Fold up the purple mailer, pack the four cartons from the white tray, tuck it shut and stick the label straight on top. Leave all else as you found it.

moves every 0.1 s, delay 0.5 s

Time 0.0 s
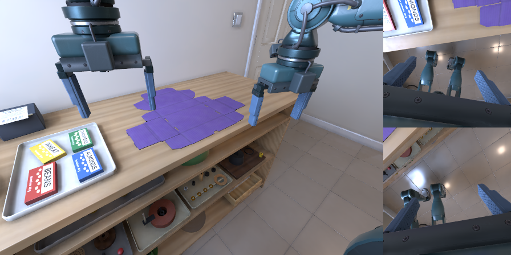C535 R551552333501600500597499525110e604494281 L466537318501600501597499526110e410496269 E486535

hold
R500498500 L500498500
R500494500e500494500 L500494500e500494500
R500487500e500487500 L500487500e500487500
R500482500e500481500 L500481500e500481500
R500477500e500479500 L500477500e501479500
R500474500e499478499 L500474500e501478500
R500476500e499478499 L500476500e501478500
R500479500e500479500 L500479500e500479500
R500480500e500480500 L500481500e500479500
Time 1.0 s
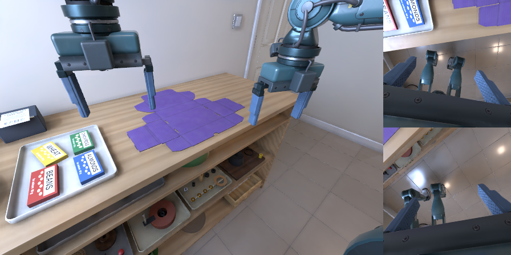C535 R551551333501600500597499525110e604494281 L466537318501600501597499526110e410495269 E486535

R500480500e500480500 L500480500e500480500
R500481500e500480500 L500480500e500480500
R500481500e500480500 L500481500e500480500
R500480500e500480500 L500480500e500480500
R500480500e500480500 L500480500e500480500
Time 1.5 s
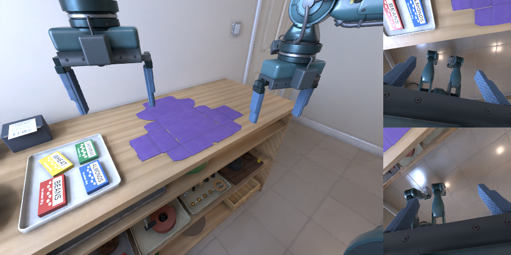C535 R551550333501600500597499525110e604493280 L466536318501600501597499525110e410495269 E486535

R500480500e500480500 L500481500e500480500
R500480500e500480500 L500481500e500480500
R500481500e500480500 L500480500e500480500
R500481500e500480500 L500480500e500480500
R500482500e501481501 L500482500e499481501
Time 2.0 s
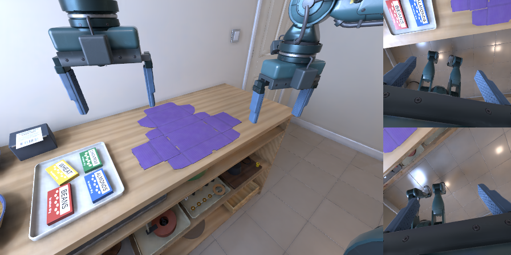C535 R551550333501600500597499525110e604493280 L466535318501600501597499525110e410495269 E486535

R500485500e501481501 L500485500e498481501
R500491500e501487501 L500491500e499487501
hold
hold
hold
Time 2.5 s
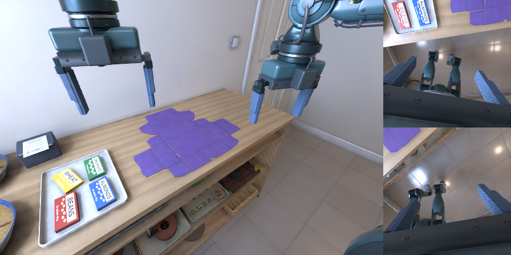C535 R551551333501600500597499525110e604495280 L466536318501600501597499525110e410496269 E486535

hold
hold
E505504
E523517
E546533
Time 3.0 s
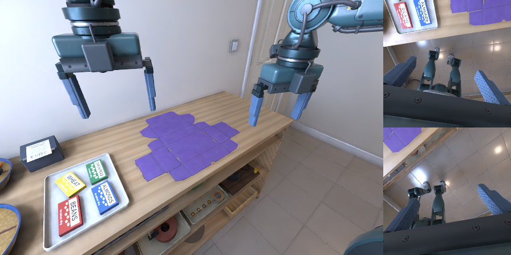C535 R551552333501600500597499525110e604494281 L466537318501600501597499526110e409496269 E486535

E559542
E550536
hold
hold
hold
hold
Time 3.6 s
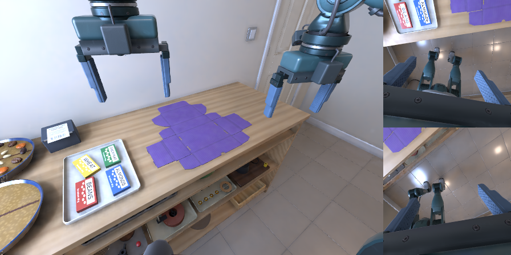C542 R569549323501600500600499507110e612491262 L483534324501600500600499508110e418493286 E496542

hold
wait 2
B500499500
B501497502
B503494504
B504490505
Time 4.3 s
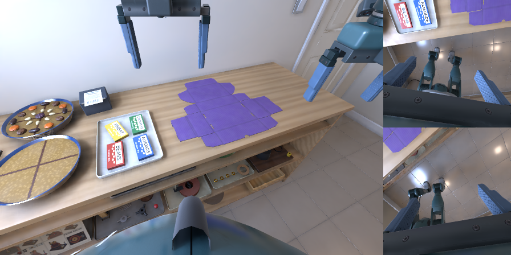C546 R576548319501600500600499500110e614490255 L490533325501600500600499501110e423492292 E500545

B505487507
B507484509
B508481510
B509478511
B510475513
B511473515
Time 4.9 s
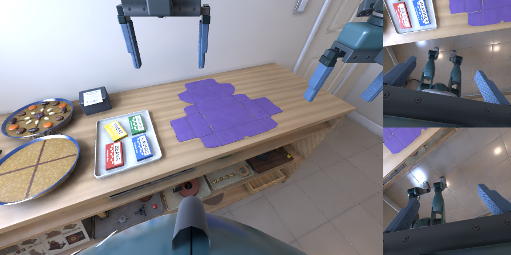C546 R576548319501600500600499500110e614490255 L490533325501600500600499501110e423492292 E500545

B512471516
B513469517
B514467518
B515465519
B515463519
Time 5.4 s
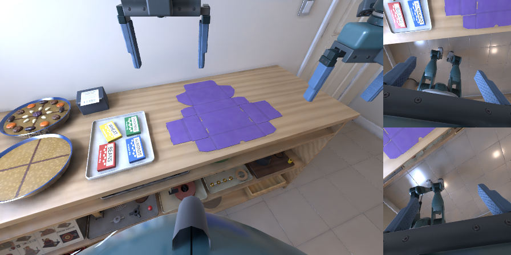C546 R576548319501600500600499500110e614490255 L490533325501600500600499501110e423492292 E500545

B515462520
B516462521
B517461521
B517461521
B517461521
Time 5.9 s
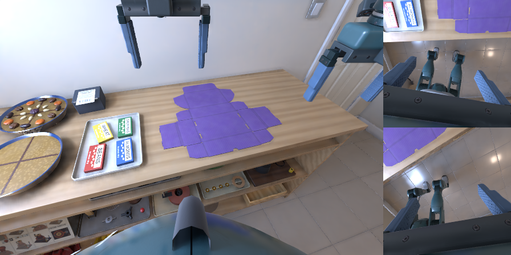C546 R576548319501600500600499500110e614490255 L490533325501600500600499501110e423492292 E500545

B516461521
B516461521
B516461521
B516462521
B515464520
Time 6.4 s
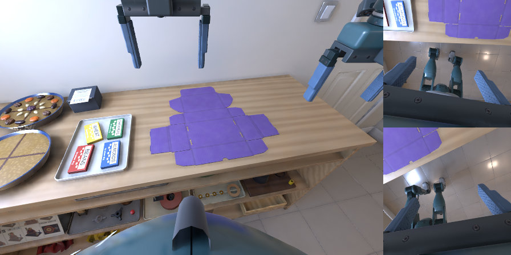C546 R576548319501600500600499500110e614490255 L490533325501600500600499501110e423491292 E500545

B514466518
B514468517
B513469517
B512471516
B511474514
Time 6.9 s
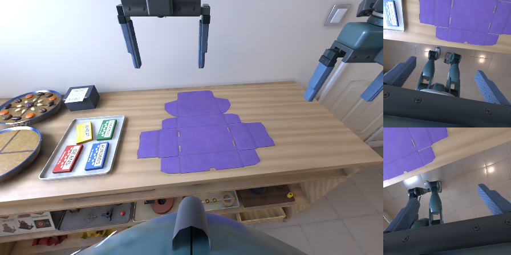C546 R576548319501600500600499500110e614490255 L490533325501600500600499501110e423491292 E500545

B510476513
B509479512
B507481510
B506484508
B505488506
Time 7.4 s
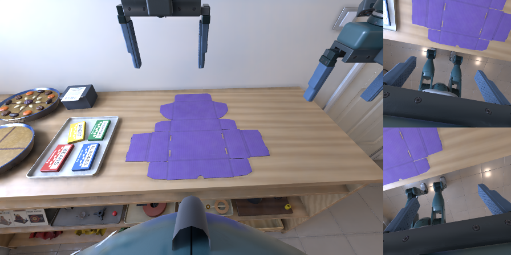C546 R576548319500600500600500500110e614490255 L490533325501600500600499501110e423491292 E500545

B504491505
B502494503
hold
hold
hold
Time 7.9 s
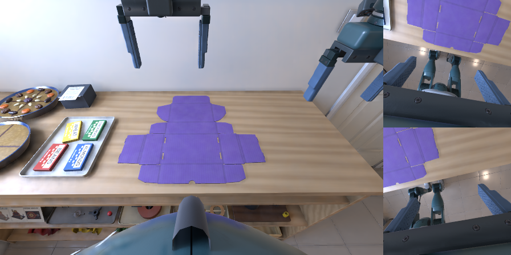C546 R576548319500600500600500500110e614490255 L490533325501600500600499501110e423492292 E500545

hold
hold
hold
hold
hold
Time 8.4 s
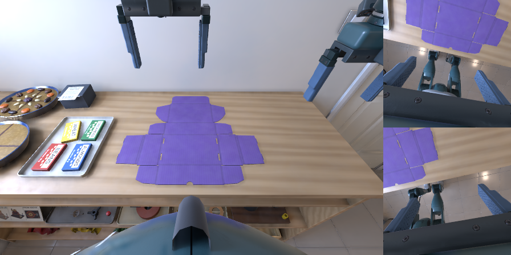C546 R576548319501600500600499500110e615490255 L490533325501600500600499501110e423492292 E500545

L501500500
L503501499499499498500
L507502497498497495500
L511502495496496491500
L515502493495494488500
L518502491493492486500e491506501
L522500489491490484500
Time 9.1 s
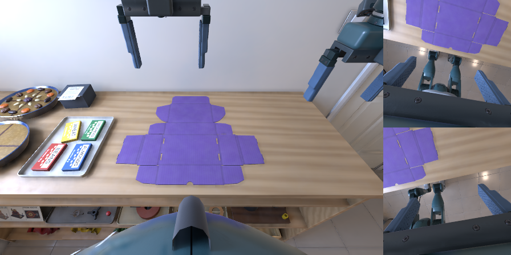C546 R576548319501600500600499500110e614490255 L490533325502600500600498501110e423492293 E500545

L525496487489487481500
L528492486486485479500
L528486486482484477500e485514503
L528480487479482475500e483515502
L527473489475479475500e482517501
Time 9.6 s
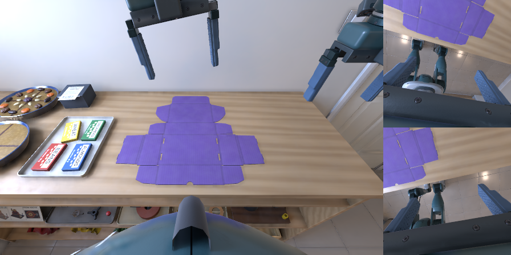C546 R576548319501600500600499500110e614490255 L499534321525596491596477515110e419495294 E500545

L524467492471477475500e482519501
L519461498467477474500e480521500
L512455504462476473500
L505452512458476474500
L496453520455477475500
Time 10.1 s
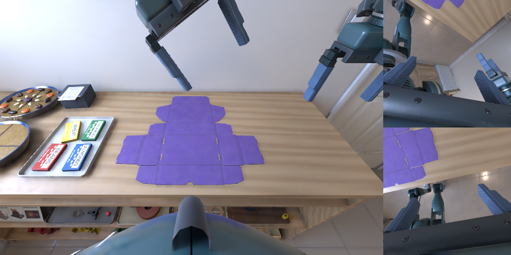C546 R576548319501600500600499500110e614490255 L514525314567570477568453556110e411503295 E500545

L487456529451477474500
L478461537448478474500
L469470544446479474500
L461481549444480474500
L455495552444481473500
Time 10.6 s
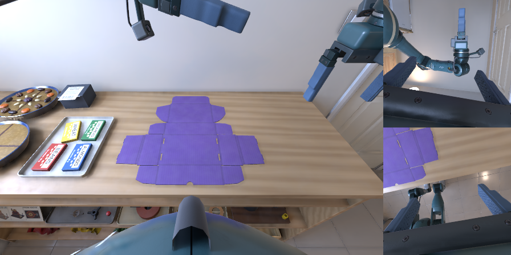C546 R576548319501600500600499500110e614490255 L518502318598513484517492598110e400514294 E500545

L450509551444482473500
L447524548444482473500
L445536541445482473500
L445549533446481474500e482517480
L447558522448480475500
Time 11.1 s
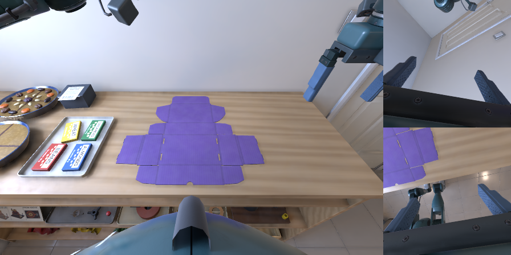C546 R576548319501600500600499500110e614490255 L498489344587471539504585553110e389526288 E500545

L449564511450479477500
L452568500452479479500
L455569489455478481500e488509479
L458567478457477484500e490510481
L461564470460477486500e490507480
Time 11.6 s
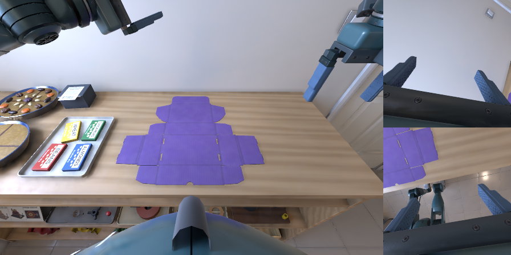C546 R576548319501600500600499500110e614490255 L471510361559495581543587474110e379537278 E500545

L465558463463477489500e491505481
L468552459466478493500e493503483
L472545456469480495500e494502484
L475538456472481497500e495501486
L477532457475482499500e496502488
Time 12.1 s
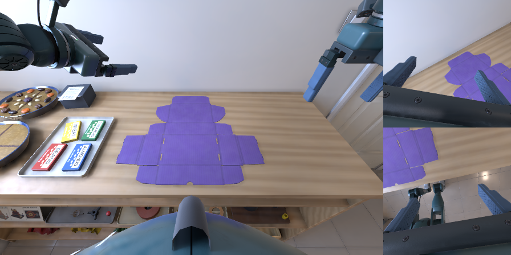C546 R576548319501600500600499500110e614490255 L448546353531549581582530451110e372541266 E500545

L480524460479484501500e496500489
L483519463482487501500e497500489
L486514468485489502500
L488511473487491502500
L491508480490493502500
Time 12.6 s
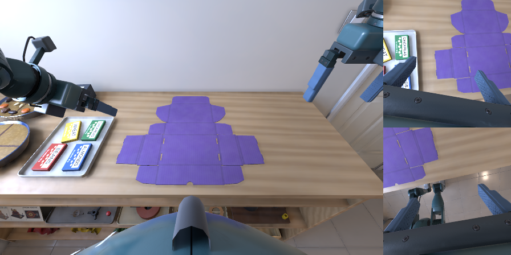C546 R576548319501600500600499500110e614490255 L433569330512585552598500478110e369542257 E500545

L493505486493495501500
L497503492496497501500
L499501497
hold
hold
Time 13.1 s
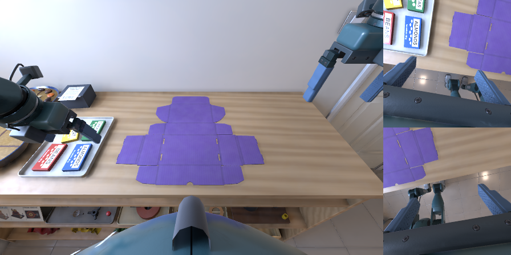C546 R576548319501600500600499500110e614490255 L426577313501596529600499498110e368542252 E500545

hold
R499500500500502501500
R497500500501504504500
R494500500502508507500
R491499500502511509500e503502492
R489498501502514512500e503501490
R486496501502518514500e505503488
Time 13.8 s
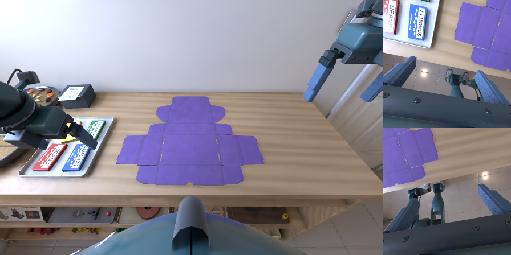C546 R576548319500600500600500499110e615490255 L425577311500597526600500501110e368542252 E500545

R484494502502521518500e508505486
R482492503501524521500e509507485
R480488505500527524500e510509484
R479484507498529527500e510510483
R480479508496531531500e511512482
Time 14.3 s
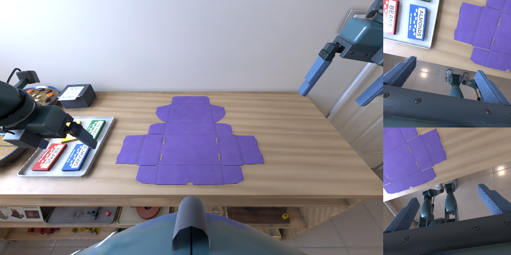C546 R571547319485599504597516481110e617491250 L425577311500597526600500501110e368542252 E500545

R482475510493533535500e512515481
R484470512490534538500e511516482
R488466514487533541500e511518483
R493462515484533545500
R500461516480532549500
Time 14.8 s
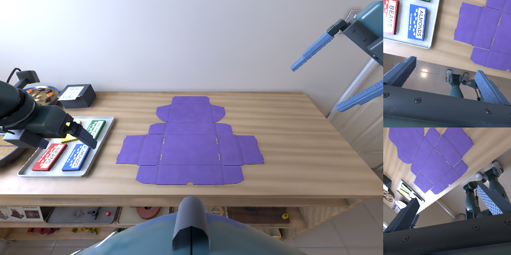C546 R561541322450584520562551440110e622496242 L425577311500597526600500501110e368542252 E500545

R507461517477530552500
R513464519474527554500
R519469519472524557500
R526477520470522560500
R531486521468521561500
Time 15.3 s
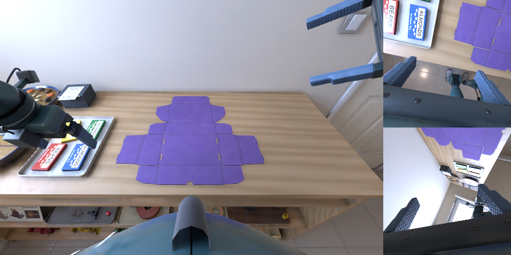C546 R554523329422541548472545415110e628506233 L425577311500597526600500501110e368542252 E500545

R533497522466519562500
R533511522466518561500e506527506
R531524520466517560500
R527535516466517556500
R521545511466518551500
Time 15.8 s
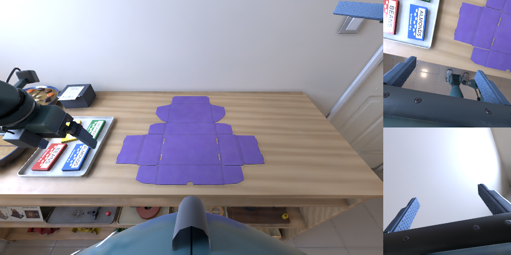C546 R566507340439492579443436449110e633520230 L425577311500597526600500501110e367542252 E500545

R514552505466518545500
R509556498466518541500
R503557491467518536500
R498556485467518530500
R494554479468518525500
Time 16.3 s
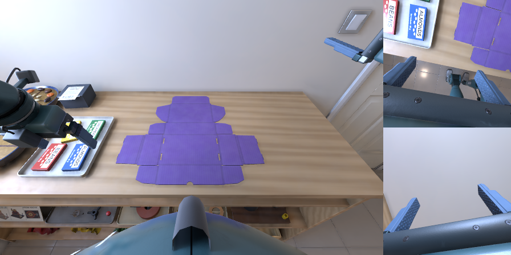C546 R580518349472499596524403507110e635531234 L425577311500597526600500501110e367542252 E500545

R492549474469517521500
R491544470471516517500
R491538467473515513500e499502512
R492532466474513509500e499490509 Le499499500
R493526467477512506500e500493509
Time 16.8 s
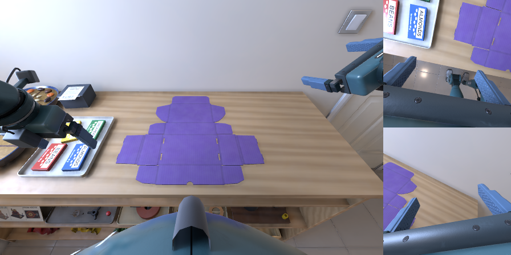C546 R582547345490546588584457533110e635540242 L425577311500597526600500501110e368542252 E500545

R494522468479511504500e498499511
R496517471481510502500e498501512
R497512474484508500500
R498509478488506499500
R499507483490504499500
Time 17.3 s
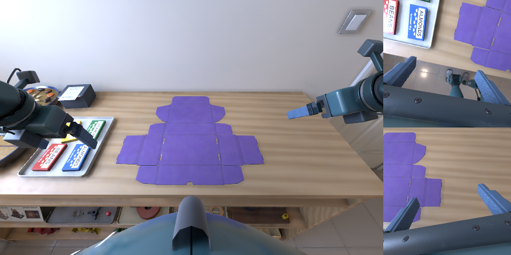C546 R577569329493582557598495518110e634541248 L425577311500597526600500501110e368542252 E500545

R500504487493503499500
R500502492495502500500
R500501496498501500500
hold
hold
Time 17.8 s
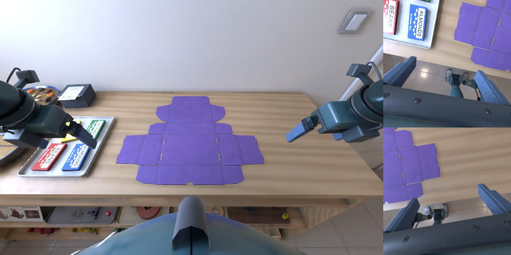C546 R575576314499595530600500503110e633542252 L425577311500597526600500501110e368542252 E500545

hold
R498503506500500500460 L502503505500500500460
R495507513500500500460 L504507512501500500460
R490514522501500500460 L508514521501500500460
R487519529501500500460 L511518529501500500460
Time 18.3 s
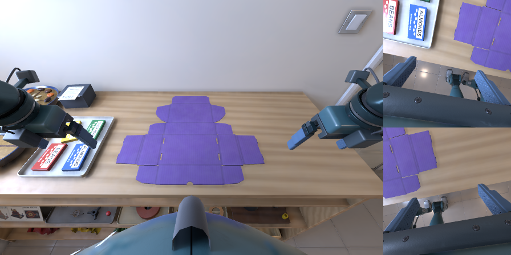C546 R575577312500597526600500501110e633542253 L425577311500597526600500501110e368542252 E500545

R485521534502500500460 L513521534502500500460
R484522536502500500460e485513529 L514522535502500500460e512512528
R484522536502500500460 L514522535502500500460
R484522536502500500460 L513522536502500500460
R484523536502500501460 L513523536502500500460
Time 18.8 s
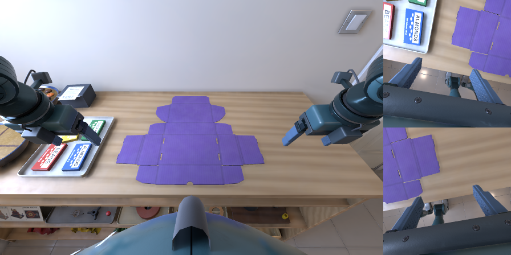C546 R571582320500596527600500501083e630546261 L428582320500596527600500501082e370546260 E500545

R484522537502500501460 L514522536503500500460
R484522536502500500462 L514522535502500500463
R484522536502500500500 L514522536502500499500
R484522537502500500500 L513522536502500500500
R484522536502500500500 L513522536502500500500
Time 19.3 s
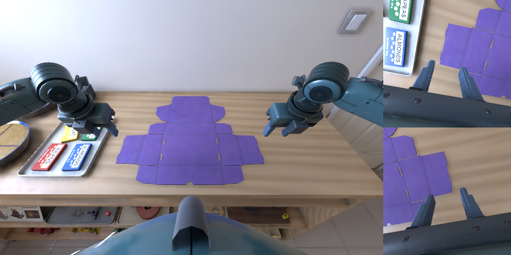C546 R563595339500596529600500501038e621554277 L435594339500596529600500501037e379553275 E500545

R485521535502500500500 L513521534503500500500
R486520532502500500500 L512520531
R489515525502500500500 L509515524
R493509516e489501507 L506509516
R497504508e496498503 L503503508
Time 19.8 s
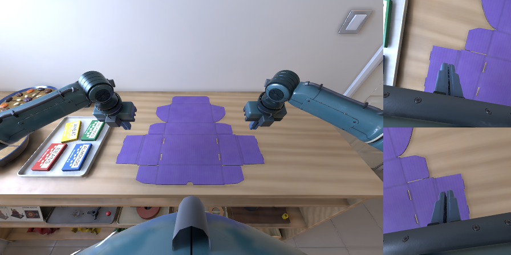C546 R554607359500595532600500500000e608561289 L442606358500595532600500501000e390560287 E500545

L501501503501500500500
L500500500
hold
R501501500 L500501500
R502510501 L500510501
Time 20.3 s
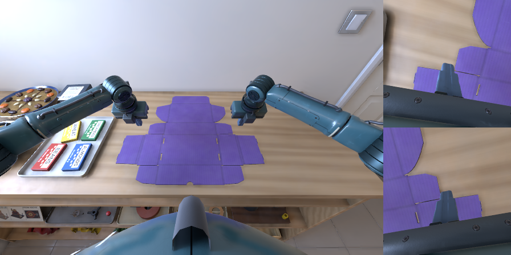C546 R549614370500594533600500501000e599563295 L447613369500594534600500501000e399564293 E500545

R502520501 L500520502
R502526501 L500526503e503507499
R502527501 L500526503
R502520501 L500519502
R501511500 L500511500
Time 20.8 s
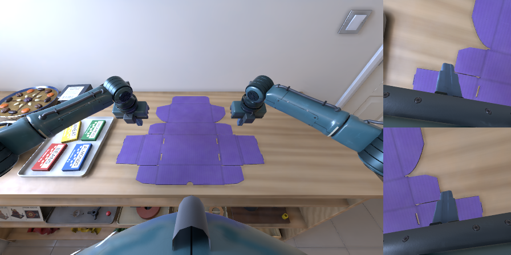C546 R550616370500594534600500500000e599564295 L447615369500594534600500501000e399564292 E500545

R500504500
hold
hold
R500503488 L501501488
R500502476500500500500 L501501477
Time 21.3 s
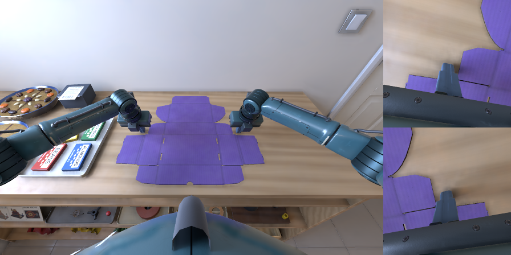C546 R550626371500594534600500501000e597568294 L447626370500594534600500501000e401568292 E500545

R501502468 L501501470
R501502467 L501501469
R501502472 L500501472
R501501476e512497490 L500500477
R500495487 L500494488
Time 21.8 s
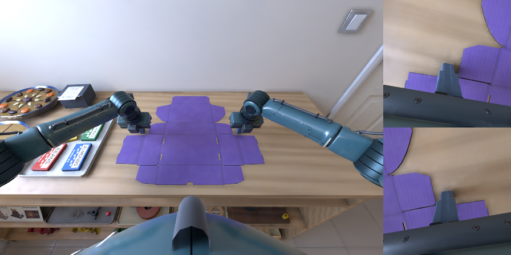C546 R550626366500594535600500501000e600569291 L447625366500594535600500501000e398568290 E500545

R500489498499499500540 L501487499499500499540
R498484500500496500540 L502484503500500499540
R495485493500492499540 L505487500500500500540
R490488481501482498540 L512490496499500501540
R485492471502473497534 L519495494499500501540
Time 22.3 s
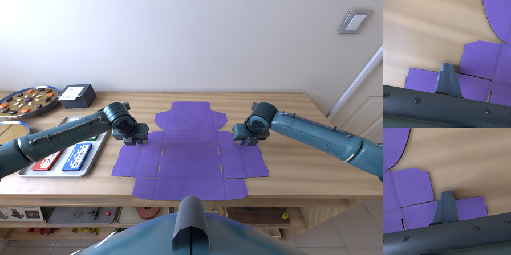C545 R551626354500594534600500501000e607569286 L447625354499594535600500501000e392569284 E500545

R482496465502468497500 L523499492498500501540e511500510
R480497463502466497500 L523501491498500500540
R480498463502465497500 L524501491499500500540
R481498463502466496500 L524501491499500501540
R481498462502466496500e506493496 L524501492498500501540
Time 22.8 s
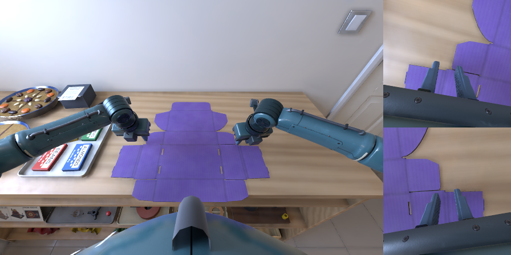C546 R547619347494593535597497526036e611566283 L452619353499594534600500501039e394568287 E500545

R479498462503466496500 L523501492
R475500462506469496500 L523502491498500500500
R470502461509471497500 L524502491
R466504460511472497500 L524501492499500501500
R464505461513475497500 L523501492498500501500
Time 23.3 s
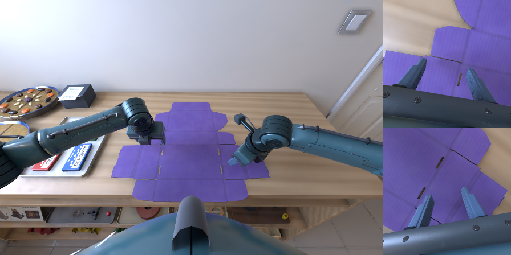C546 R536617327479593530562489578052e616563279 L465619348498595531600502501084e402569292 E500545

R470504469511480498500 L523501492
R478503477508485499500 L523502491499500501500
R489501488504492499500 L519505493499500501500
L513509495e510502503
R499500500 L507514498
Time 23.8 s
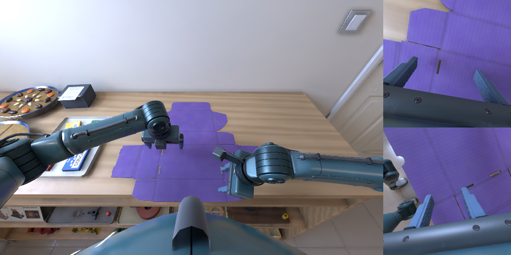C546 R520619306469589533513470594052e612568281 L478620344497596528600503501106e411572296 E500545

L502516500
L500515500
L499515499
R501501502 L499515499
L499515499498500503500
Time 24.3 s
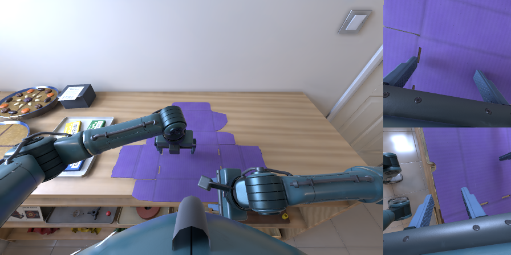C546 R514619299465587535499463593052e608572283 L486624341496596527600504501106e418574298 E500545

hold
hold
hold
hold
R501501503
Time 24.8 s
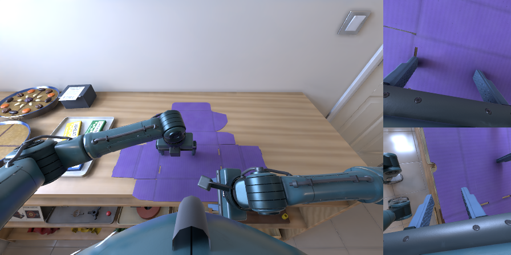C545 R514620300466587535499463593052e608572284 L487625341499596528600501501105e418575298 E500545

hold
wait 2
R500507502501500500500
R500514503502500500500
R501518504502500500500
R501516505502500500500
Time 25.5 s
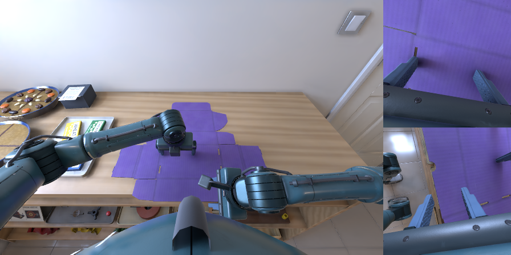C545 R514620300466587535499463593052e608572284 L487625341499596527600501501105e418575298 E500545

R501509508
R500501511
R500494510501500500500e500493506
R500488507
R500482508502500500500
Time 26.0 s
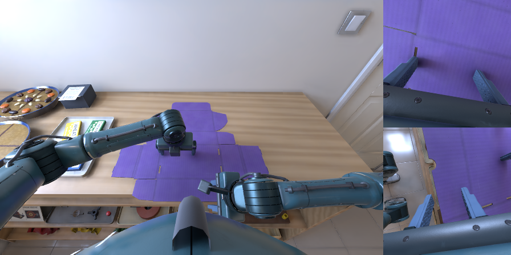C545 R514626301466586538499460591052e608574281 L487625341499596527600501501105e418575298 E500545

R500479511503500501500
R500477514
R499476518
R499479523
R499484527
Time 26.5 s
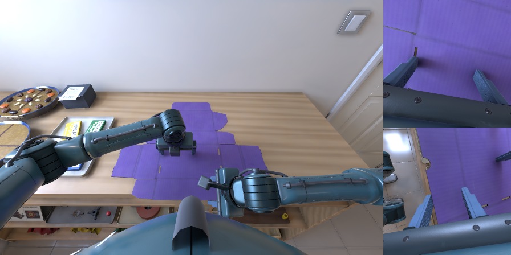C545 R514622304466586539499459591053e608571284 L487625342499596527600501501105e418575298 E500545

R500489530
R500493531499500500500
R500499531494500500500
R500504532491501500500
R500510530489500500500
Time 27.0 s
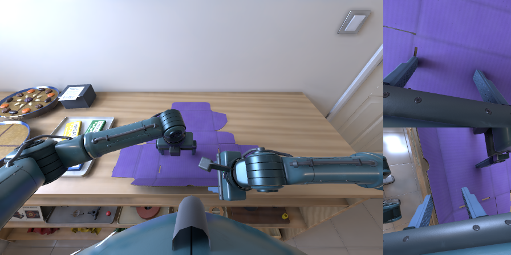C545 R514611312465585540499457590053e608565287 L487625342499596528600500501105e418575298 E500545

R500514527489500500500
R500515522489500500500
R500514517489500500500
R500510511493500500500
R501505506
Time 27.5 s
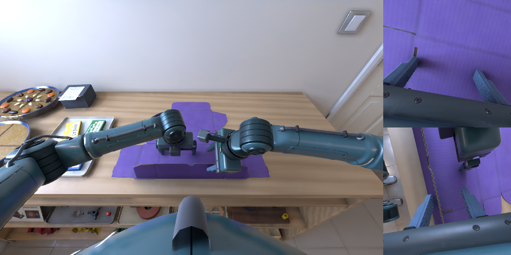C545 R514612328465590527499471596053e606562291 L487625342499596528600501501105e418575298 E500545

R501497500499501499500
R501487492498501499500e503492501
R501475483495500500500e506486501
R504469475492500500483e509484499
R512475470491500500500
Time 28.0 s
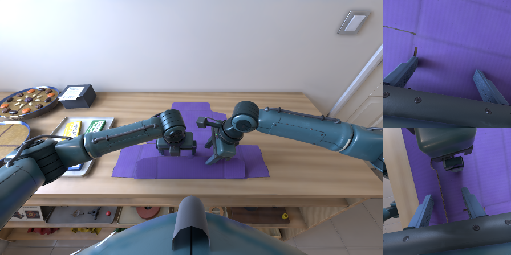C545 R514616332465593514499484599053e602562295 L487625342499596528600500501105e418575298 E500545

R520486468491500500500
R528495466491500500500
R533501466491499500500
R534503466491499500500
R533503467491500500500
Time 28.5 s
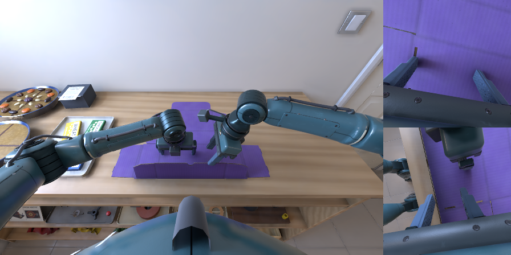C545 R516604322466594505499495600039e605556293 L487625341499596527600500501105e418575298 E500545

R527503473492500500500
R519502481494500500500
R510502491
hold
hold
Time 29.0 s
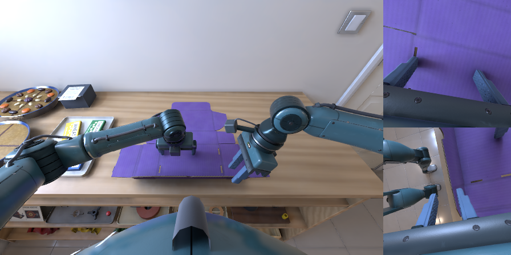C545 R532603303466593490499510599035e620554278 L487625341499596527600500501105e418575298 E500545

hold
hold
R501512503
R501524505
R501529506
R501527507501499500512
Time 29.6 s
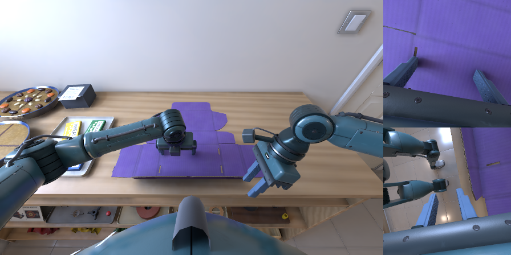C545 R538604298466593485499515599035e624553273 L487625341499596527600500501105e418575298 E500545

R501520515506499500500
R500511524513500500521e499500501
R498506527517501500500
R495507527517501500508
R488504527517500500500
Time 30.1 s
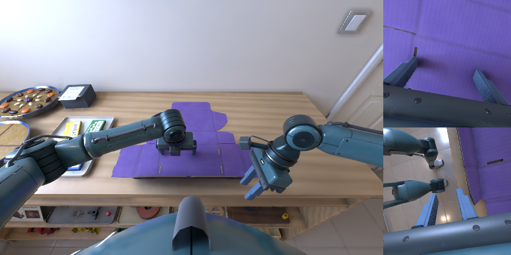C545 R538614300466593486499515599041e623557273 L487625341499596527600500501105e418575298 E500545

R481501527516500500491
R474498522510500500500
R470497517504500500477
R468498510
R468500503500500501479
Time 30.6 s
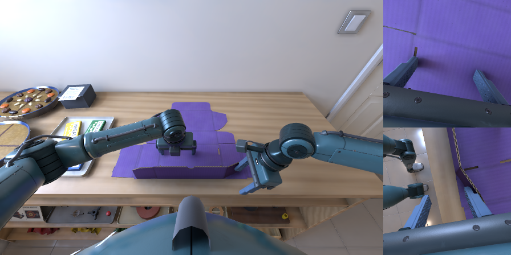C545 R536618312466593512499486599063e622558274 L487625342499596528600501501105e418575298 E500545

R474501499
R481501498500500501478
R489502497
R494502497
R495502498
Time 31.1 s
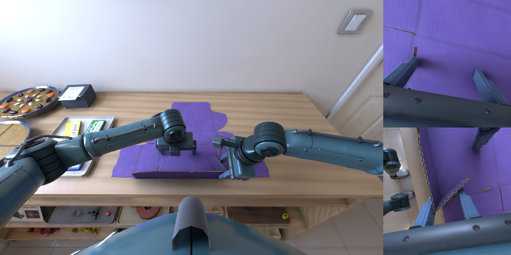C545 R520617319466592521499478597032e611564285 L486625341499596527600501501105e418575298 E500545

R495502498501500501497
R497502499
R499502501500499500512
R500501503500499500500
R502501505500500500525
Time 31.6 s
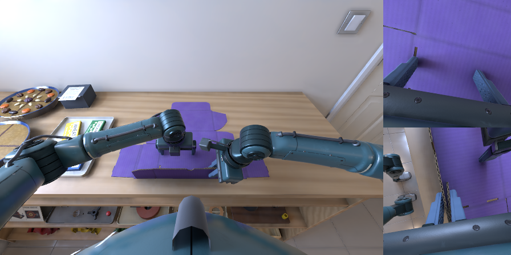C545 R515617316466592520499478598012e607566288 L486625342499596528600501501105e417575298 E500545

R507500506
R512500507500500501515
R519500506e516490489
R527500503
R537499500
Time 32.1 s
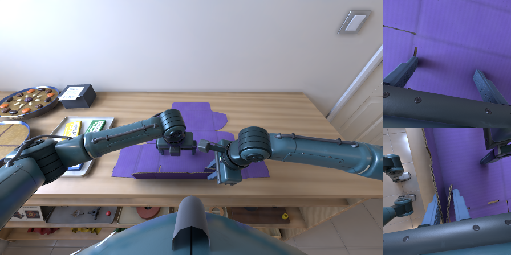C545 R515617316466592521499478597031e607566288 L487625341499596527600500501105e418575298 E500545

R542499500499501499509
R531497509496509498500
R516496522492519497500
R507496532489527497500
R507495536488531496500
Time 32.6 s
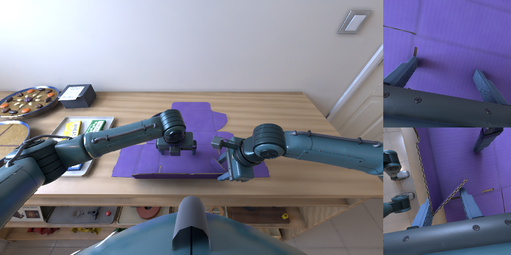C545 R527616318465591521499477597046e616561280 L487625341499596527600500501105e418575298 E500545

R509494537488531496500
R508495537488531496505
R505499535489532497500e477497524
R502504533490533498500
R501508531492533498500
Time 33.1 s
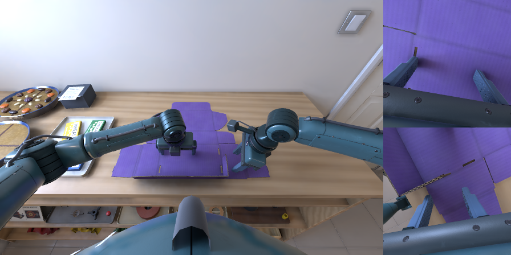C545 R537614329477596518534491594055e615559283 L487625341499596527600501501105e418575298 E500545

R500510531493533499500
R499511531493533499500
R498511530493533499500
R498509527494530499500
R499509523495525500500
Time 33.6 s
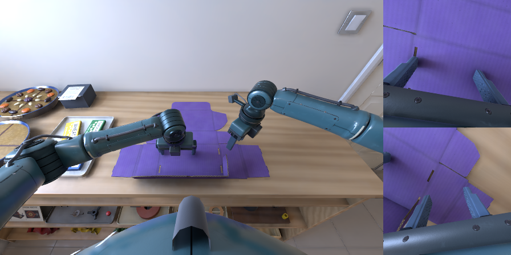C545 R539614347490599508581504559060e603559295 L487625341499596527600501501105e418575298 E500545

R500512514497514500500
R500516506499505500500
R500518502
R500517501e498503500
R500514501
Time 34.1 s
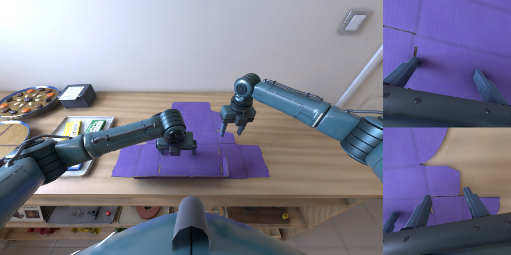C545 R538618361493600500600507506060e589561302 L487625341499596527600501501105e418575298 E500545

R500509501
R500505501
hold
hold
R500503501
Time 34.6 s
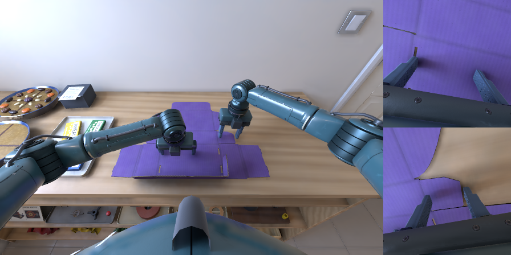C545 R538626362493600500600507501060e586563302 L487625341499596527600500501105e418575298 E500545

hold
R497502501
R495502501
R493502501
R494501501
R495498501500499504500
R495493501500499507500
R494487501500499510500
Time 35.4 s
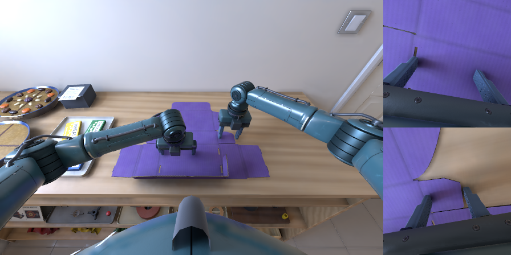C545 R538626362494600500600506501060e586563303 L487625342499596528600501501105e418575298 E500545

R493483501499500512500
R491481501499499514500
R489481501500499515500
R487482501500499516500
R487484500500499515500
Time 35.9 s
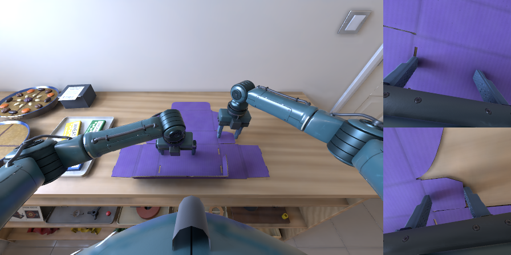C545 R537624362489599500599511501061e588563302 L486625341499596527600501501105e417575298 E500545

R495486500500499512500
R506492501500499507484
R521510502500500501500
R527526502500500496500
R520533501499500494500
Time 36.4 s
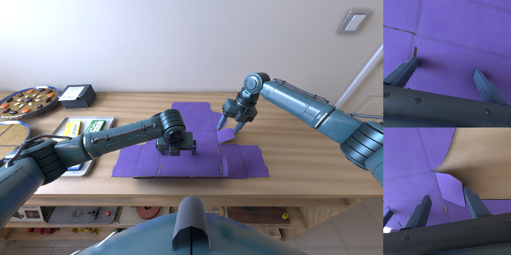C545 R534614362466594500594534501061e593563299 L486625342499596528600501501105e417575298 E500545

R506530501500500494500
R494519501500500498500e494503502
R490506501500500502500
R491493502500500506500
R492487501500500508500
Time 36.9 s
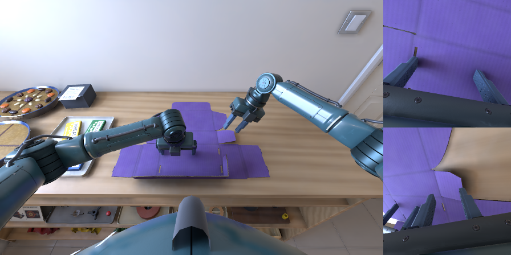C545 R541618362463593500593537501045e596566296 L487625341499596527600501501105e418575298 E500545

R492482501499500507500
R488480501499500504500
R481482501
R475486501
R471494501
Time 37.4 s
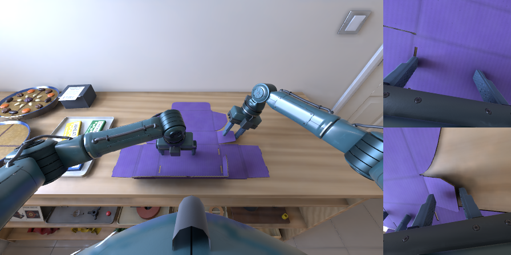C545 R539622362461592500592539501045e596567296 L487625341499596527600500501105e418575298 E500545

R470501501
R470506501500500500500
R472510501500500498500
R476515501500500497500
R480518501500500496500
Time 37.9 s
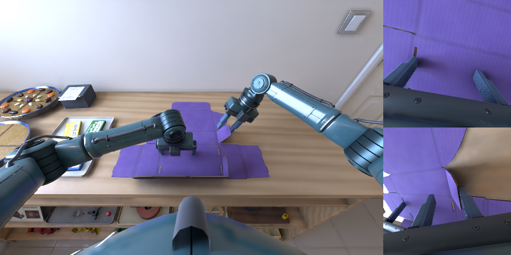C545 R529613362457590499590543501045e592565299 L487625341499596527600500501105e418575298 E500545

R486519501500500496500e485502505
R491517501500500496500e489500504
R496512502
R499505502500500499500
R503493501
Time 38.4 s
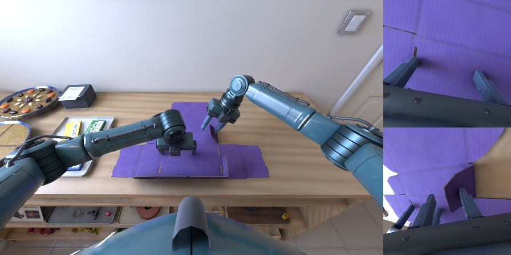C545 R515617362460591500591540501045e581567303 L487625341499596527600501501105e418575298 E500545

R507482501500498498515
R514473501503492496500
R520469501506485494500
R526471500509477492500
R526478500511471491540
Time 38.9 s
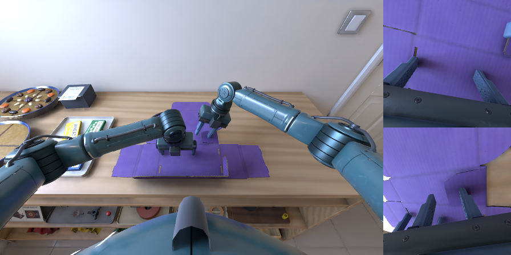C545 R511622362464593500593536501045e579567304 L487625341499596527600500501105e418575298 E500545

R520487500510468492540
R512494500506467494540
R507499501504466495533e498491503
R505502501504465495500e496491504
R504502501504465495500
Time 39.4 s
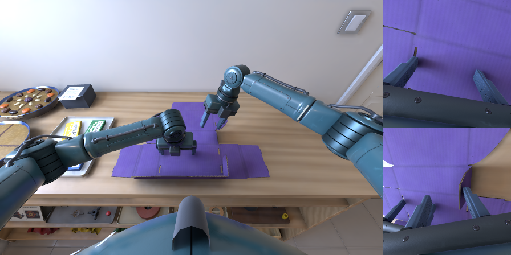C545 R521607361474597502592524530064e586558304 L487625341499596527600500501105e418575298 E500545

R504502501503465495500
R505502502503465495500
R505502502503466496500
R504502502502472496500
R502502502502480497500
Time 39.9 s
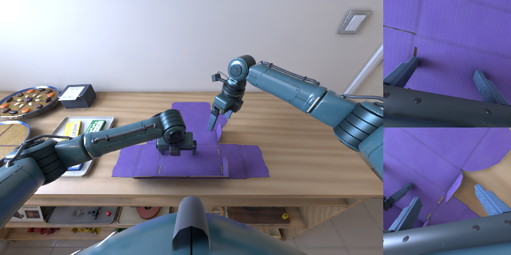C545 R526604361484599501558509581109e586554305 L487625341499596527600500501105e418575298 E500545

R501501501501489499500
R501501501
hold
hold
hold
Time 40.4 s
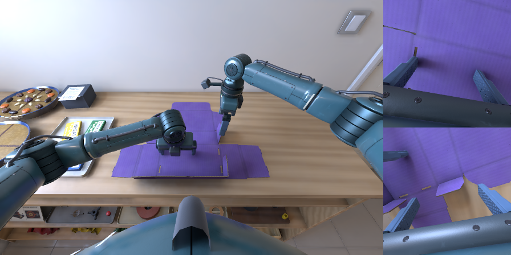C545 R528605361493600500505501600110e583553307 L487625341499596527600500501105e418575298 E500545

hold
R500502501
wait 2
R500502502
hold
R500505502
R500522502
R499540503
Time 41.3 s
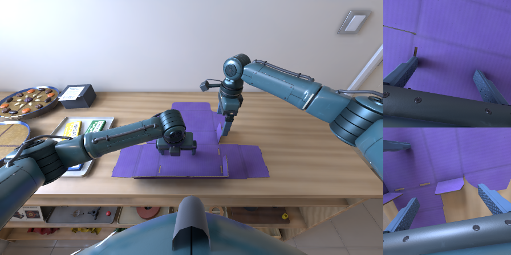C545 R528605361493600500499500600110e584553307 L487625341499596527600500501105e418575298 E500545

R499546501e495517498
R500538498500501500500
R501519494
R501499492
R500487492
R500482493
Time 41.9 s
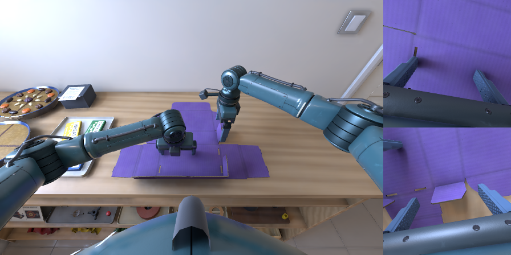C545 R528618361493600500499500600110e582558306 L487625341499596527600500501105e418575298 E500545

R501480491498500500500
R501479487495499500500
R500481482492499500500
R500482480490500500500
R500485478490500499500
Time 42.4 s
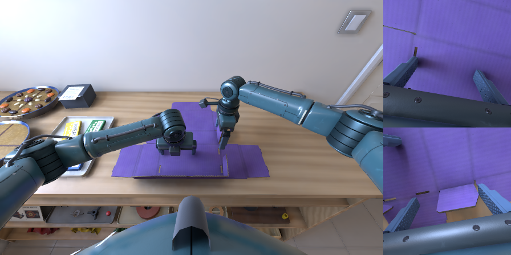C545 R528618357493600500500500600110e585558305 L487625341499596527600500501105e418575298 E500545

R501489476490500499500
R500495474493500500500
R501501474
R501506474497499500500e513501493
R501510476e510503494
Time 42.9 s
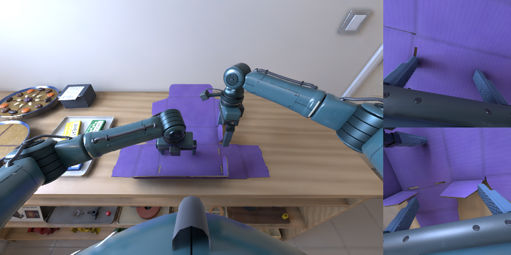C545 R528607348493599489500511599110e588555304 L487625341499596527600500501105e418575298 E500545

R500514480499500500500
R500516484501500500497
R501516490503500502500
R500516496504500505487
R500515502503500504500
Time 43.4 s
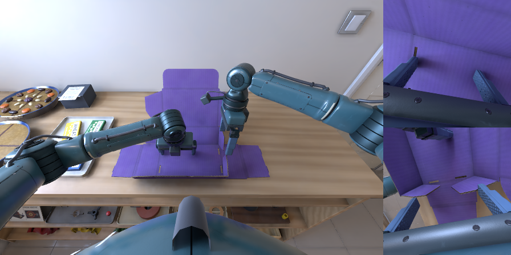C545 R528605336493599485499515599110e594555302 L487625342499596528600500501105e418575298 E500545

R500515506501500501483
R501516507501500500500
R501516506501500500486
R501517506
R501515505498500499493
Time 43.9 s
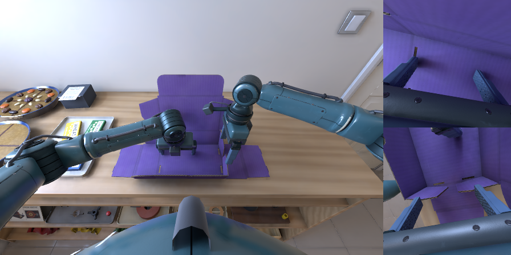C545 R528607332488599495499505600093e600557298 L487625342499596528600500501105e418575298 E500545

R501516504498500499500
R502515503499500499500
hold
hold
L498499498
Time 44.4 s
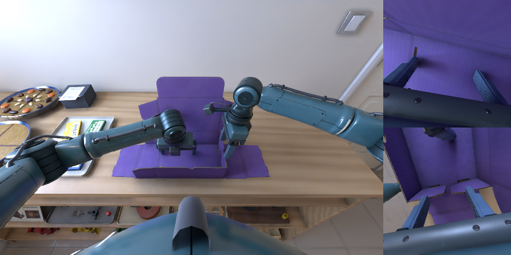C545 R528609335487599499499501600060e599558298 L487625342499596528600501501105e418575299 E500545

L497485498498501503485
L491480499501507501500
L481484497504513499500
L470486494506521497500
L463485492508528496480e441482471
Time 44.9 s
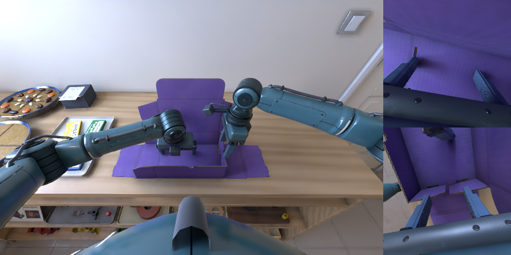C545 R528609335487599500499500600060e600558298 L486625341498596527600501501106e418575299 E500545

L463489494507532496500e442479466
L467494497506533496500e451480464
L470498500505534495500
L471500501504534495500
L471500502504534495500
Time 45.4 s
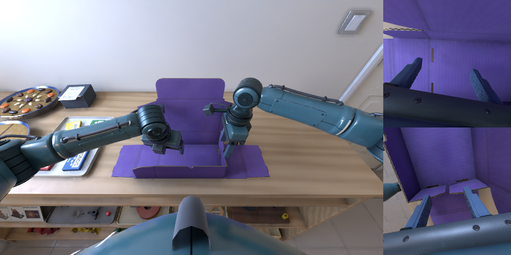C545 R528609335487599500499499600060e600558297 L474615338511593534596500471081e399569291 E500545

L471500502504534496500
L472502506505534495500
L476504512504534494500
L485507524503531493500
L496509532502526492500
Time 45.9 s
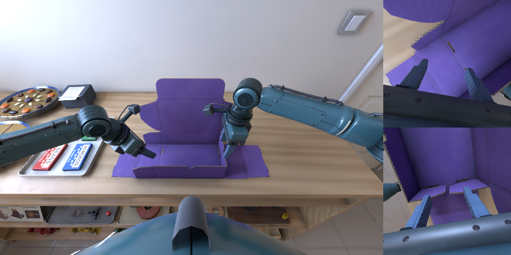C545 R528609335487599500499499600060e600558297 L458613336539588527561498421070e379559273 E500545

L511508525501517494500
L521505515501509497500
L523503507
L518502503
L510502495
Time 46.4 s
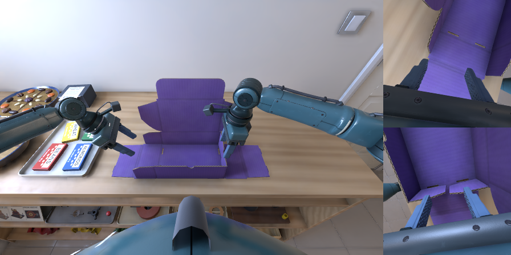C545 R528609335487599500499499600060e600558297 L448614344559581505509500400070e381561276 E500545

L504502487
L503502479e487494487
L506501476
L512501476499500502500
L518502478499501505500
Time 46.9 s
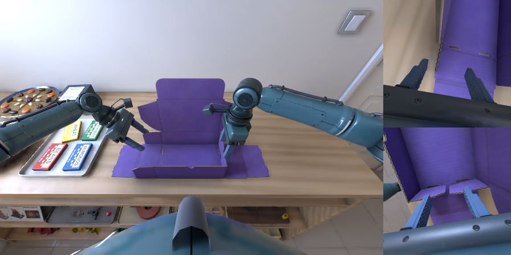C545 R528609335487599500499499600060e600558297 L457615347562579501500501400070e387564282 E500545

L525502484499501507500
L528501490499500507500
L530501494500500507500
L529501498500500507500
L524502504499501506500
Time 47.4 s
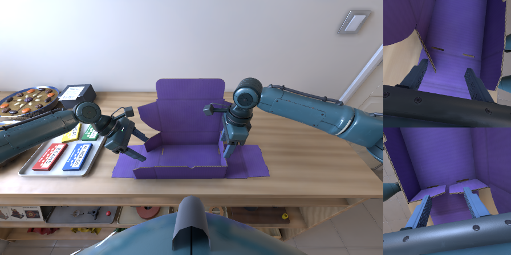C545 R528609335487599500499500600060e600558297 L462615334558581501501501400070e382562277 E500545

L515501508500501505510
L498501507500500504500
L480500505500500504526
L463500503499500505500
L454499502500500506500
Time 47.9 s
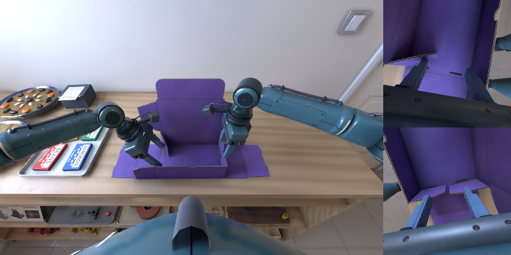C545 R528609335487599500499500600060e600558297 L476615331548588501501501400070e390563286 E500545

L451500499500500504500
L453501495500500502510e476487474
L464502486
L479501479
L500502479499500500500
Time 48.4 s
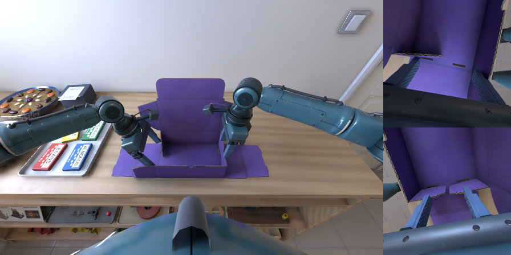C545 R528609335487599500499500600060e600558297 L464615333539592501501501400100e386560283 E500545

L516501485
L516502492
hold
hold
hold
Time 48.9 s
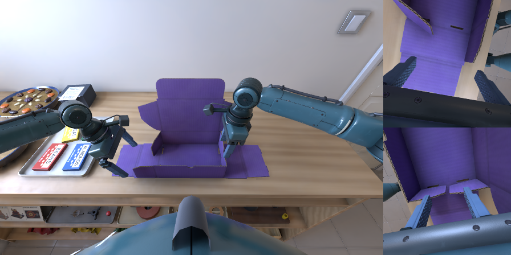C545 R528609335487599500499500600060e600558297 L449615325538593501501501400110e377555271 E500545

hold
hold
L501502504
hold
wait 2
L507501502
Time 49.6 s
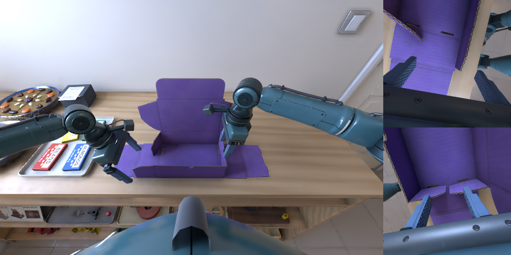C545 R528609335487599500499500600060e600558297 L453615322538593501501501400110e377556272 E500545

L514501505
L513501515
L507501526500500500495
L504501529
L504501527500500500484
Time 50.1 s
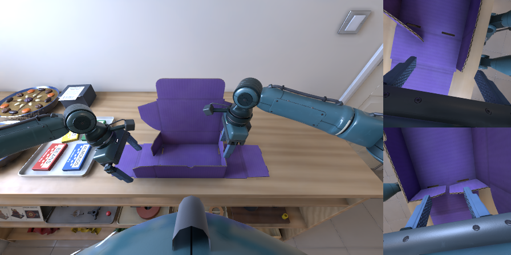C545 R528609335487599500499500600060e600558297 L454615323538593501501501400110e378557273 E500545

L506501517
L509501508500500500479
L511501503
L512501502500499500479
R501514500 L516501501
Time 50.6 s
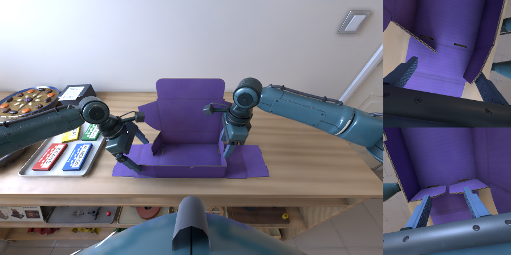C545 R528609335487599500499500600060e600558297 L458615333538593500500500400096e384559281 E500545

L520501501500500500489e510499511
L525500501500500502500
L527499502500500504508
L528498501499500504500
L526498502499500504518
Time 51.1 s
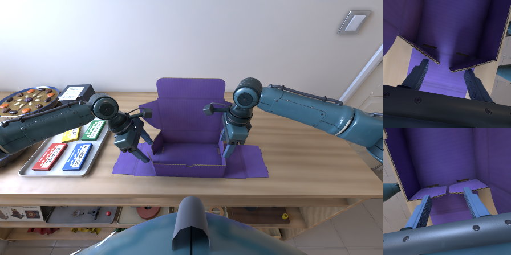C545 R528609335487599500499500600060e600558297 L464615335538593501501501400060e388560285 E500545

L523499501
L519500501500500501520
L514501501
L509501502500500500517
L505501502
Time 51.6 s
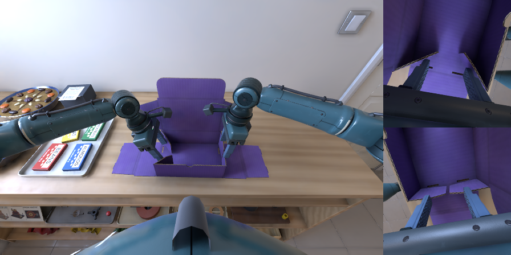C545 R528609335488599500499500600060e600558297 L477614335532595500500500400072e398560293 E500545

L503501501
L503501500
L502501500500500499490
L502496500499500499490
L500489500499499500490
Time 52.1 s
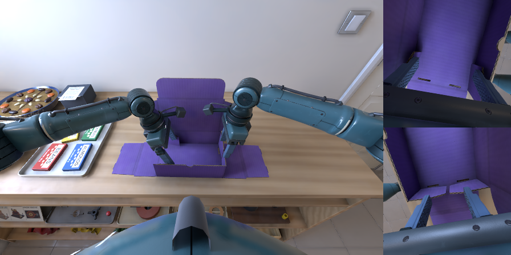C545 R528609335487599500499500600060e599558297 L484614335531595501500501400103e402561297 E500545

L496480502500497501490
L490476502499494501468
L480478500497487502500
L470484499496479504500
L461489499495472506500
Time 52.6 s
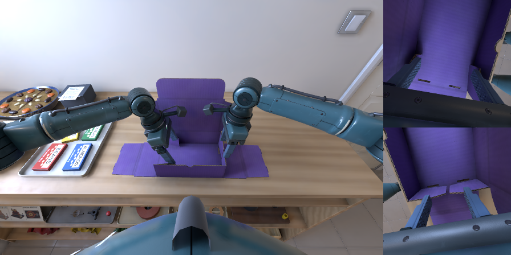C545 R528609335487599500499500600060e599558297 L484611335531595501501500400092e402560297 E500545

L456494498494468506500e476487483
L457500499494467505500
L460506500494466505500
L465513502493466504500
L470517504493466503500
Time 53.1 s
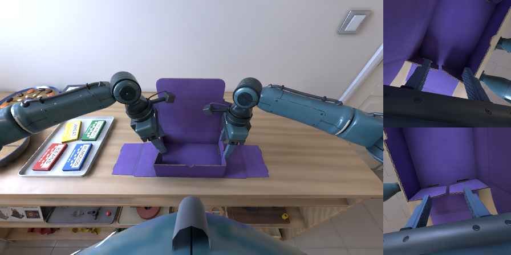C545 R528609335487599500499500600060e599558297 L470600334523597505536496407060e394554293 E500545

L471520504493466503500
L472521504494467503500
L473520504494468502500
L475518504494470502500
L481514503496477502500
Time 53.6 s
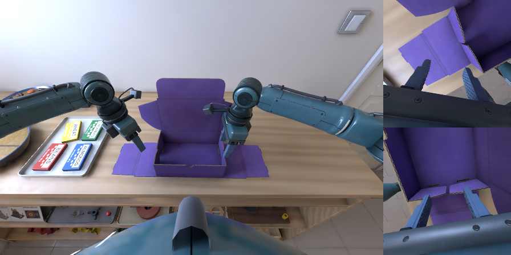C545 R528609335487599500499500600060e599558297 L452604333514599506581492442060e385552284 E500545

L488510502497485502500
L494505502498492501500e498496499
Le499497500
hold
hold
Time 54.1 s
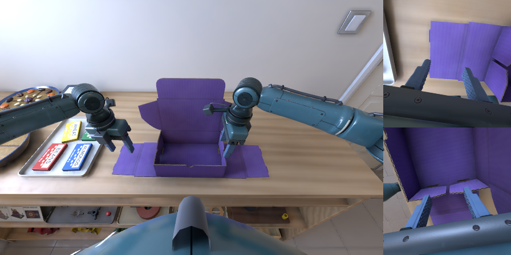C545 R528609335487599500499500600060e599558297 L438613334508600501600492494060e382555280 E500545

L501511502
L501521501
L500526501
L500525501
L501519502
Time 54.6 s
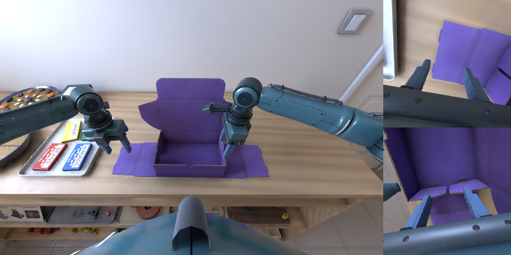C545 R528609335487599500499500600060e599558297 L436614335507600500600493501060e382554280 E500545

L501512501
hold
L500504501
hold
hold
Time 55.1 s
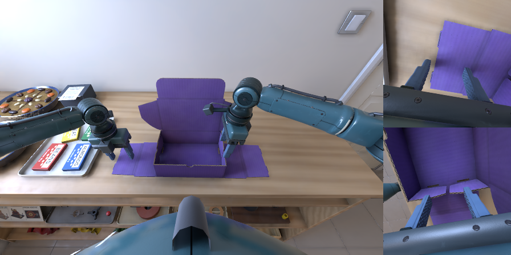C545 R528609335487599500499500600060e599558297 L437626335507600500600493501060e383558280 E500545

L502503501
L505502501
L508501501
L509501501
L507501501
L506500501
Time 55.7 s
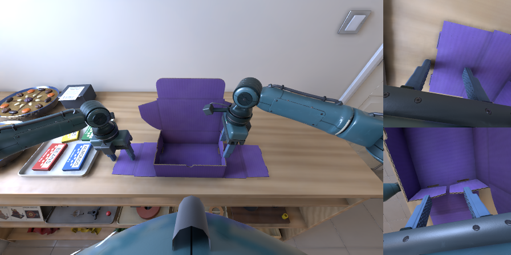C545 R528609335487599500499500600060e599558298 L437626335506600500600494501061e384559280 E500545

L506497501500501497500
L506492501500501496500
L507486501500500495500
L509482502500500494500
L511480502500500493500
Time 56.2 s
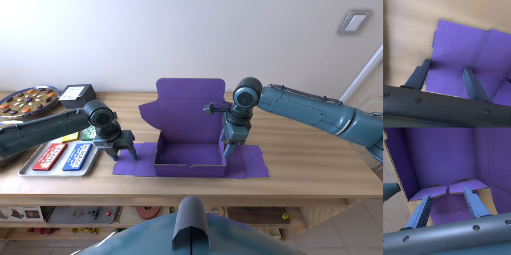C545 R528609335488599500499500600060e600558297 L439626335506600500600494501062e385559281 E500545

L514480502500500492500
L516481501500500492500
L518482501500501492500e499494501
L521485501500501491500
L522487502500500491500
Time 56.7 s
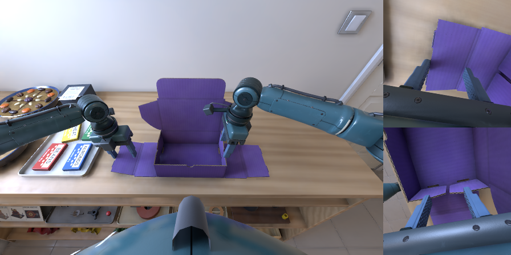C545 R528609335488599500499500600060e600558297 L440619335512599500599488501062e383557280 E500545

L522491502500500492500
L519494502500500493479
L508496502501500494500
L494497502502500496460
L481496502502500497469
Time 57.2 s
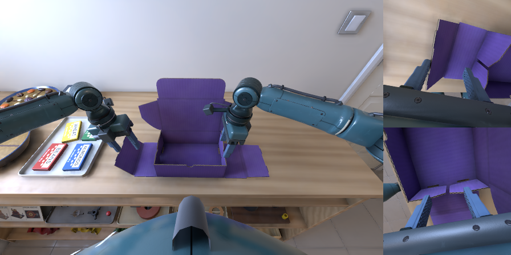C545 R528609335487599500499500600060e600558298 L447609335524597501597476501061e383554281 E500545

L472496502502499497500
L464504501502499496500
L459514501503499496494
L460524502502499496500
L465528502502499496500
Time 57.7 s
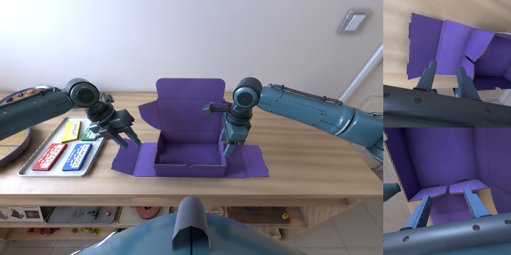C545 R528609335487599500499500600060e599558297 L448605335531595503595469500029e380554278 E500545

L477528502501500496500
L488524501500500497500
L496515501
L499506501
hold
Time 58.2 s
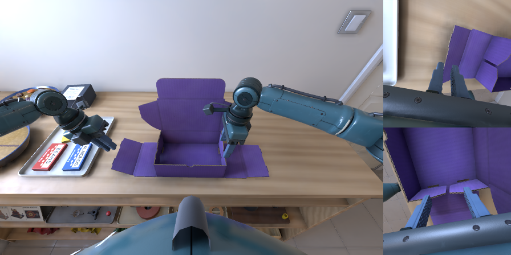C545 R528609335487599500499500600060e599558297 L428613335538592507592462500014e373554265 E500545

hold
L503507506500501500500
L507512510e506504511
L514511508500501498500
L518502504502500496506
L519488501504498495500
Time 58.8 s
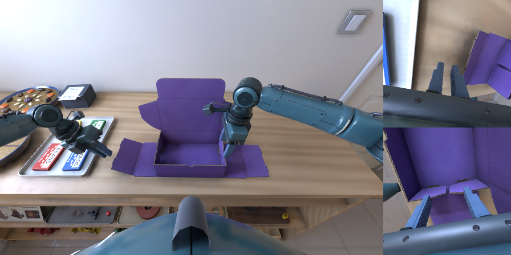C545 R528609335487599500499500600060e599558297 L425619334541591508591459500014e373555263 E500545

L518474503505497495514
L525466503506497495500
L534466504506496495513
L540473505509494494500
L540482506511493492510
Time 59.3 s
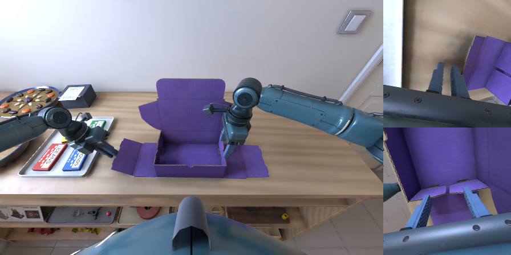C545 R528609335487599500499500600060e599558297 L431622337544589509590456499020e374557266 E500545

L532493505510493491500
L524501505508495492506
L519506505507495494500
L519507505506495494510
L524509506507494491500e504510503
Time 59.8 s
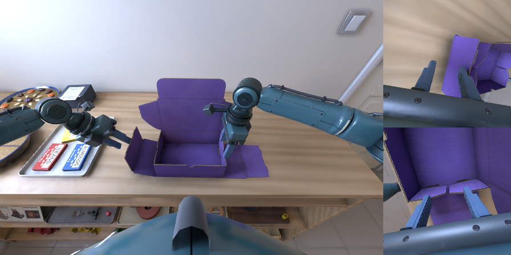C545 R528609335487599500499500600061e599558297 L447606338551582526585447499046e374555265 E500545

L529511506507493488500
L530510504505496490500
L526509502
L520506502500500504500
L516503501499500509500
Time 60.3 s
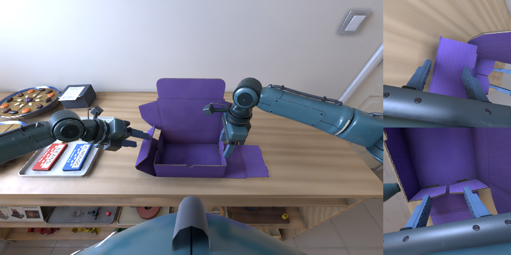C545 R528609335487599500499500600060e599558297 L459606340558569543577436499064e375559265 E500545

L513500501499500512497
L512499501500500511500
L508498502500500507500
hold
hold
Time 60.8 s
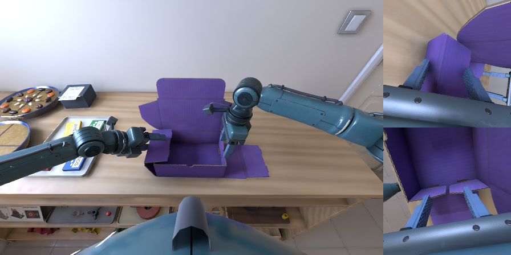C545 R528609335487599500499500600060e600558297 L472610341560562550573431498064e380567270 E500545

L503501501
hold
hold
L504502501500501507497
L505503501500501514494
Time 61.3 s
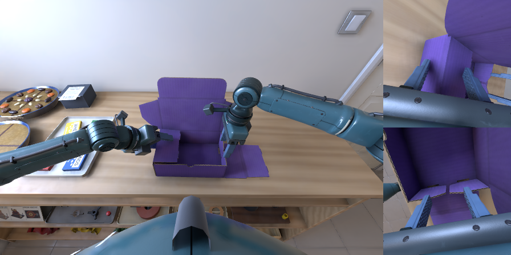C545 R528609335488599500499500600060e600558297 L475609341551570550581442499062e384568275 E500545

L505505502501500518500
L504508502502500518493
L503510503502500518500e520501521
L503511503502500518492e521500521
L502513504503500518500
L502516503504500517491
L499517503504501518500
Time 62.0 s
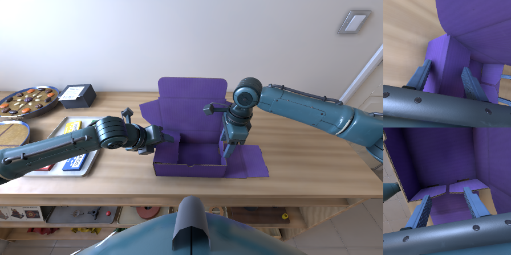C545 R528609335488599500499500600060e600558297 L476611341534579551592461499054e390569282 E500545

L498516503503501517490
L494513503502501514500
L494510502500501510490
L494509501499500505490
L496506501499499501490
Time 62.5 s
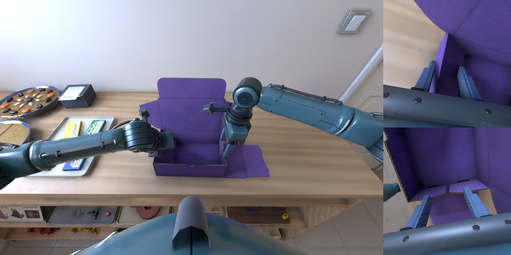C545 R528609335488599500499500600060e600558298 L475615343505582557600494500039e401570292 E500545

L496504501499499499490
L497502501499499498490
L497501501499499498490
L497500501499499498491
L497500501500499499492
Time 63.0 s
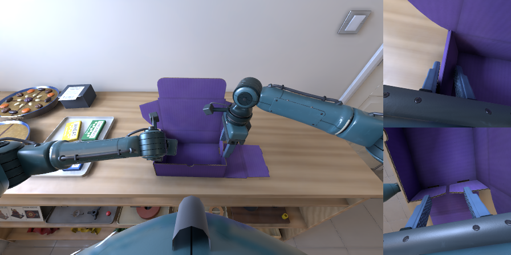C545 R528609335487599500499500600060e599558297 L472618343492580560599511498024e403571293 E500545

L497501502500499501493
L496502502500499505493
L496502502500499508494
L496503502500499509494e510497508
L496505502500499509495e510498508
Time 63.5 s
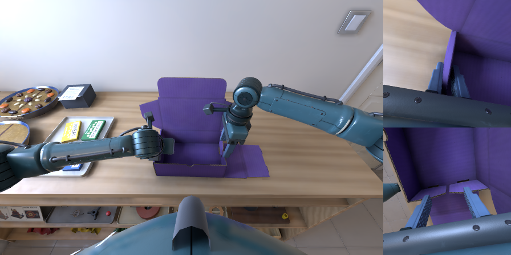C545 R528609335487599500499500600060e599558297 L472617343499581559600503498014e400570290 E500545

L497506502e509500506
L497507502500498506500
hold
hold
hold
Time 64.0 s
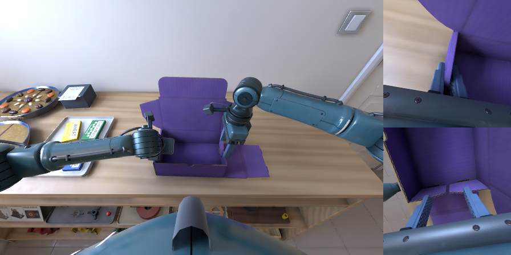C545 R528609335488599500499500600060e599558297 L471618343495580559600508497011e401570292 E500545

hold
hold
L499509502500499505506
L499514502
L499519502
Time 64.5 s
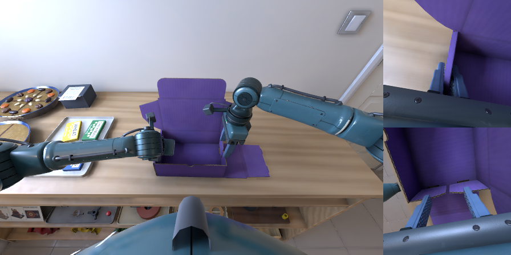C545 R528609335487599500499500600060e599558297 L471618343494580559600510498012e402570292 E500545

L499524502
L499527501499498505506
L499526501498498504506
L500525501
L500523502500499503506
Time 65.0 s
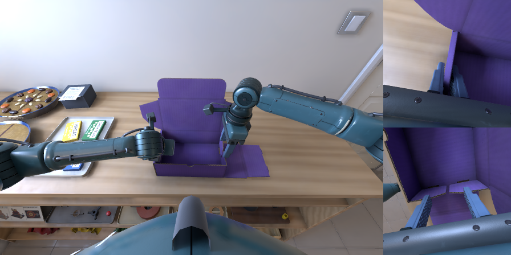C545 R528609336487599500499500600060e599558298 L471619343494580560599510497012e402570292 E500545

hold
L500521502502500503510
L500521503502500503504
hold
hold
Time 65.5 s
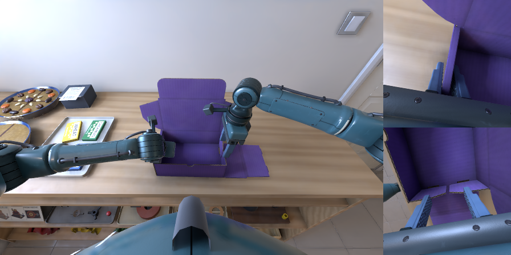C545 R528609336487599500499500600060e599558298 L471622343492581558599511498015e403572293 E500545

hold
hold
hold
R501507501498501505495 L501515504503498498491
R500499502499501512500 L502509504502498495481
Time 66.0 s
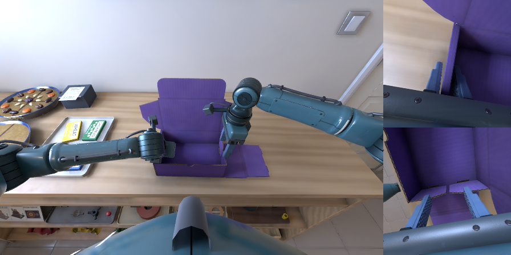C545 R528609336487599500499500600060e599558298 L471622343492582556599512497019e403571293 E500545

R499492503499501515500 L502504504502498493500
R499486504500502514480 L502499503503499493500
R505487502499508508500 L500498503504499497500
R515492499496514502500
R525493497494523498500
R533492496492530496500 L500500500501500500500
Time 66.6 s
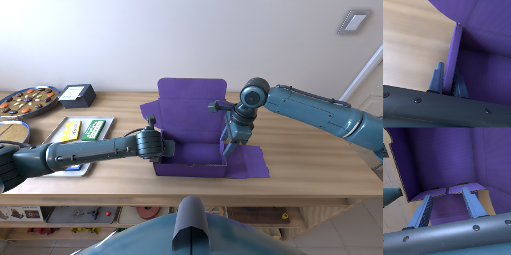C546 R527607335474596500500500600055e604559293 L471622342498584554600504498011e401571290 E500545

R536491496491532496500 L499500500501500499500
R537492497491533496481e518487484 L499501500500500497500
R537497498491533498500 L499501501500500495500e493497496
R538502500490533501500 L499500500500500494500
R539506502490532504500 L499500500501500493500
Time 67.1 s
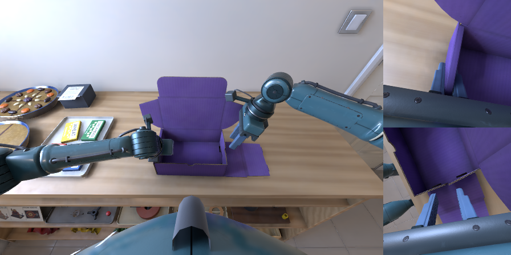C546 R537602335470595503533507594035e612557286 L471621343500582557600500499009e400571289 E500545

R539509503490532505500 L500500500500500493500
R538511503491532505500 L500501500500500495500
R535514503492531505500 L500501500500500497500
R526525502493525506500
R516535501495519507500
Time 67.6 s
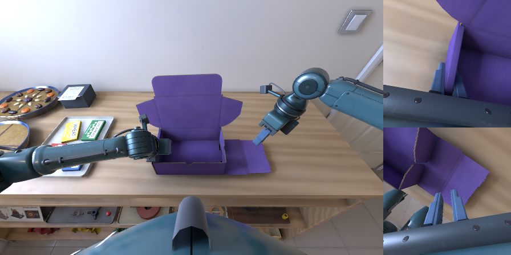C546 R558600334472596503580522556016e622552276 L471621343507582557600492499009e396571287 E500545

R508535500497513506500
R502529499499509505500
R493521499500504505500
R486515500500501506500
R481508501500500506500
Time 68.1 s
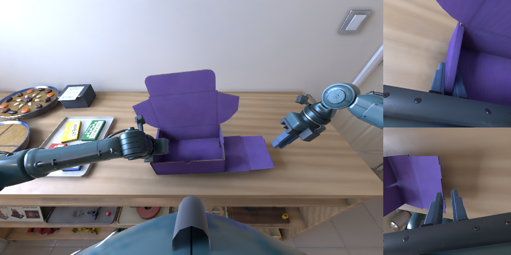C546 R573611336463593505593537507016e627554265 L471621343511582556599487499009e394571285 E500545

R481501501500500505506
R488493500502501504500 L500500500501500502500
R493486500504502503513 L502500500501500504500
R493481502507503502500 L505500500501500505500
R489477504509505501513 L505501500501500505500
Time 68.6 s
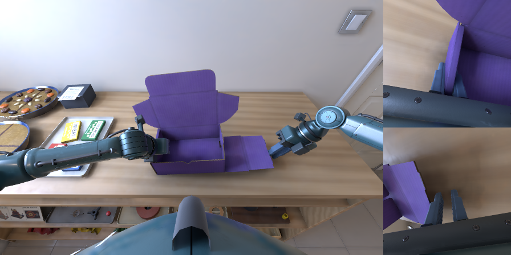C546 R569622335454588508589546499016e626558265 L471621343511582556599487499009e394571285 E500545

R482474505511507503500 L503501499500501504500
R476473505513508507510 L503501499500501504500
R475481505511507508500e503494495 L502501500501501503500
R477490504509506506506 L502500500
R479495504507505506500
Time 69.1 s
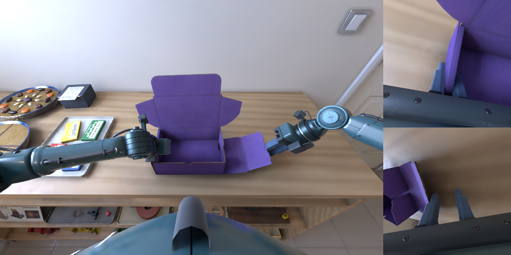C546 R565614336451585518586550499038e628556262 L470621343503582557600496500009e398571288 E500545

R477498504507505506511
R468502506508506509500
R459504506508507511500 L501501499
R460504504505505509500
R466502502502502505500
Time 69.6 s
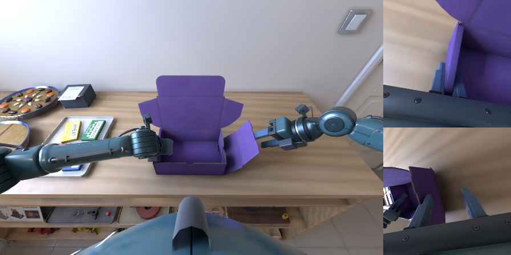C546 R553605339445574539580561499053e630554259 L471621343500582557600501499009e400571289 E500545

R473503501500500501500
R477506501500500498500
R482510501
R487514500500500499497
R491511500499500495500
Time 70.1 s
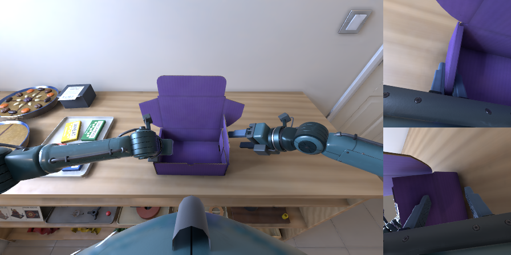C546 R534606341438560551570572499064e625563264 L471621343500582557600500499009e399571289 E500545

R492505500499500491500
R493501501500500489500 L501500501501500500500
R493501500500500489500
R495500500500500493500
hold
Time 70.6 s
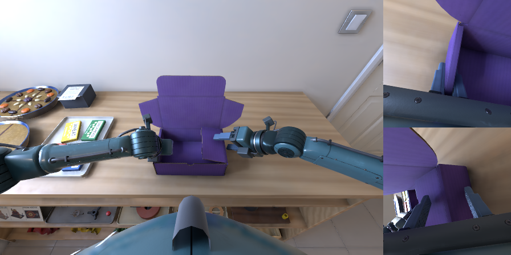C546 R525610341440562551572570499061e619570270 L471621343500583556600501499009e399571289 E500545

hold
hold
R496501499499499493497
R496503499499499485494
R496504500500500482500
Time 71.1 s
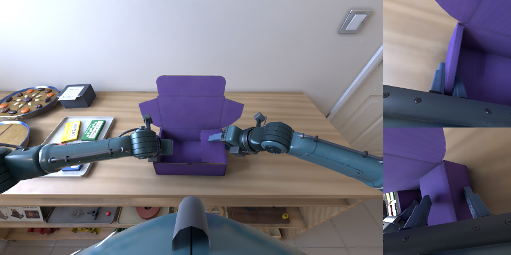C546 R523610341450570551581558499062e615571275 L471621343500583556600501499009e399571289 E500545

R497506501501500482493
R498508501502500482500e480500521
R498509501502500482493e479500520
R500513501503500482500e478502517
R500515502503500482490
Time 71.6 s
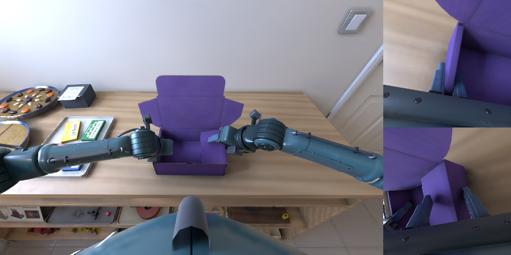C546 R522611341464578551590543498057e610571281 L471621343500583556600501499009e399571289 E500545

R503517502503500482490
R504515502503499483490
R507512501502499486500
R506508500500499490490
R506506500499500494485
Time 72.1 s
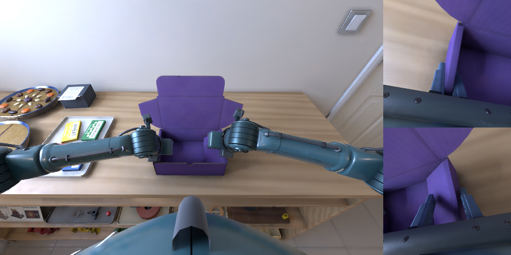C545 R523616342494583556600509498039e599572291 L470622342499584554600501500009e400571290 E500545

R507505500499501497490
R507504500499501499490
R506503500499501500490
R505502500499501500490
R504502500499501500490
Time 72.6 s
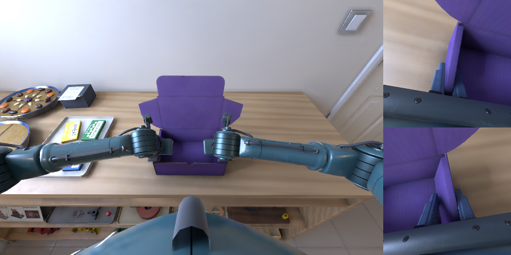C546 R525619342508580559600490500029e594573293 L471622343499584555600501500009e400571290 E500545

R503501500499501500490
R503501500498501498492
R503502500498501495493
R503503500498501492493
R502504500499501490495 L501499500
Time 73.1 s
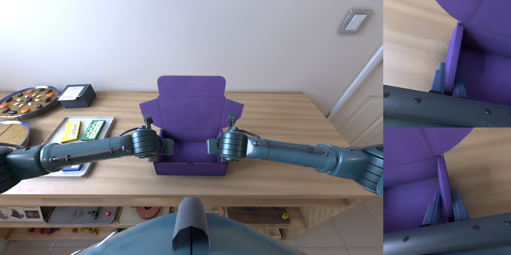C546 R527618342503580560600497500017e598572291 L471622343500583555600501499009e400571290 E500545

R502505500499501490495
R502507500498501492494
R502507500498501494494
R501507500499501495494
R502506500499501495494
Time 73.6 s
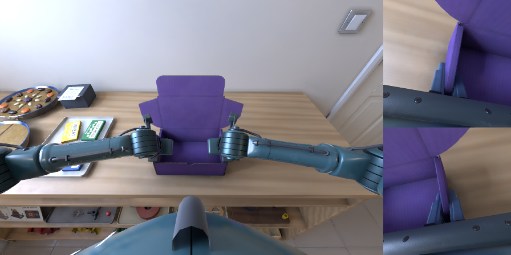C546 R527618342506580560600493500011e597572292 L471622343500583556600501499009e399571289 E500545

hold
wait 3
R502511500499502495506e493501504
R502516500e493503503
R502520499499501497506e495505500
R503523499499501497506
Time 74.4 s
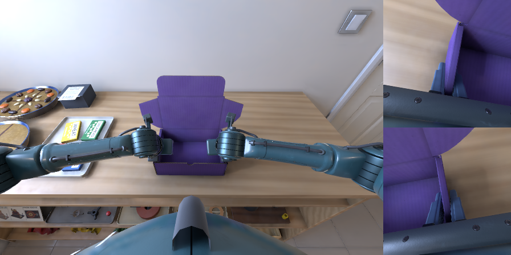C546 R528619342508580559599490500013e596572292 L471622343499583555600501500009e400571290 E500545

R502522499498501497506
R503523499
R503523500
R503523500
R503523501
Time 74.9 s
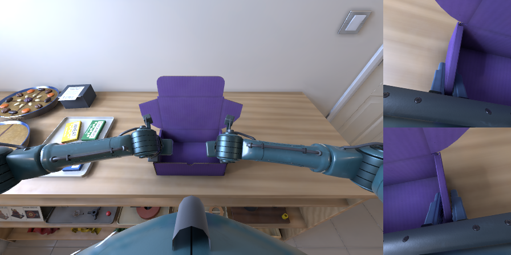C545 R528622343509580559599489500016e596573293 L471622343499584554600501500009e400571290 E500545

R503523501502502497510
R503522501502502496504
R503522501503501497500
hold
hold
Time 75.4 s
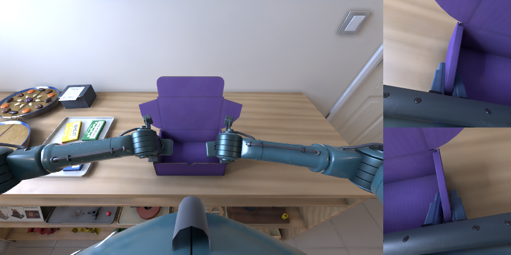C545 R528623343509582557599489501015e596573293 L471622343499584554600501500009e400571290 E500545

hold
hold
R502516502503502501493 L503498503503502499521
R501511502503502505500 L503497503
R500505502503502507494 L501498502503501500500
R501501503503501506500 L499496501502500501517
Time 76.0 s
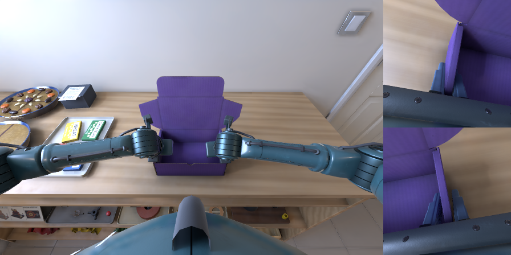C545 R528623343509582556599488501019e595573293 L471622343499584554600501500009e400571290 E500545

R501500503503500504495 L499487500499500500500
R502501502 L499476501497500499500
L497464501496500499500e496480507
R502502501502500499497 L494458501496502500500e491476505
R502502501502500499497 L485464501500511499500e478477491
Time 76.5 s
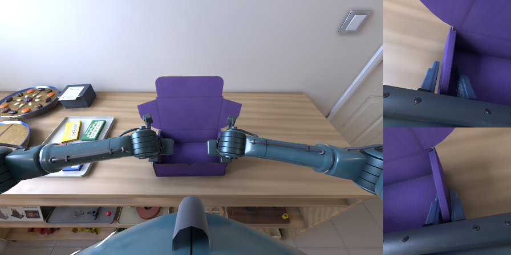C546 R527622342502584554600498499012e598573291 L471620342500582557600501499039e400571290 E500545

R501503501501501499497 L477475501504520498500
R501503501 L471483500506526497500
L470485500507529497500
L470487500508530497500
L471488502508530496500
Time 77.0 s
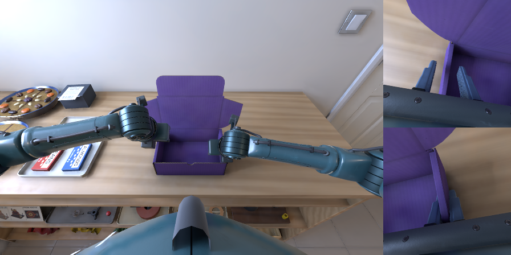C546 R527622342500583556600500500009e599573290 L468603343505585553600499492040e394561290 E500545

L477489511508528495500
L483491521507526494500
L489493529506525494500
L493494535506524493500
L496495538506525492500e519521528
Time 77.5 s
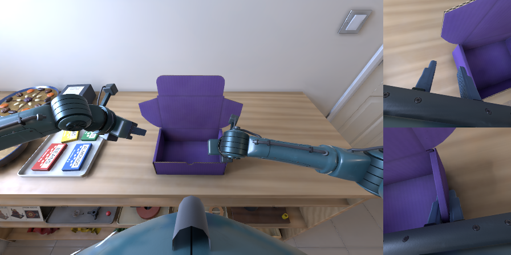C545 R527622342501583556600499499009e598573290 L452594343537577552582498443040e374551267 E500545

L498495539506525492500
L505496534505523493500
L520498522504516495500
L531502511502509498500
L529503505
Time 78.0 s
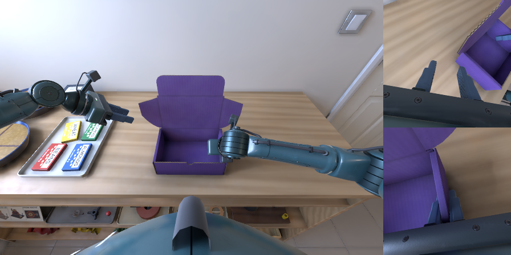C546 R527622342501583555600499499009e598573290 L446590358567565536548498412040e377554271 E500545

L522502500501502500515
L513502492501505500500
L508501485500508500529
L505500481500510500500
L508500479500511500500
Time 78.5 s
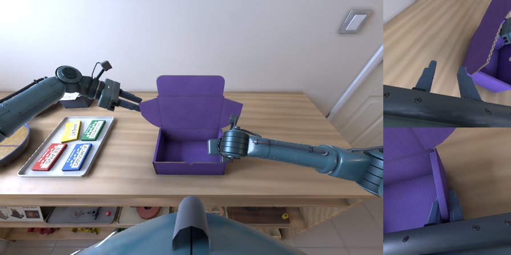C546 R527622342501583555600499499009e598573290 L456590369580557519524500403040e390560286 E500545

L515500476500511500500e498499498
L523500475499509500500e499499499
L530500481499505500500e502500502
L532500490
R502503501500501498500 L532500500
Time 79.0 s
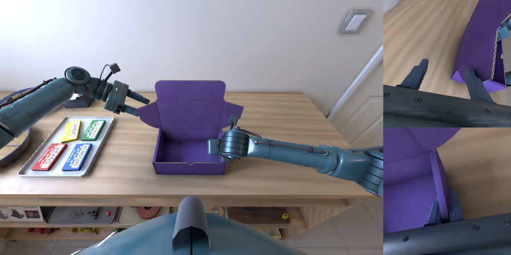C546 R527622342500583556600500499009e599573290 L462590360582557507508501400070e391562286 E500545

L529500505500500499493
L519500505
L510499502
L506498501500499500493
L506499500
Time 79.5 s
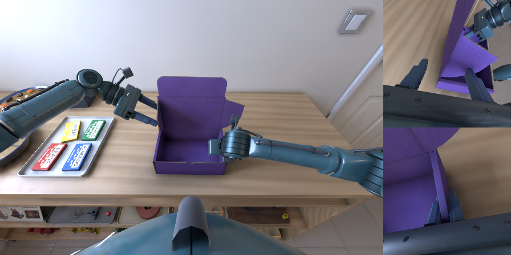C546 R527622342500583556600500499009e599573290 L475590354582558501501500400071e393562288 E500545

L504499501500500500493
L502500502
L500500503500500500493
hold
L500500502500499500493
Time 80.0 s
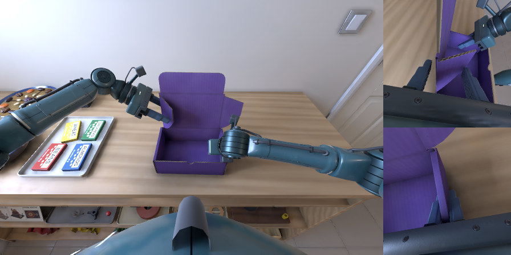C546 R527622342501583555600499498009e599573290 L482589355582557501501500400057e396562291 E500545

R500502500502499500497
L500500501500500500493
hold
L500501500500500500493
hold
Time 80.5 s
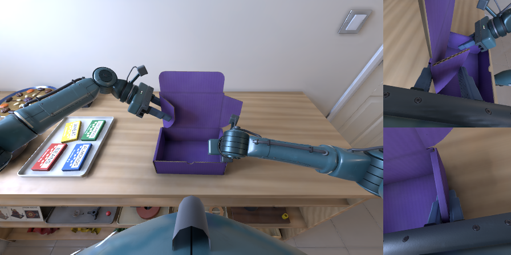C546 R527622342502583555600499498009e598573290 L482589356582557501501500400036e397562292 E500545

L500501500500500500493
hold
L500501501500500500493
hold
L500500500500500500496
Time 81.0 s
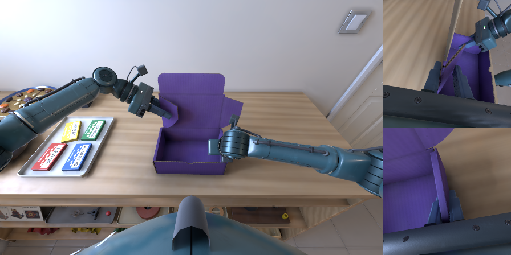C546 R527622342501583556600499498009e599573290 L482589356582557501501500400023e397562292 E500545

hold
L500500501500499500500
hold
L501500501500498500497
hold
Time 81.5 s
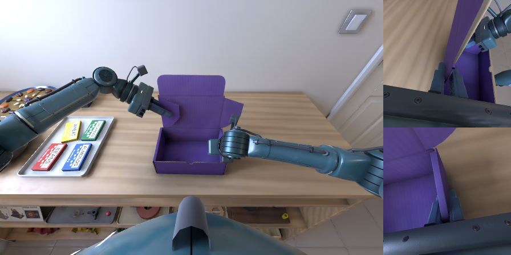C546 R527622342501583556600499499009e599573290 L482589356582557500500500400009e397562292 E500545

hold
R501503500501500499521
R501502500
hold
R501502500501500500500
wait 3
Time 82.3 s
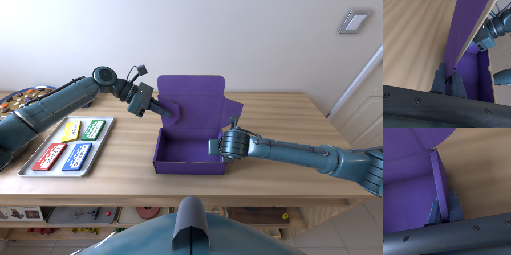C546 R527622342501583556600499499014e599573290 L482589355582557499500500400008e397562292 E500545

R501501499
R501496500500500500510
R501486501498500500500
R502474502497500500500e502485507
R503462503496499500500e505479508
R507458503497495501500e510478503
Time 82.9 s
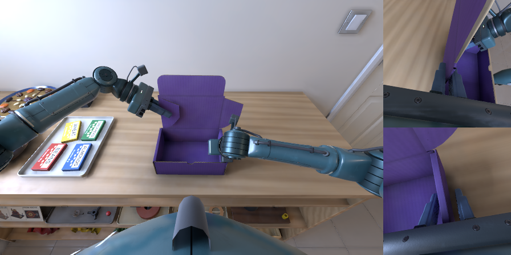C546 R527622343501583556600499499030e599573290 L482589355582558500500500400008e397562292 E500545

R515466503500487502500e526478489
R523476501504478502500
R529482500506473503500
R530486500507470503500
R530487500508469503500
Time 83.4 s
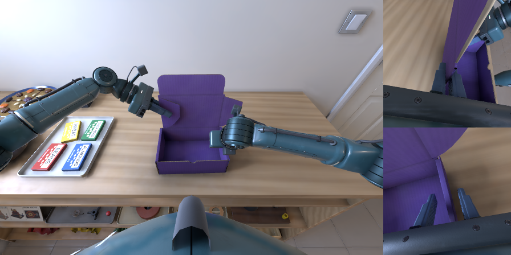C546 R528609343500585553600500501040e601565292 L482589356582557501501500400007e397562292 E500545

R528488502508470504500
R521489512507473505500
R515491521507474506500
R510493529506474507500
R507494535506475508500
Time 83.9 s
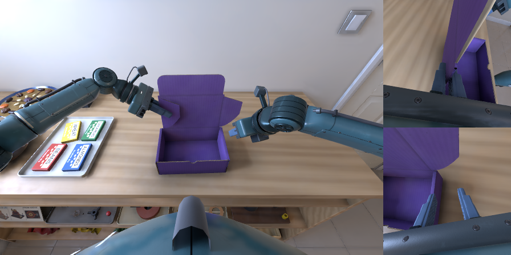C546 R543597344469579553587502549040e623555273 L482589356582557501501500400007e397563292 E500545

R503494538506475509500e479522529
R501494538506475509500
R492496531505478508500
R477498520504485505500
R469501510502492501500
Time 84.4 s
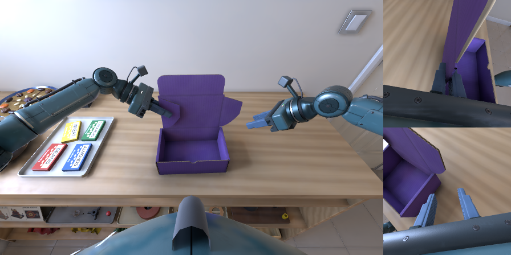C546 R552592354441569542559502581040e625553270 L482589356582557501501500400007e397563292 E500545

R472502504
R480502499500497500515 L500500500
R488501490500494500500
R493500483500492500525
R495500480500490500500
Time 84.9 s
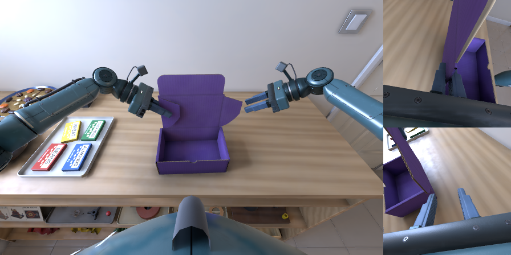C546 R546590369421557521526500597040e610561286 L482589356582557501501500400007e397562291 E500545

R491501478500489500500
R483501474500489500500e502500498
R476500475500491500500 L499499503501498500500
R472500482 L499499503501497500504
R469501492
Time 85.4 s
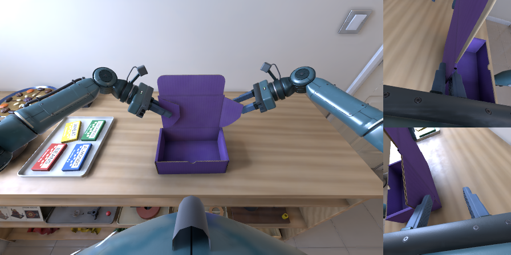C546 R538591365419557513516500599067e608563288 L482589355582557500500500400008e397563292 E500545

R468501501
R473499506500500500493 L501500500500499500504
R484499504
R492499501500501500493
R494498500500501500493
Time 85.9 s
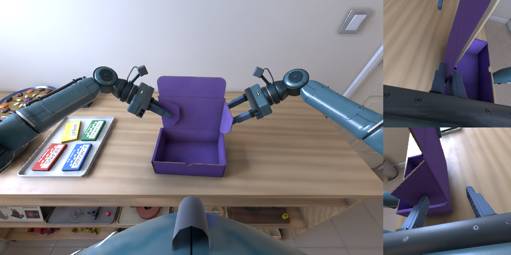C546 R527591355418557502502500600070e607564288 L482589355582557499499500400008e397562292 E500545

R494498500500500500493
R497499501500500500493
R499500502500500500493
R500500503500500500493
R500500502500500500493
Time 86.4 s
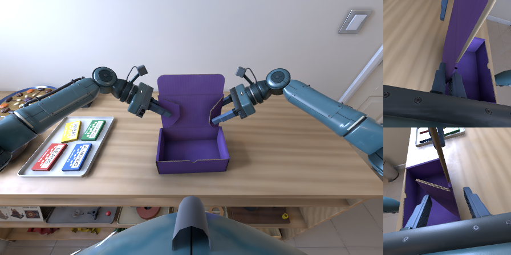C546 R517591356418558501502500600057e602564292 L482589356582557501501500400007e397562292 E500545

R500500501500500500493
R500500501500500500493
R500500500500501500493
R500500500500501500493
R500500500500500500493
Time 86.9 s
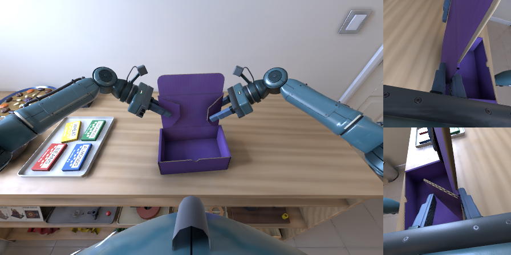C546 R516590357418558501501500600040e601564293 L482589356582557501501500400007e397562292 E500545

R500500500500500500493
R499500500500500500493
R499500500500500500493
R500500500500500500493
R500500500
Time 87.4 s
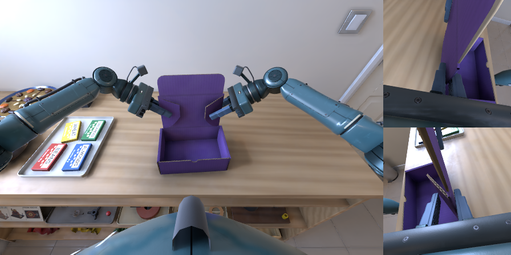C546 R516590357418558501502500600024e601564293 L482589356582557501501500400007e397562292 E500545

hold
R500500499500500500514
R502500497
R504499495500501500520e507497496
R504499495e507497496
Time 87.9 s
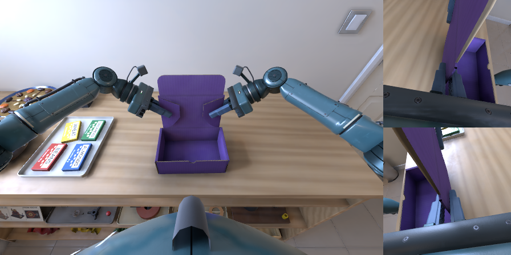C546 R516590357418558501501500600010e601564293 L482589356582557500500500400007e397562292 E500545

R504499495500500500517e506498496
R503499495
R507500495500500500520
R515500493
R522500491500500500521
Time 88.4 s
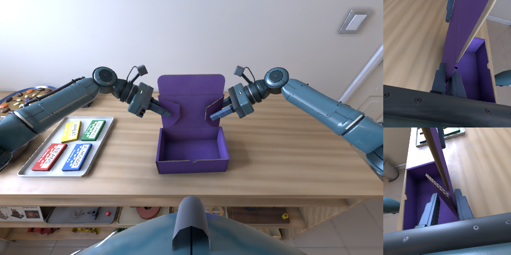C546 R517590355418558502502500600036e603563292 L482589356582557501501500400007e397562292 E500545

R524500490
R522498492
R522494494500500498500
R522488496500500496493
R522477499500500495500
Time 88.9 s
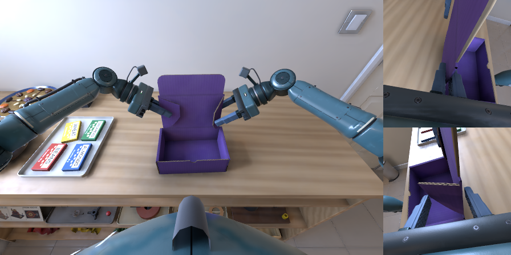C546 R522590352418558502502500600069e608563287 L482589356582557501501500400007e397562292 E500545

R518467502500500494500e505479503
R511460506500500494493e499477510
R505458509500500494500e494477514
R500459510500499494493e490478516
R491463510500499495500e485481519
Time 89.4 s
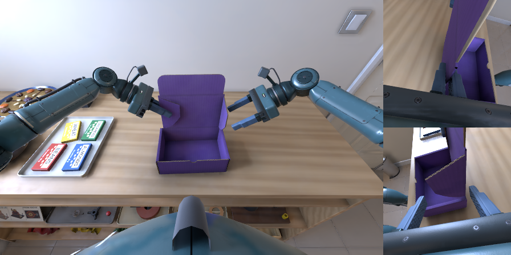C546 R534586349421561502502500600073e615559283 L482589356582557501501500400007e397562292 E500545

R477471511500500497493e480483522
R469479510
R472486508500500499500
R481491505
hold
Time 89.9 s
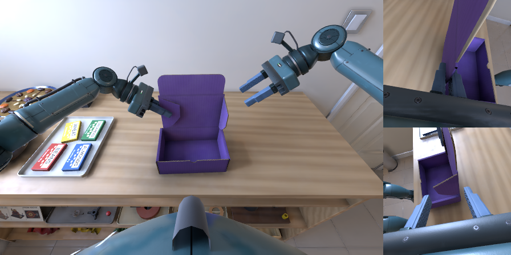C546 R538565353427569501501500600059e611547290 L482589356582557501501500400007e397562292 E500545

hold
hold
R500500500
hold
R499499499
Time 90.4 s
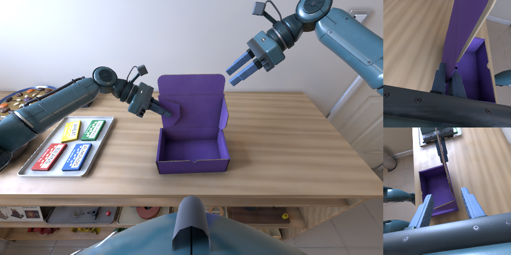C546 R526555357429571501501500600052e603543297 L482589356582557501501500400007e397562292 E500545

hold
R500499499
hold
hold
R491509506499497500483 L500500500500500500490
R483518511498495500468
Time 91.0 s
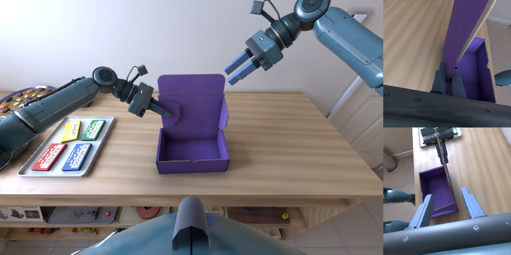C546 R526555357429571501501500600052e603543297 L482589356582557501501500400007e397562292 E500545

R480522509499496500500
R483519503500499500469
R490511499
R496503499500500500500
hold
R500500500500500500495
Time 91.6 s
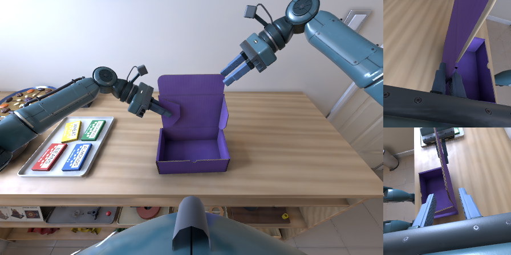C546 R520561360429571496496502600030e597545301 L482589356582557501501500400007e397562291 E500545

R500500500501500500500
R501500500503500500500
R501500498508500500500
R501500497514501500500
R501501495521501501500e524505483
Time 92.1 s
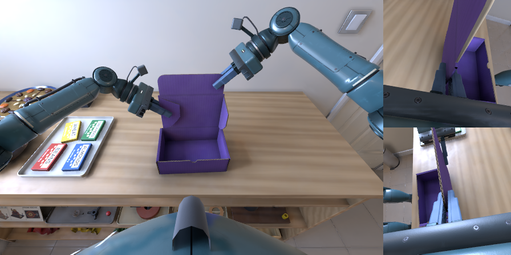C546 R517564359429571496496501600003e596547301 L482589356582557501501500400007e397562292 E500545

R501503494527501501500e527507479
R501504494530501501500e527510476
R501505494532501501500e526511474
R501507495533501500500e524510474
R501508495534501500500
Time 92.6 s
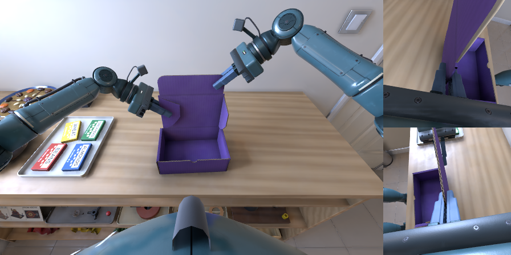C546 R517564358429570507496486599002e602548297 L482589356582557501501501400007e397562292 E500545

R501509496533501501500
R501509497532501501500
R501509498532501501500
R500509499530500500500
R500508500527500500500
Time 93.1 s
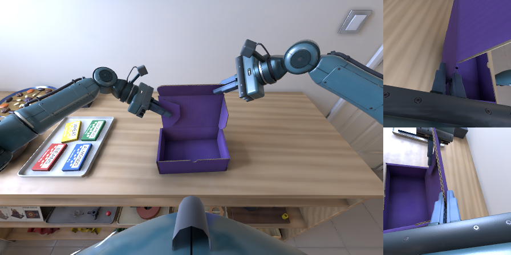C546 R517565355427553543497435576002e616554283 L482589356582557501501501400007e397562292 E500545

R500507501524501500500
R500506501518501500500
R501504502512501500510 L501500500500500499510
R501502502504501500507 L501500500500500499503
R501500501497501500513 L501500500500500499509
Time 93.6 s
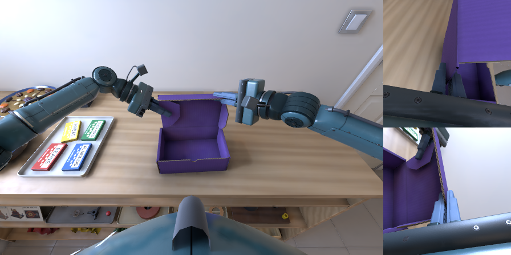C546 R518569352426519565499404527002e619567272 L482589356582558501501500400007e397562292 E500545

R501499500494501499500 L500500500
R502498500493500499521 L499500500500500500520
R504494498489500499500 L497500496
R507491495485500500515 L495499492500500500521
R510490491486500500500 L492499490
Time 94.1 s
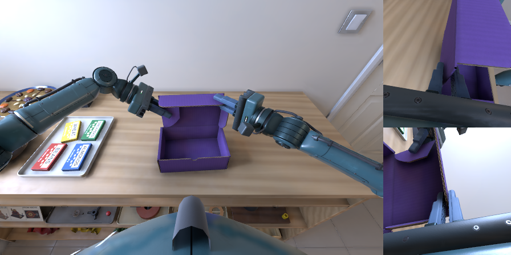C546 R518570352426503568500400505009e617575268 L482589356582557501501501400013e397562292 E500545

R513489489490500500500 L490499491500500500536
R520485485489501499500 L491499494
R526482481485502500530 L491499496
R526484482480506501500 L488500496
R523489487477510502500 L483500495500500500509e489495491
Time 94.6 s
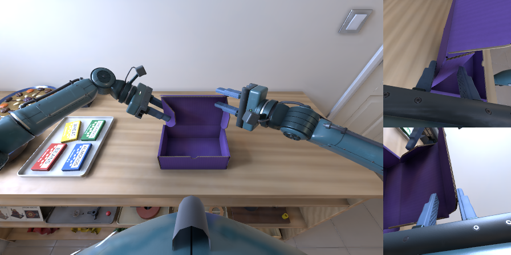C546 R520567350427517566499403524040e622563270 L481589353582557501501501400048e394562289 E500545

R521493491475514503500 L476498493499498502500
R519497493474516504500 L471495491499496503500
R519497494473517504500 L466490488499492505500
R519497495473517504500 L463485486498487507500
R518497494473516503500 L466480483495481508500
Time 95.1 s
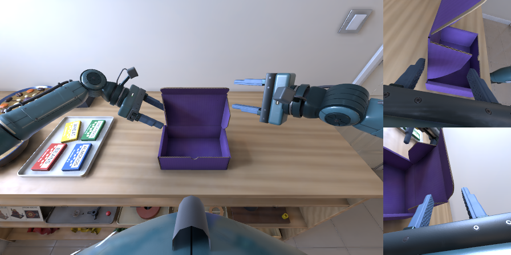C546 R532560342431535563503414551062e629547262 L475588350582557501501501400084e390562285 E500545

R518497493474516503500 L472477480494475508500
R518496492474516503500 L476475479493472507500
R519496492473517503500 L477474478492471506500
R518496492473517504500 L477474477492470506500
R517496491474517504515 L477474477492469507500
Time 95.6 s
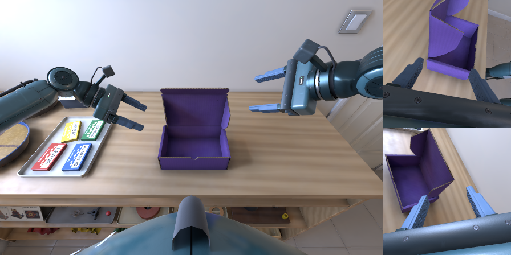C546 R542558339446561558528448581070e630543263 L458583344576564512517499401085e377553271 E500545

R518495489478519502500 L477474476492469507500
R520495487482521501500 L477474476492470506500
R522495482489525499500 L476474476491470506500
R524494478495528496500 L476474475491470506500
R525494476499530495500 L477475475492471506500
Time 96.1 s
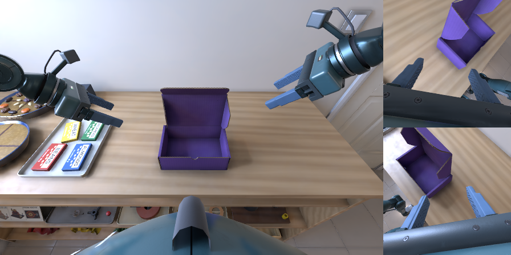C546 R552556334455581537556494582070e628540268 L445570332552576538565493425085e368542254 E500545

R526493476500531494500 L479477476493473506500
R525493476500530494500 L484482482494479505500e503490510
R523494477500528495500 L490488488495486503500e503491509
R518496482500522496500 L495495494e503497507
R512497489500514497500 L499499498e501501503
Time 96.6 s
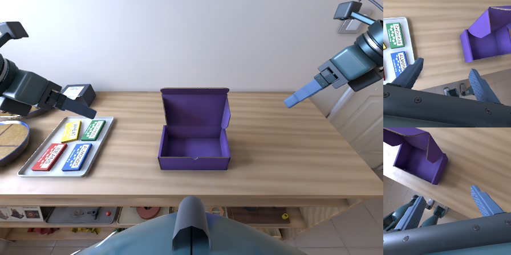C546 R564552325471589534587509549085e630537261 L432556319518587547596495472085e367537251 E500545

R505499495500507498500 L500500500500500500500e500500500
hold
hold
hold
R500500500
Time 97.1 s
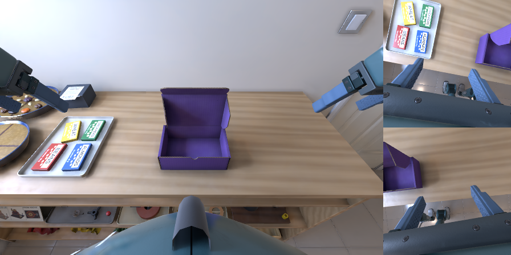C546 R575549313499591542600500502085e632534254 L426549312500590543600500500085e368534254 E500545

hold
L500500499
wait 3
L496506502
L490514505
L482525509499499500500
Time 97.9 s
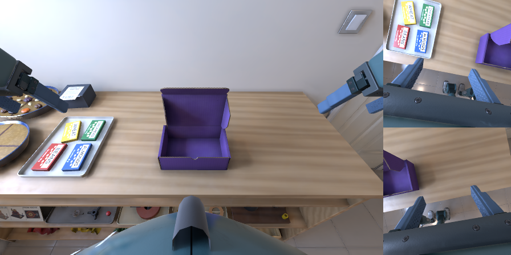C546 R576549313500591542600500500085e632534255 L426549312500590543600500500085e368534254 E500545

L475534513500498500500
L471540516500498500500
L470542516500498500500
L469543516500498500500
L469543516501498500500
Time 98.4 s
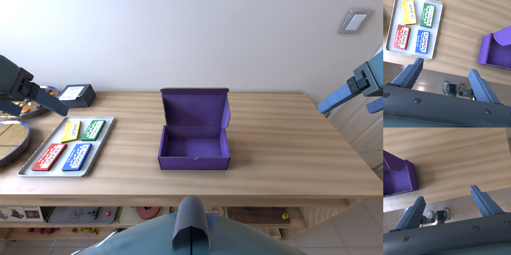C546 R576549313500591542600500500085e632534255 L422554314500591542600500500085e367536249 E500545

L469542517501498500500
L470543516500498500492
L476543515
L483541512501499500500
L491533508
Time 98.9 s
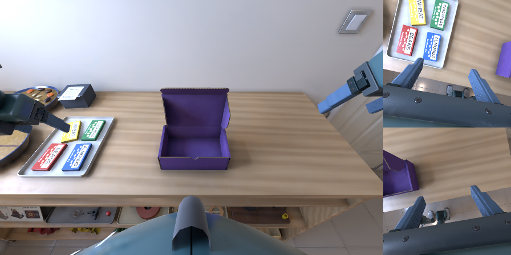C546 R576549313500591542600500500085e632534255 L406577322499591542600500504085e365537237 E500545

L496523504
L499511502
hold
hold
hold
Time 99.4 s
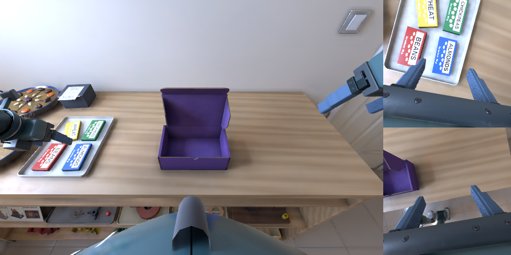C546 R576549313500591542600500500085e632534255 L394599329498590543600499506077e365539237 E500545

hold
L500510504499500500497
L500521508
L500533513
L500539515501501500497
L500536512
L500528507
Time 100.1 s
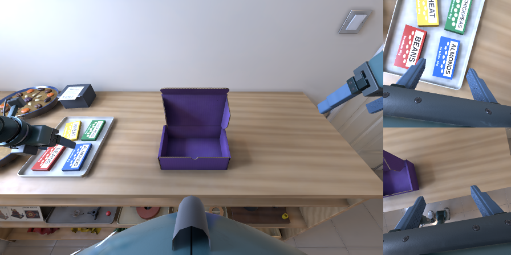C546 R576549313500591542600500500085e632534255 L394604331498591542600499506074e365540239 E500545

L500519503
L500512501500500501497
L500507501e500499503
L500503501500500500497
hold
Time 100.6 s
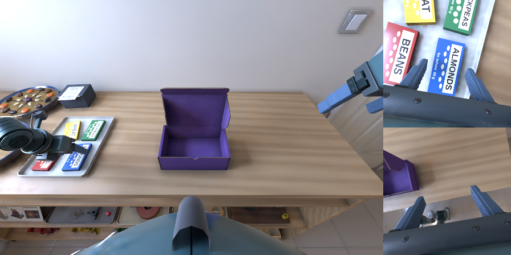C546 R576549313500591542600500500085e632534255 L394620336498590543600499505071e367546248 E500545

L500501499500500500497
hold
L500500500500500500497
hold
L500499500500500500497
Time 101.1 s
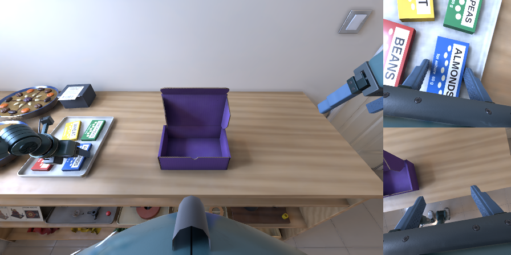C546 R576549313500591542600500500085e632534255 L394624337498590543600500505062e367547249 E500545

L500494500
L499488500500500500497
L496481497500501500500
L492477494500503500500
L488479491500504500500
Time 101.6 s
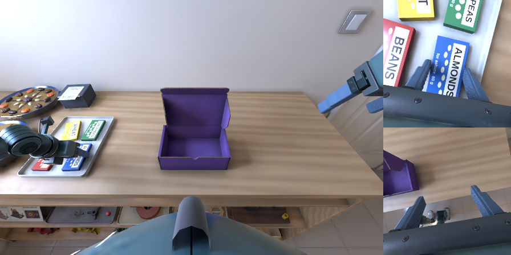C546 R576549313500591542600500500085e632534255 L394624337498590543600500505058e367547249 E500545

L487485490500505500500
L490493493
hold
hold
hold
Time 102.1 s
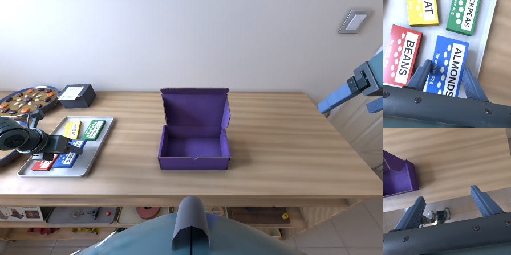C546 R576549313500591542600500500085e632534255 L391615334499590543600500502057e366543244 E500545

L491502501500500500497
L480504502
L467507504
L460510505
L463512504
L472512504
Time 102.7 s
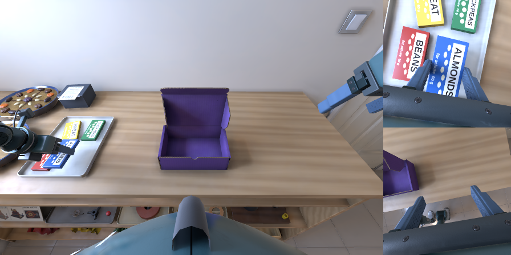C546 R576549313500591542600500500085e632534255 L388613333500590543600500499057e366541241 E500545

L485510502
L495509500500500500514
hold
hold
hold
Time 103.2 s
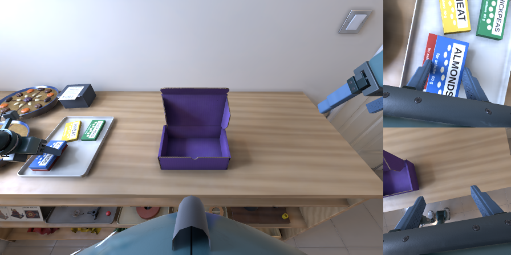C546 R576549313500591542600500500085e632534255 L371618335501590543600500499057e366542241 E500545

L500501500
L500505500
L500509500500500500497
L500508500
L500504500500500500497
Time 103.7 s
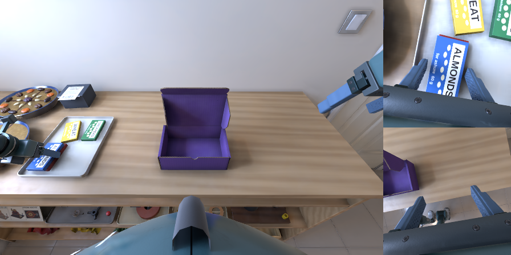C546 R576549313500591542600500500085e632534255 L368621335501590543600500499071e366543242 E500545

hold
L500500500500500500497
hold
L500500500500500500497
hold
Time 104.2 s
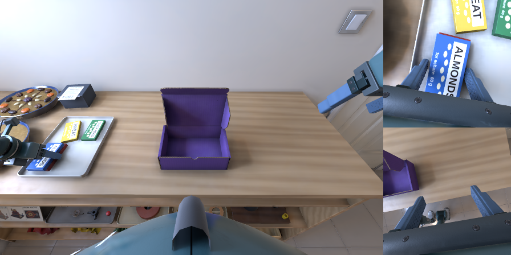C546 R576549313500591542600500500085e632534255 L368624335501590543600500499065e366543243 E500545

L499500500500500500497
L499495500
L499490501500500500497
L498483503500499500500
L495480507500497500497
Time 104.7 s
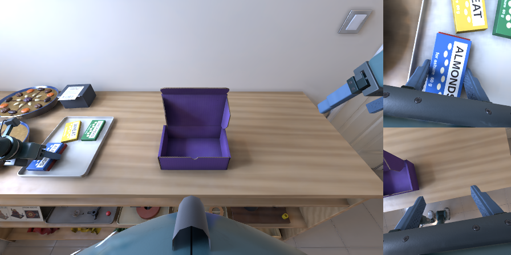C546 R576549313500591542600500500085e632534255 L368624335501590543600500499059e366543243 E500545

L487483517500491500500
L478488528500486500500
L472492535500483500500
L471493536500482501500e509509535
L476494530500485501500e510507531
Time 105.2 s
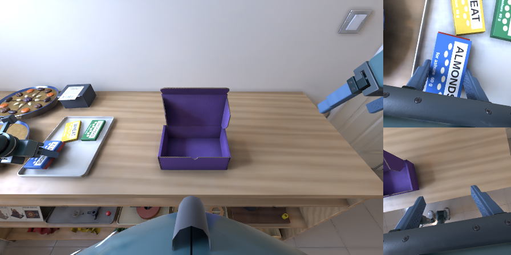C546 R576549313500591542600500500085e632534255 L368619336500591542600500500058e366542242 E500545

L483495522501489501500e508505523
L491498511501494500500e504502513
hold
L499499500
hold
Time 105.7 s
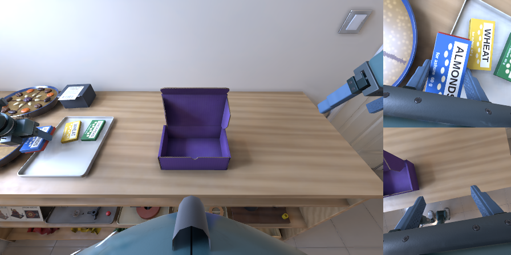C546 R576549313500591542600500500085e632534254 L355614351489591541596500526058e370547258 E500545

hold
hold
L507501505500499500496
L515503510
L524505516
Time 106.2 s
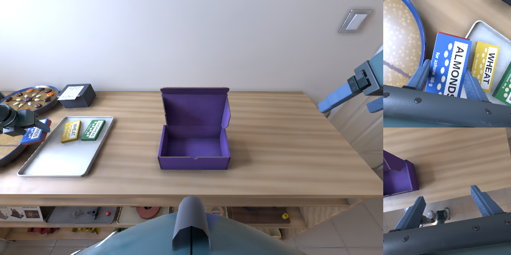C546 R576549313500591542600500500085e632534255 L352613355486590540594500534058e371547261 E500545

L529506519500501500500
L531507521
L530507520
L524508516
L516510510
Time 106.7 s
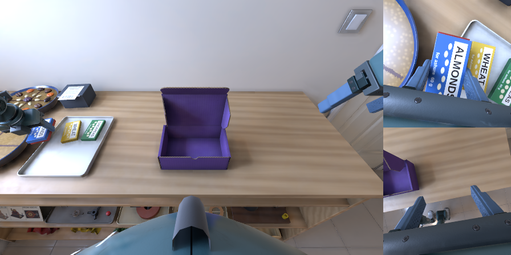C546 R576549313500591542600500500085e632534255 L357614359486590540594500534057e372549264 E500545

L508509505
L503507502500500500514
L500504500
hold
hold
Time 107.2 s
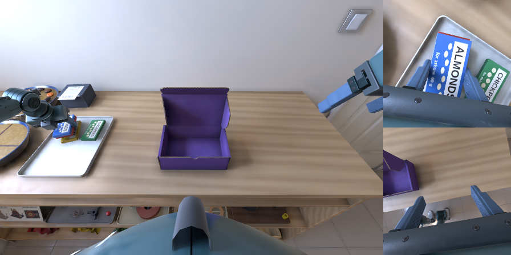C546 R576549313500591542600500500085e632534255 L371619368486591540594500534057e377552273 E500545

hold
L500505500
L500509500500500500496
L500508500
L500504500500500500496
hold
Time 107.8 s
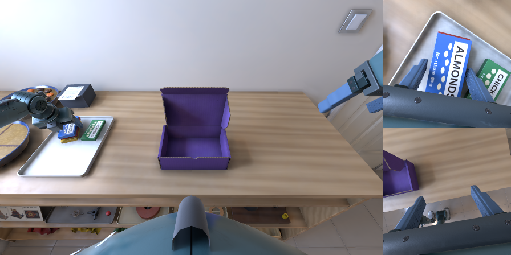C546 R576549313500591542600500500085e632534255 L371621369486590540594500534071e378553274 E500545

L500500500500500500496
hold
L500500500500500500496
hold
L500499500500500500496
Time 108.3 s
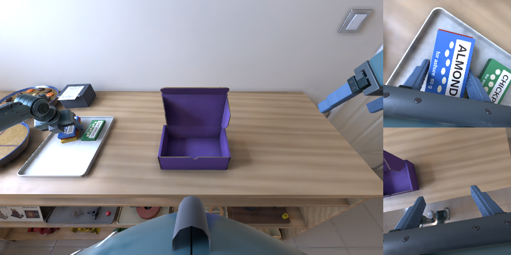C546 R576549313500591542600500500085e632534255 L371624369486591540594500534063e379554274 E500545

L500495500
L500489500
L500482500500502500500
L499480499500505500500
L497481498500513500500
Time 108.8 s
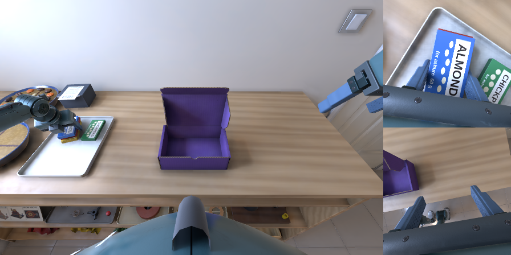C546 R576549313500591542600500500085e632534255 L371624369486591540594500534058e379554274 E500545

L494485497500519500500e494491491
L495489497501519500500
L496493497501515500500
L498496498500509501500
L499498499
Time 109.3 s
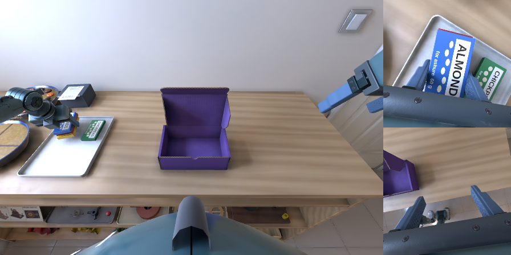C546 R576549313500591542600500500085e632534255 L371616368490591541597500525058e377552272 E500545

L500499500500500500500
hold
hold
L509501501
L518503502
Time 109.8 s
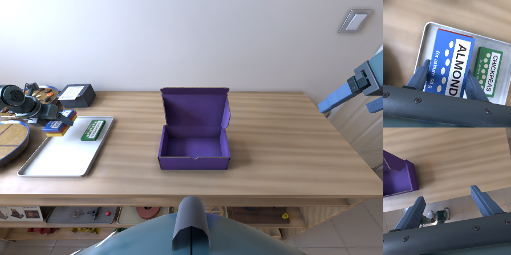C546 R576549313500591542600500500085e632534255 L369613367499590543600500502058e375550270 E500545

L529505504
L536506505
L541507506
L539508506
L531509504
L521509502
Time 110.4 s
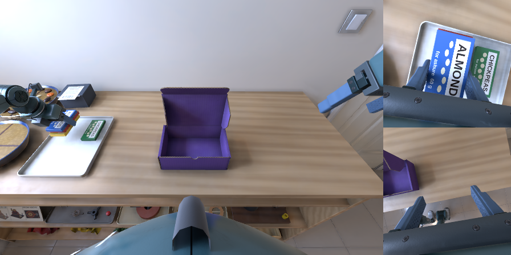C546 R576549313500591542600500500085e632534255 L374614368499590543600500503058e376550271 E500545

L511508501
L504507501500500500513
hold
L500502500
hold
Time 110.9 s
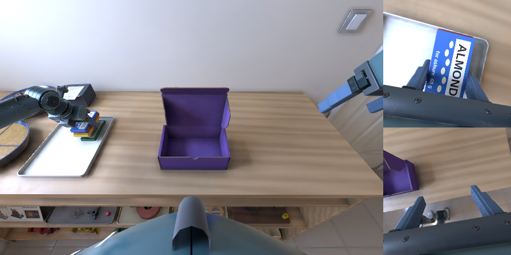C546 R576549313500591542600500500085e632534255 L393618371499591543600500503058e379553275 E500545

hold
L500505500
L500509500500500500496
L500508500e501499501
L500504500500500500496
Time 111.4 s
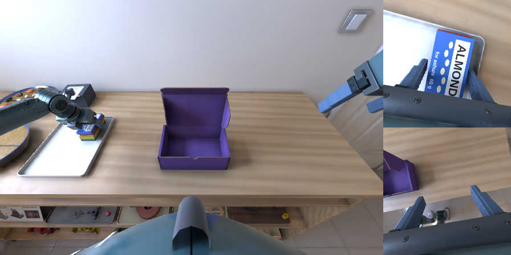C546 R576549313500591542600500500085e632534255 L395621371499590543600500503071e380554276 E500545

hold
L500501499500500500496
hold
L500500500500500500496
hold
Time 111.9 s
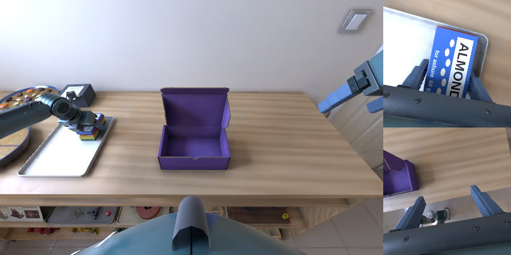C546 R576549313500591542600500500085e632534255 L395624371499590543600500503063e380555277 E500545

L500499500500500500496
L500496500
L500491500
L500481500
L500473498
L500462496
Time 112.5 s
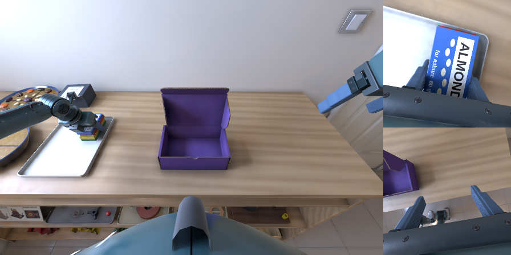C546 R576549313500591542600500500085e632534255 L395624371499590543600500503058e380555277 E500545

L500456492
L504455486
L508460478
L513467470
L517474462
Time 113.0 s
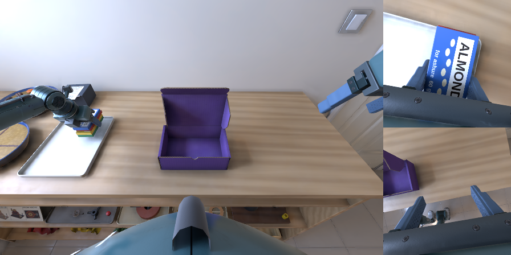C546 R576549313500591542600500500085e632534255 L395613370499590543600500503058e378551274 E500545

L520479457500501499500
L522480455
L523481455499501500500
L523482455499501500500
L522482455
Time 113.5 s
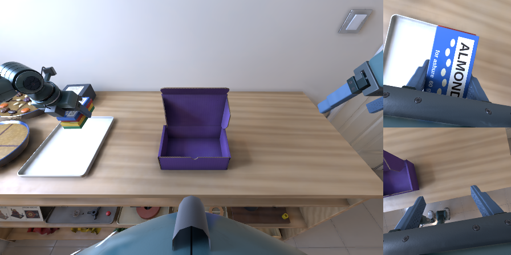C546 R576549313500591542600500500085e632534255 L400594357499590543600500503058e372544264 E500545

L522482455
L522482457500501500500
L520483460
L515488469499501499500
L510492480
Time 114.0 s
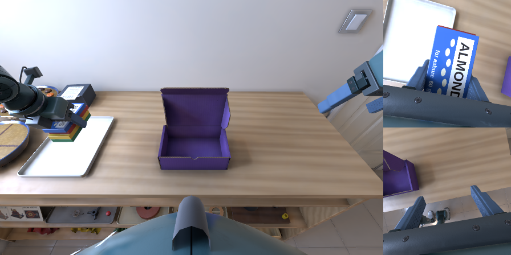C546 R576549313500591542600500500085e632534255 L411584333499590543600500501058e367540249 E500545

L505496490
L502498497
hold
hold
L506501505
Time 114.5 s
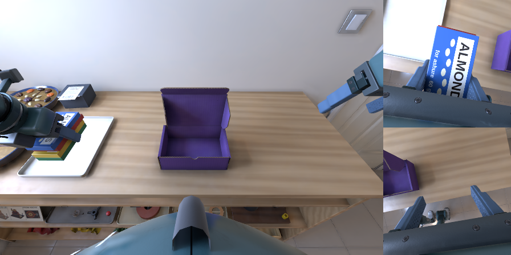C546 R576549313500591542600500500085e632534255 L420576315500590543600500500058e366538241 E500545

L514504511
L527507513e506503539
L539509512e512503549
L547510509e519503556
L551511505
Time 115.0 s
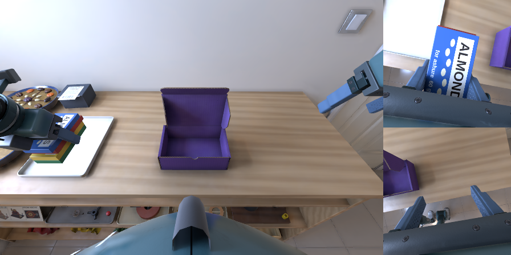C546 R576549313500591542600500500085e632534255 L421576315500590543600500500058e366538242 E500545

L551511500500499500500
L550512496
L549511496
L548511497
L548512501
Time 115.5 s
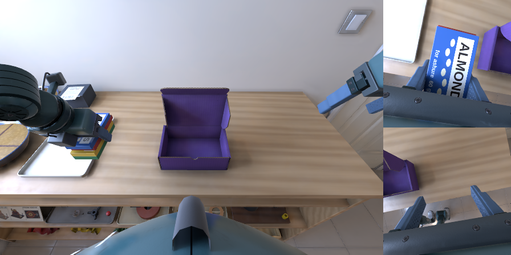C546 R576549313500591542600500500085e632534255 L442581321500591543600500500058e373540268 E500545

L547513506e547507535
L548513509
L547513510
L546514512
L543514515
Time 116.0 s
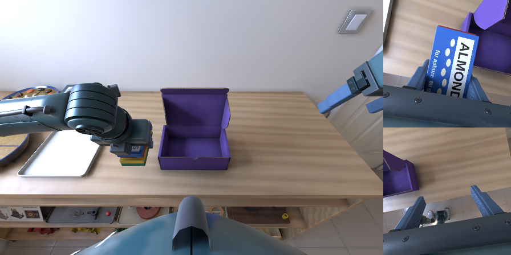C546 R576549313500591542600500500085e632534255 L468588320499591542600500501058e394546293 E500545

L537512521501500500500
L529510526e529500508
L519507524
L510503519
L504501510
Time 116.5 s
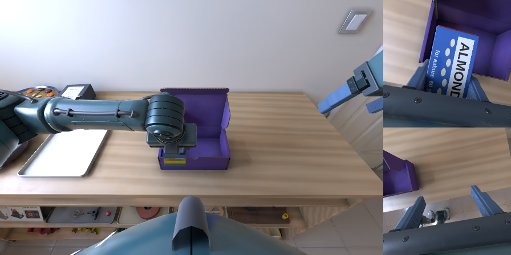C546 R576549313500591542600500500085e632534255 L493596326499591542600500501058e419551306 E500545

hold
hold
hold
hold
L498502507
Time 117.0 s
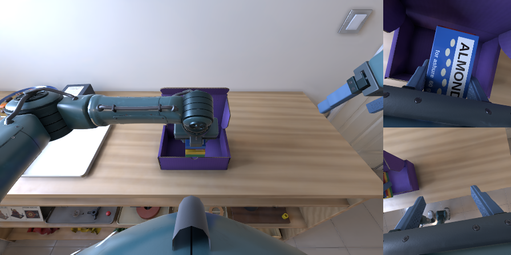C546 R576549313500591542600500500085e632534255 L503600336499590543600500502058e428552309 E500545

L497506514
L497516515
L497525512
L498532507
L500534502
L501530499
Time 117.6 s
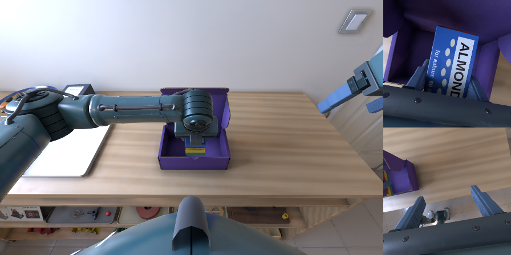C546 R576549313500591542600500500085e632534255 L502601339499590543600500501058e428552309 E500545

L500523499e501510497
L500516500e501506498
L500512500e501504499
L500508499e501503499
L500505499e500502499
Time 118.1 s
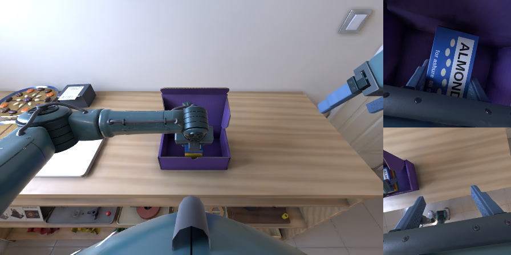C546 R576549313500591542600500500085e632534255 L501617343499590543600500502058e428560307 E500545

L500502500
hold
hold
hold
L500500500500500500516
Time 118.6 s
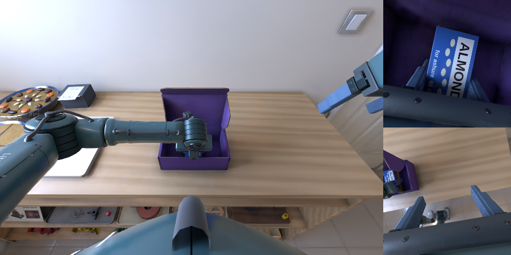C546 R576549313500591542600500500085e632534254 L501624343499590543600500501058e429563306 E500545

hold
hold
hold
hold
hold
L500496500
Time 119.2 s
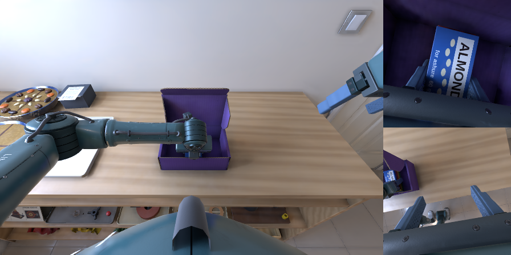C546 R576549313500591542600500500085e632534254 L501624343499590543600500501067e429563306 E500545

L500488500
L500476499
L500464498
L500456494e497477506
L500453488499502500500
L499454482497507501500
L498455477494514502500
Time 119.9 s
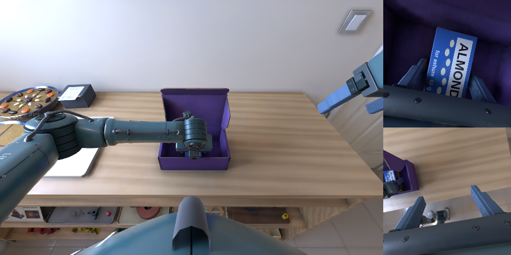C546 R576550313500591542600500500085e632534254 L501619343499590543600500501074e428561306 E500545

L497455475492521502500
L496456476490527502500
L495456480490530503496
L496457486491531505500
L497459494492531506500e500475500
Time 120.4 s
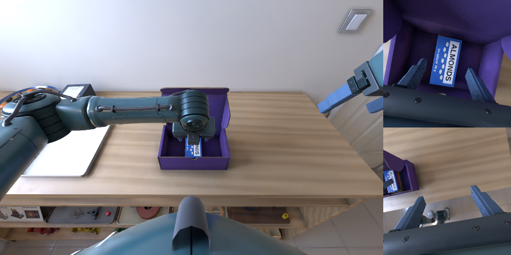C546 R576549313500591542600500500085e632534255 L501597336502592540600501494074e425549308 E500545

L497460501493531506500
L496461505494531506500
L496462507494531507500e509467499
L496465512495530507500e510458496
L497471520496528506500e512461495
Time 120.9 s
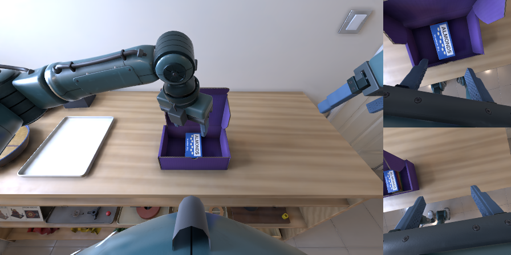C546 R576549313500591542600500500085e632534255 L499573326511597521584502445070e420537308 E500545

L498480530497524504500e518474498
L498488541497521503500e523488501
L498497548498518503500e531497504
L499502551498516503500
L499508547498512502500
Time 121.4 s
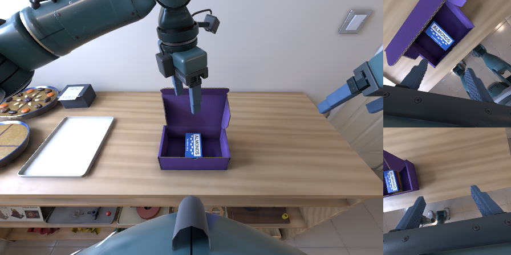C546 R576549313500591542600500500085e632534255 L497553330507600504541501409070e425519307 E500545

L499516541497508501500
L499519533498505501500
L500518523498502501500
L500513514
hold
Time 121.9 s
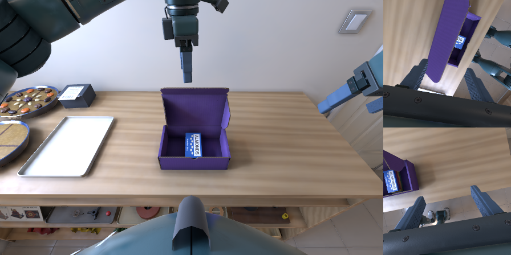C546 R576549313500591542600500500085e632534255 L496549353502600496508496400070e443517308 E500545

L499502502
hold
hold
L502506494
L502512486499501500495
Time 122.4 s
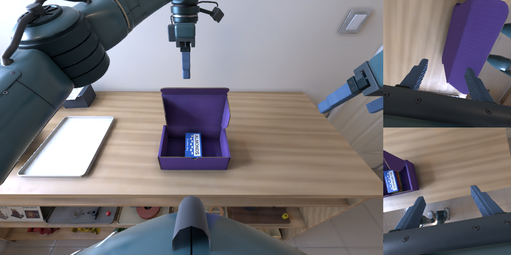C546 R576549313500591542600500500085e632534255 L496557366500600491502491400070e458520308 E500545

L501517479497501500500
L500520477495500500495e477510505
L501523478494500500500
L500525481494500499495
L500527483494500499500
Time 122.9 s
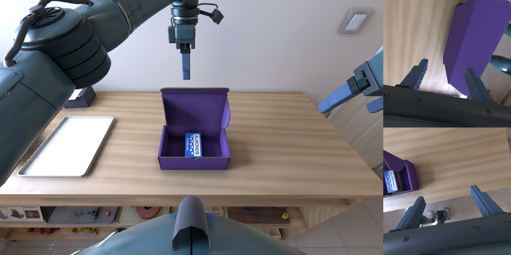C546 R576549313500591542600500500085e632534255 L496559364500600492502492400068e452522309 E500545

L500527485495500500494
L500525487
L500523488501500500500
L500519488508500500500
L501515487515500501500e473501497
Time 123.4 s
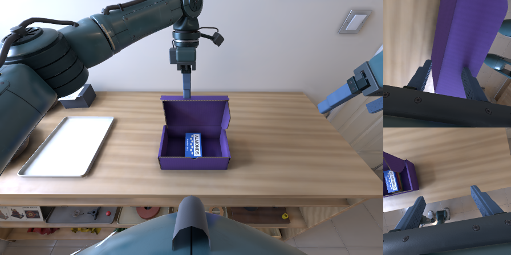C546 R576549313500591542600500500085e632534255 L496572352501598482501482402055e442529311 E500545

L500514486519500501497e472498496
L500514486519500500508e476499496
L500514486518500500500e480501496
L500515488518500500500e486501497
L500516489519500500500e488499497
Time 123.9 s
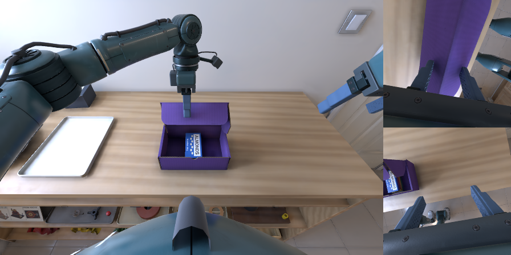C546 R576549313500591542600500500085e632534255 L496581345500599487501487401050e433534311 E500545

L500517489519500500500e492501498
L500517491518500500500
L500517492518500500500
L500517494517500500500
L500517495516500501500
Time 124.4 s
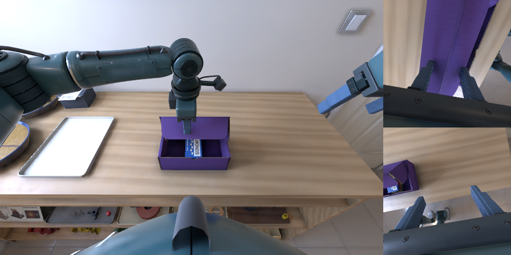C545 R576550313500591542600500500085e632534255 L497589337500597525501525403049e423534309 E500545

L500516496515500501500
L500514496512500500504
L500508495501500500500
L500503494489500500500
L500500494482500500500
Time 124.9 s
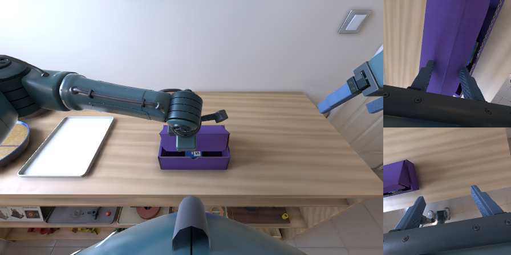C546 R576549313500591542600500500085e632534255 L497596333500585553501553415049e424537309 E500545

L500501494480500500507
L501503494480500500500
L501504494481500500505
L501506493481500499500e500501500
L500507494482500499500e501502500
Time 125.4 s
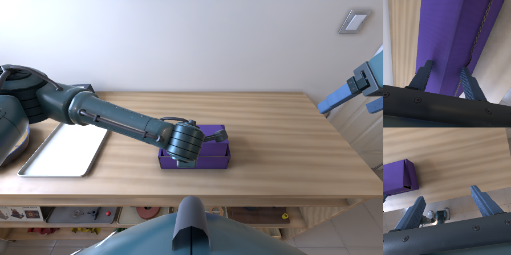C546 R576549313500591542600500500085e632534255 L497601330499583555501555417053e424539309 E500545

L500507496483500500500e500506500
L500508497485500500500
L500509498489500500500
L500509499492500500500
L500507500
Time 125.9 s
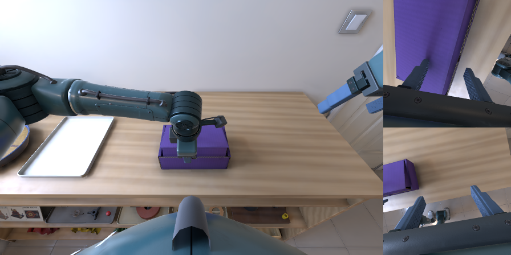C546 R576549313500591542600500500085e632534255 L497602327500597522502522403066e423540309 E500545

L500506500
L500503500500500500500
hold
hold
L500488500
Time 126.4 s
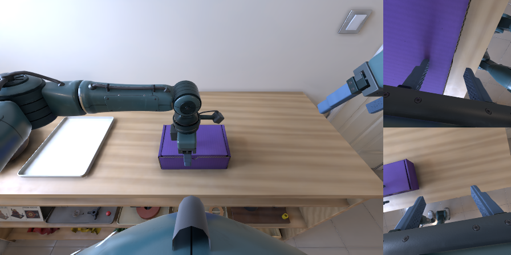C546 R576549313500591542600500500085e632534255 L497607326500600501501501400065e424544309 E500545

L499477500500500500515
L493480499500496499500
L486490497501491499500
L474492495502484498500
L465490494503478497500
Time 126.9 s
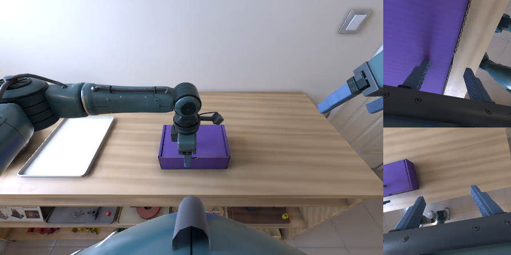C546 R576549313500591542600500500085e632534255 L497607325500600501501501400065e424544309 E500545

L459488493503475496500
L457488492503473496500e455492476
L456488491503472497500
L456488491503472497500
L456488492503473497500
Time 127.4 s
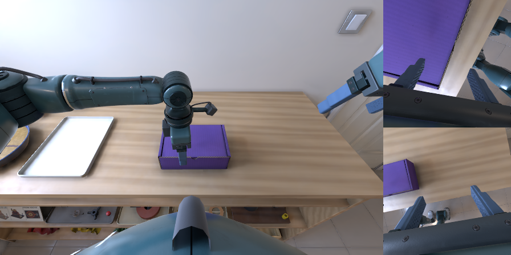C546 R576549313500591542600500500085e632534254 L489599324502600503519503402080e412541305 E500545

L456487492503473496500
L455487492503472496500
L455488492503472497500
L455488492503473497500
L456488492503473497500
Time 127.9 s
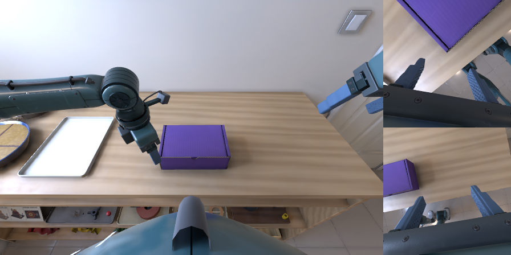C546 R576549313500591542600500500085e632534254 L465593319506599512564506424080e388538289 E500545

L457488492503474497500
L460489493503476497500
L470491495503482498500
L480495497502488499500
L490498499500494499500
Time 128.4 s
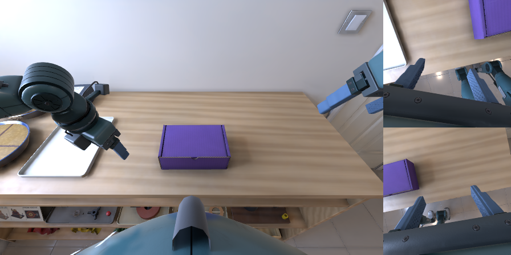C546 R576549313500591542600500500085e632534254 L441586315504598521594503466080e372537265 E500545

hold
L500500500
L501500500500500501500
hold
hold
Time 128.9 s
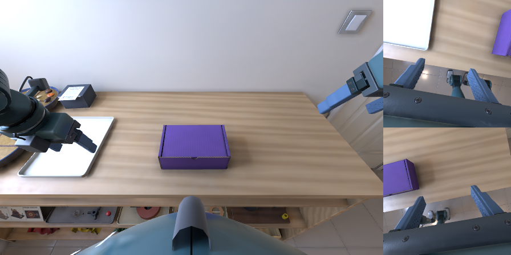C546 R576549313500591542600500500085e632534255 L425581312500596527600500499080e367537250 E500545

hold
B500504499
B499510497
B499517495
B499524494
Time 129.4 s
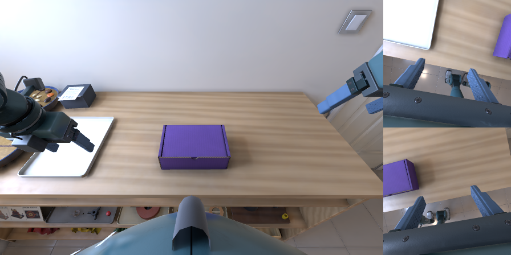C546 R576549313500591542600500500085e632534254 L425581312500597526600500500080e367537250 E500545

B499529493
B498532492
B498533491
B498534491
B498532491
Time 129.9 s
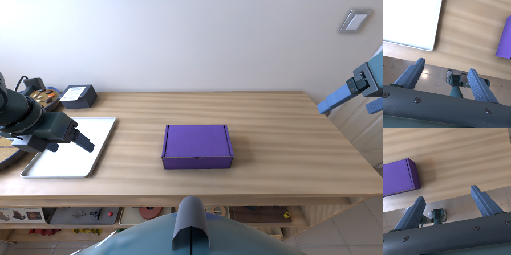C546 R576549313500591542600500500085e632534255 L425581312500597526600500500080e367537251 E500545

B498529492
B499524493
B499519495
B499512497
hold
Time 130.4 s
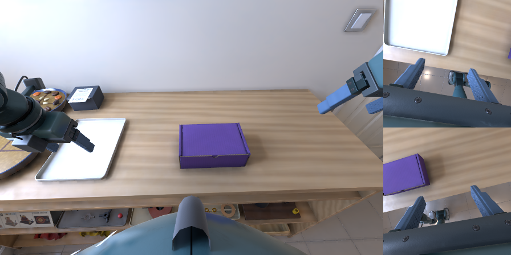C546 R576549313500591542600500500085e632534254 L425581312500597526600500500080e367537250 E500545

hold
hold
L500500500
hold
hold
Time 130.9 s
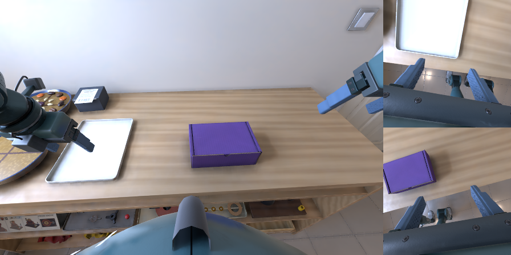C546 R576549313501591542600500500085e633534255 L425581312500597526600500500080e368537250 E500545

hold
L496502506501503502460
L491505514503506505460
L484508524505510509460
L478511533507514513468
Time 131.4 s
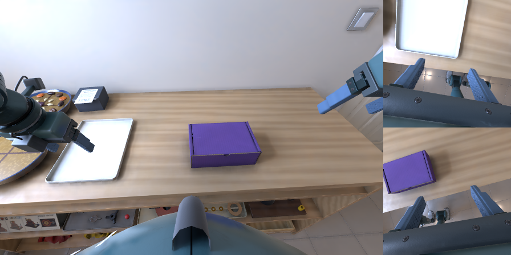C546 R576549313500591542600500500085e632534255 L425581312500597526600500500080e367537250 E500545

L474512539508516515500
L474513541508517516500
L473513542509518516500
L473513542509518516500
L474512542509518516500
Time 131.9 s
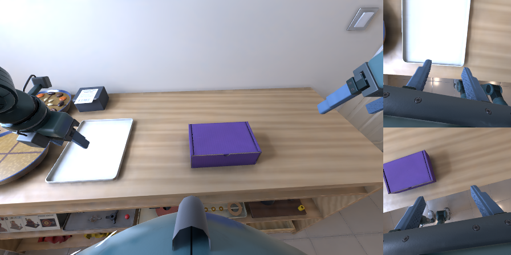C546 R576549313500591542600500500085e632534255 L418584321492594533598513486048e368538253 E500545

L474512542509518516500
L474512542509518516500
L475512542509518516500e503502509
L475512542509518516500
L475511543509518516500
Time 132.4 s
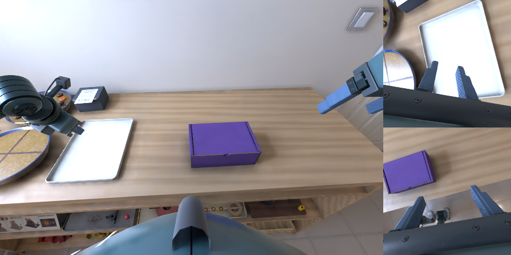C546 R576549313500591542600500500085e632534255 L404591344480584551581544461034e369541257 E500545

L476512542509518516500
L477511541509518516500
L477511540509518515500
L479510537508516513500
L484508527506512510500
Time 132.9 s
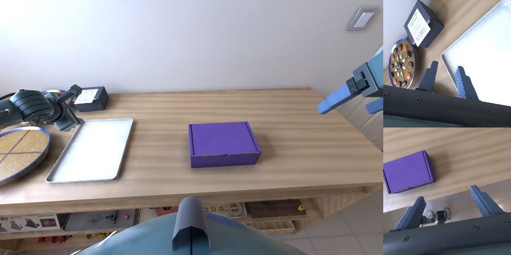C546 R576550313500591542600500500085e632534254 L389599368477566572545572447034e371543262 E500545

L490504518504508507500
L495501509502504504500
hold
hold
L500500500
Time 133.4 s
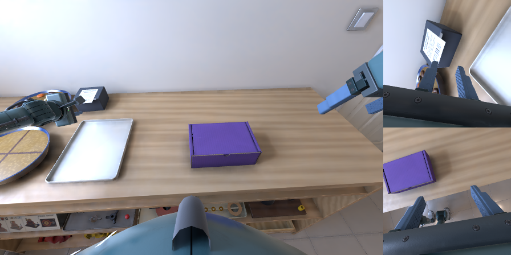C546 R576550313500591542600500500085e632534254 L379604385485552584513585449034e375548270 E500545

L500501502
L498505511
L496509520500501500500
L495508524
L496504523500501500497
L497501518
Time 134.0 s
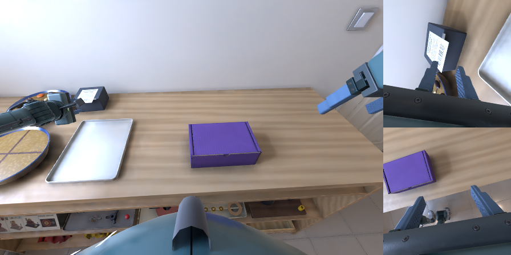C546 R576550313500591542600500500085e632534254 L378604388486550585508586450034e376549272 E500545

L498499512501500500491
L499498505500499500493
L500496501500499500491
L500494499
L500494499500500500493
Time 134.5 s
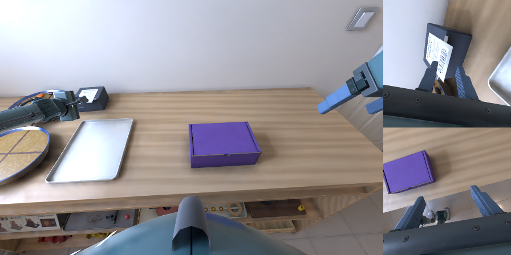C546 R576550313500591542600500500085e632534254 L376607398487550585507586450031e384550283 E500545

L500497499
L500497499500500500496
L500498499
L500499500500500500497
hold
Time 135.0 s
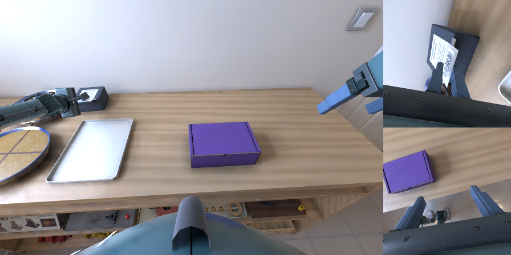C546 R576550313500591542600500500085e632534254 L376606400486550586508587451012e384548284 E500545

L500499499
L500494501
L499489503
L499484504e502484505
L499481505
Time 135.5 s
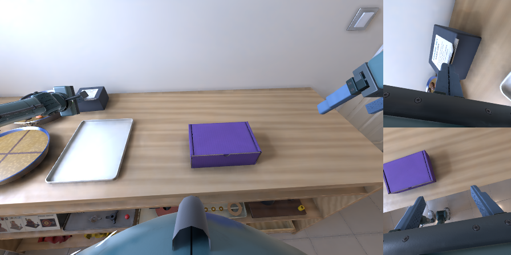C546 R576550313500591542600500500085e632534254 L376604400486550586508587451000e384548284 E500545

L500477503
L500475500
L500473495
L502474491
L507484489
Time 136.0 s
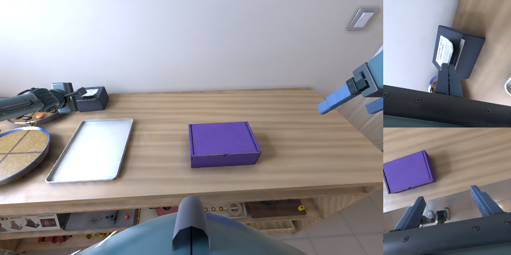C546 R576549313500591542600500500085e632534254 L376599401486550585508586450000e385542285 E500545

L515494489500501500500
L526499485500502500500
L535498479500502500500
L541497474500502500500
L544496473500502500500
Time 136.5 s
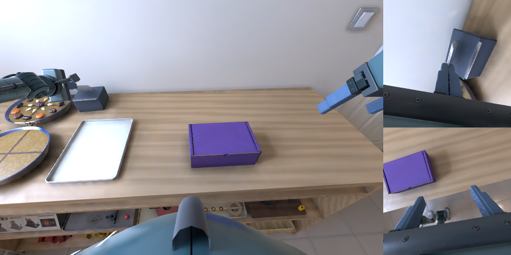C546 R576549313500591542600500500085e632534255 L376586399486550585508586450000e381534280 E500545

L544497473500502500500
L545498473500502500500e496500493
L544498473500502499500e498497496
L545497473500503499500
L544498473
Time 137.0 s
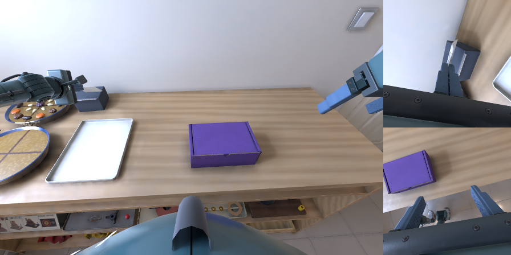C546 R576549313500591542600500500085e632534255 L393584388489550586506587450000e376536272 E500545

L544497473500502500500
L544497473499503500500
L544497473
L544497473500502500500e512498518
L544498473500502500500e513497520
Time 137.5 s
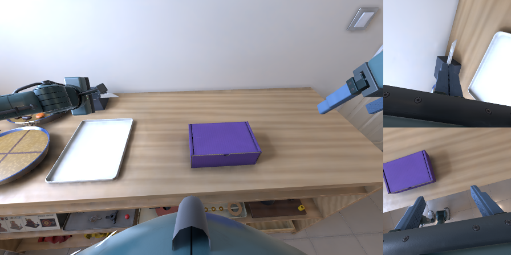C546 R576549313500591542600500500085e632534255 L417582374492550586505587450000e375536271 E500545

L544497473500502500500e516498523
L544497473500502500500e520499526
L542497474500502500500
L539498476500502500500
L530498482500502500500
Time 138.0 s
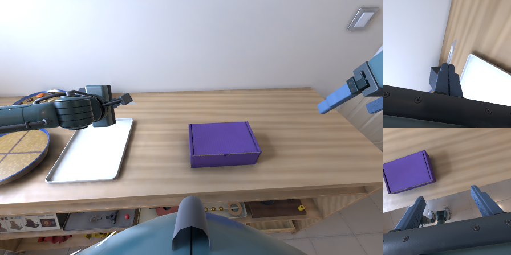C546 R576550313500591542600500500085e632535254 L441581359496550587503587450000e379536278 E500545

L519499488
L509500495
hold
L500500500
hold
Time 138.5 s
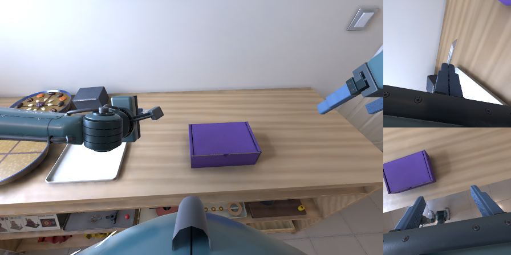C546 R576550313500591542600500500085e632534254 L463579345499550587501587450000e391537291 E500545

R500500501500499500460 L501500500
R498503504500496500460 L508500500
R495507508500492500460 L517501500
R492513514500485500460 L530503499500499500500e533500523
R489518519500479500461 L540504499500498500500
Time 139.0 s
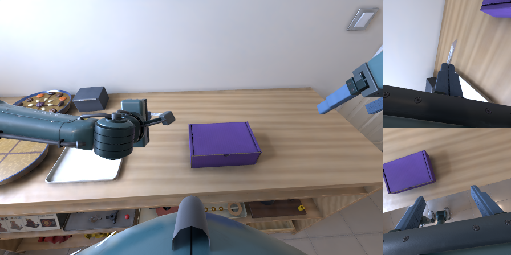C546 R576550313500591542600500500085e632534254 L466579343499550587501587450000e393537293 E500545

R488521522500476501500 L548504499500498501500
R486522523500475501500 L551505498
R486521523500474500500 L551504498500498500500
R486521523500473500500 L551504498e557507513
R486522523500474501500 L552504498500498500500e555505509
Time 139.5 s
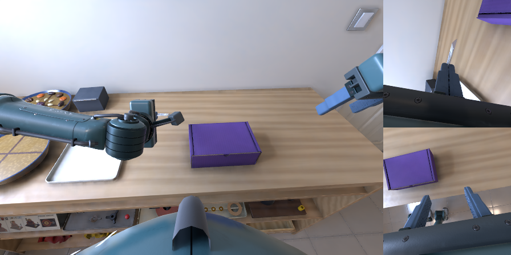C546 R573554317494591542599499516054e632536255 L476580343499550587501587450000e406538302 E500545

R486522522500474501500e492509519 L552504498e554506504
R487521522501474500500e492507519 L549504498500498500500e552508499
R487521522501474500500 L545503498e547507496
R487522522500474500500 L534503498e533503496
R487521522500473500500 L522501499500500499500
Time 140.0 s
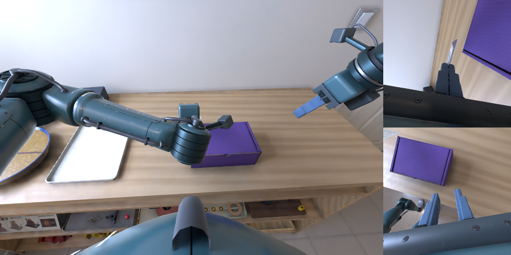C546 R566565330475591533580500560028e630541262 L503582342495550586502587450000e436542311 E500545

R487521522500473500500 L511500500
R488520521501474500500 L504500500500500500500
R489521520501475500500
R490519519500477501500
R492514515500483500500
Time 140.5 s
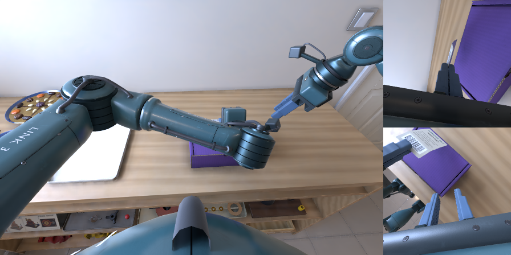C546 R558578343461591516538501592028e623546275 L526584341493550586504587450000e458544310 E500545

R495509509501489500500
R498504504501494500500
hold
hold
hold
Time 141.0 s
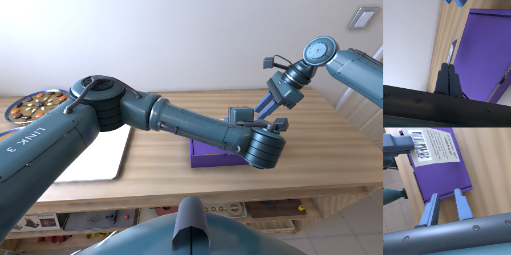C546 R553588353457590498497501600028e611551289 L527584341493550586504586450000e459544309 E500545

hold
hold
R501500501
hold
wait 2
L502508499500501500500
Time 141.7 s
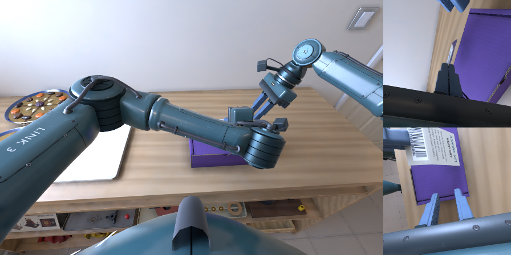C546 R552589354458591496492500600028e610551290 L527584341493550586504587450000e459544310 E500545

L504516498500502500500
L504518498500502500500
L502515498
L501514496
L500516493
L500519491
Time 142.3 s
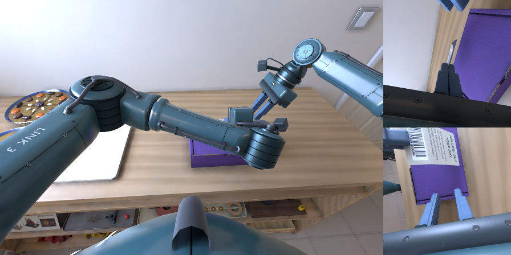C546 R552589354458591496492500600028e610551290 L528586341493550586504586450000e459546309 E500545

R499500500 L500521491
R491505499 L500519493
R480511499500501500500e494501505 L500515495
R466517498 L500510498
R457521497500501500500 L500506499
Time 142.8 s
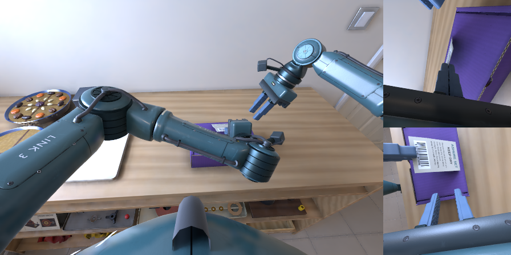C546 R552589354458591496492500600028e610551290 L529595339494550586503587450000e461551308 E500545

R458524497500501500500 L500504500
R466522498
R478519498
R489517499
R495513500
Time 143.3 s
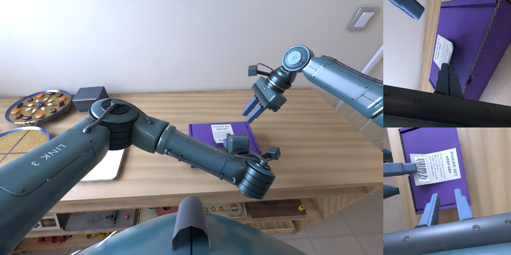C546 R542595354458591497493500600028e605554294 L529603336494550586503587450000e462556307 E500545

R497510500 L500499500500500500514
L500496501
L500494503
hold
hold
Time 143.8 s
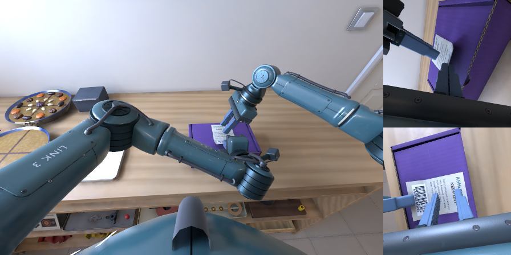C546 R528606353458591497493500600028e599560296 L529604336494550586503587450000e462556307 E500545

L501499498
L501498495
L501496491
L499495490499500500526
R499495500 L495492488497501499500
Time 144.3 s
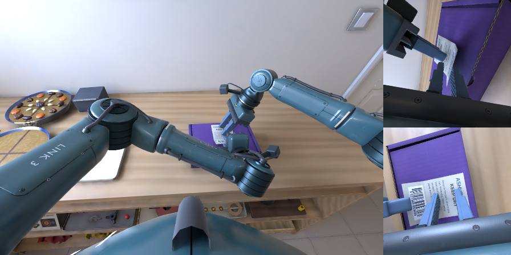C546 R528607353458591498493500600028e599560296 L529602337494550586503587450014e461555307 E500545

R500489499 L489488489495501497500
R500489492 L480486494490502496500e470489508
R501495484 L473485499486503495500
R502501478500501500500 L469485502484504494500
R502503476 L468485503484505493500
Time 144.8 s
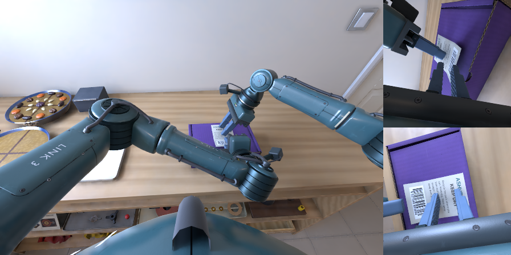C546 R528607353458591498493500600028e599560296 L529600333495551586503586449024e461555308 E500545

R501507483e510500492 L469485503485504493500
R500509493 L471485503486504494500
R500508499 L478489502489503496500
R501507500 L485493502492502498500
L493497501496501499500
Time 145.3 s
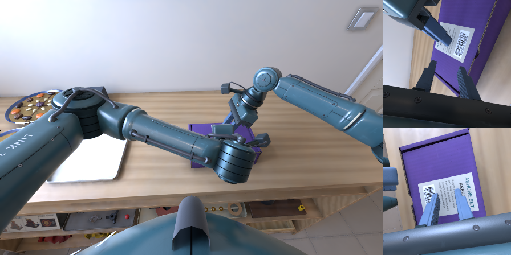C546 R528604345458591498494500600028e605560292 L516592331505569572507572431040e438550310 E500545

hold
hold
R501503500
hold
hold
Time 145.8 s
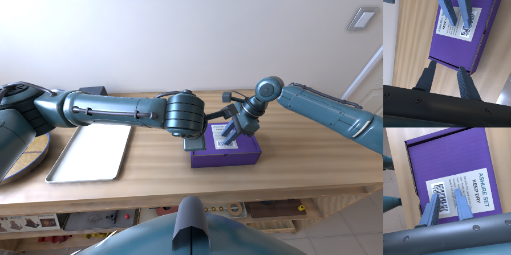C546 R528607342457590498494499600028e606560291 L504586332515581556508556418040e421548308 E500545

R501491500 L495499500498499499540
R502480500499500499540 L487497499495498497500
R506479501500501499540 L476494499492496495500
R514487500500503499540 L468492498488494494500
R526489500500505499538 L463491498486494493500
R537486500500506498500 L462490498486494492500
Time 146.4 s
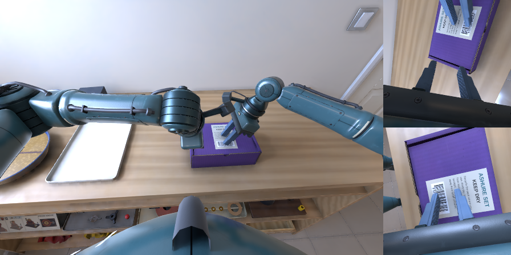C546 R529606342457590498494500600028e606560291 L503586332515582556508555417045e420548307 E500545

R543483501500507498500 L462491498486494492500e462496476
R545482501499508498500 L466491498487494493500
R546482500499509498500 L474493499490495495500
R547481500500509498500 L483496499493497496500
R547481501500508498500 L491498499
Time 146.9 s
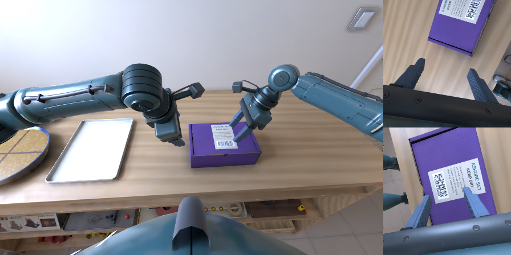C546 R539597342459591501501500600068e612555287 L486582331521590539522535409080e402548299 E500545

R546482501499508498500
R544483500499508498500e512487483
R540484500500507498500
R531488500500506498500
R520492501
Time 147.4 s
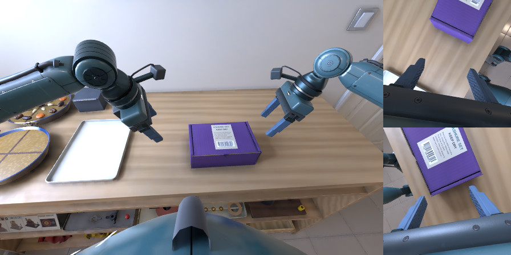C546 R564587343463593506516500599079e622549276 L474579330528592526531517407080e391547290 E500545

R510496501500502499500
hold
hold
hold
hold
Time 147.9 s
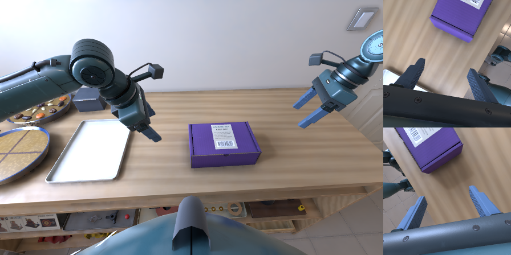C546 R583580343467594510528500596079e627545269 L474579330527593526531517407080e391547291 E500545

R499501500
hold
hold
hold
hold
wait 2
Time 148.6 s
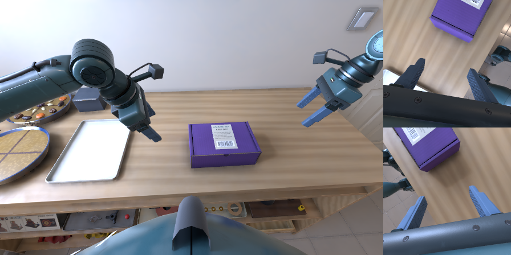C546 R583579343467594510529500596079e627545269 L474579330527593526531517407080e391547291 E500545

hold
hold
hold
hold
hold
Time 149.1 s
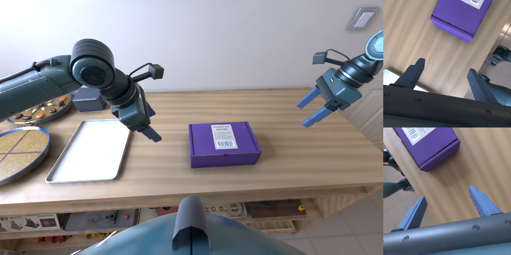C546 R583580343467594510529500596079e627545269 L474579330527593526531517407080e391547290 E500545

hold
hold
hold
hold
hold
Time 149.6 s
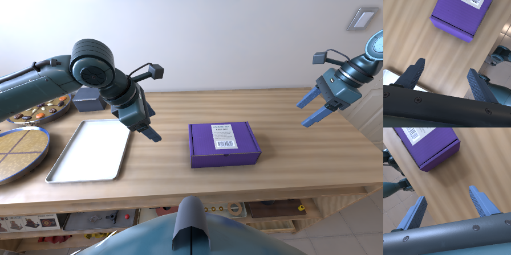C546 R583580343467594510529500596079e627545269 L474579330527593526531517407080e391547290 E500545

done
